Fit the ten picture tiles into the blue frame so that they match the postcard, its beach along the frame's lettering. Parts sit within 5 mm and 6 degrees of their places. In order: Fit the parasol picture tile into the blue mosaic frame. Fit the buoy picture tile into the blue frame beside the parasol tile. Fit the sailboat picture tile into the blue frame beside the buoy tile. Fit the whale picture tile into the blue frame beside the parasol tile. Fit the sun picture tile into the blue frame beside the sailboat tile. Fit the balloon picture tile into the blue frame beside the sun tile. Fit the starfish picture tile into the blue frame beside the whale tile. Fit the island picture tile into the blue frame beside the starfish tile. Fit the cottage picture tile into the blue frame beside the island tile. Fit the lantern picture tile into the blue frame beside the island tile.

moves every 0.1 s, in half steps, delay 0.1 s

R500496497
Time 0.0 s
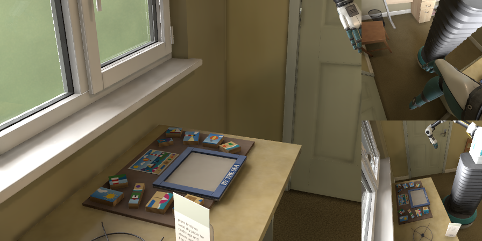C523 R659590640526590536522531407096t515488623i521606624m504606625r487607622l472604602e678494597

B501501502
B502502509
B504505518
B507508528
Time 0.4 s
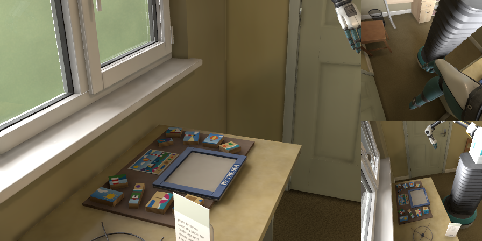C523 R656590640525590536523531408096t515488623i521606624m504606625r487607622l472604602e677495597

B509510537
B511512545
B513515553
B514517561
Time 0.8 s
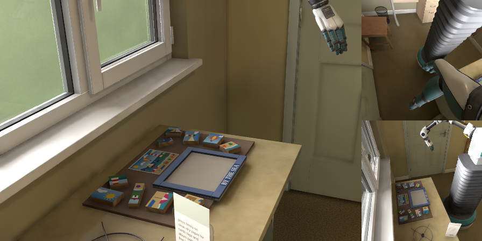C523 R628590636520590539535531412096t515488623i521606624m504606625r487607622l472604602e653494597

B515519567
B517520572
B518522577
B518523581
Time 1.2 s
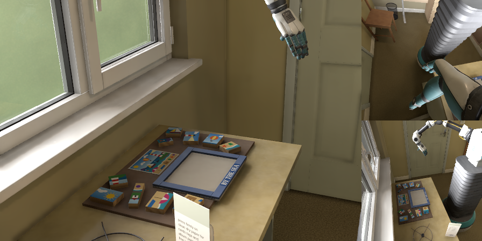C523 R587590623512590542553531421096t515488623i521606624m504606625r487607622l472604602e619494590

B519524583
B520524585
B519524585
B519524585
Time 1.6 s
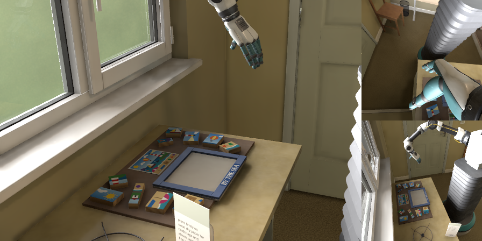C523 R542590598501590544571530436096t515488623i521606624m504606625r487607622l472604602e582494573

B519523582
B518522579
B517522576
B516520571
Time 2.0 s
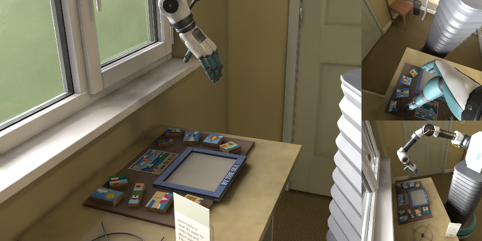C523 R507590564491590543584530454096t515488623i521606624m504606625r487607622l472604602e551494549

B515518565
B514516559
B512515551
B510512543
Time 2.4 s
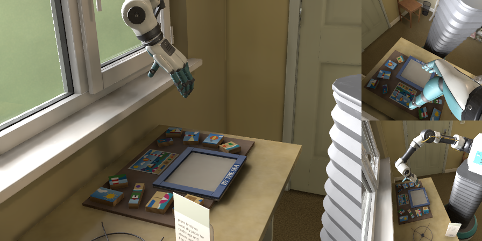C523 R486590533483590541590531470096t515488623i521606624m504606625r487607622l472604602e532494527

B508510535
B506507526
B504504517
hold
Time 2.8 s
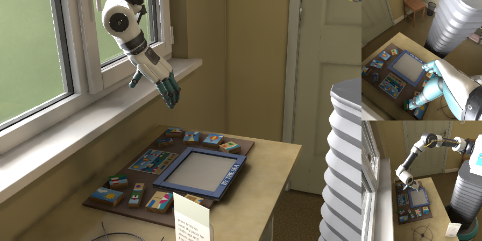C523 R479590518480590539592531477096t515488623i521606624m504606625r487607622l472604602e526494517

hold
hold
hold
hold
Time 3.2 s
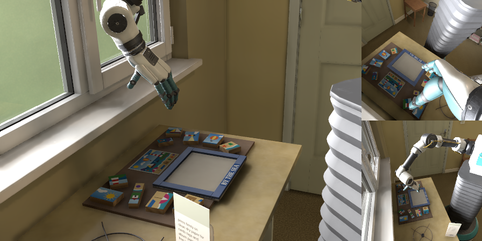C523 R478590518480590539592531477096t515488623i521606624m504606625r487607622l472604602e525494515

hold
Ri499500500m500495500r500499500
Ri497500500m500471496r500482501l500495503
Ri495500500m501446477r501452490l503467506
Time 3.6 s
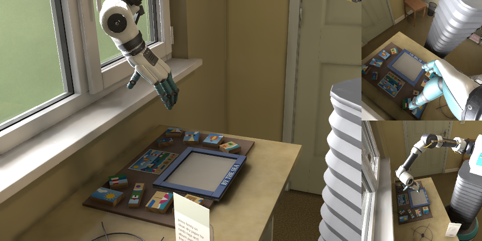C523 R478590518480590539592531477096t515488623i521606624m504603625r487606622l472604602e525495515

Ri495500500m502446460r502437461l507440489
Rm502467455r502454449l507441460
Rm501489470r502480458l502468454
Rr501497482l501494468
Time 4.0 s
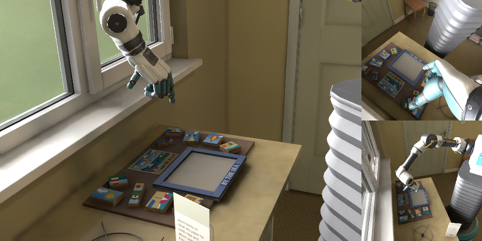C523 R478590518480590539592531477072t515488623i515605624m506544578r490540575l478537572e525495515

Rm500499496l500501491
Rr500501495l501501496
Rr500501496
Rr500500498l501500498
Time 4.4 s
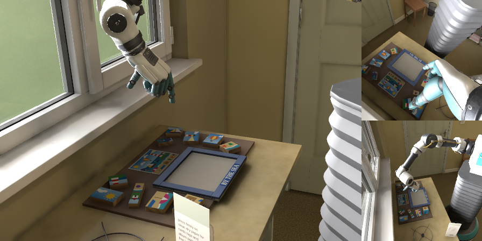C523 R478590518480590539592531477072t515488623i515605624m506543574r490540567l479539561e525495515

Rr500500499l500500499
hold
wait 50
R502504499489504506500
R498512497477508513500
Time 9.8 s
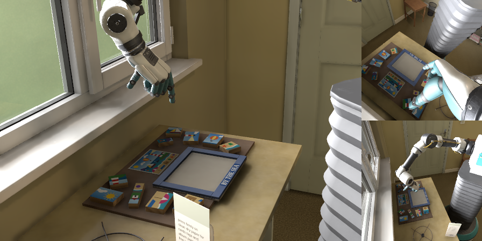C523 R478591517479591537592531476072t515488623i515605624m506543574r490540566l478539560e525494516

R491524495459518525500
R484532490442528536500
R484534490433540544500
R484532490434548545500
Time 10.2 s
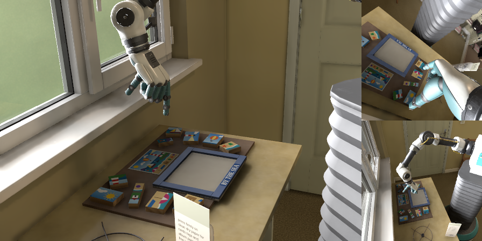C523 R474597515462592509576537446072t515488623i515605624m506543574r490540566l478539560e533497535

R487526493438558542500
R490520497443564538500
R495514504448572531500
R497508510450576524500
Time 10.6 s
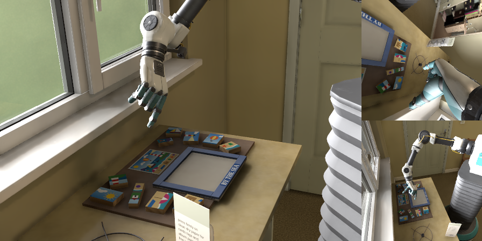C523 R471602514441581496540525412072t515488623i515605624m506543574r490540566l478539560e545505551

R502508516453582515500
R506510521457580504500
R507512515466564496500
R505514506477544493500
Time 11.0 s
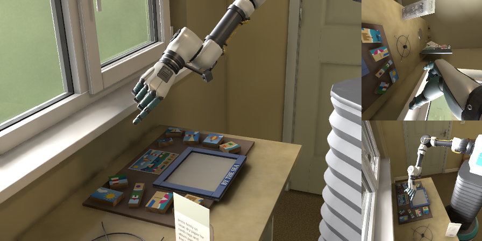C523 R470604518436576507485496401072t515488623i515605624m506543574r490540566l478539560e564524566

R504516502481534489500
R503518500483532488500
R501520502483534488500
R499534498481534479500
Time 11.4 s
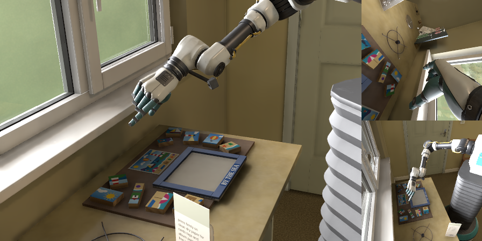C523 R471609519445583511456483412072t515488623i515605624m506543574r490540566l478539560e576546566

R498548491481532469500
R498560478481522464500
R499568473486512460500
R501572466489500458500
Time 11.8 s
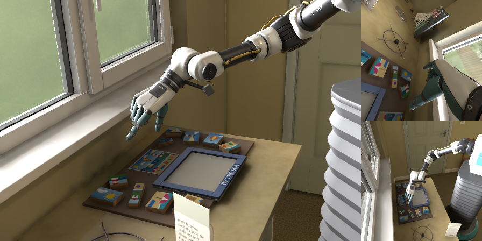C523 R471622516469595507438486423072t515488623i515605624m506543574r490540566l478539560e576568554

R503572459489492458500
R509570454489484458500
R514568450490476459500
R522564447489470460500
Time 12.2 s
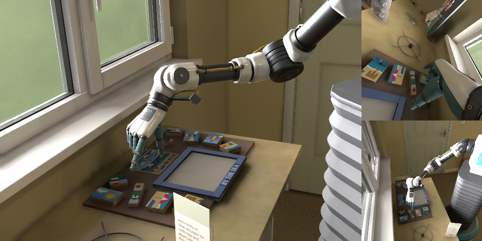C523 R473636508495600499442496418072t515488623i515605624m506543574r490540566l478539560e568579540

R526562446486468463500
R527546453488472472500
R523528464491478482500
R516510482495488491500
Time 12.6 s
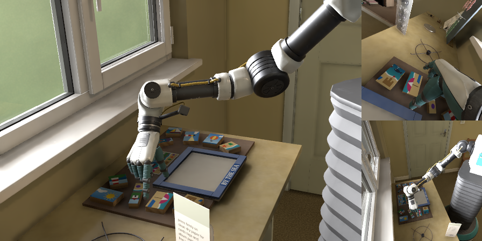C523 R479648497519598491461499408072t515488623i515605624m506543574r490540566l478539560e555582522

hold
hold
hold
hold
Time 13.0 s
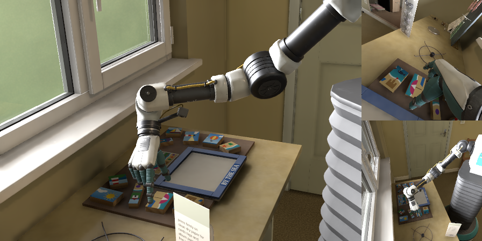C523 R480649496522597490464499407072t515488623i515605624m506543574r490540566l478539560e552582519

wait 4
R504494499
hold
hold
hold
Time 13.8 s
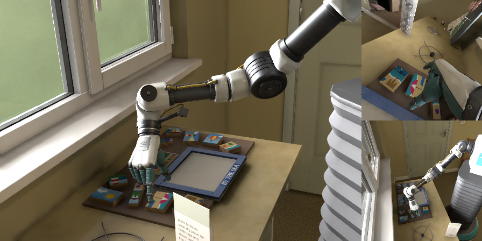C523 R480648496522597490464499407072t515488623i515605624m506543574r490540566l478539560e552582519

R499506498
R497514500
R496518498
R496516498500498500500
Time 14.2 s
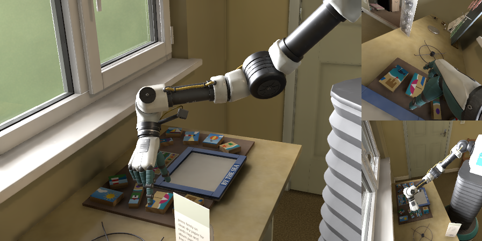C523 R480650496522597490464499407072t515488623i515605624m506543574r490540566l478539560e551582518

R499518498
R502516499
hold
R504500499
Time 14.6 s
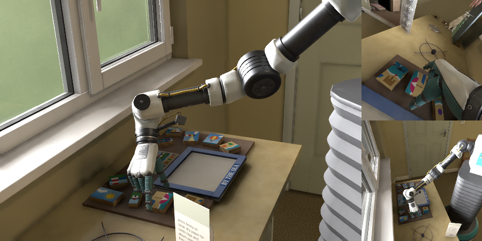C523 R479655496523597490465499407072t515488623i515605624m506543574r490540566l478539560e547580514

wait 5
R503494498
hold
hold
hold
R503498498
R503500498
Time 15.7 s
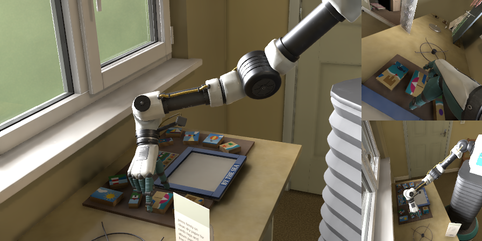C523 R479655496523597490464499407072t515488623i515605624m506543574r490540566l478539560e547580514

R503502498
R503502500
R503504500
R502502499
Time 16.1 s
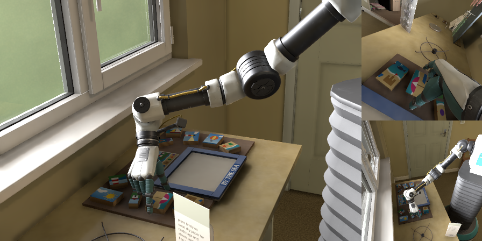C523 R479656496523597490464499407072t515488623i515605624m506543574r490540566l478539560e546580513

R503502498
R503502498
R504504499
R503504500
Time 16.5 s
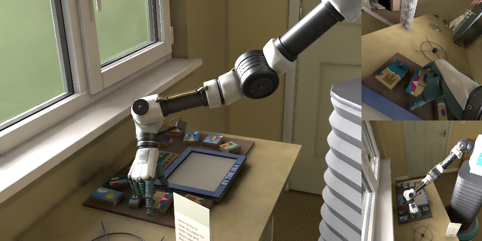C523 R479658496523597490464499407072t515488623i515605624m506543574r490540566l478539560e546579512

R503502500
R502502499
R503502498
R504496499
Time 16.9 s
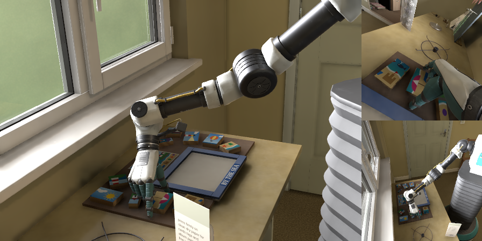C523 R479659496523597490464499407072t516487623i515605624m506543574r490540566l478539560e543578510

R504494499t499502500
hold
hold
Rt499501501
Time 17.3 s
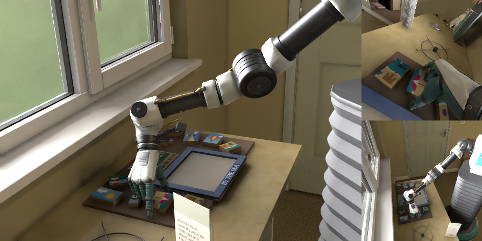C523 R479659496523597490464499407072t516488623i515605624m506543574r490540566l478539560e544578511

hold
hold
hold
R504488499t499502500
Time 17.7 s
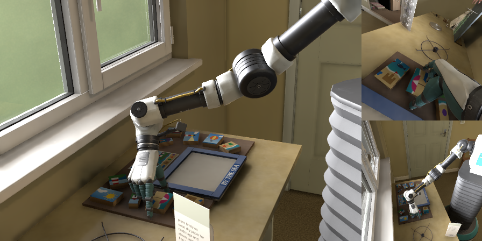C523 R479659496523597490464499407072t515488623i515605624m506543574r490540566l478539560e544578511

R504482499
Rt499500500
Rt500499500
Rt501499500
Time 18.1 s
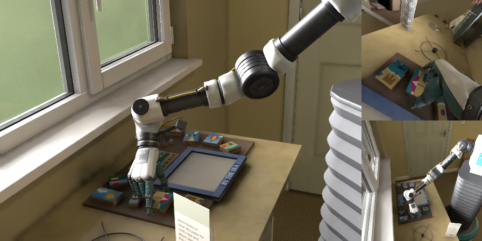C523 R479657496522597490464499407070t514489623i515605624m506543574r490540566l478539560e546579512

R503494498
hold
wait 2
Rt500513501i500486502
Rt500516501i500483501
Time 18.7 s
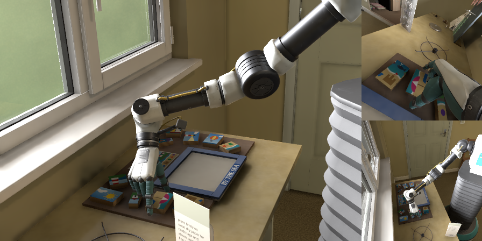C523 R479657496523597490464499407070t515489623i515605624m506543574r490540566l478539560e546579512

Rt500515501i500484501
Rt500502500i500499500
Rt500505501i500496501m500500499r500500499l500500499
Rt500509501i501491501m500500497r500500497l501500497
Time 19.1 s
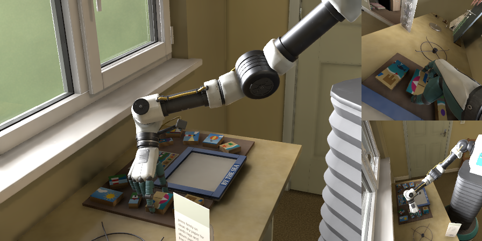C523 R479657496523597490464499407051t515501624i515592625m506543574r490540566l478539560e546579512

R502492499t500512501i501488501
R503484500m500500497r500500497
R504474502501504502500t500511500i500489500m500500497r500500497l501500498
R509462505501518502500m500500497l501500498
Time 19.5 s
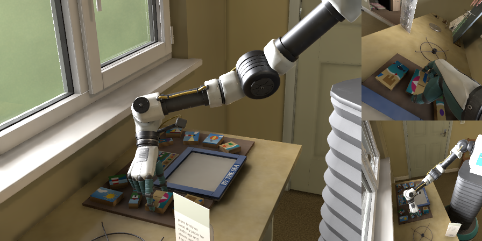C523 R479655496522597490464499407049t515503625i515590626m506543570r490540562l479539556e548581514

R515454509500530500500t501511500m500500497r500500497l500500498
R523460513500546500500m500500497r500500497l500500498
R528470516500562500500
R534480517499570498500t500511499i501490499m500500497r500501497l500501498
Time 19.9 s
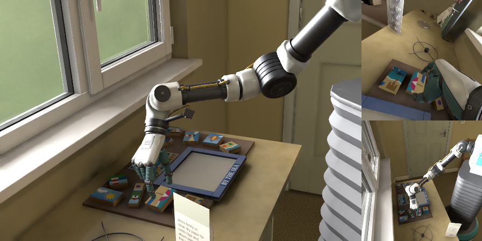C523 R483648498518597485436500423035t516512625i515580626m506543567r490540559l479539554e566585530

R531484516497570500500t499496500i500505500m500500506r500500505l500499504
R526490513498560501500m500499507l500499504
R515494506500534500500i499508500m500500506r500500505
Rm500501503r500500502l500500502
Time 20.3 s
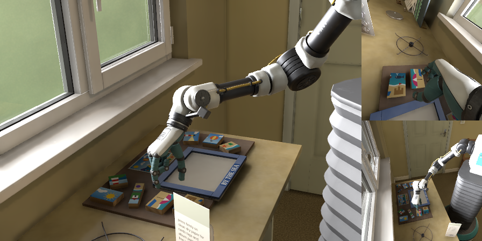C523 R488646501511597478412499453039t515509625i515585626m506543573r490540564l479539557e581585539

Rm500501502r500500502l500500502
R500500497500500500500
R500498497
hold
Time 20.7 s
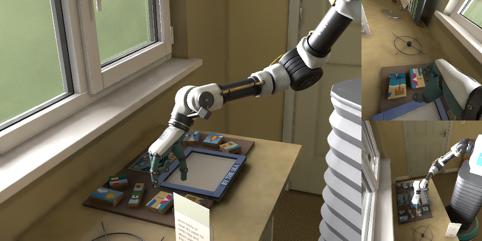C523 R487646501511597478411499454041t515508625i515585625m506544574r491540565l478539559e581585539

hold
R498498497500492500500t500487499i500513500
R492500493500482500500t500486499i500514500
R484502487500464500500
R475506482500448500500t500495500
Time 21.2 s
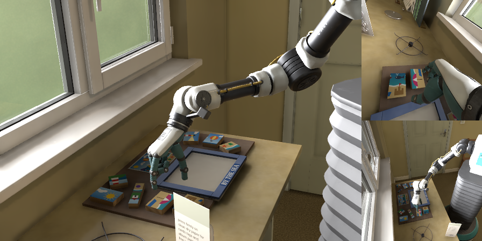C523 R487646501512597479414499449056t515499625i515596626m506544574r491540565l478539559e579585538

R470510478500438500500i500501500
R471512477500438500500
R483514483498458501500
R493514491500478503500
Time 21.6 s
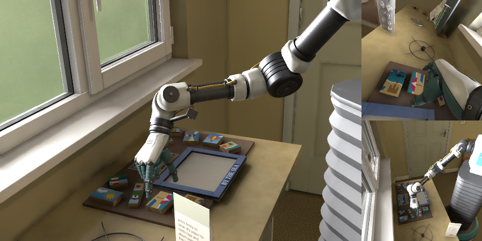C523 R481649497519597485441499419063t515494624i515600625m506544574r491540565l478539559e562585526

R502510499
hold
hold
hold
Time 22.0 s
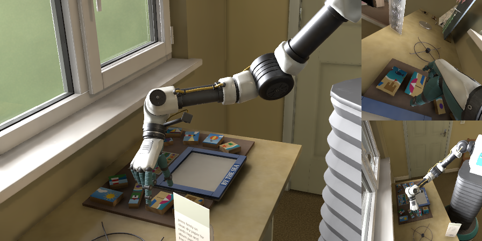C523 R480651496520597486449498414063t515494625i515600625m506544574r491540565l478539559e557584522

R502508499
R503518498502498499500
R503524498
R500522497500500500500
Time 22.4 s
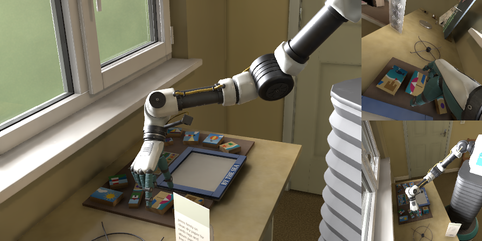C523 R480654496520597487450499414063t515494625i515600625m506544574r491540565l478539559e556584519

R502514499
hold
hold
hold
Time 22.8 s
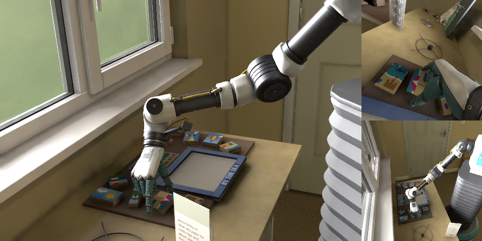C523 R480657496520597487450499414063t515494625i515600625m506544574r491540565l478539559e555584518

Rt500511500i500488500
hold
Rt500510500i500490500
Rt500498500i500502500
Rt500502501i500498501m500500498r500501499l501501499
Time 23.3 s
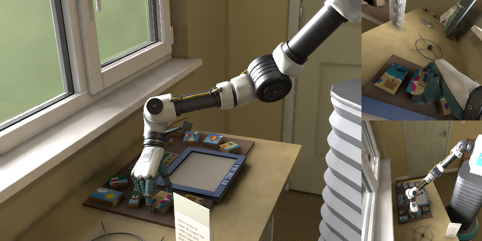C523 R480657496520597487450499414050t515502624i515591625m506544574r491540565l478539559e555584518

Rt501507501i501492501m500500497r500500497l501501497
R503490500t500512500i501488500m500500497
R503480500m500500497r500500497
R505466503500510500500m500500497r500500497l500500498
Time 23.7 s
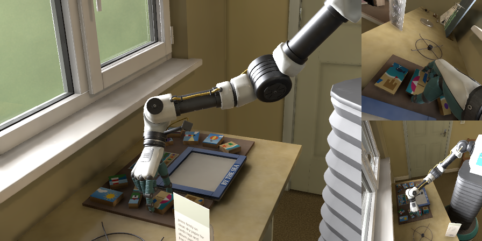C523 R480656496520597487449499414049t515502625i515590626m506544571r491540563l479540556e556584519

R513452507500528500500m500500497l500500498
R524452514500546500500m500500497r500500497l500500498
R531462516500560500500t501510501m500500497r499500497l500501498
R531476516500568500500
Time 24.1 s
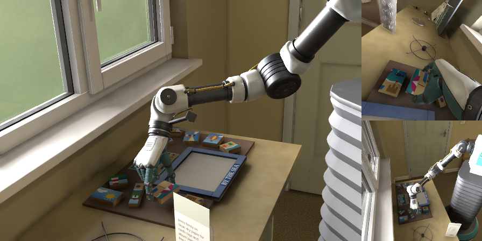C523 R482649498518597484435499424049t515503625i515590626m506544568r491540560l479540554e566585529

R531484513500570500500m500500497r500501498l500501498
R528488513500568500500
R528492513499566498500
R528494513499566498500t501511500m500501498r499501499l500501499
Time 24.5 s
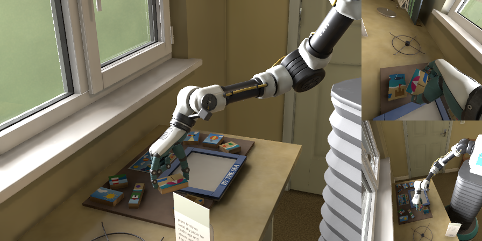C523 R489645502507597477405499469049t515502625i515590626m506544565r491541557l478541552e587586539

R530494515500570500500
R531494516500576500500
R535496518500582500500r500502499
R536498520500586497500
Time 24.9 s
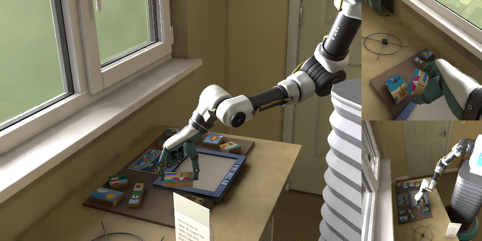C523 R494645504497597476401500513050t515503625i515590625m506545563r490541557l478542551e597590536

R536498520500588497500
R535500518502590499500
R535500518502590499500
R535502518500590497500
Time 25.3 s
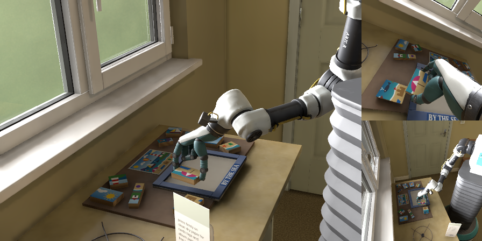C523 R501644509484597482426500568050t515503625i515590625m506545563r490543556l478542551e605596523

R535502518499590498500
R534504517499590498500
R534506517500590497500
R532512515500588497500
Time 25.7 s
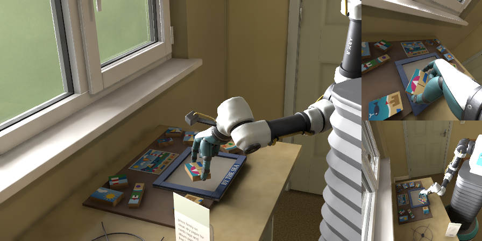C523 R508645514475597494481502598050t515503625i515590625m506545563r490543556l478542551e603601510

R531520513499584498500
R526524510499566498500
R514524504500536497500
R506518501500514497500
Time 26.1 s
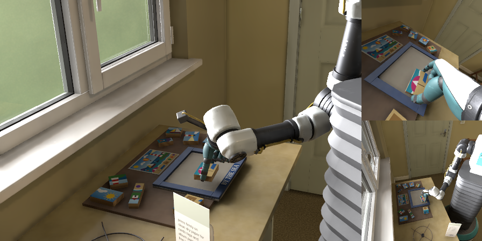C523 R514649517476597507537502593050t515503625i515590625m506545563r490543556l478542551e595602504

hold
hold
hold
hold
hold
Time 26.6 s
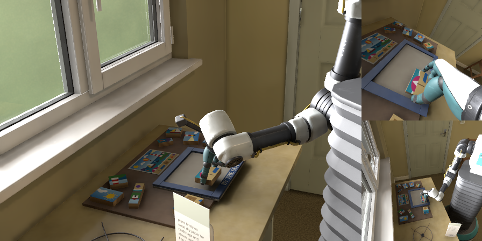C523 R515651518477597509543502590050t515503625i515590625m506545563r490543556l478542551e594602503

hold
hold
R499498498
hold
R499498498
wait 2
R503498495496500501500
R507500492494500502500
R508502494
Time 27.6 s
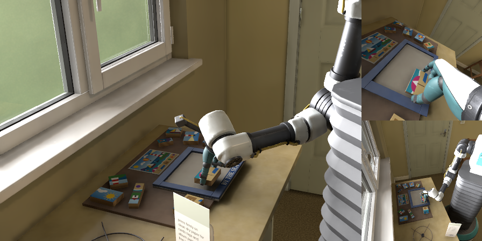C523 R515652517477597507543504590050t515503625i515590625m506545563r490543556l478542551e594602503

R505504496
R500508497
R499510498
R499510498
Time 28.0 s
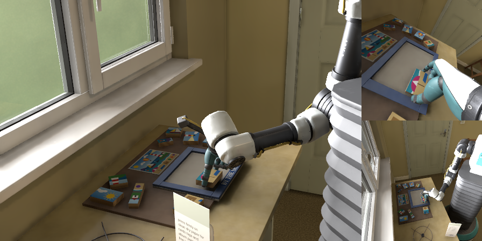C523 R516653517476597506543505590050t515503625i515590625m506545563r490543556l478542551e595602503

R502508499
R502502496
R503498495
R502496493
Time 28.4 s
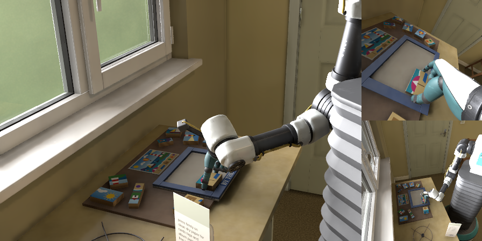C523 R516655516476597506543505590050t515503625i515590625m506545563r490543556l478542551e595602502

hold
R502498496
hold
hold
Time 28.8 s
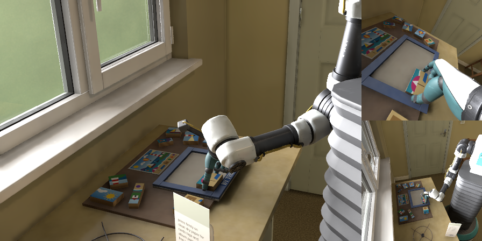C523 R516655516476597506543505590050t515503625i515590625m506545563r490543556l478542551e595602502

hold
Rt500505500i500495500
R500496500500500503500t499500500i500499500
Rt500498500i500502500
Rt500496500i500504500
R500496497t500495500i500507500m500499503r500499502l500499501
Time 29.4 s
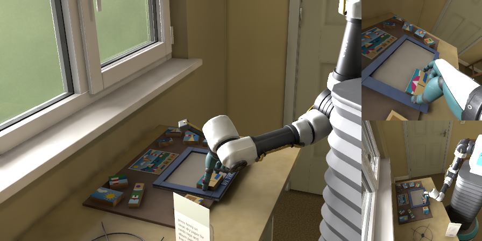C523 R516655516475597506543505590052t515501624i515591625m506545563r490543556l478542551e596602502

R500494497m500500506r500500504l500500503
R500486497i500503500m500500506r500499503l500499504
R500478503m500500506r500498506
R492462519501494502500m500499505r500498505l501498505
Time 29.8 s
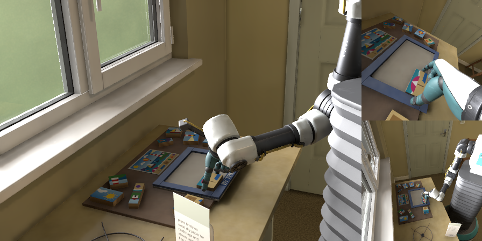C523 R516654516475597506543505590060t515496624i515598625m506544569r490542559l478541554e596602502

R481452541502488503500m500499505r500500504l501498503
R468458572507480505500r500500502l501499503
R457472596506474508500r500500502
R452484607506470508500l500500502
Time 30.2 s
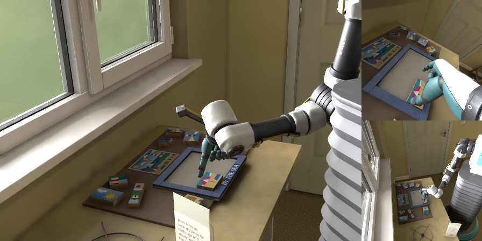C523 R511646527472596506533504594059t515496624i515598625m506543574r490541564l479539558e595598518

R451488611505468509500l500500501
R451492608505470509500
R449494610505470509500
R449496610505470509500
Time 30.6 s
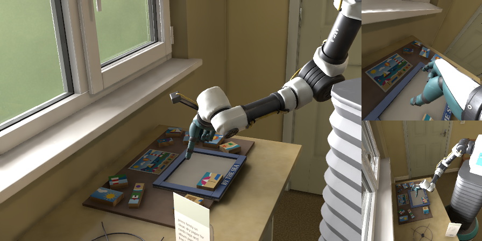C523 R500644550465594502511502599059t515496624i515598625m506543574r490541566l478539560e592586541

R450498614503468510500
R452502613503468510500
R454506609503470510500
R456516599503474510500
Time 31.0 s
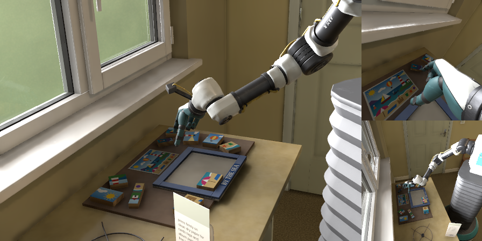C523 R489645574459591495488500599059t515496624i515598625m506543574r490541566l478539560e588574553

R462524584502478509500
R479526550501486507500
R494522515
R502514499
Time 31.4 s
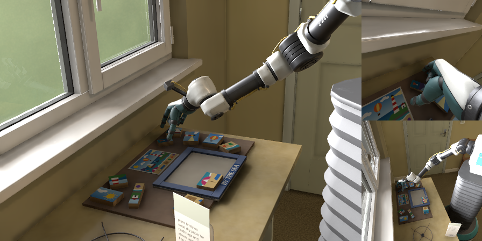C523 R483650588456589490475499597059t515496624i515598625m506543574r490541566l478539560e583576550

hold
hold
hold
R500508500t500506500i500494500
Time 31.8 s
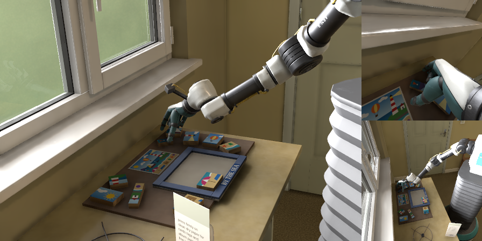C523 R483651588455589490475498597059t515496624i515598625m506543574r490541566l479539560e583577549

R500520500t500512500i500488500
R499526498i500488500
R500524497t500511500i500489500
R500512497t500511500i500488500
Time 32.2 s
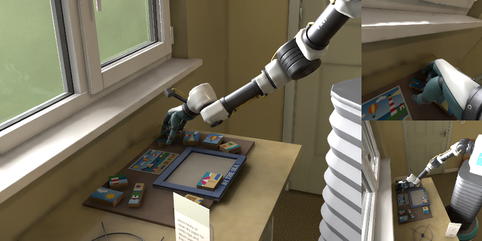C523 R483655589455589490475498597045t515506625i515587625m506543574r490541566l479539560e581580545

Rt500511500i500490500
R502496499t500508500i500495500
Rt500502500i500497500
Rt500502500
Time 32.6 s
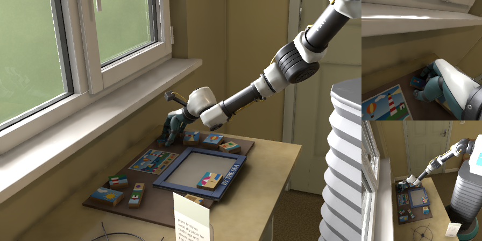C523 R482657588455589490475498597027t515517625i515576626m506543574r490541566l479539560e579581544

Ri500495499m500500499
Ri500497500m500501500
Rt500512500i500488500m500501500
Rt500512500m500500501
Rt500512500i500489500
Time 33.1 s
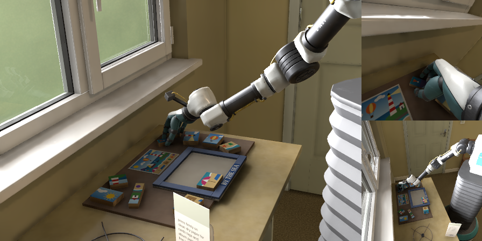C523 R482657589455589490475498597017t515524625i515568626m506544574r490541566l478539560e579581544

Rt500502500i500497500
Rt501504498i501495498m500500499
Rt501508497i502491497m500500497r500500498l500500498
Rt501512496i502488496r500500497l501500497
Rm500500497
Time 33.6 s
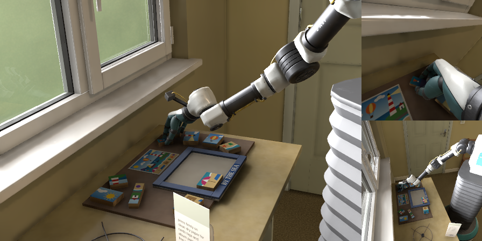C523 R483657589455589490475498597011t515528624i516563625m506544572r490541564l479539558e579581544

R500492497t501512497m500500497r500500497l501501497
R502482496m500500497r500500497
R503468490499494498500m500500497l500500498
R502450470498478497500m500500497r500500497l500500498
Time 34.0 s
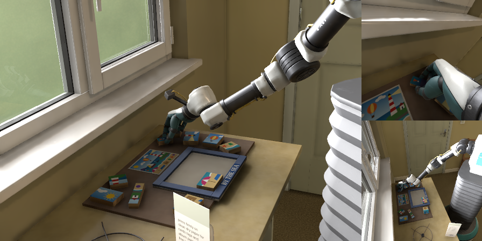C523 R483655588456589489474499597010t515528624i516563625m506544569r490541561l479540555e581579546

R502442445495458497500
R505454414492436496500m500500497r500501497l500501498
R506468398491424495500
R506478405493426495500m500500497r500501498l500501498
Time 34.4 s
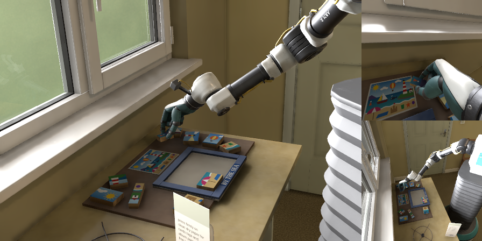C523 R484646575464589472444503583010t515528624i516563625m506544566r490541558l479540553e587570556

R505484417495432497500
R506488431498442497500
R505490439499448498500m500501499r499501499l500501499
R508492445499452498500
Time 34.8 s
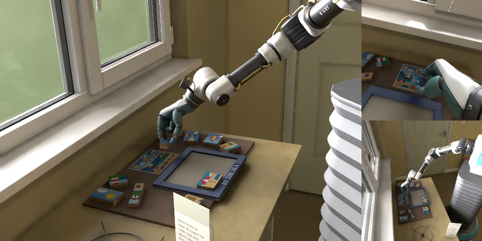C523 R485644557485589457411507545011t515528624i516563625m506544564r490542557l478541551e586561562

R508492445499452498500
R509492444502450499500
R509494441500448500500
R513494439500444500500
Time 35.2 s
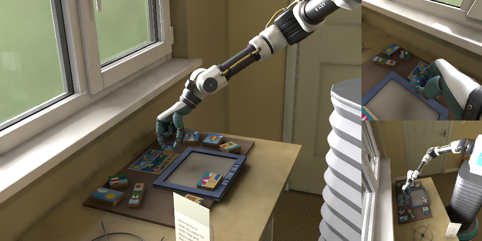C523 R487644546501589454401508512011t515528624i516563625m506545563r490542556l478542551e581558562

R513494436500436503500
R519498428499424506500
R522500421498416507500
R527502422496412508500
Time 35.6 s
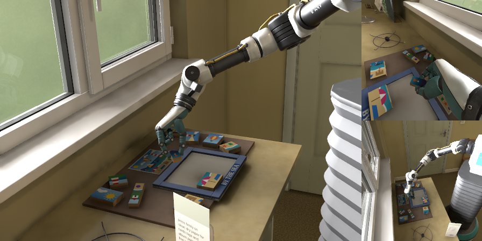C523 R492644532521589460408504462011t515528624i516563625m506545563r490542556l478542551e575565557

R529506428492410509500
R533514435489412509500
R532520444489420509500
R524522463494446505500
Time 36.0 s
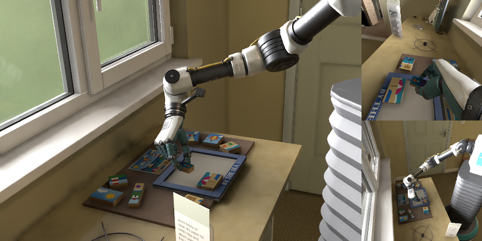C523 R497646520535589470442495419011t515528624i516563625m506545563r490542556l478542551e566573546

R513520484498476501500
R507512497500492500500
hold
hold
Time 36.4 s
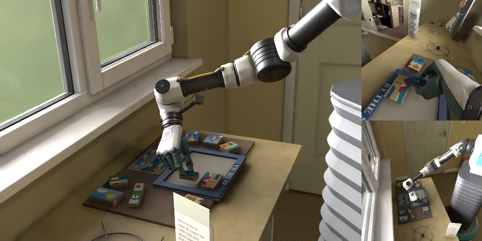C523 R499650517538589474457493410011t515528624i516563625m506545563r490542556l478542551e559577536

hold
hold
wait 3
R504496499
hold
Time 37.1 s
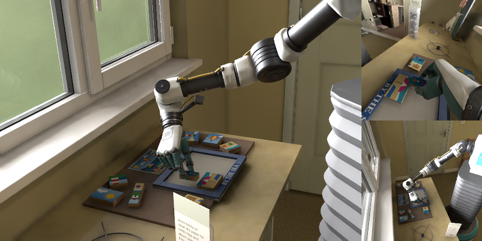C523 R499650517538589475457493410011t515528624i516563625m506545563r490542556l478542551e559577536

hold
hold
R502508499497504502500
R500520497495506504500
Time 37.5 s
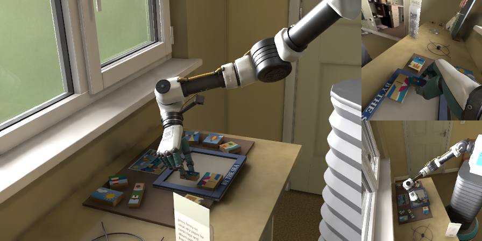C523 R500650517538589475457493410011t515528624i516563625m506545563r490542556l478542551e559577536

R500522497495506504500
R500514497500502503500
R505506496
R507500492
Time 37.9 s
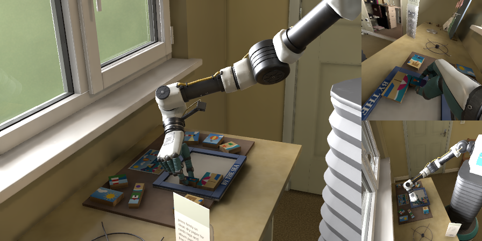C523 R499655517536589471454490412011t515528624i516563625m506545563r490542556l478542551e558578533

R507496492
R505496493
R505496496
hold
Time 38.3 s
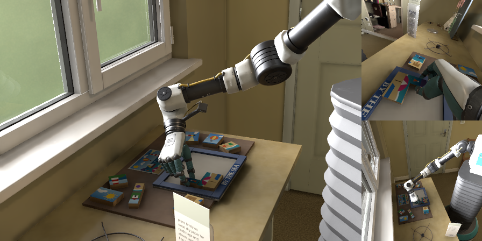C523 R500655516536589472455490411011t515528624i516563625m506545563r490542556l478542551e559578534

R503496498
hold
Rt502508498i501491497r500501500
R503496498499500498500t500503499i500497499r500501500
Rt500499500i500501500r500499500
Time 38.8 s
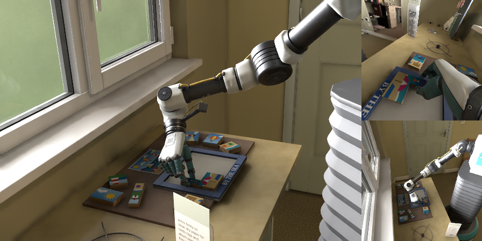C523 R500655516536589472455490411011t515528624i515563625m506545563r490543556l478542551e559578534

R502496499499500498500t500497500i500503500r500499500
Rt500495500i500505500
R502494499t500483500i500518500m500498503r500499504l500498504
R503492498t500481500i500521500m500498507l500499503
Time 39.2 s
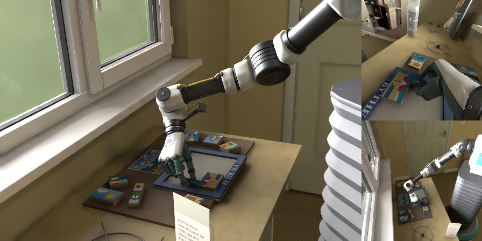C523 R500655516537588471454490412017t515524624i515568625m506545563r490542556l478542551e558578533

R502484499t500485500m500498508r500499507l501498506
R501476502501504502500i500507500m500500506
R493462508504520505500m500501505r500500504l500500503
R488452517506540508500r500500502l500500502
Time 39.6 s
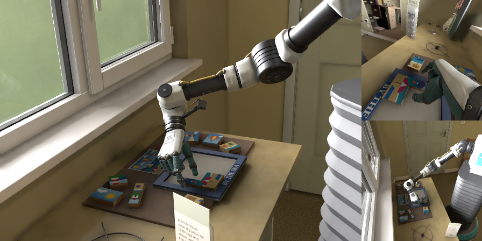C523 R499651516534589470450490414043t515506624i515587625m506543572r490541564l478540557e563577539

R484454525509558508500r500500502l500500502
R482466532509568508500
R483478537508572507500
R483486539509572505500
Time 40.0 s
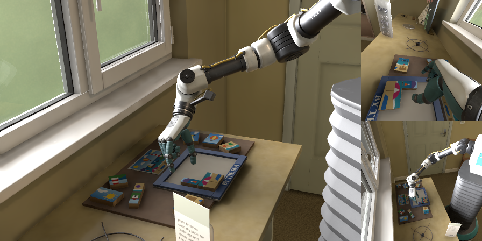C523 R495645523515593465418492444044t515506624i515587626m506544574r490541566l478540559e577565557

R484490538508562504500
R486490534507552502500
R489492532506544501500
R491494527503540500500
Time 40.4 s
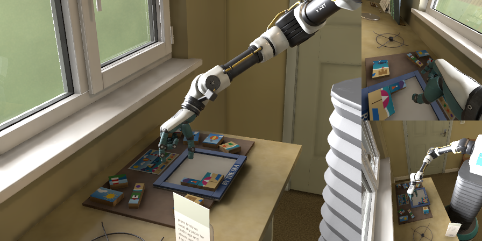C523 R492643530501594467403493475044t515506624i515587626m506544574r490541566l478540559e583560562

R494496528503538500500
R495496529503538500500
R495494532502540499500
R494494538502544499500
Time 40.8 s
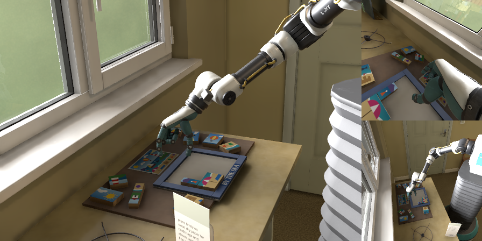C523 R490643538492595470400494506044t515506624i515587626m506544574r490541566l478540559e589562562

R493496546502550499500
R495496555502554499500
R495498571500566500500
R496498585497576500500
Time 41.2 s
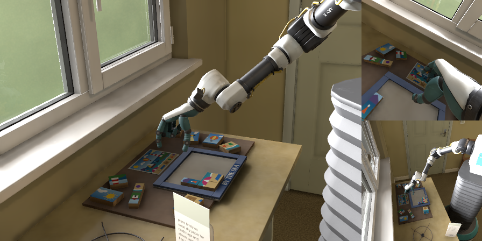C523 R489642548484595474407495538044t515506624i515587626m506544574r490541566l478540559e592564561

R497498599496582501500
R499498608494584502500
R503502616494584505500
R507504620493584508500
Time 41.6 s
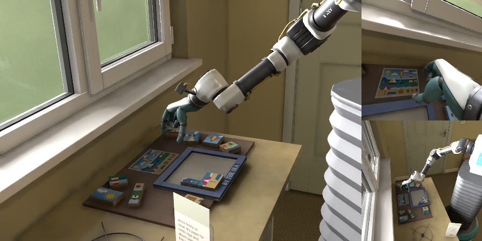C523 R488643573469594486450497587044t515506624i515587626m506544574r490541566l478540559e590566560

R508506619495580509500
R510510618496576511500
R512516611497568512500
R512524598500558513500
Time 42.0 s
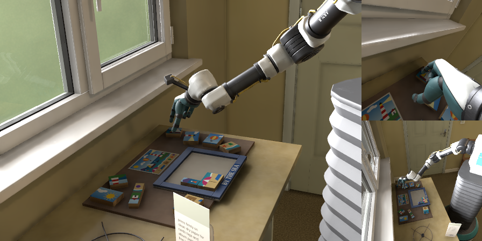C523 R489645595459591500496498600044t515506624i515587626m506544574r490541566l478540559e585570556

R510526567500540510500
R504524527501520504500
R502514503
R502504496500502500500
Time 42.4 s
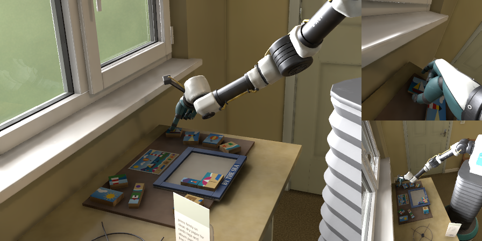C523 R491651608456589511520498598044t515506624i515587626m506544574r490541566l478540559e575577546

hold
hold
R500506500
R500518500
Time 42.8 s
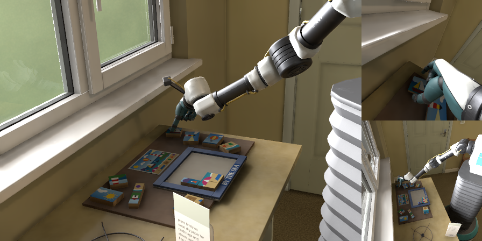C523 R491651608456589511520498598044t515506624i515587626m506544574r490541566l478540559e575578545

R502524499
R502522496
R502510496
R502502496
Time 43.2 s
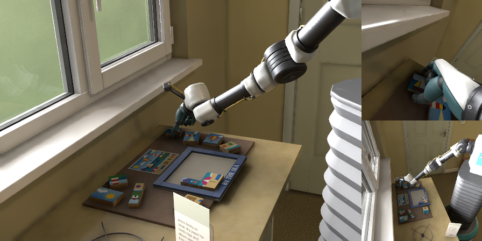C523 R490657608456589510520499598044t515506624i515587626m506544574r490541566l478540559e570580540

R503496498
hold
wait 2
R502492496
hold
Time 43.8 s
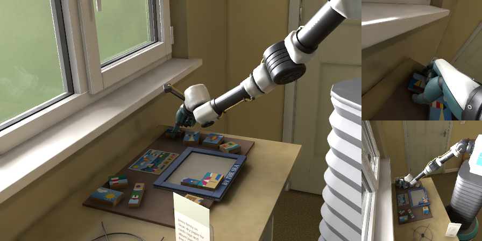C523 R491657608456589510520499598044t515506624i515587626m506544574r490541566l478540559e570580540

hold
hold
Rt500512500i500489500
hold
Rt500511500i500489500
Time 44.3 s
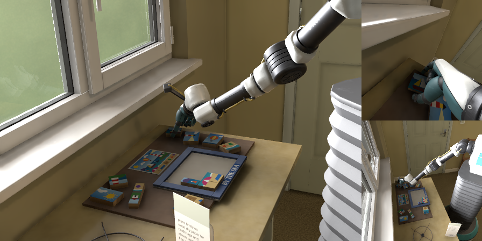C523 R491657608456589511520498598041t515508624i515585626m506544574r490541566l478540559e570580540

Rt501500500i500498500
Rt501503499i501495499m500500499r500500499l501500499
Rt501508499i501490498m500500497r500500497l501500497
R502490499t500511499
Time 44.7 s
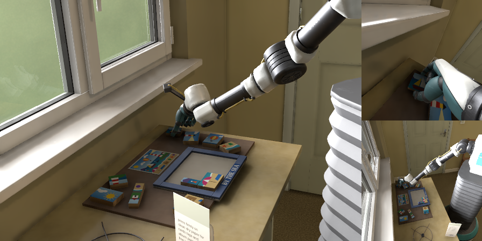C523 R491657608456589511520498598031t515514624i515577625m506544574r490541565l479540559e570580540

R503480498t500513499i501489499m500500497r500500497
R503466490500496500500m500500497r500500497l501500498
R506454475498490501500i501488499m500500497l501501498
R509448460497482500500m500500497r500500497l500501498
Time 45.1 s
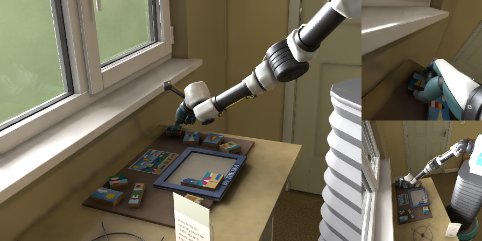C523 R491654607456589510519498598030t515516624i515577625m506544570r490540562l479540556e574579543

R515456432494468499500
R518468407493454501500i501488498m500500497r500501497l500500498
R521480386492444499500
R521486376490440497500m500500497r500501498l500501498
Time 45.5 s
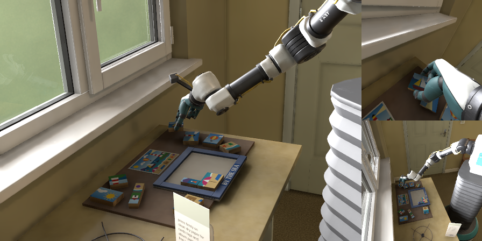C523 R494646591455589495494502600030t515516624i515577626m506544566r490541558l479541553e591565560

R520490371489438496500
R520494371489438496500m500501498r500501498l500501499
R520496371489438496500
R518498373491438495500
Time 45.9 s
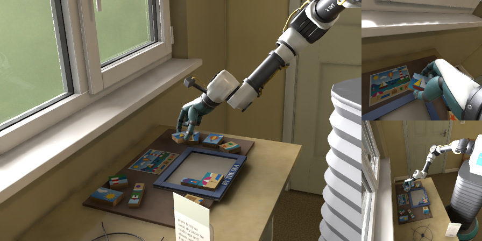C523 R498644564465589472453509588030t515515624i515576626m507544564r490542557l478542552e595556566

R516498372492438493500
R515500375492440493500
R514506386493446495500
R512512403495452494500
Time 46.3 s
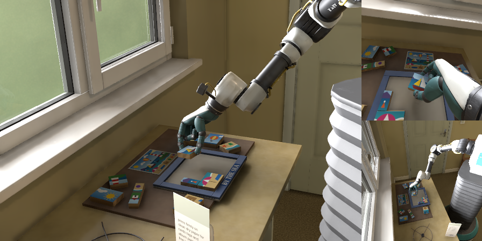C523 R502645541482588457424515563030t515515624i515576626m506545563r490542556l478542551e597558565

R507516435496468495500
R504516466499484498500
R503512490
R500504497
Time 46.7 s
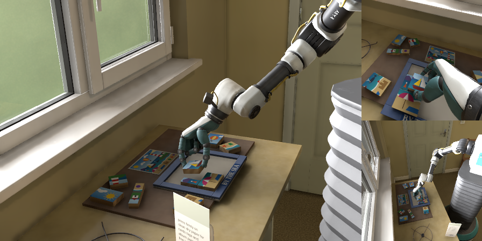C523 R504649526495587452412519543030t515515624i515576626m506545563r490542556l478542551e600569559

hold
hold
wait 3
R499498498
R498500497
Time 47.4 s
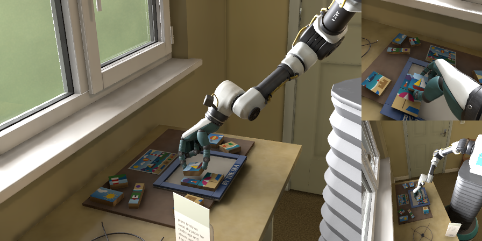C523 R504649526495587452412519543030t515515624i515576626m506545563r490542556l478542551e600569558

hold
R499498498
hold
hold
R500500500499500498500
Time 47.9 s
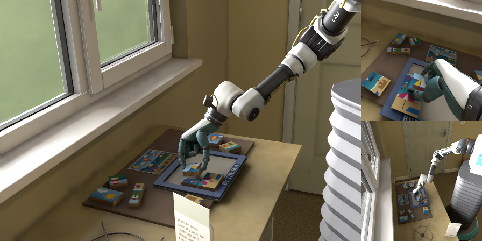C523 R504650526495587452412519543030t515515624i515576626m506545563r490542556l478542551e600569558

R501502502
R501508502
R501516502
R502516499
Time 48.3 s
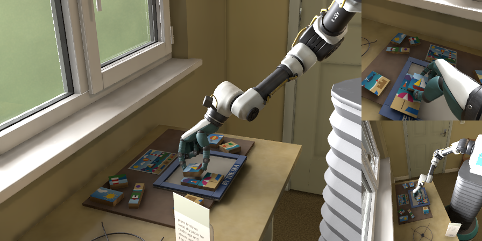C523 R504651527496587451412520543030t515515624i515576626m506545563r490542556l478542551e600570558

R500512497500500500500
R499506496
R498502491
R500498490
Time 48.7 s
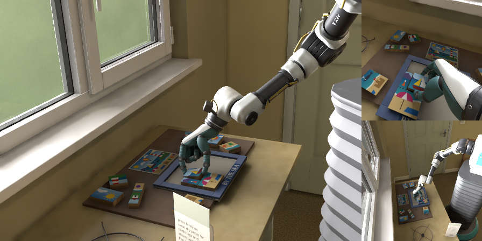C523 R504654527496587451412520543030t515515624i515576626m506545563r490542556l478542551e600573555

R500496490
hold
R499498496
R500498497
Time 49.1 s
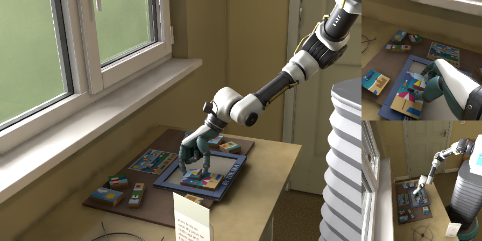C523 R504654525496587451412520543030t515515624i515576626m506545563r490542556l478542551e601574554

hold
hold
R500498497498500501500t501508499i500492499r500501500
Rt500502500i500498500r500501500
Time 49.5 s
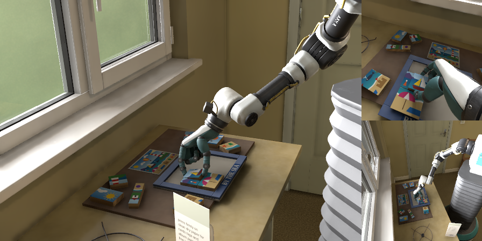C523 R504654525496587451412520543030t515515624i515576626m506545563r490542556l478542551e601574554

Rt500498500i500502500r500499500
Rt500496500i501503500r500499500
R499496498t500493500i500507500m500500501r500499501l500500501
R499494498t500482500i500518500m500499505r500498503l500499501
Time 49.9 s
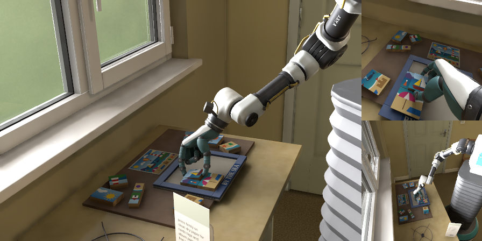C523 R504654525495587450412520543033t514513625i515579626m506545563r490542556l478542551e601574554

R499486498i500518500m500500506r500499506l501498505
R501476494502496499500m500500506r500499504l500499503
R495462478513478497500m500500506r500500503l500499503
R490454459526454497500m500499505r500500502l500500502
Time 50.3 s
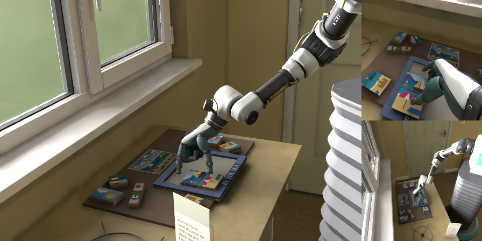C523 R504652525496587450411520542060t514496625i515597626m506544569r490540561l479540555e600572556

R485460443537436498500t501500500
R487476436545428502500r500500502
R491486431547424508500r500500502l500500502
R492492429546424512500
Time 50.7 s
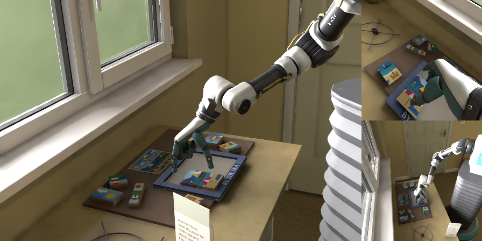C523 R502645514513597480401513502060t515495625i515598626m506543574r491540563l478540557e595580549

R493496431543424519500r500500502
R498498433541424526500l501500501
R500500433538422531500l501499501
R501506438533424535500
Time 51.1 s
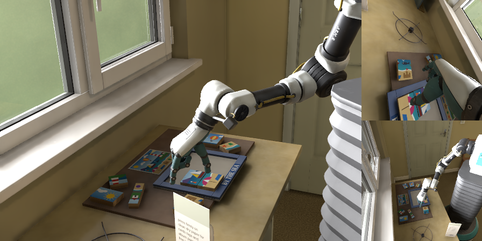C523 R501645502499599515412506452060t515495625i515598626m506543574r491540566l479540559e598593530

R501516440528428539500
R503526449523438538500
R502528468513458526500
R500524487506482511500
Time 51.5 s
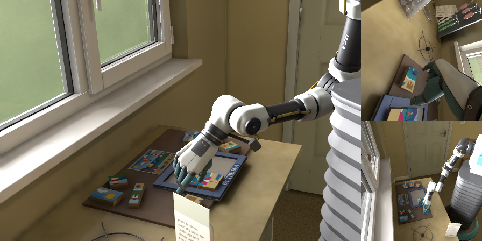C523 R499649490464590524443500418060t515495625i515598626m506543574r491540566l479539559e605598520

R499514496
hold
hold
hold
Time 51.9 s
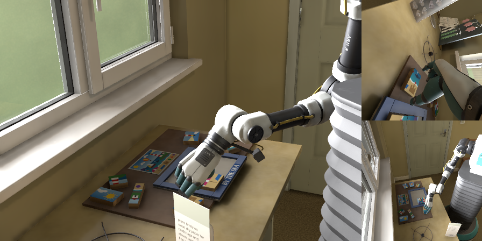C523 R499651490461589524447500415060t515495625i515598626m506543574r491540566l479539559e605598519

R499508496
R497520493
R497522493
R499518496
R502514499
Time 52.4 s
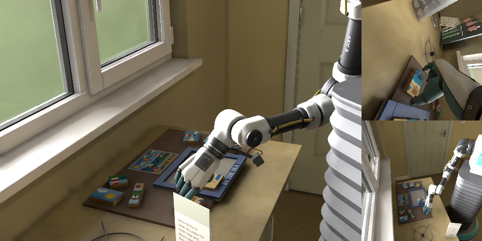C523 R499655489461589524447500415060t515495625i515598626m506543574r491540566l479539559e604599516

R500508500
R499504498
hold
hold
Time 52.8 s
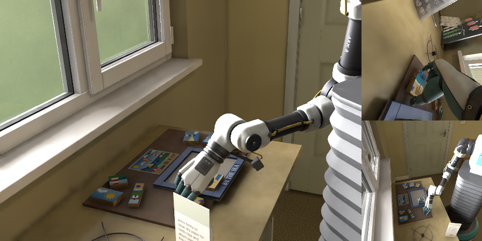C523 R499657489461589524447500415060t515495625i515598626m506543574r491540566l479539559e604599516

R502496499
Rt500505500i500495500
Rt500512500i500489500
Ri500489500
Rt500501500i500499500
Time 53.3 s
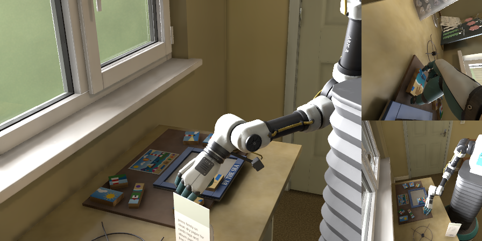C523 R499657489461589524447500415053t515500625i515593626m506543574r491540566l479539559e604599516

Rt500504501i500496501m500500499r499500499l500500499
Rt500509501i500491501m500500497r500500497l500500497
R499496498t500511501i500490501l501500497
R499488498t500510500i500490500m500500497r500500497
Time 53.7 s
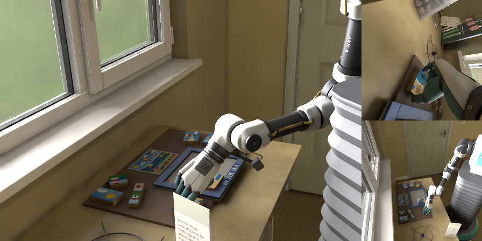C523 R499657489461589524447500415049t515503625i515591626m506543571r490540563l479539557e604599516

R500478500m500500497r500500497l501501497
R506460508500510500500m500500497
R511446520500522500500m500500497r500500497
R517450537500540500500m500500497r500500497l500500498
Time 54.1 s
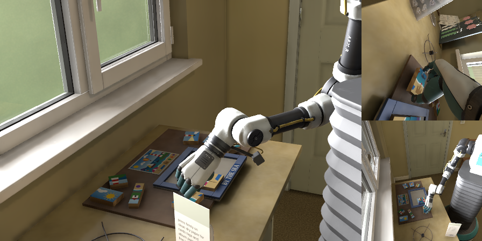C523 R500650491463589527441500419049t515503625i515590626m507543568r491540560l479540554e606598519

R524466555502558499500
R528480567502570499500m500500497r500501498l500500498
R529486572502576499500
R530492576502580499500
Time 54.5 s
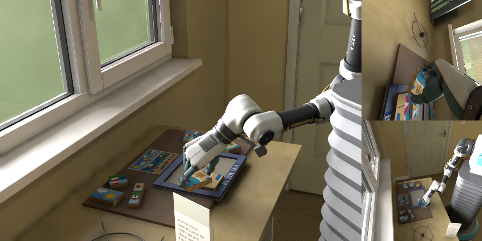C523 R506645505480589540411500454049t515503625i515590626m507543565r491541558l479540552e612597520

R530496579503580498500i501491501m500501498r499501499l500501499
R529498582503580498500
R529502582503580498500
R527510578500578497500t500511500i501488500r500501499l500501499
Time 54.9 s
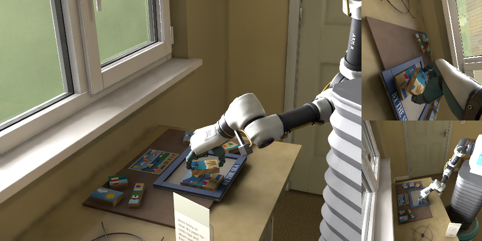C523 R513645522506589544400502509049t515503625i515591626m507544563r490541557l479541551e611596523

R526518571500570497500
R516520546502544499500
R508520519502520499500
R501510502
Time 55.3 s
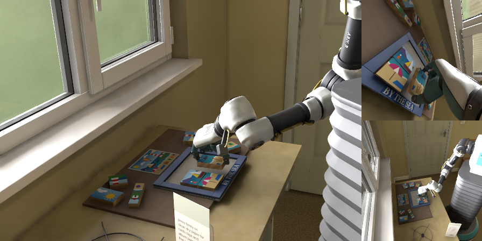C523 R517649532521590540409503541049t515503625i516590626m507544563r490542556l478542551e607595525

hold
R500498497
R500498497502500499500
hold
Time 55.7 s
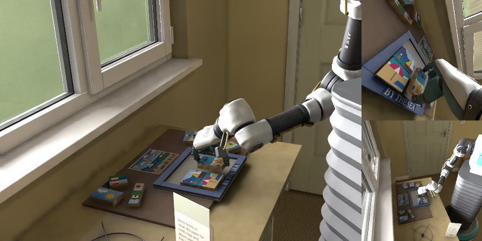C523 R518650532521589539409503542049t515503625i516590626m507544563r490542556l478542551e606596524

hold
hold
R503502498
R506506498502500499500
R506512498
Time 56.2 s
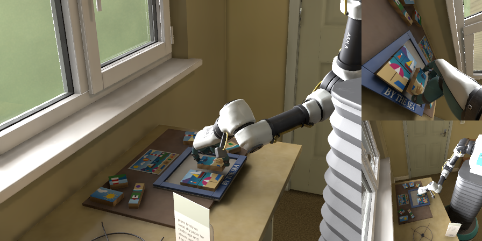C523 R518650532522589540410503543049t515503625i516590626m507544563r490542556l478542551e607596524

R502518499
R499518498t501512500i500490500m500501500r500501499
R499514498
R501506494
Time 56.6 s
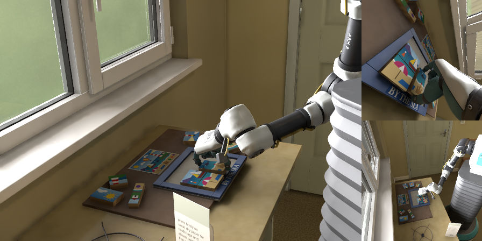C523 R518654532522589540410503543049t515503625i516590626m507545563r490542556l478542551e607597522

hold
R501498492
R501498492
hold
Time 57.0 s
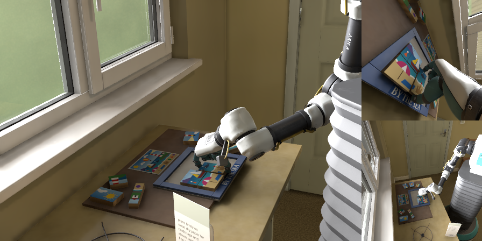C523 R519655531522589540410503543049t516503624i515591625m507545563r490543555l478542550e607597521

hold
hold
Rt500505500i500494500
R499496498498500501500t500501500i500501500
Rt500498500i500502500
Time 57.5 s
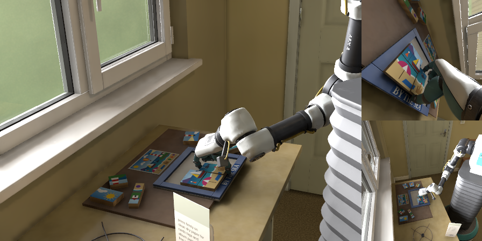C523 R519655531522589540410503543050t515503624i515591625m507545563r490543555l478542550e607597520

Rt500496500i500504500
Rt500491500i500508500m500499503r500499502l500499501
R500494497t500492500m500499506r500498506l500499503
R500486497i500504500r500499504l501498506
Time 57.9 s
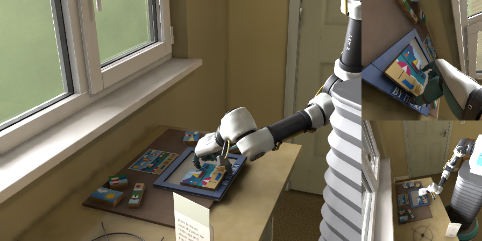C523 R519655531522589540410503542060t515496624i515598625m507545564r490542556l478541551e607597521

R496478498498500501500m500500506r500497504l501498506
R478462492493502503500m500500505r500499505l500499502
R456452484485502507500m500499505l500500502
R424456476476502512500l500500502
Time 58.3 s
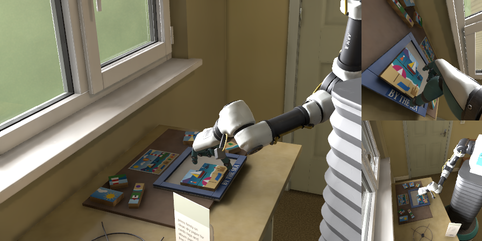C523 R516649530520591536410503543064t515493624i515600625m507544572r490540563l478539556e606597523

R403470468470502517500r500500502
R390482465465502520500
R388488462463502522500l500500501
R388490462462502520500
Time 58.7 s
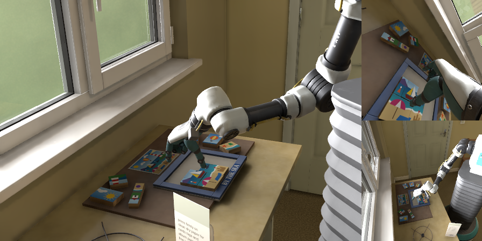C523 R492645522507599511410502544064t515493624i515600625m506543574r490540566l478539559e589595524

R389494463462502520500
R389496463463500522500
R389500463463500522500
R389502463463502522500
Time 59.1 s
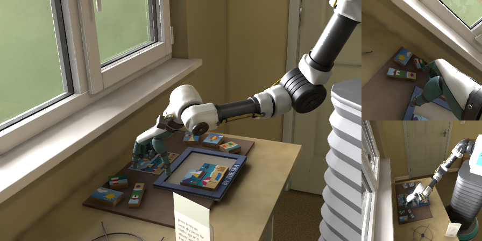C523 R471644515495599488410501544064t515493624i515600625m506543574r490540566l478539559e578594521

R392508464463502522500
R401518466468500521500
R418528471474500518500
R452528482483502511500
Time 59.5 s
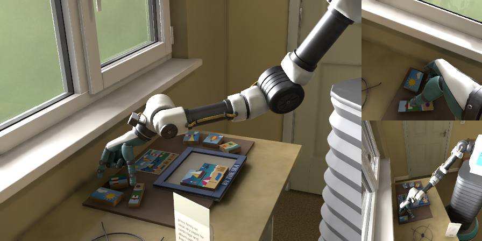C523 R446648506481591463410499544064t515493624i515600625m506543574r490540566l478539559e557589510

R484522492
R503512498500500503500
hold
R504498499
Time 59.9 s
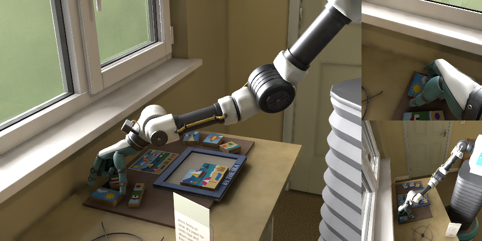C523 R444651505478589460411499545064t515493624i515600625m506543574r490540566l478539559e554587507

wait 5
R504496499
hold
hold
R503494500
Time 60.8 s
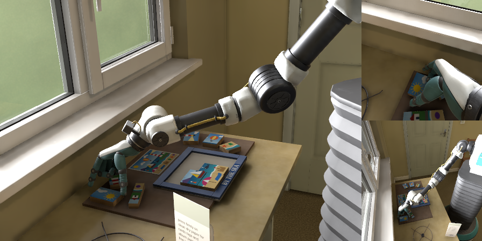C523 R444651505478589460411498545064t515493624i515600625m506543574r490540566l478539559e555588507

hold
R503496500
R501502502
R500506503
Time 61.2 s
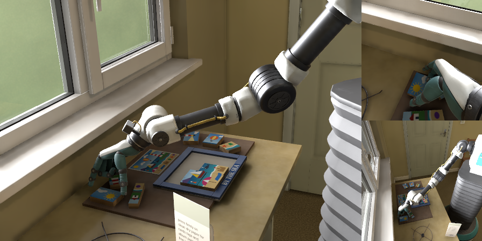C523 R444652506478589460411498545064t515493624i515600625m506543574r490540566l478539559e555588507

R500508503500502500500
R500508503
R500514503
R500520500
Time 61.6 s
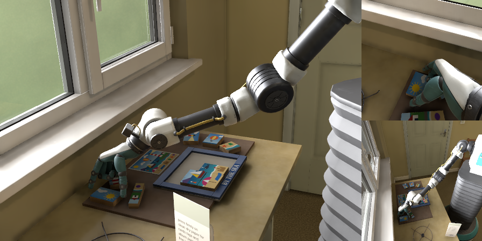C523 R444655507478589460411498546064t515493624i515600625m506543574r490540566l478539559e552586506

R503514498
hold
R504496499
hold
Rt500506500i500494500
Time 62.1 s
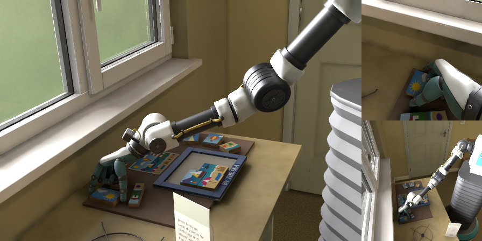C523 R444657507478589460411498546064t515493624i515600625m506543574r490540566l478539559e551585505

Rt500512500i500488500
Rt500512500i500489500
Rt500502500i499500500
Rt500504501i500496501m500500499r500501499
Rt500508501i501491501m500500497r500500497l501501498
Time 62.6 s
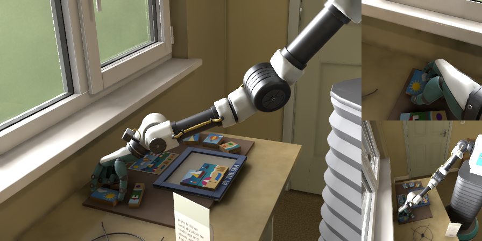C523 R444657507478589460411498546051t515502624i515592626m506543574r490540566l478539559e551585505

R503494498t500512500i501487500
R503486500m500500497r500500497l501501497
R506474501500502500500t500512500i500490500m500500497r500500497
R515456503500510500500m500500497l500500498
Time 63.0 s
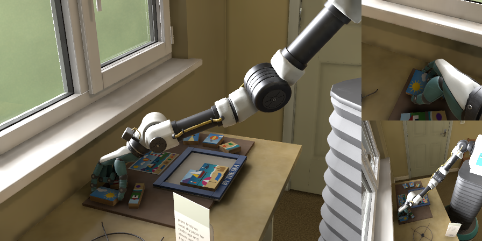C523 R444655507478589460411499546049t515503624i515590626m507543570r491540562l479540556e552586506

R529444508500522500500m500500497r500500497l500500498
R547452517500538500500
R563466524500552500500t501511500m500500497r500500497l500501498
R578480527500566500500
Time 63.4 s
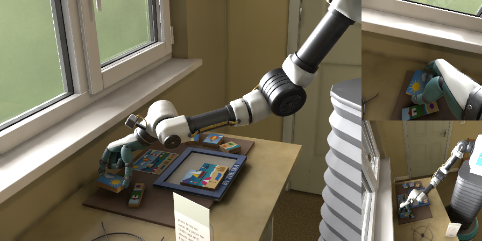C523 R452646510469589467426499567049t515503624i515590626m507543567r491540559l479540554e566593511

R589484531500578500500m500500497r499501498l500501498
R596490533500586500500
R597494535501588502500
R597500535500588500500t501511501m500501499r500501499l500501498
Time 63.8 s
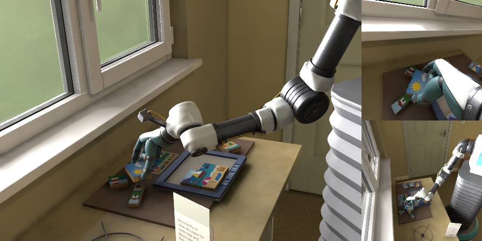C523 R468644517457589486467499594049t515503624i515590626m507543564r490541557l478541552e576597511

R597504535500590500500
R590512533500586497500
R582520529500578497500m500501499r500502499
R553524519500550497500
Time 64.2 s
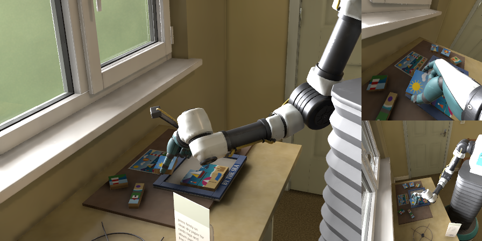C523 R487646526456589514528499596049t516503625i515590626m507544563r490541556l478542551e581599506

R523522507500522497500
R506514501499506498500
hold
hold
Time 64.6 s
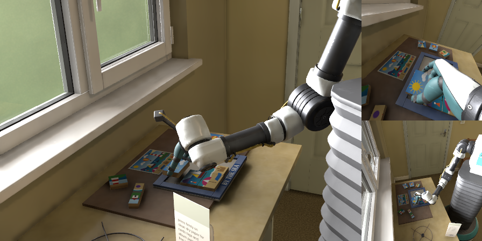C523 R492650528460589521543499590050t516503625i515590626m507545562r490543556l478542550e580599504

R502498499502500499500
hold
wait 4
R500498497
hold
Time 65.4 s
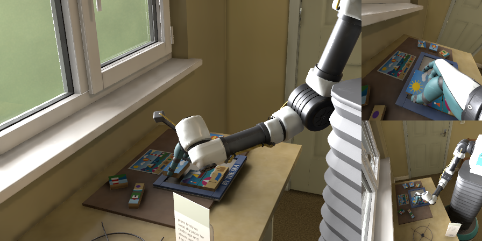C523 R492650528460589521544498590050t516503625i515590626m507545562r490543556l478542550e579599503

hold
hold
R500500497497498500500
R501506494
R502512496497498500500
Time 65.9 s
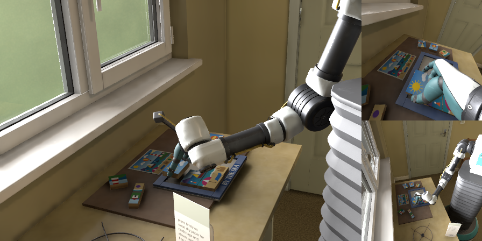C523 R492651528460590520543499590050t516503625i515590626m507545562r490543556l478542550e579599503

R502514496
R505508496
R507500497
R509496495
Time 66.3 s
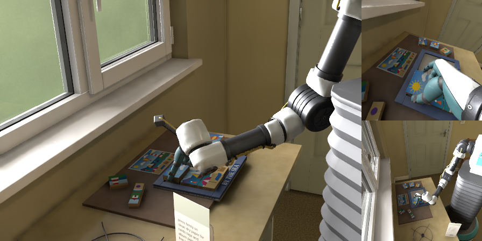C523 R492653527460590519542500591050t516503625i515590626m507545562r490543556l478542550e579600503

R507498497
R505500496498500501500
R503504498497500502500
R503504498495500504500
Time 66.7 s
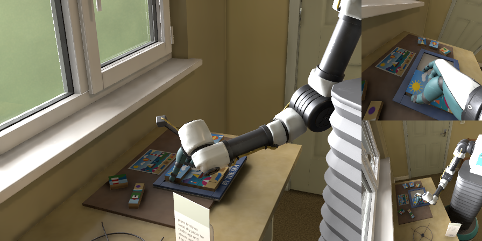C523 R494654526460590518542501591050t516503625i515590626m507545562r490543556l478542550e581600503

R503506500494500502500
R502502499
R499500496
hold
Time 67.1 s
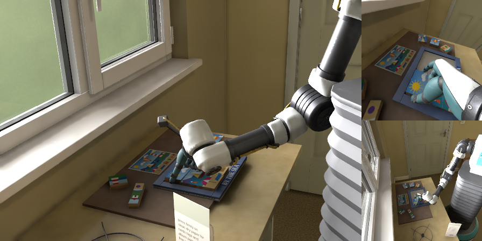C523 R494655526458590516542504591050t516503625i515590626m507545562r490543556l478542550e581600504

hold
hold
R502496499500500503500t500508500i500492500
Rt500503500i500497500
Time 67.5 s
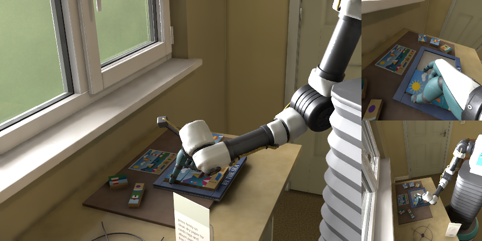C523 R493655526458590516542504591050t516503625i515590626m507545562r490543556l478542550e581600503

R502496499501500502500t500499500i500501500
Rt500497500i500503500
Rt500495500i500505500
R502494499t500492500i500508500m500499505r500498504l500498503
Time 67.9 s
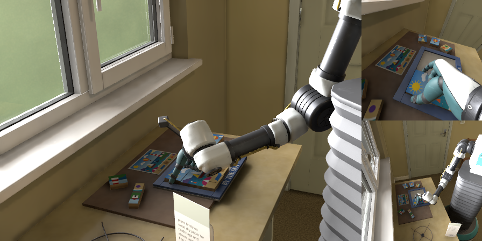C523 R494655526457589516542504591055t516500625i515593625m507545562r490543556l478542550e582600503

R502486499t499495500m500498507l501497504
R502476503t499497500m500498508r500498507l500499504
R511460520499500498500m500500506l500499503
R521450542499500496500m500500505r500500504
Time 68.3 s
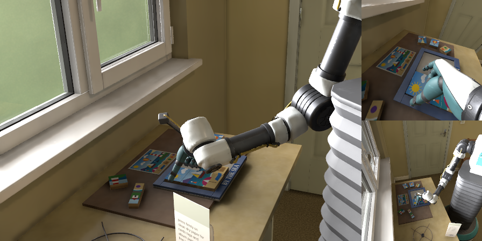C523 R494652527457589516542504591062t515494625i515600625m507543570r490541561l478540554e582600504

R535456572499500493500r500500502l500500502
R548472595500500490500r500500502l501500502
R553484608498500488500r500500502
R553488611497500487500l500500502
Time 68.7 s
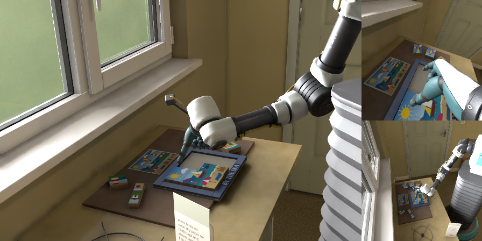C523 R502645543462591515542502591063t515494625i515600625m506543574r490541564l478540557e587597520

R553492611497502487500l500500502
R555494610497502487500
R553498608497500487500
R552502607497500487500
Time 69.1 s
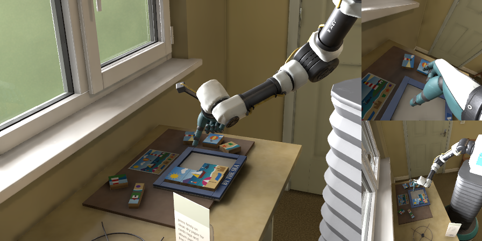C523 R514644566471595513543501590063t515494625i515600625m506543574r490541566l478540559e593582547

R547514598498500488500
R539524581500502490500
R523526548
R508520517
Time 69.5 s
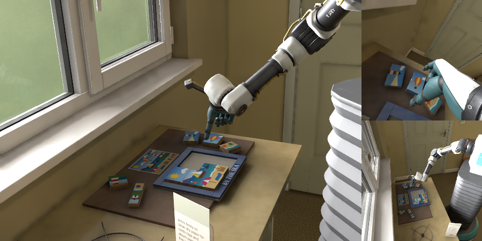C523 R523649586478597512543499590063t515494625i515600625m506543574r490541566l478540559e594565561

R502512499
R500502497500500500500
hold
hold
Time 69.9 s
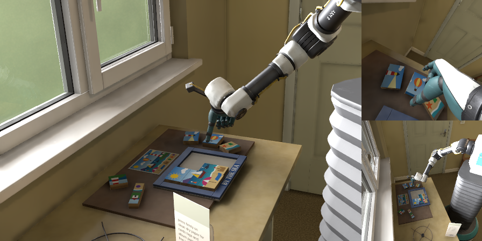C523 R524651586478597512543499590063t515494625i515600625m506543574r490541566l478540559e595567559

hold
R500506500
R500518500
R500524500
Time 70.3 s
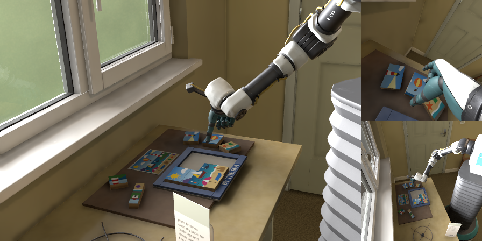C523 R524653587479597512543499590063t515494625i515600625m506543574r490541566l478540559e595570557

R499522498
R499512498
R500504497
hold
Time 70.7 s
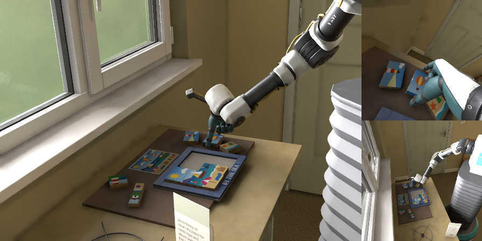C523 R524657587478597512543499590063t515494625i515600625m506543574r490541566l478540559e595574554

hold
Rt500504500i500494500
Rt500510500i500488500
Rt500510500i500489500
Rt500509499i500497499
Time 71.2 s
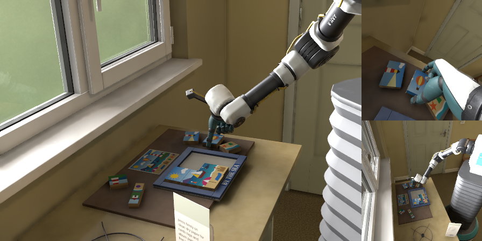C523 R524657587478597512543499590052t515500625i515591626m506543574r490541566l478540559e595574554

Rt500499500i500499500
Rt500502501i500494501m500500499r500500499l501500499
Rt501506501i501487501m500500497r500500497l500500497
Rt501510501l501500497
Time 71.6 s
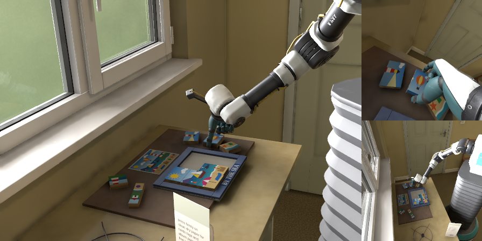C523 R524657587478597512543499590051t515501625i515589626m507543573r490541565l479540559e595574554

R499494498t500511500m500500497r500500497
R499486498t500512500m500500497r500500497l501501498
R499474496500496500500i500490500m500500497l500500498
R493454485500484500500m500500497r500500497l500500498
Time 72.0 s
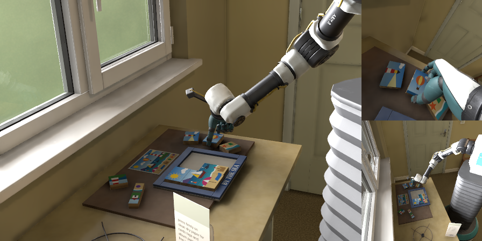C523 R523655587478597511543499590049t515502625i515589626m507543569r490541561l479540555e595572556

R486442470500470500500m500500497r500500497l500500498
R475450446499448498500
R464468426497428500500m500500497r500501497l500501498
R459480417497416500500
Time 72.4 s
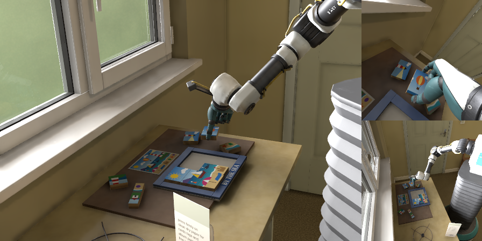C523 R519646577476597503509500600049t515502625i515589626m507543566r490541558l479540553e596559565

R458486416497414500500
R457492417497414500500m500501498r499501499l500501499
R455496415497414500500
R455500415497414500500
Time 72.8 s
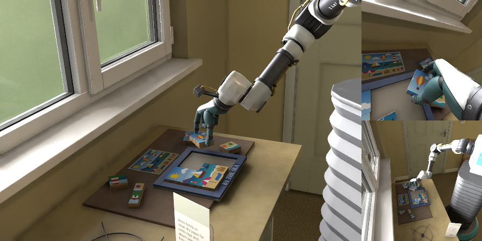C523 R510644559480597487449502586050t515502625i515589626m507544563r490542556l478542551e597555566

R456504420497418500500
R460508427497428500500
R467514439500440500500
R478518463500462500500
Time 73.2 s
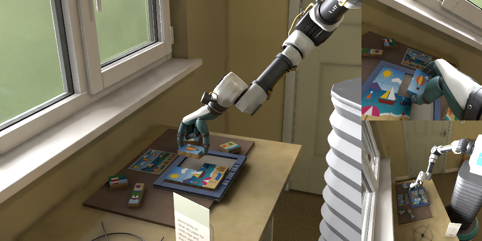C523 R503646545490597478415503553050t515502625i515589626m507544563r490542556l478542551e598560564

R490516485500484500500
R496510495
hold
hold
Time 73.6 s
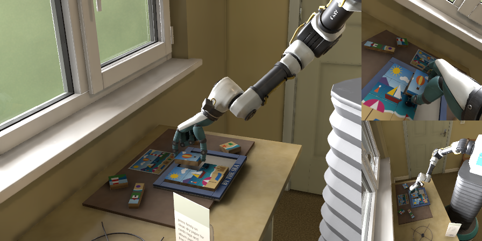C523 R501649542493597477410503543050t515502625i515589626m507544563r490542556l478542551e598567559

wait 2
R499502498498500501500
R497506500496500501500
R497512500
R499512498
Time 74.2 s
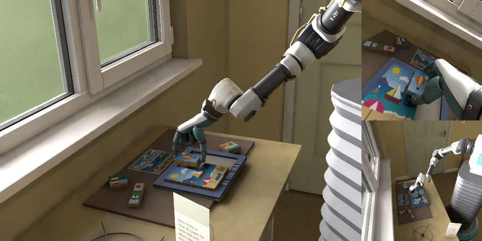C523 R501650542492597476410503543050t515502625i515589626m507544563r490542556l478542551e598568559

R503508498
R506500495
R506498495
R506498495
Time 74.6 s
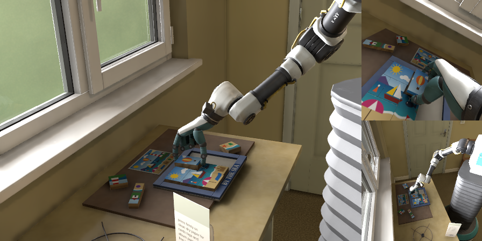C523 R501653542492597475410504543050t515502625i515589626m507544563r490542556l478542551e599571557

R502498496499500496500
R500500497497500493500
R496500498495500491500
R496500498497500490500
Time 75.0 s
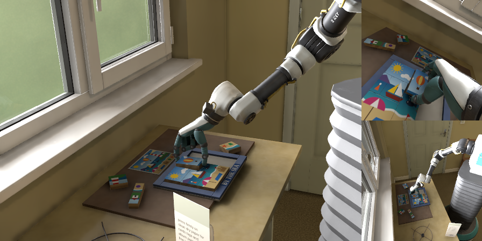C523 R502653541495596473410507543050t515502625i515589626m507544563r490542556l478542551e598570557

R496498495
R497498493
hold
hold
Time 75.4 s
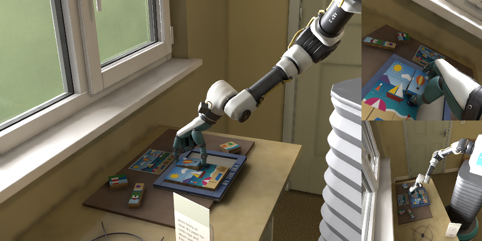C523 R501654540499596473410511543050t515502625i515589626m507544563r490542556l478542551e597571557

hold
R502496499498500501500t500505500i501494500
Rt499500500i500499500
R500496497498502501500t500498500i500502500
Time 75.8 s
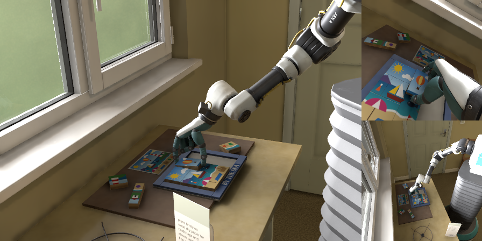C523 R501654540499596472410511542050t515502624i515589626m507544563r490542556l478542551e597571557

Rt500496500i499504500
Rt501496500i500505500
R500494500t500498500i500505500m500500502r500499502l500499501
R500486500m500499506r500499504l501498503
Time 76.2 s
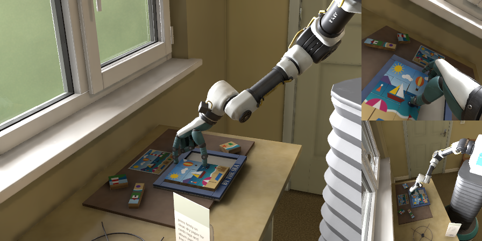C523 R501653540498596471410511543057t515497624i514594625m507544563r490542556l478542551e597570557

R499474498500496500500m500500507l501497504
R498454497502482499500i500501500m500500506r500499506l501499505
R498438494503466500500m500500506l500499504
R497446490503446500500r500500504l500500503
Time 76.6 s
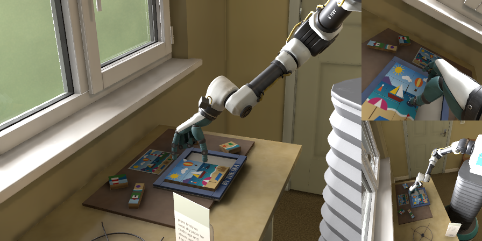C523 R501647540500596472407511536058t515497624i514597625m507544570r490540562l479539556e593558565

R497462487503434500500r500500502
R497474487503438500500r500500502l500500502
R497482490504446502500
R499488493503454500500m500500501
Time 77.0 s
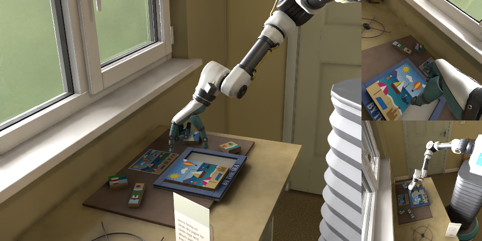C523 R501640539510597476400510498058t515497624i514597625m507543574r490540565l478539558e583544569

R501488494503460500500
R502490493503462500500
R504490492504460502500
R505490491502456503500
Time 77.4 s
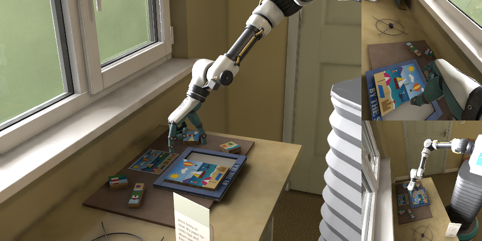C523 R500639538515597482405509469058t515497624i514597625m507543574r490540566l478539559e576538569

R504490492502448503500
R503490490502436503500
R504490489501424504500
R507492492502416506500
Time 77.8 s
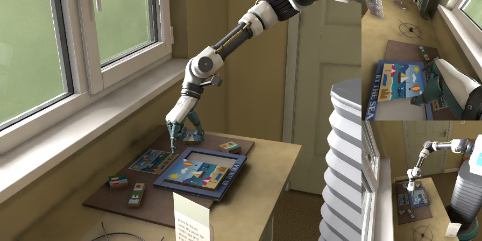C523 R501638537519598490423508437058t515497624i514597625m507543574r490540566l478539560e575543567

R509492495501412507500
R513492500501412507500
R515492506499412508500
R518494513499412508500
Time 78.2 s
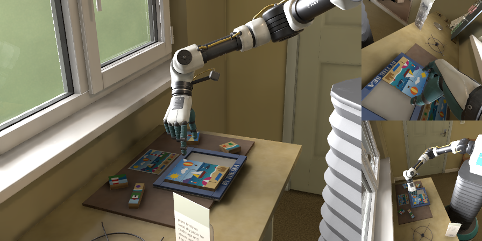C523 R502636537515599502480505402058t515497624i514597625m507543574r490540566l478539560e570560558

R523494520497412510500
R532494536495416509500
R539496556490418510500
R539496558489438509500
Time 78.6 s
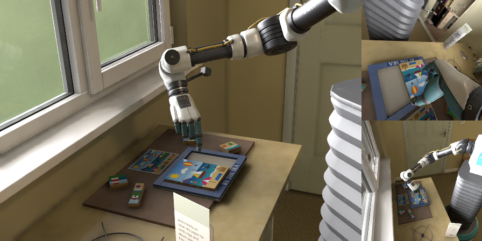C523 R506636542506600505534503406058t515497624i514597625m507543574r490540566l478539560e567564553

R532496546492466506500
R521496529497486502500
hold
hold
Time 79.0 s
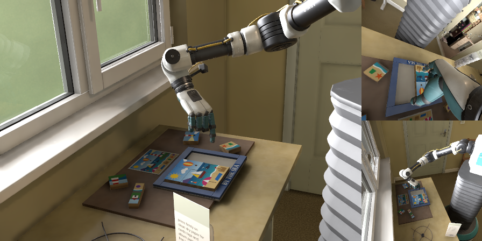C523 R512636552500600500561500421058t515497624i514597625m507543574r490540566l478539560e567562555

hold
B500500497
B500501486
B500503471
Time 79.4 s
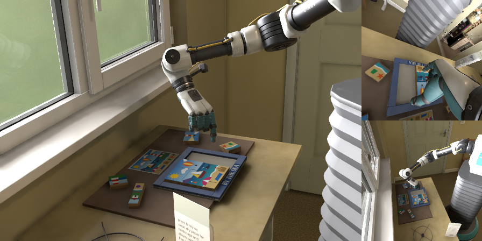C523 R512636552500600500560500420058t515497624i514597625m507543574r490540566l478539560e569562556

B501504461
B501503465
B500501481
hold
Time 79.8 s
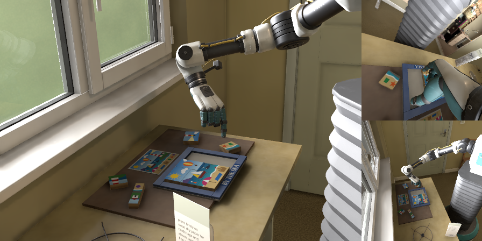C523 R523636561500600500552500415058t515497624i514597625m507543574r490540566l478539560e579562559

hold
hold
hold
hold
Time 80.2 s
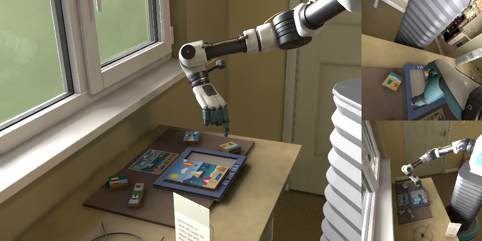C523 R523636561500600500552500415058t515497624i514597625m507543574r490540566l478539560e579562559

hold
hold
hold
R508502504498500504500t500505500i500490500
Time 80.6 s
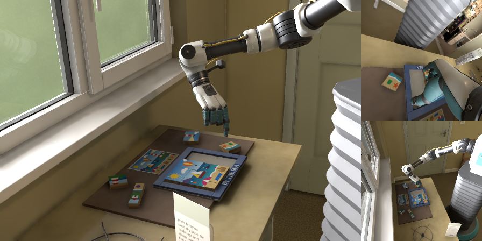C523 R523636561500600500552500415058t515497624i514597625m507543574r490540566l478539560e579562559

R519510511495500507500
R533522525490500513500t500505500i500496500
R546532535488500520500t500505500i500498500
R552538543487500523500t500505500
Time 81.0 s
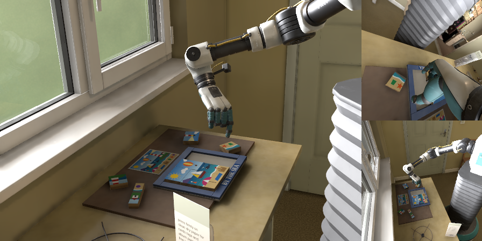C523 R529641566491599494552499415049t515503624i514589626m507543574r490540566l478539560e583557563

R550536540486500521500i501495500m500500499
R534528527491500515500i500499500m499500500
R519518511496500508500t500504500i500497500m500500499
R508508501t500501500i500501500m500500501
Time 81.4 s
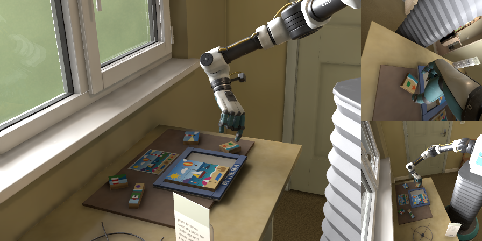C523 R536648572480597487552499415043t515507624i515586626m506543574r490540566l478539560e587556564

hold
R500496497500500500500t500498500
Rt500499500
Rm500500499
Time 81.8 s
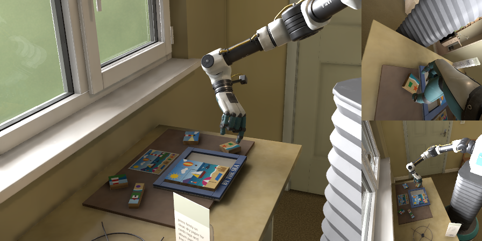C523 R536648572480597487552499415043t515507624i515586626m506543575r490540566l478539560e587557564

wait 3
R500494497
R500492497
hold
hold
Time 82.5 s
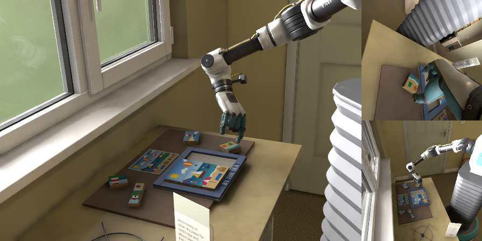C523 R536648572480597487552499415043t515507624i515586626m506543574r490540566l478539560e587556564

hold
R500508497
R502518496
R501524494
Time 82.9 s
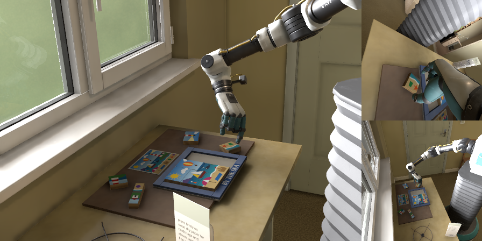C523 R536650572480597487552499415043t515507624i515586626m506543574r490540566l478539560e586559563

R501524494
R501524494
R502522496
R502512496
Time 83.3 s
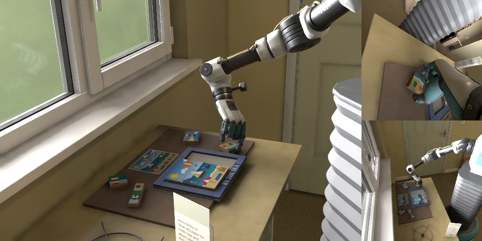C523 R536656571480597487552499415043t515507624i515587626m506543574r490540566l478539560e584565558

hold
hold
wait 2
Rt500511500i500489500
hold
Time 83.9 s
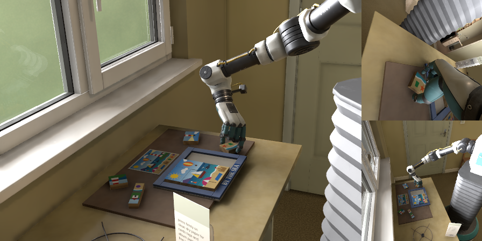C523 R536657571480597487552499415041t515509624i515585626m506543574r490540566l478539560e583566558

Rt500511500i500489500
Rt500499500i500499500
Rt501503499i501495499m500500499r500500499l501500499
Rt501508499i501491499m500500497r500500497l501500497
R500490497t501510499i501490499
R500482497t500513498i501488498m500500497r500500497
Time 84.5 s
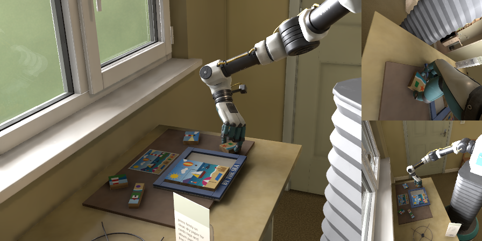C523 R536657571480597487552499415031t515514624i515577625m506543573r490540565l479539558e583566558

R496466488503502500500m500500497r500500497l501501497
R488448472507504499500t500513498i501488498m500500497
R476442445513512494500m500500497r500500497
R464450413518522491500m500500497r500501497l500500498
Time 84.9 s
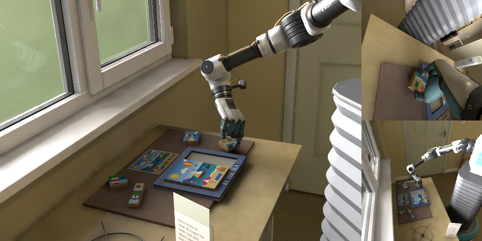C523 R534651569480597489551501414030t515515624i515576625m506544569r490540561l479540555e587559563

R460464399518536491500
R460474402515550490500t501512499m500500497r500501497l500500498
R465482415512562493500
R471488431508572494500
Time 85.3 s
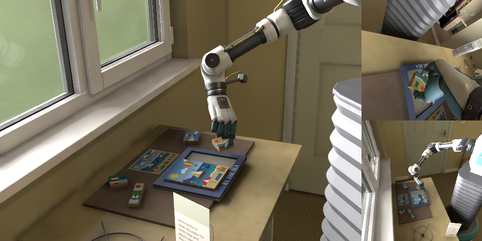C523 R526643550488599508525511404030t515515624i515576625m506544565r490541558l479540552e589548568

R480492449505576496500t501513498m500501498r500501499l500501499
R487494464503574500500
R493496475501568502500
R495498481500562503500r499501499l500501499
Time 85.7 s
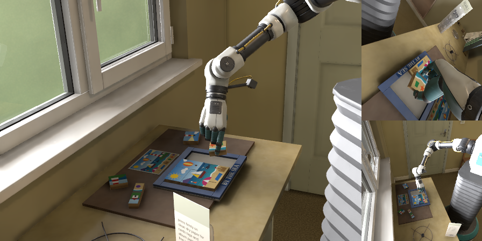C523 R523642541496599515480514403030t515515624i515576625m506544563r490542557l478541551e589543570

R497500487500556503500
R500498490500550503500
R501498492500546503500
R502498493501546504500
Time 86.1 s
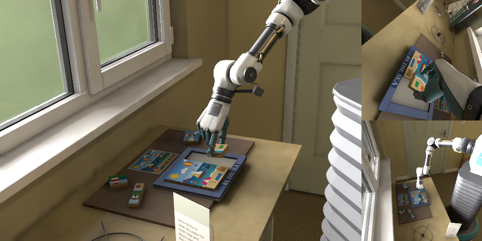C523 R522642538501599516440514421030t515516624i515576625m506545563r490542556l478542551e592539572

R502500496502550506500
R504500499503556507500
R504500502503564507500
R505502503505574509500
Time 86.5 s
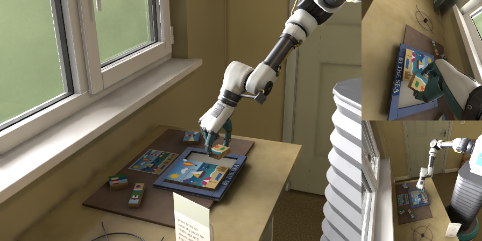C523 R523643538503599517418512444030t515515624i515576625m506545563r490542556l478542551e601547570

R507504505507580509500
R509506508509584508500
R509510511512582506500
R510514512514580504500
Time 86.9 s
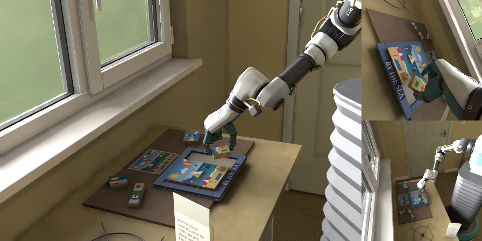C523 R525644540508598518400507504030t515515624i515576625m506545563r490542556l478542551e617572555

R509518511512564503500
R505520506507538502500
R502516503504516499500
R500508500
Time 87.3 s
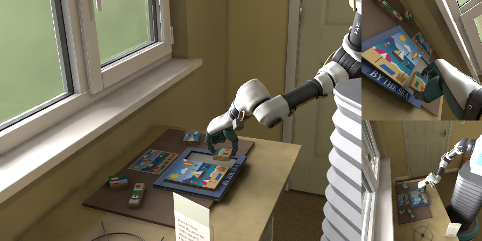C523 R527648542513597520409504542030t515515624i515576625m506545563r490542556l478542551e619585542

hold
hold
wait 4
R497498500
hold
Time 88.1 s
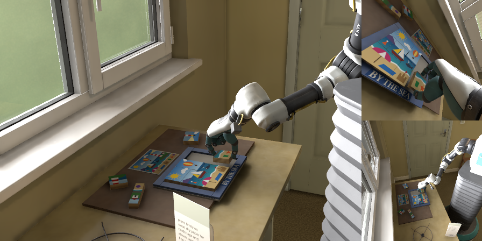C523 R527649542514597520410504542030t515515624i515576625m506545563r490542556l478542551e619585541

hold
hold
R499502498
R498506501497502500500
R498514501
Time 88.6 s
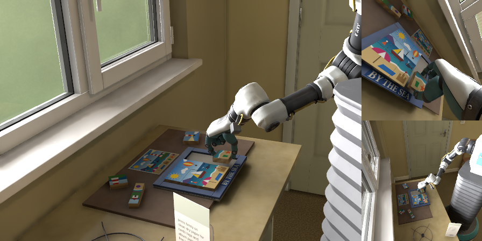C523 R526650542514597520410504542030t515515624i515576625m506545563r490542556l478542551e619585541

R497520500
R500520497
R500514497
R501506494
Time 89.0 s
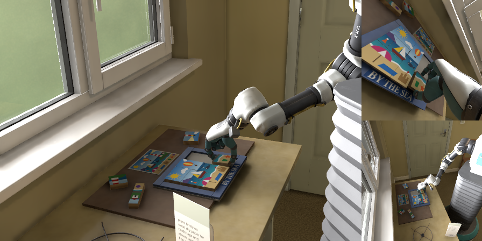C523 R526654543514597519410505543030t515515624i515576625m506545563r490542556l478542551e619587538

R501502494
R499498493
R499498493
hold
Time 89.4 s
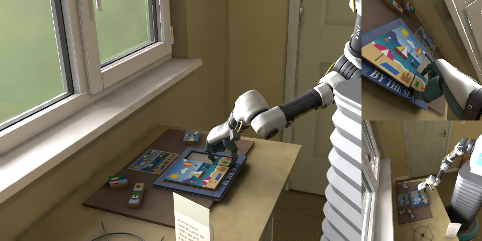C523 R526655542514597519410505543030t515515624i515576625m506545563r490542556l478542551e619588537

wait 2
Rt500506499i500494499
R502496499498500501500t501500500i500499500
Rt500498500i500502500
Rt500496500i500504500
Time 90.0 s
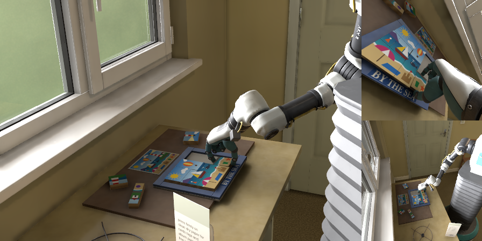C523 R527655542514597518410505543032t515514624i515577625m506545563r490542556l478542551e619588538

Rt499491500i500510500m500499503r500499502l500499501
R499494498m500500506r500498506l501498505
R499486498t500495500m500500506r500499505l500499504
R498476497m500500506r500499503l501498504
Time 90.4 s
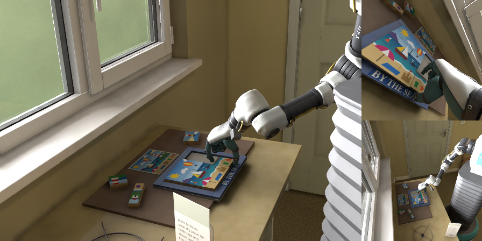C523 R527654542514597518410505543044t515506624i515587625m506544567r490541559l478540553e619587538

R495454497502498499500m500500505r500500502l501499504
R485436491502496499500t500501500m500499505r500500502l501499504
R459432481503492500500r500500502l500501503
R429440469504486499500r500500502l500500502
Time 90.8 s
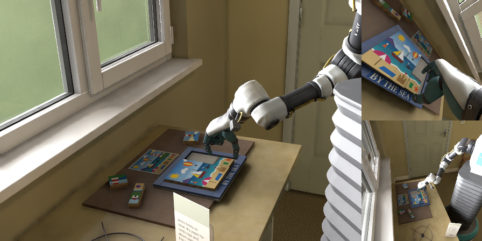C523 R525646541514597519409505542045t515506624i515587625m506544573r490541562l479539557e618584543

R402456458507480499500r500500502
R385472449510476500500r500500502
R379484445510474500500r500500502
R377488445510474503500
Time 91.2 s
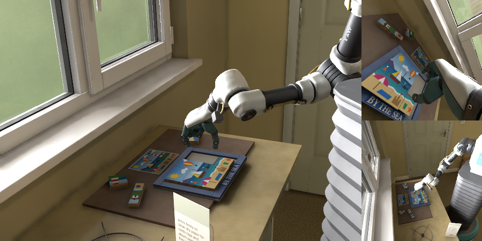C523 R504637533511596526404503528044t515507624i515587625m506543574r490540565l478539559e598595527

R380494450510474503500
R387496452510476503500
R417496464507482502500
R448498477505488503500
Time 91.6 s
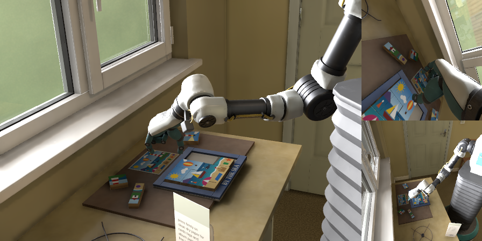C523 R479636523505594533401501511044t515507624i515587625m506543574r490540566l478539559e579597510

R478498489
hold
hold
R503498500
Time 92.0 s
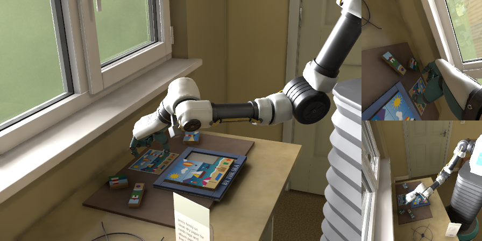C523 R474636521503594535400500507044t515507624i515587625m506543574r490540566l478539559e576596508

hold
hold
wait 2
R504496499
hold
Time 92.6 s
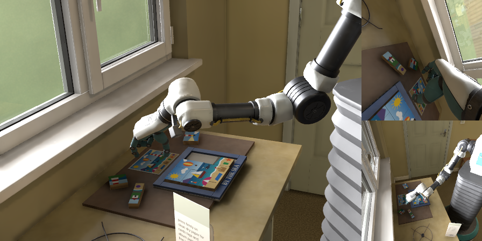C523 R474636521502594535400500507044t515507624i515587625m506543574r490540566l478539559e577596508

R504496499
hold
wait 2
B502501495
B505504484
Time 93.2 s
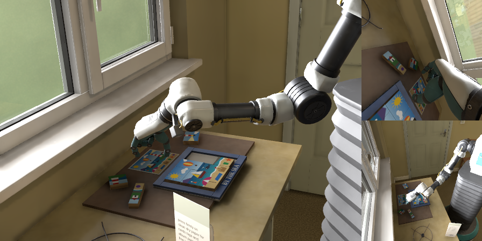C523 R475636521503594535400500507044t515507624i515587625m506543574r490540566l478539559e577596508

B509507472
B510507470
B507505481
hold
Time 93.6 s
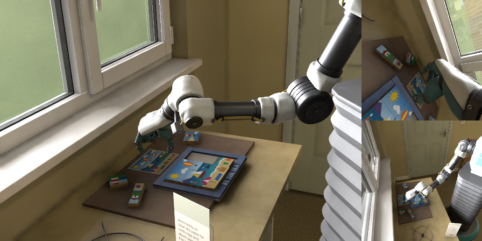C523 R478636527505594535401500514044t515507624i515587625m506543574r490540566l478539559e579597508

hold
hold
hold
hold
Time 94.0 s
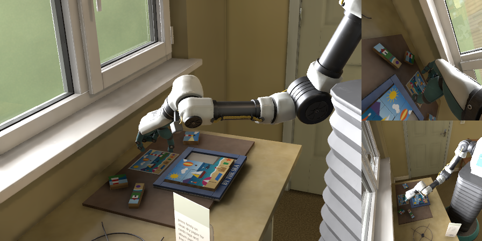C523 R478636529505594535401500515044t515507624i515587625m506543574r490540566l478539559e579596508

hold
hold
hold
hold
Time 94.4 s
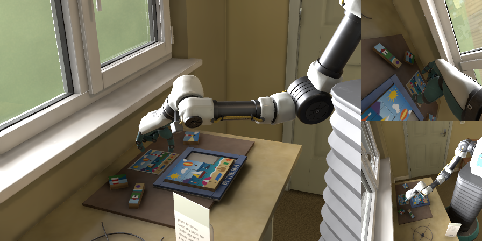C523 R478636528505594535401500515044t515507624i515587625m506543574r490540566l478539559e579596508

R488502497500494500500
R467508493500486500500
R432518488501474502500
R408528484503464500500
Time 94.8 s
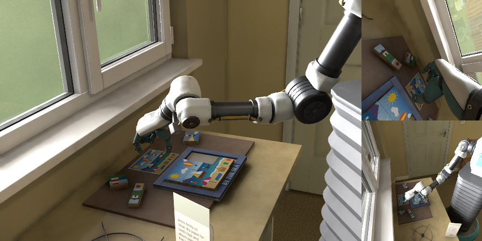C523 R475637528504594535401500510044t515507624i515587625m506543574r490540566l478539559e576596507

R402532483504462502500
R408534484502464503500
R433530490501474502500
R459522494501484502500
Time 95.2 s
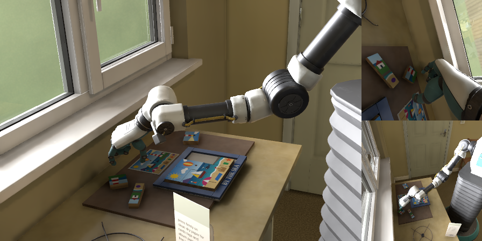C523 R453645525493593536402500482044t515507624i515587625m506543574r490540566l478539560e555585501

R485512497500492503500
R498504497
hold
hold
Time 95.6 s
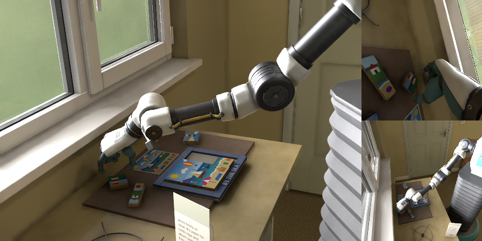C523 R449648524491593536403499478044t515507624i515587625m506543574r490540566l478539559e552583500

hold
hold
R502506499
R500518500
R500524500
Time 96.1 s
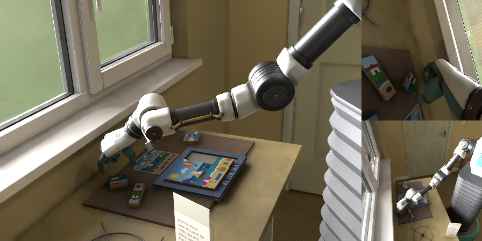C523 R449650524491593536403499478044t515507624i515587625m506543574r490540566l478539559e551582500

R502524499
R502524499
R504522499
R502510499
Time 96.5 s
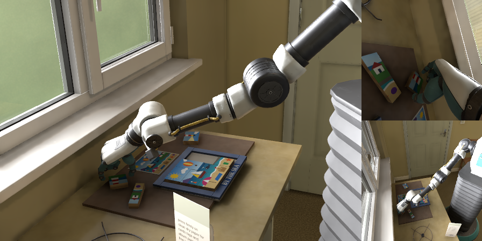C523 R448655525491593536403499478044t515507624i515587625m506543574r490540566l478539559e548580498

R504502499
hold
hold
hold
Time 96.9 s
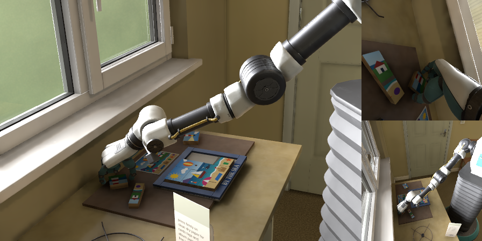C523 R449657525491593536403499478044t515507624i515587625m506543574r490540566l478539560e547578498

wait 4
R504494499t500512500i500488500
hold
Rt500511500i500488500
R502494499t501500500i500499500
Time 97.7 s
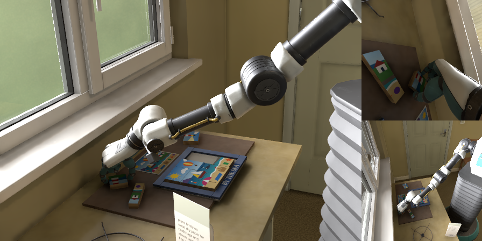C523 R449657525491593536403499478031t515515624i515578626m506543574r490540566l478539559e547579498

Rt500504499i501495499m500500498r500500499l500501499
Rt501509499i502491499m500500497r500500497l501500497
R503490498t500510499i501490499m500500497
R503482498t501512499i501488499m500500497r500500497l501501497
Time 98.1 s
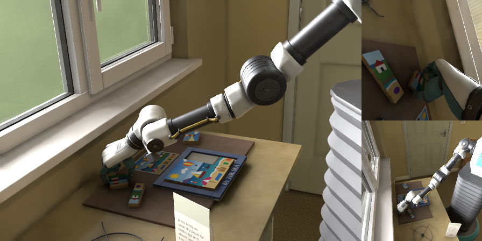C523 R449657525491593536403499478030t515515624i515577625m506543572r490540564l479539558e547579498

R510468500502508499500t501512498m500500497r500500497l501501497
R522452505500520497500t501513498i501488498m500500497
R541446513500540497500m500500497r500500497l500500498
R563456524501562494500
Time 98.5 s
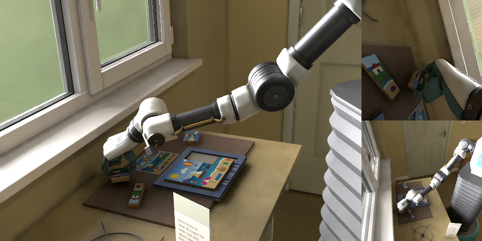C523 R451650526495593537401500487029t515516624i515577626m506543568r490540561l479540555e552583499

R577474528499578493500t500512499m500500497r500501497l500500498
R579482532498584491500
R582488535498586491500m500500497r500501498l500501498
R583490536498584491500
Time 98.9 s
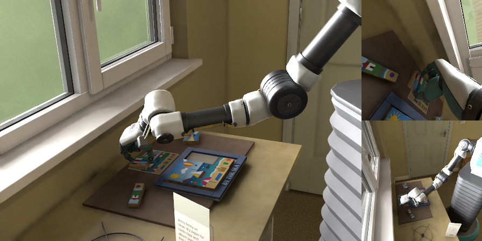C523 R467645532519593531409505540029t515516624i515577625m506543565r490541558l479540553e560589500

R584494538497584493500
R584494538495586494500m500501499r500501499l500501499
R584496538493586495500
R587496538493584495500
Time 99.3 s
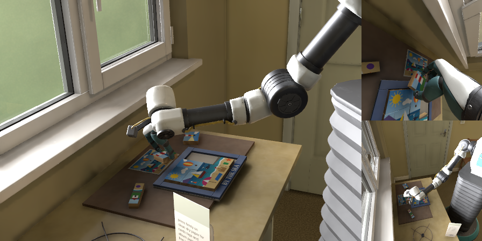C523 R485644539536593511448510585030t515516625i515577625m506544563r490542557l478541551e561589502

R591498540492584493500
R591500540492584496500
R590504538492584499500
R588510537492582499500
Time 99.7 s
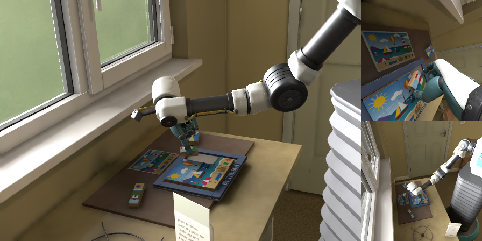C523 R505645546534592480512517598030t515516625i515577625m506544563r490542556l478542551e566588515

R571514528493564501500
R542518515494538499500
R515516503497514500500
R503506500
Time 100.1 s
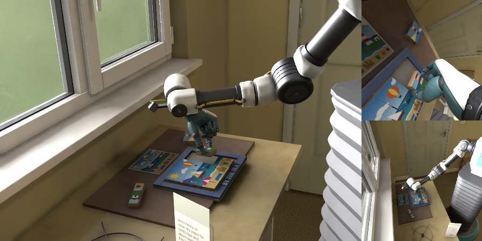C523 R515648550525591467541520589030t515516625i515577625m506544563r490542556l478542551e570588522

hold
hold
hold
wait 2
Rt502513498m500501499r499501499
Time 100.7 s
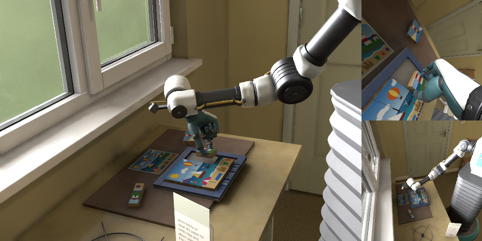C523 R515649550525591467541520589030t515516625i515577625m506544563r490542556l478542551e570588522

R500496497
hold
R500498497
hold
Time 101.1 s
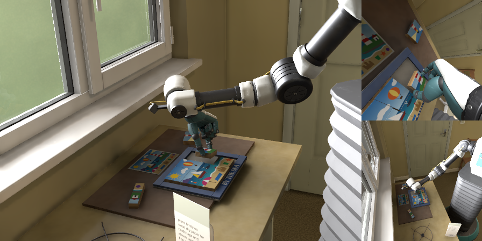C523 R515649550525591467541520589030t516516624i515577625m506545562r489543556l478542551e570588522

hold
R505496496
R508498494501500502500
R506500495
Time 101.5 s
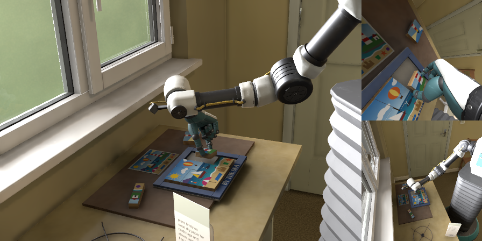C523 R515649550525591467541520589030t516516624i515577625m506545562r489543556l478542551e570588522

R503504498t500512498
R502510499
R502514499
R500514497
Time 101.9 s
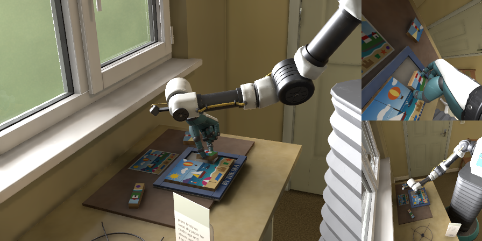C523 R515652549525591468541520589030t516516624i515577625m506545562r489543556l478542551e571588521

R500512497
R503506495
R507500492
R508496491
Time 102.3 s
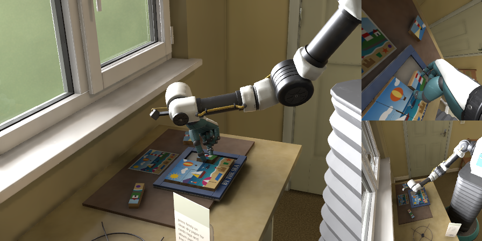C523 R515654549525591468541520589030t516516624i515577625m506545562r489543556l478542551e570589520

R507496492
hold
R503496498
hold
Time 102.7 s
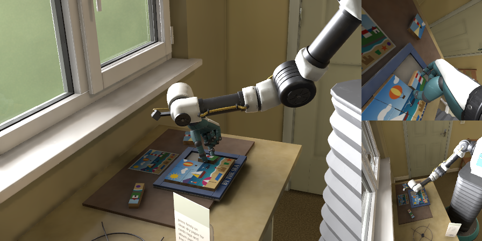C523 R516654548525591468541520589030t516516624i515577625m506545562r489543556l478542551e572589520

hold
R502496499500500503500t500509499i501491499
Rt500503500i500497500
Rt500499500i500501500
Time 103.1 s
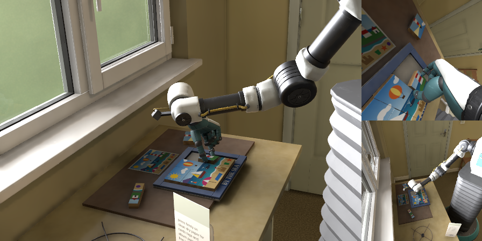C523 R516654548524592468541521589030t516516624i515577625m506545562r489543556l478542551e572589521

Rt500497500i500503500
Rt500495500i500505500
R502492499t500494500i500506500m500499505r500498504l501498504
R502484499m500498507r500499504l500499503
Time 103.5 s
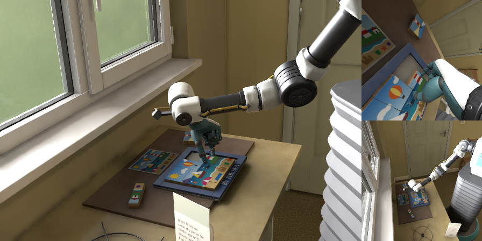C523 R516654548524592467541521589038t516511624i515582626m506545563r489542556l478541551e573590521

R498474494502496503500t499498500i500502500m500499508r500498507l501498506
R480460478507478509500m500500507
R458452457511456517500m500500505r500500504l500500503
R438460439513438526500r500500502l500500502
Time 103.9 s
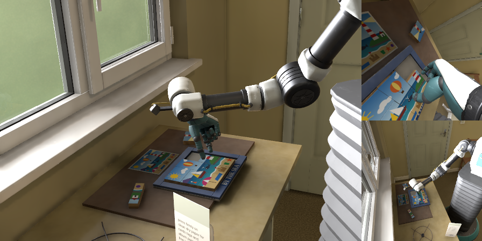C523 R512647544522594475525519595040t515509624i515584626m506544573r490541563l478539557e575591519

R427476431512426534500r500500502
R425488429508422539500m500500501
R424492430504420540500r500500502l501500501
R425496435496418539500l501500501
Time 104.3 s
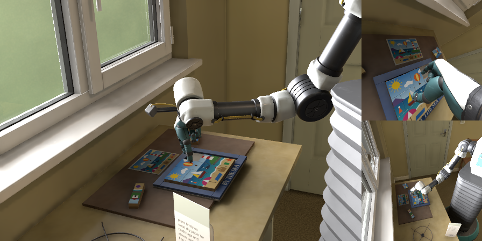C523 R498644532509599489476513596040t515509624i515584626m506543574r490541565l478539558e579596511

R425498435490418539500
R426500439483418537500
R426502439479420535500
R429504447477426529500
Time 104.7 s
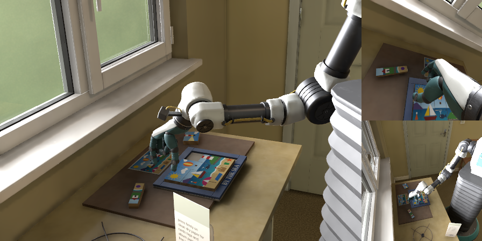C523 R479644517491597478420506559040t515509624i515584626m506543574r490541566l479539559e584597512

R432508450475430523500
R439514459475438517500
R448522464477448516500
R467522478485468510500
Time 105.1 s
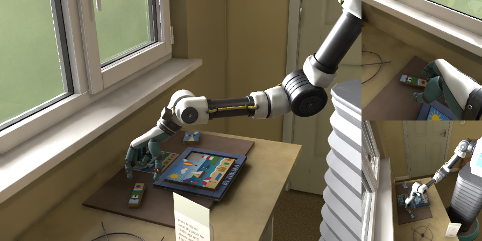C523 R467647509492592461402501522040t515509624i515584626m506543574r490541566l479539559e577594514

R487520490491486505500
R499512498
hold
R502498499500500500500
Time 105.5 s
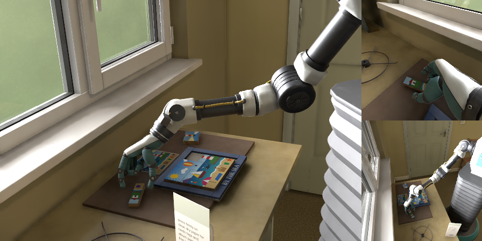C523 R464651506493589455401498511040t515509624i515584626m506543574r490541566l479539559e569591514

hold
hold
hold
R502506499t500509500i500491500
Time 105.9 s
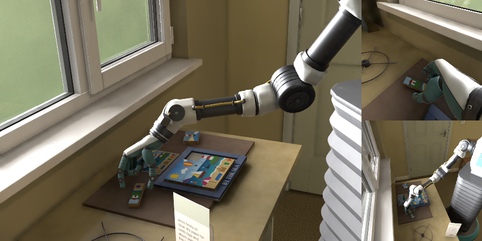C523 R464651506494589455401499511040t515509624i515584626m506543574r490541566l479539559e569591514

R500518500t500503500i500497500
R500524500t501507500i501493500m500500498r500500498l500500499
R499522498t500503500i500495500m499500500r500499500l500500501
R502514499m500500501
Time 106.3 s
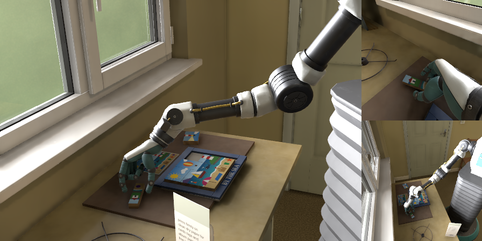C523 R464656506494589455401499511030t515516625i515577626m506543573r490541565l478539559e567590513

Rt500503500m500500501l500500501
R502496499i500497500
Rt501507499i501492499m500500498r500501498l501500498
Rt500502500i500497500m500501500r500501500l501500499
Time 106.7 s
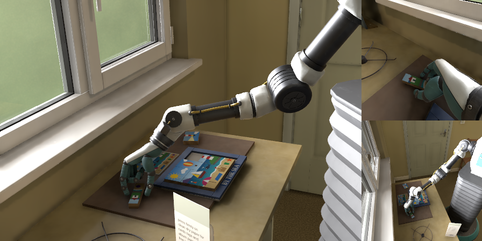C523 R464657506494589455401499511025t515518625i515573626m506543574r490540566l478539560e566590512

Rt500504500i500495500m500500501
Rt500510500i500491500m500500501r500500501l500500501
Rt500511500i500492500
Rt500510500
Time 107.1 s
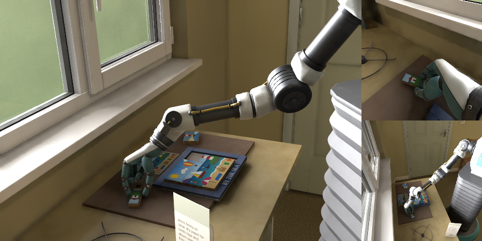C523 R464657506494589455401499511012t515527625i515564626m506543574r490540566l479539560e566590512

Rt500500499i500497499
Rt500504498i501492497m500500499r500500499l500500499
Rt501508497i502488496m500500497r500500497l501500497
R502494499t501511497
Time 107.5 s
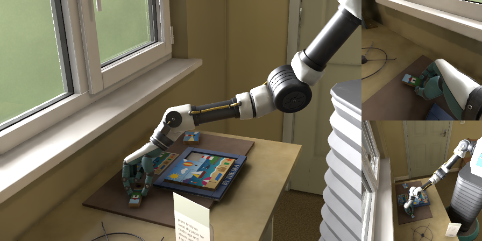C523 R464657506494589455401499511012t515526624i516563625m506543574r490540566l478539559e566590512

R502486499t501512497m500500497r500500497
R506476501501502502500m500500497r500500497l501500498
R515460509500510500500m500500497l501500498
R531450519499522498500m500500497r500500497l500500498
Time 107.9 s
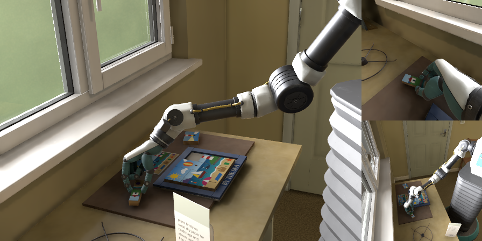C523 R465653507492589455401498514011t515527624i516563625m506544569r490540561l479539556e570591514

R546454532499536498500m500500497r500500497l500500498
R560468539500546497500
R565480543499552498500m500500497r500501497l500501498
R567486546499556498500
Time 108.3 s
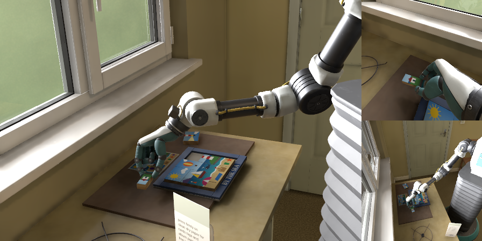C523 R474646514483589458408500538011t515527624i516563625m507544567r490540559l479539554e583594519

R573490549499560498500m500500497l500501498
R575492553498564497500
R582494558496570498500m500501498r500501499l500501499
R590496564496576498500
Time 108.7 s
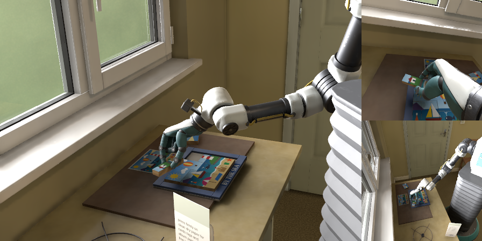C523 R490644527465589470438503579011t515527624i516563625m507544563r490541557l478541552e603596524

R594498566498580497500
R596500569498584497500t502511498r499501499
R596502569496586498500
R595504570496586498500
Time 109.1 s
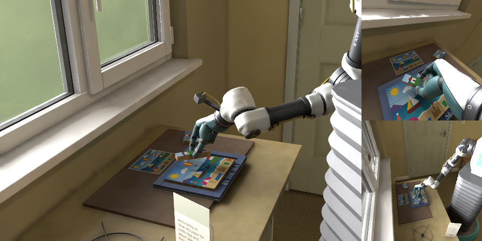C523 R510644542454589491492506599011t516527624i516563625m507545563r490542556l478541551e614594526

R589510567496582498500
R581518560497574500500
R553524537499548498500
R525522516499522498500
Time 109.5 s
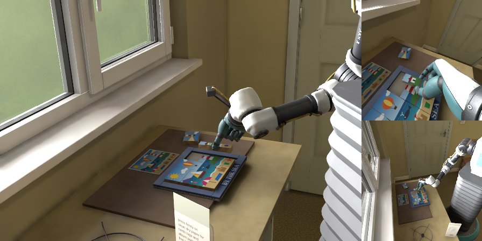C523 R525647554454588511537508592011t516527624i516563625m507545563r489542556l478541551e616592529

R506512501
R502504499
hold
hold
R499498498
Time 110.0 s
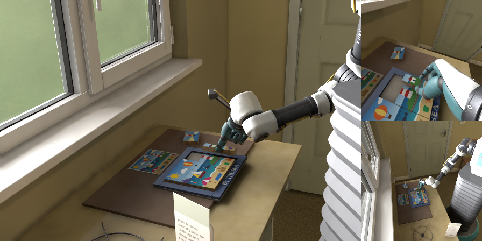C523 R526649555455589512542509590011t516527624i516563625m507545563r489542556l478541551e616592528

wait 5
R498498497
hold
hold
hold
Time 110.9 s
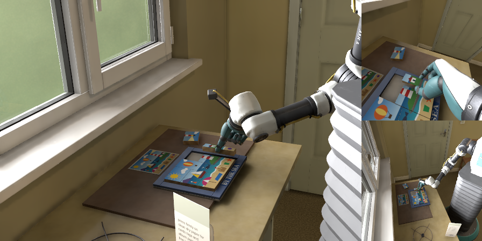C523 R526650555455589512542509590011t516527624i516563625m507545563r489542556l478541551e616593528

R502502499497500500500
R503506498496500501500
R502512499
R500514497498500501500
R498508494
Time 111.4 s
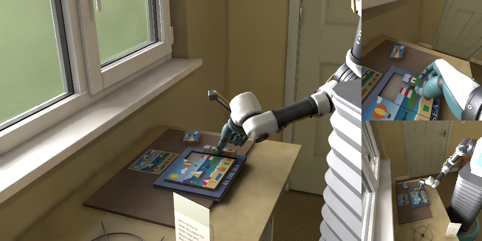C523 R527651555455589510542511590011t516527624i516563625m507545563r489542556l478541551e616592528

R497500493
R497498493
R498498494
R499498496494500502500
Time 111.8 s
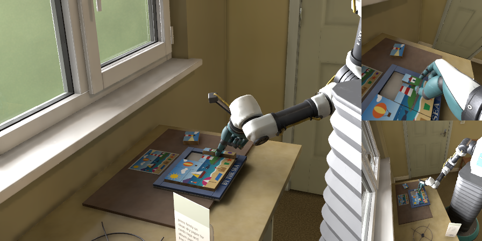C523 R526653553455589510542511590011t516527624i516563625m507545563r489542556l478541551e616593526

R500500500488500504500
R501500502485500507500
R501500502483500508500
R502500499489500506500
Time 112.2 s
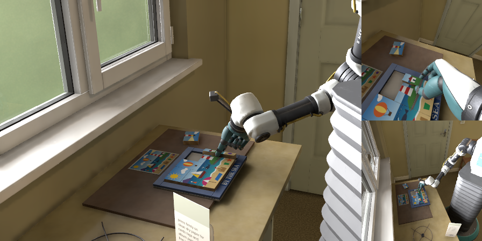C523 R526653554452588504541518589011t516528624i516563625m507545563r489542556l478541551e617591530

R503498498
hold
hold
hold
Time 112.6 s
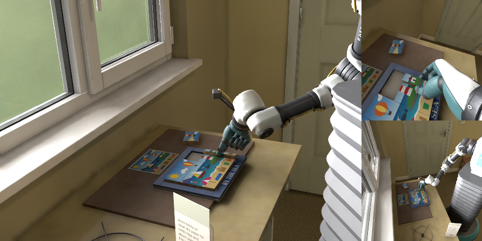C523 R527654554450586500541524588011t516528624i516563625m507545563r489542556l478541551e619589533

Rt500505499i500495499
R500498497501500502500t500501500i500499500
Rt500498500i500502500
Rt500496500i500504500
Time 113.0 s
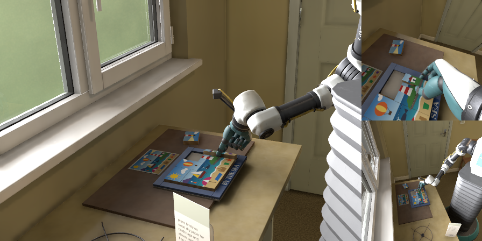C523 R527654554449586500541524588012t516527624i515565625m507545563r489542556l478541551e619589533

Rt500489500i500510500m500499503r500499502l500500502
R499494498t500479500i500523500m500499506r501497503l500499504
R499486498t500470500i500531500m500500507r500498506l500499503
R497476502499498498500i500530499m500500506r500499504l501498505
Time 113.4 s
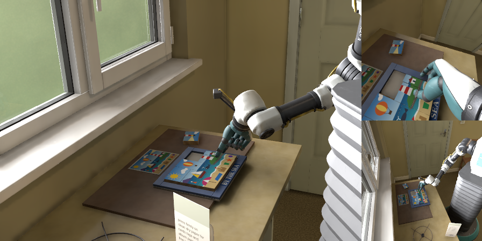C523 R527652553449586500541524588042t516508625i515586626m507544568r490540559l478541554e619589534

R483460527500492490500i500520497m500500506r500500503l501500503
R465450556504484479500i500504499r500500502
R446458586505476468500t500499500i500498501r500500502l500500502
R436476605506472459500r500500502
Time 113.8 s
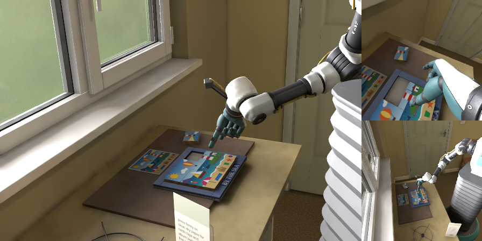C523 R521645564461592497534517592065t515493624i515603625m507544574r490540563l478540558e610581546

R432488608509472457500i500497501r500500502
R438494598510476461500r500500502
R448504585511480466500l501500501
R458514567509484473500
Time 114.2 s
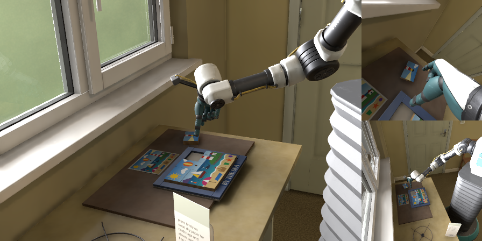C523 R510644584486599497521506598063t515493625i515599626m507544574r490540565l478540559e594580545

R466524553508486478500l501499501
R479526532507490487500
R493526511
R500516497503498498500
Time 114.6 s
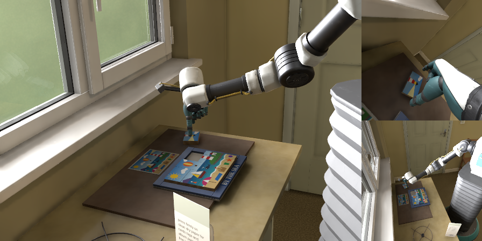C523 R505649594500600500513500599063t515493625i515599626m507544574r490540566l479539560e575582536

R502504496
hold
hold
hold
hold
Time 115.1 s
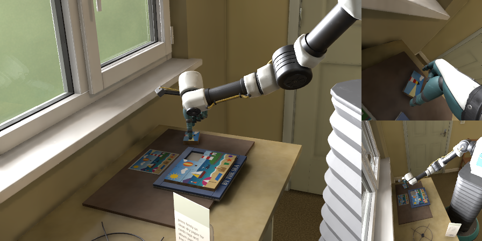C523 R505651594501600501513499599063t515493625i515599626m507544574r490540566l479539560e573582534

hold
R503494498
hold
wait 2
R500508500
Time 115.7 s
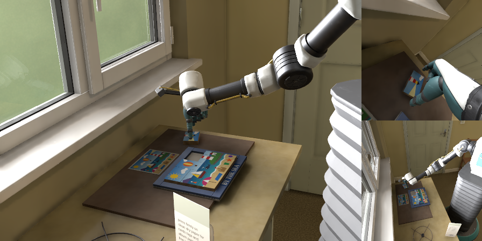C523 R505651594501600501513499599063t515493625i515599626m507544574r490540566l479539560e574582535

R498518501
R500524500
R502522499
R503514498
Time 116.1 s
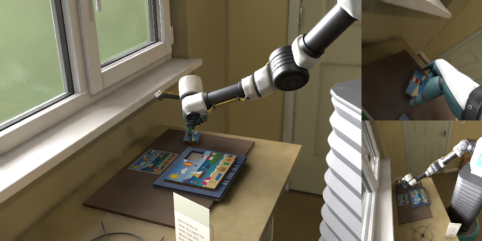C523 R505655594501600501513499599063t515493625i515599626m507544574r490540566l479539560e571582532

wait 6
R502494499
hold
hold
hold
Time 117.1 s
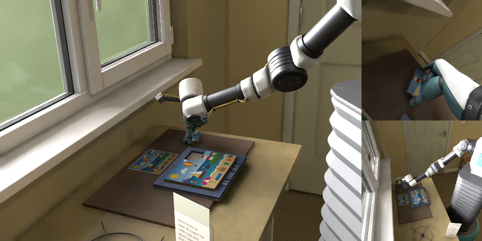C523 R505657594501600501513499599063t515493625i515599626m507544574r490540566l479539560e569582531

Rt500511500i500489500
hold
Rt500510499i500490499
Rt500502500i500502500
Ri500497501l500500499
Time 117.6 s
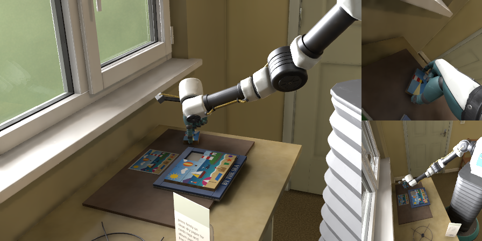C523 R505657594501600501513499599051t515502624i515591625m507544574r490540566l479539560e569582531

Rt500506501i500492501m500500497r500501498l500500497
Rt500508501i500488501r500500497l501500497
Rt500509501m500500497r500500497
R503490498t500511500i500490500m500500497r500500497l501501497
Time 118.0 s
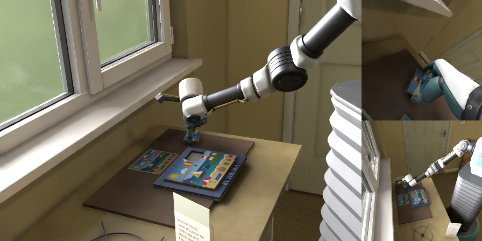C523 R505657594501600501513499599050t515502625i515589626m507544571r490540563l479539557e569582531

R503480498m500500497r500500497
R503468495501492502500m500500497l500500498
R502454486500474503500i501490500m500500497r500500497l500500498
R503450478500454500500
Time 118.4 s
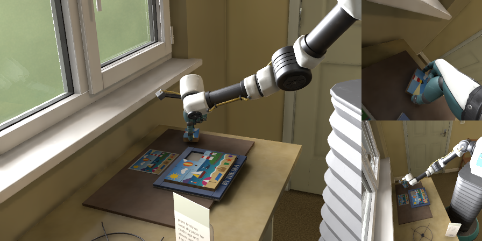C523 R505651593500600502505498600049t515502625i515589626m507544567r490540560l479539554e577583536

R503458469500434500500m500500497r500501497l500501498
R504472461500418500500
R503482456500412500500
R501486456500410500500m500501498r500501499l500501499
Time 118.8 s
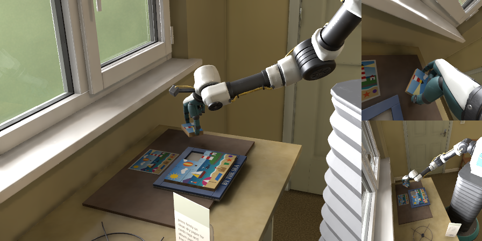C523 R505646587499600502460498592049t515502624i515589626m507544565r490541558l479540552e591580545

R499490457500410500500
R499492457498410501500
R500494459498414501500r499501499l500501499
R500494462500418503500
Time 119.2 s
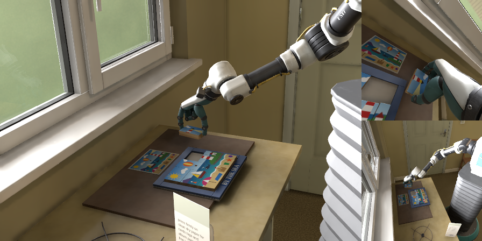C523 R505644578499600501413498550050t515502624i515589626m507545563r490541557l478541552e603569556

R499494467500426503500
R500494472500438503500
R498496476498446501500
R500496477500450500500
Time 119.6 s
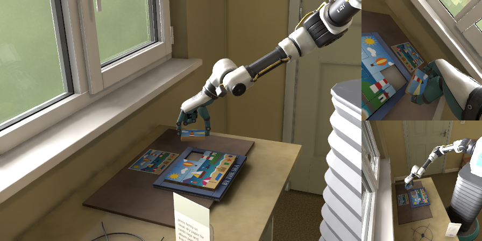C523 R505644571497600500400497497050t515502624i515589626m507545563r490542556l478542551e602560562

R500494477500452500500
R503496478500454500500
R500496474500450500500
R502498470500444500500
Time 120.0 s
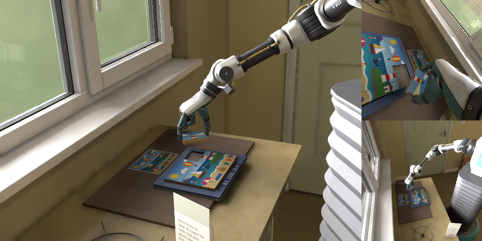C523 R505645567497600499407497464050t515502624i515589626m507545563r490542556l478542551e597557563

R501498466500432500500
R500500462500424500500
R499506460498420501500
R500512462498424501500
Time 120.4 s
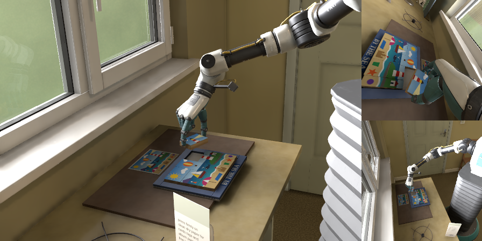C523 R505645561497600498431497427050t515502624i515589626m507545563r490542556l478542551e591562560

R502518473500448500500
R503518485500476497500
R505510493500492497500
R503500498
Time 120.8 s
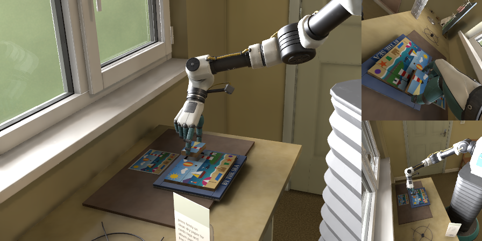C523 R505649556499600496458496410050t515502624i515589626m507545563r490542556l478542551e579571550

hold
hold
hold
R500500497501500502500
R499504498
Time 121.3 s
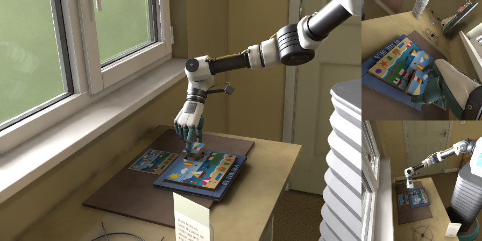C523 R505649557499600497458496409050t515502624i515589626m507545563r490542556l478542551e579571550

R499510498501502502500
R500512497
R502506493
R505500491
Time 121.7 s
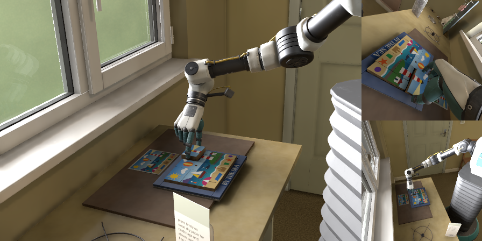C523 R505652556498600497457496410050t515502624i515589626m507545563r490542556l478542551e578572548

R508496491
R507496492
R505496493497500502500
R502498496493500503500
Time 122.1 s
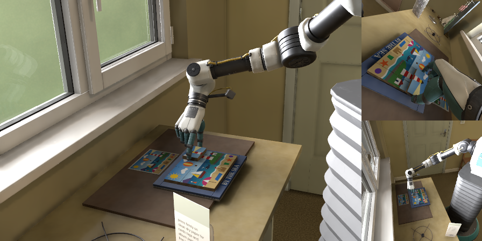C523 R506652555497600497457496410050t515502624i515589626m507545563r490542556l478542551e580572549

R503500500491500505500
R503500500493500503500
R503498498494500502500
hold
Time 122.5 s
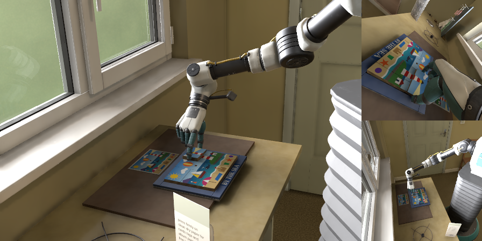C523 R506653555495599491457489410050t515502624i515589626m507545563r490542556l478542551e578572548

R503496498500500500500
Rt502511501r500501499
Rt502508501i500493500
Rt501503500i500498500r500501500
R502496499499500498500t500499500i500501500r500499500
Rt500497500i500503500
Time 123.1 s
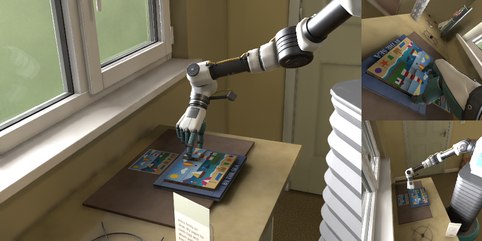C523 R506653555495599491457489410051t515501624i515590625m507545563r490543556l478542551e577572548

Rt500495500i500505500
R502494496t500495500i500507500m500499505r500499502l500498504
R502492496t500497500i500505500m500498507r500499506l500499503
R502484499m500498508r500499505l501498506
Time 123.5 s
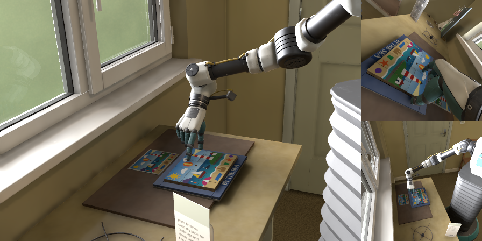C523 R506653555495599490457489410059t515496624i515597625m507544565r490541557l478541552e577572548

R502474499t500501500m500500506l501500503
R502454499502500499500m500501504r500500502l500500503
R503436498m500501503r500500502l500500502
R505424496500500497500r500500502
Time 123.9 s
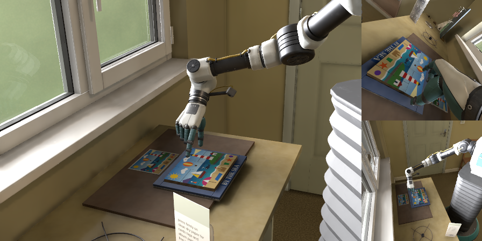C523 R506647555496599491457490410059t515496624i515597625m507543573r490540562l478540557e582568553

R512424490501500494500r500500502
R527432479500498484500r500500502l501500501
R542446466502498473500r500500502
R542466466500500472500r500500502
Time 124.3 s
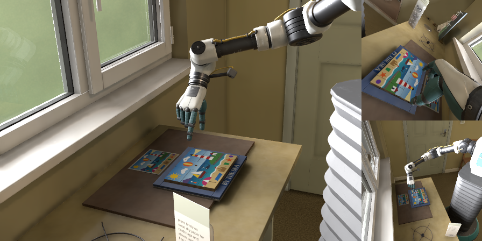C523 R510633553504600491457494410059t515497624i515597625m507544574r490540564l479540558e588556562

R533486474501500479500l500499501
R519494485500500487500
hold
hold
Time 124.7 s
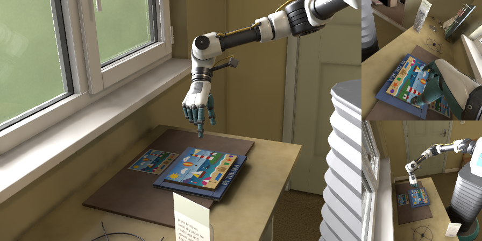C523 R516630548517598492457500410059t515497624i515597625m507544574r490540566l479539559e588554563

hold
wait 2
R500498497
hold
hold
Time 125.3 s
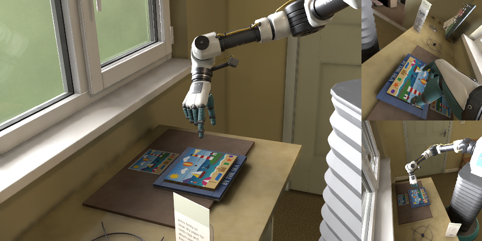C523 R516630548517598492457500410059t515497624i515597625m507544574r490540566l478539560e588554563

hold
hold
hold
hold
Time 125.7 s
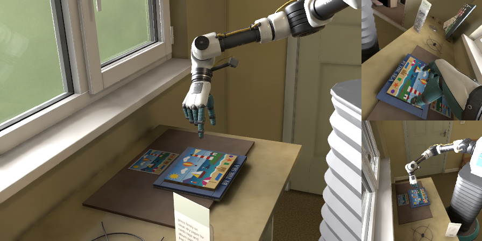C523 R516630548517598492457500410059t515497624i515597625m507544574r490540566l478539560e588554563

hold
hold
hold
hold
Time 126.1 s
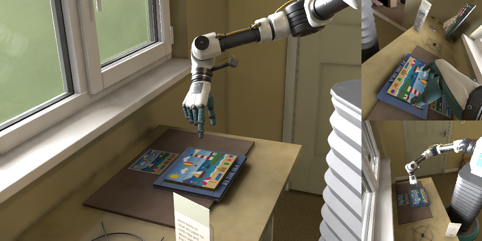C523 R516630548517598492457500410059t515497624i515597625m507544574r490540566l478539560e588554563

done
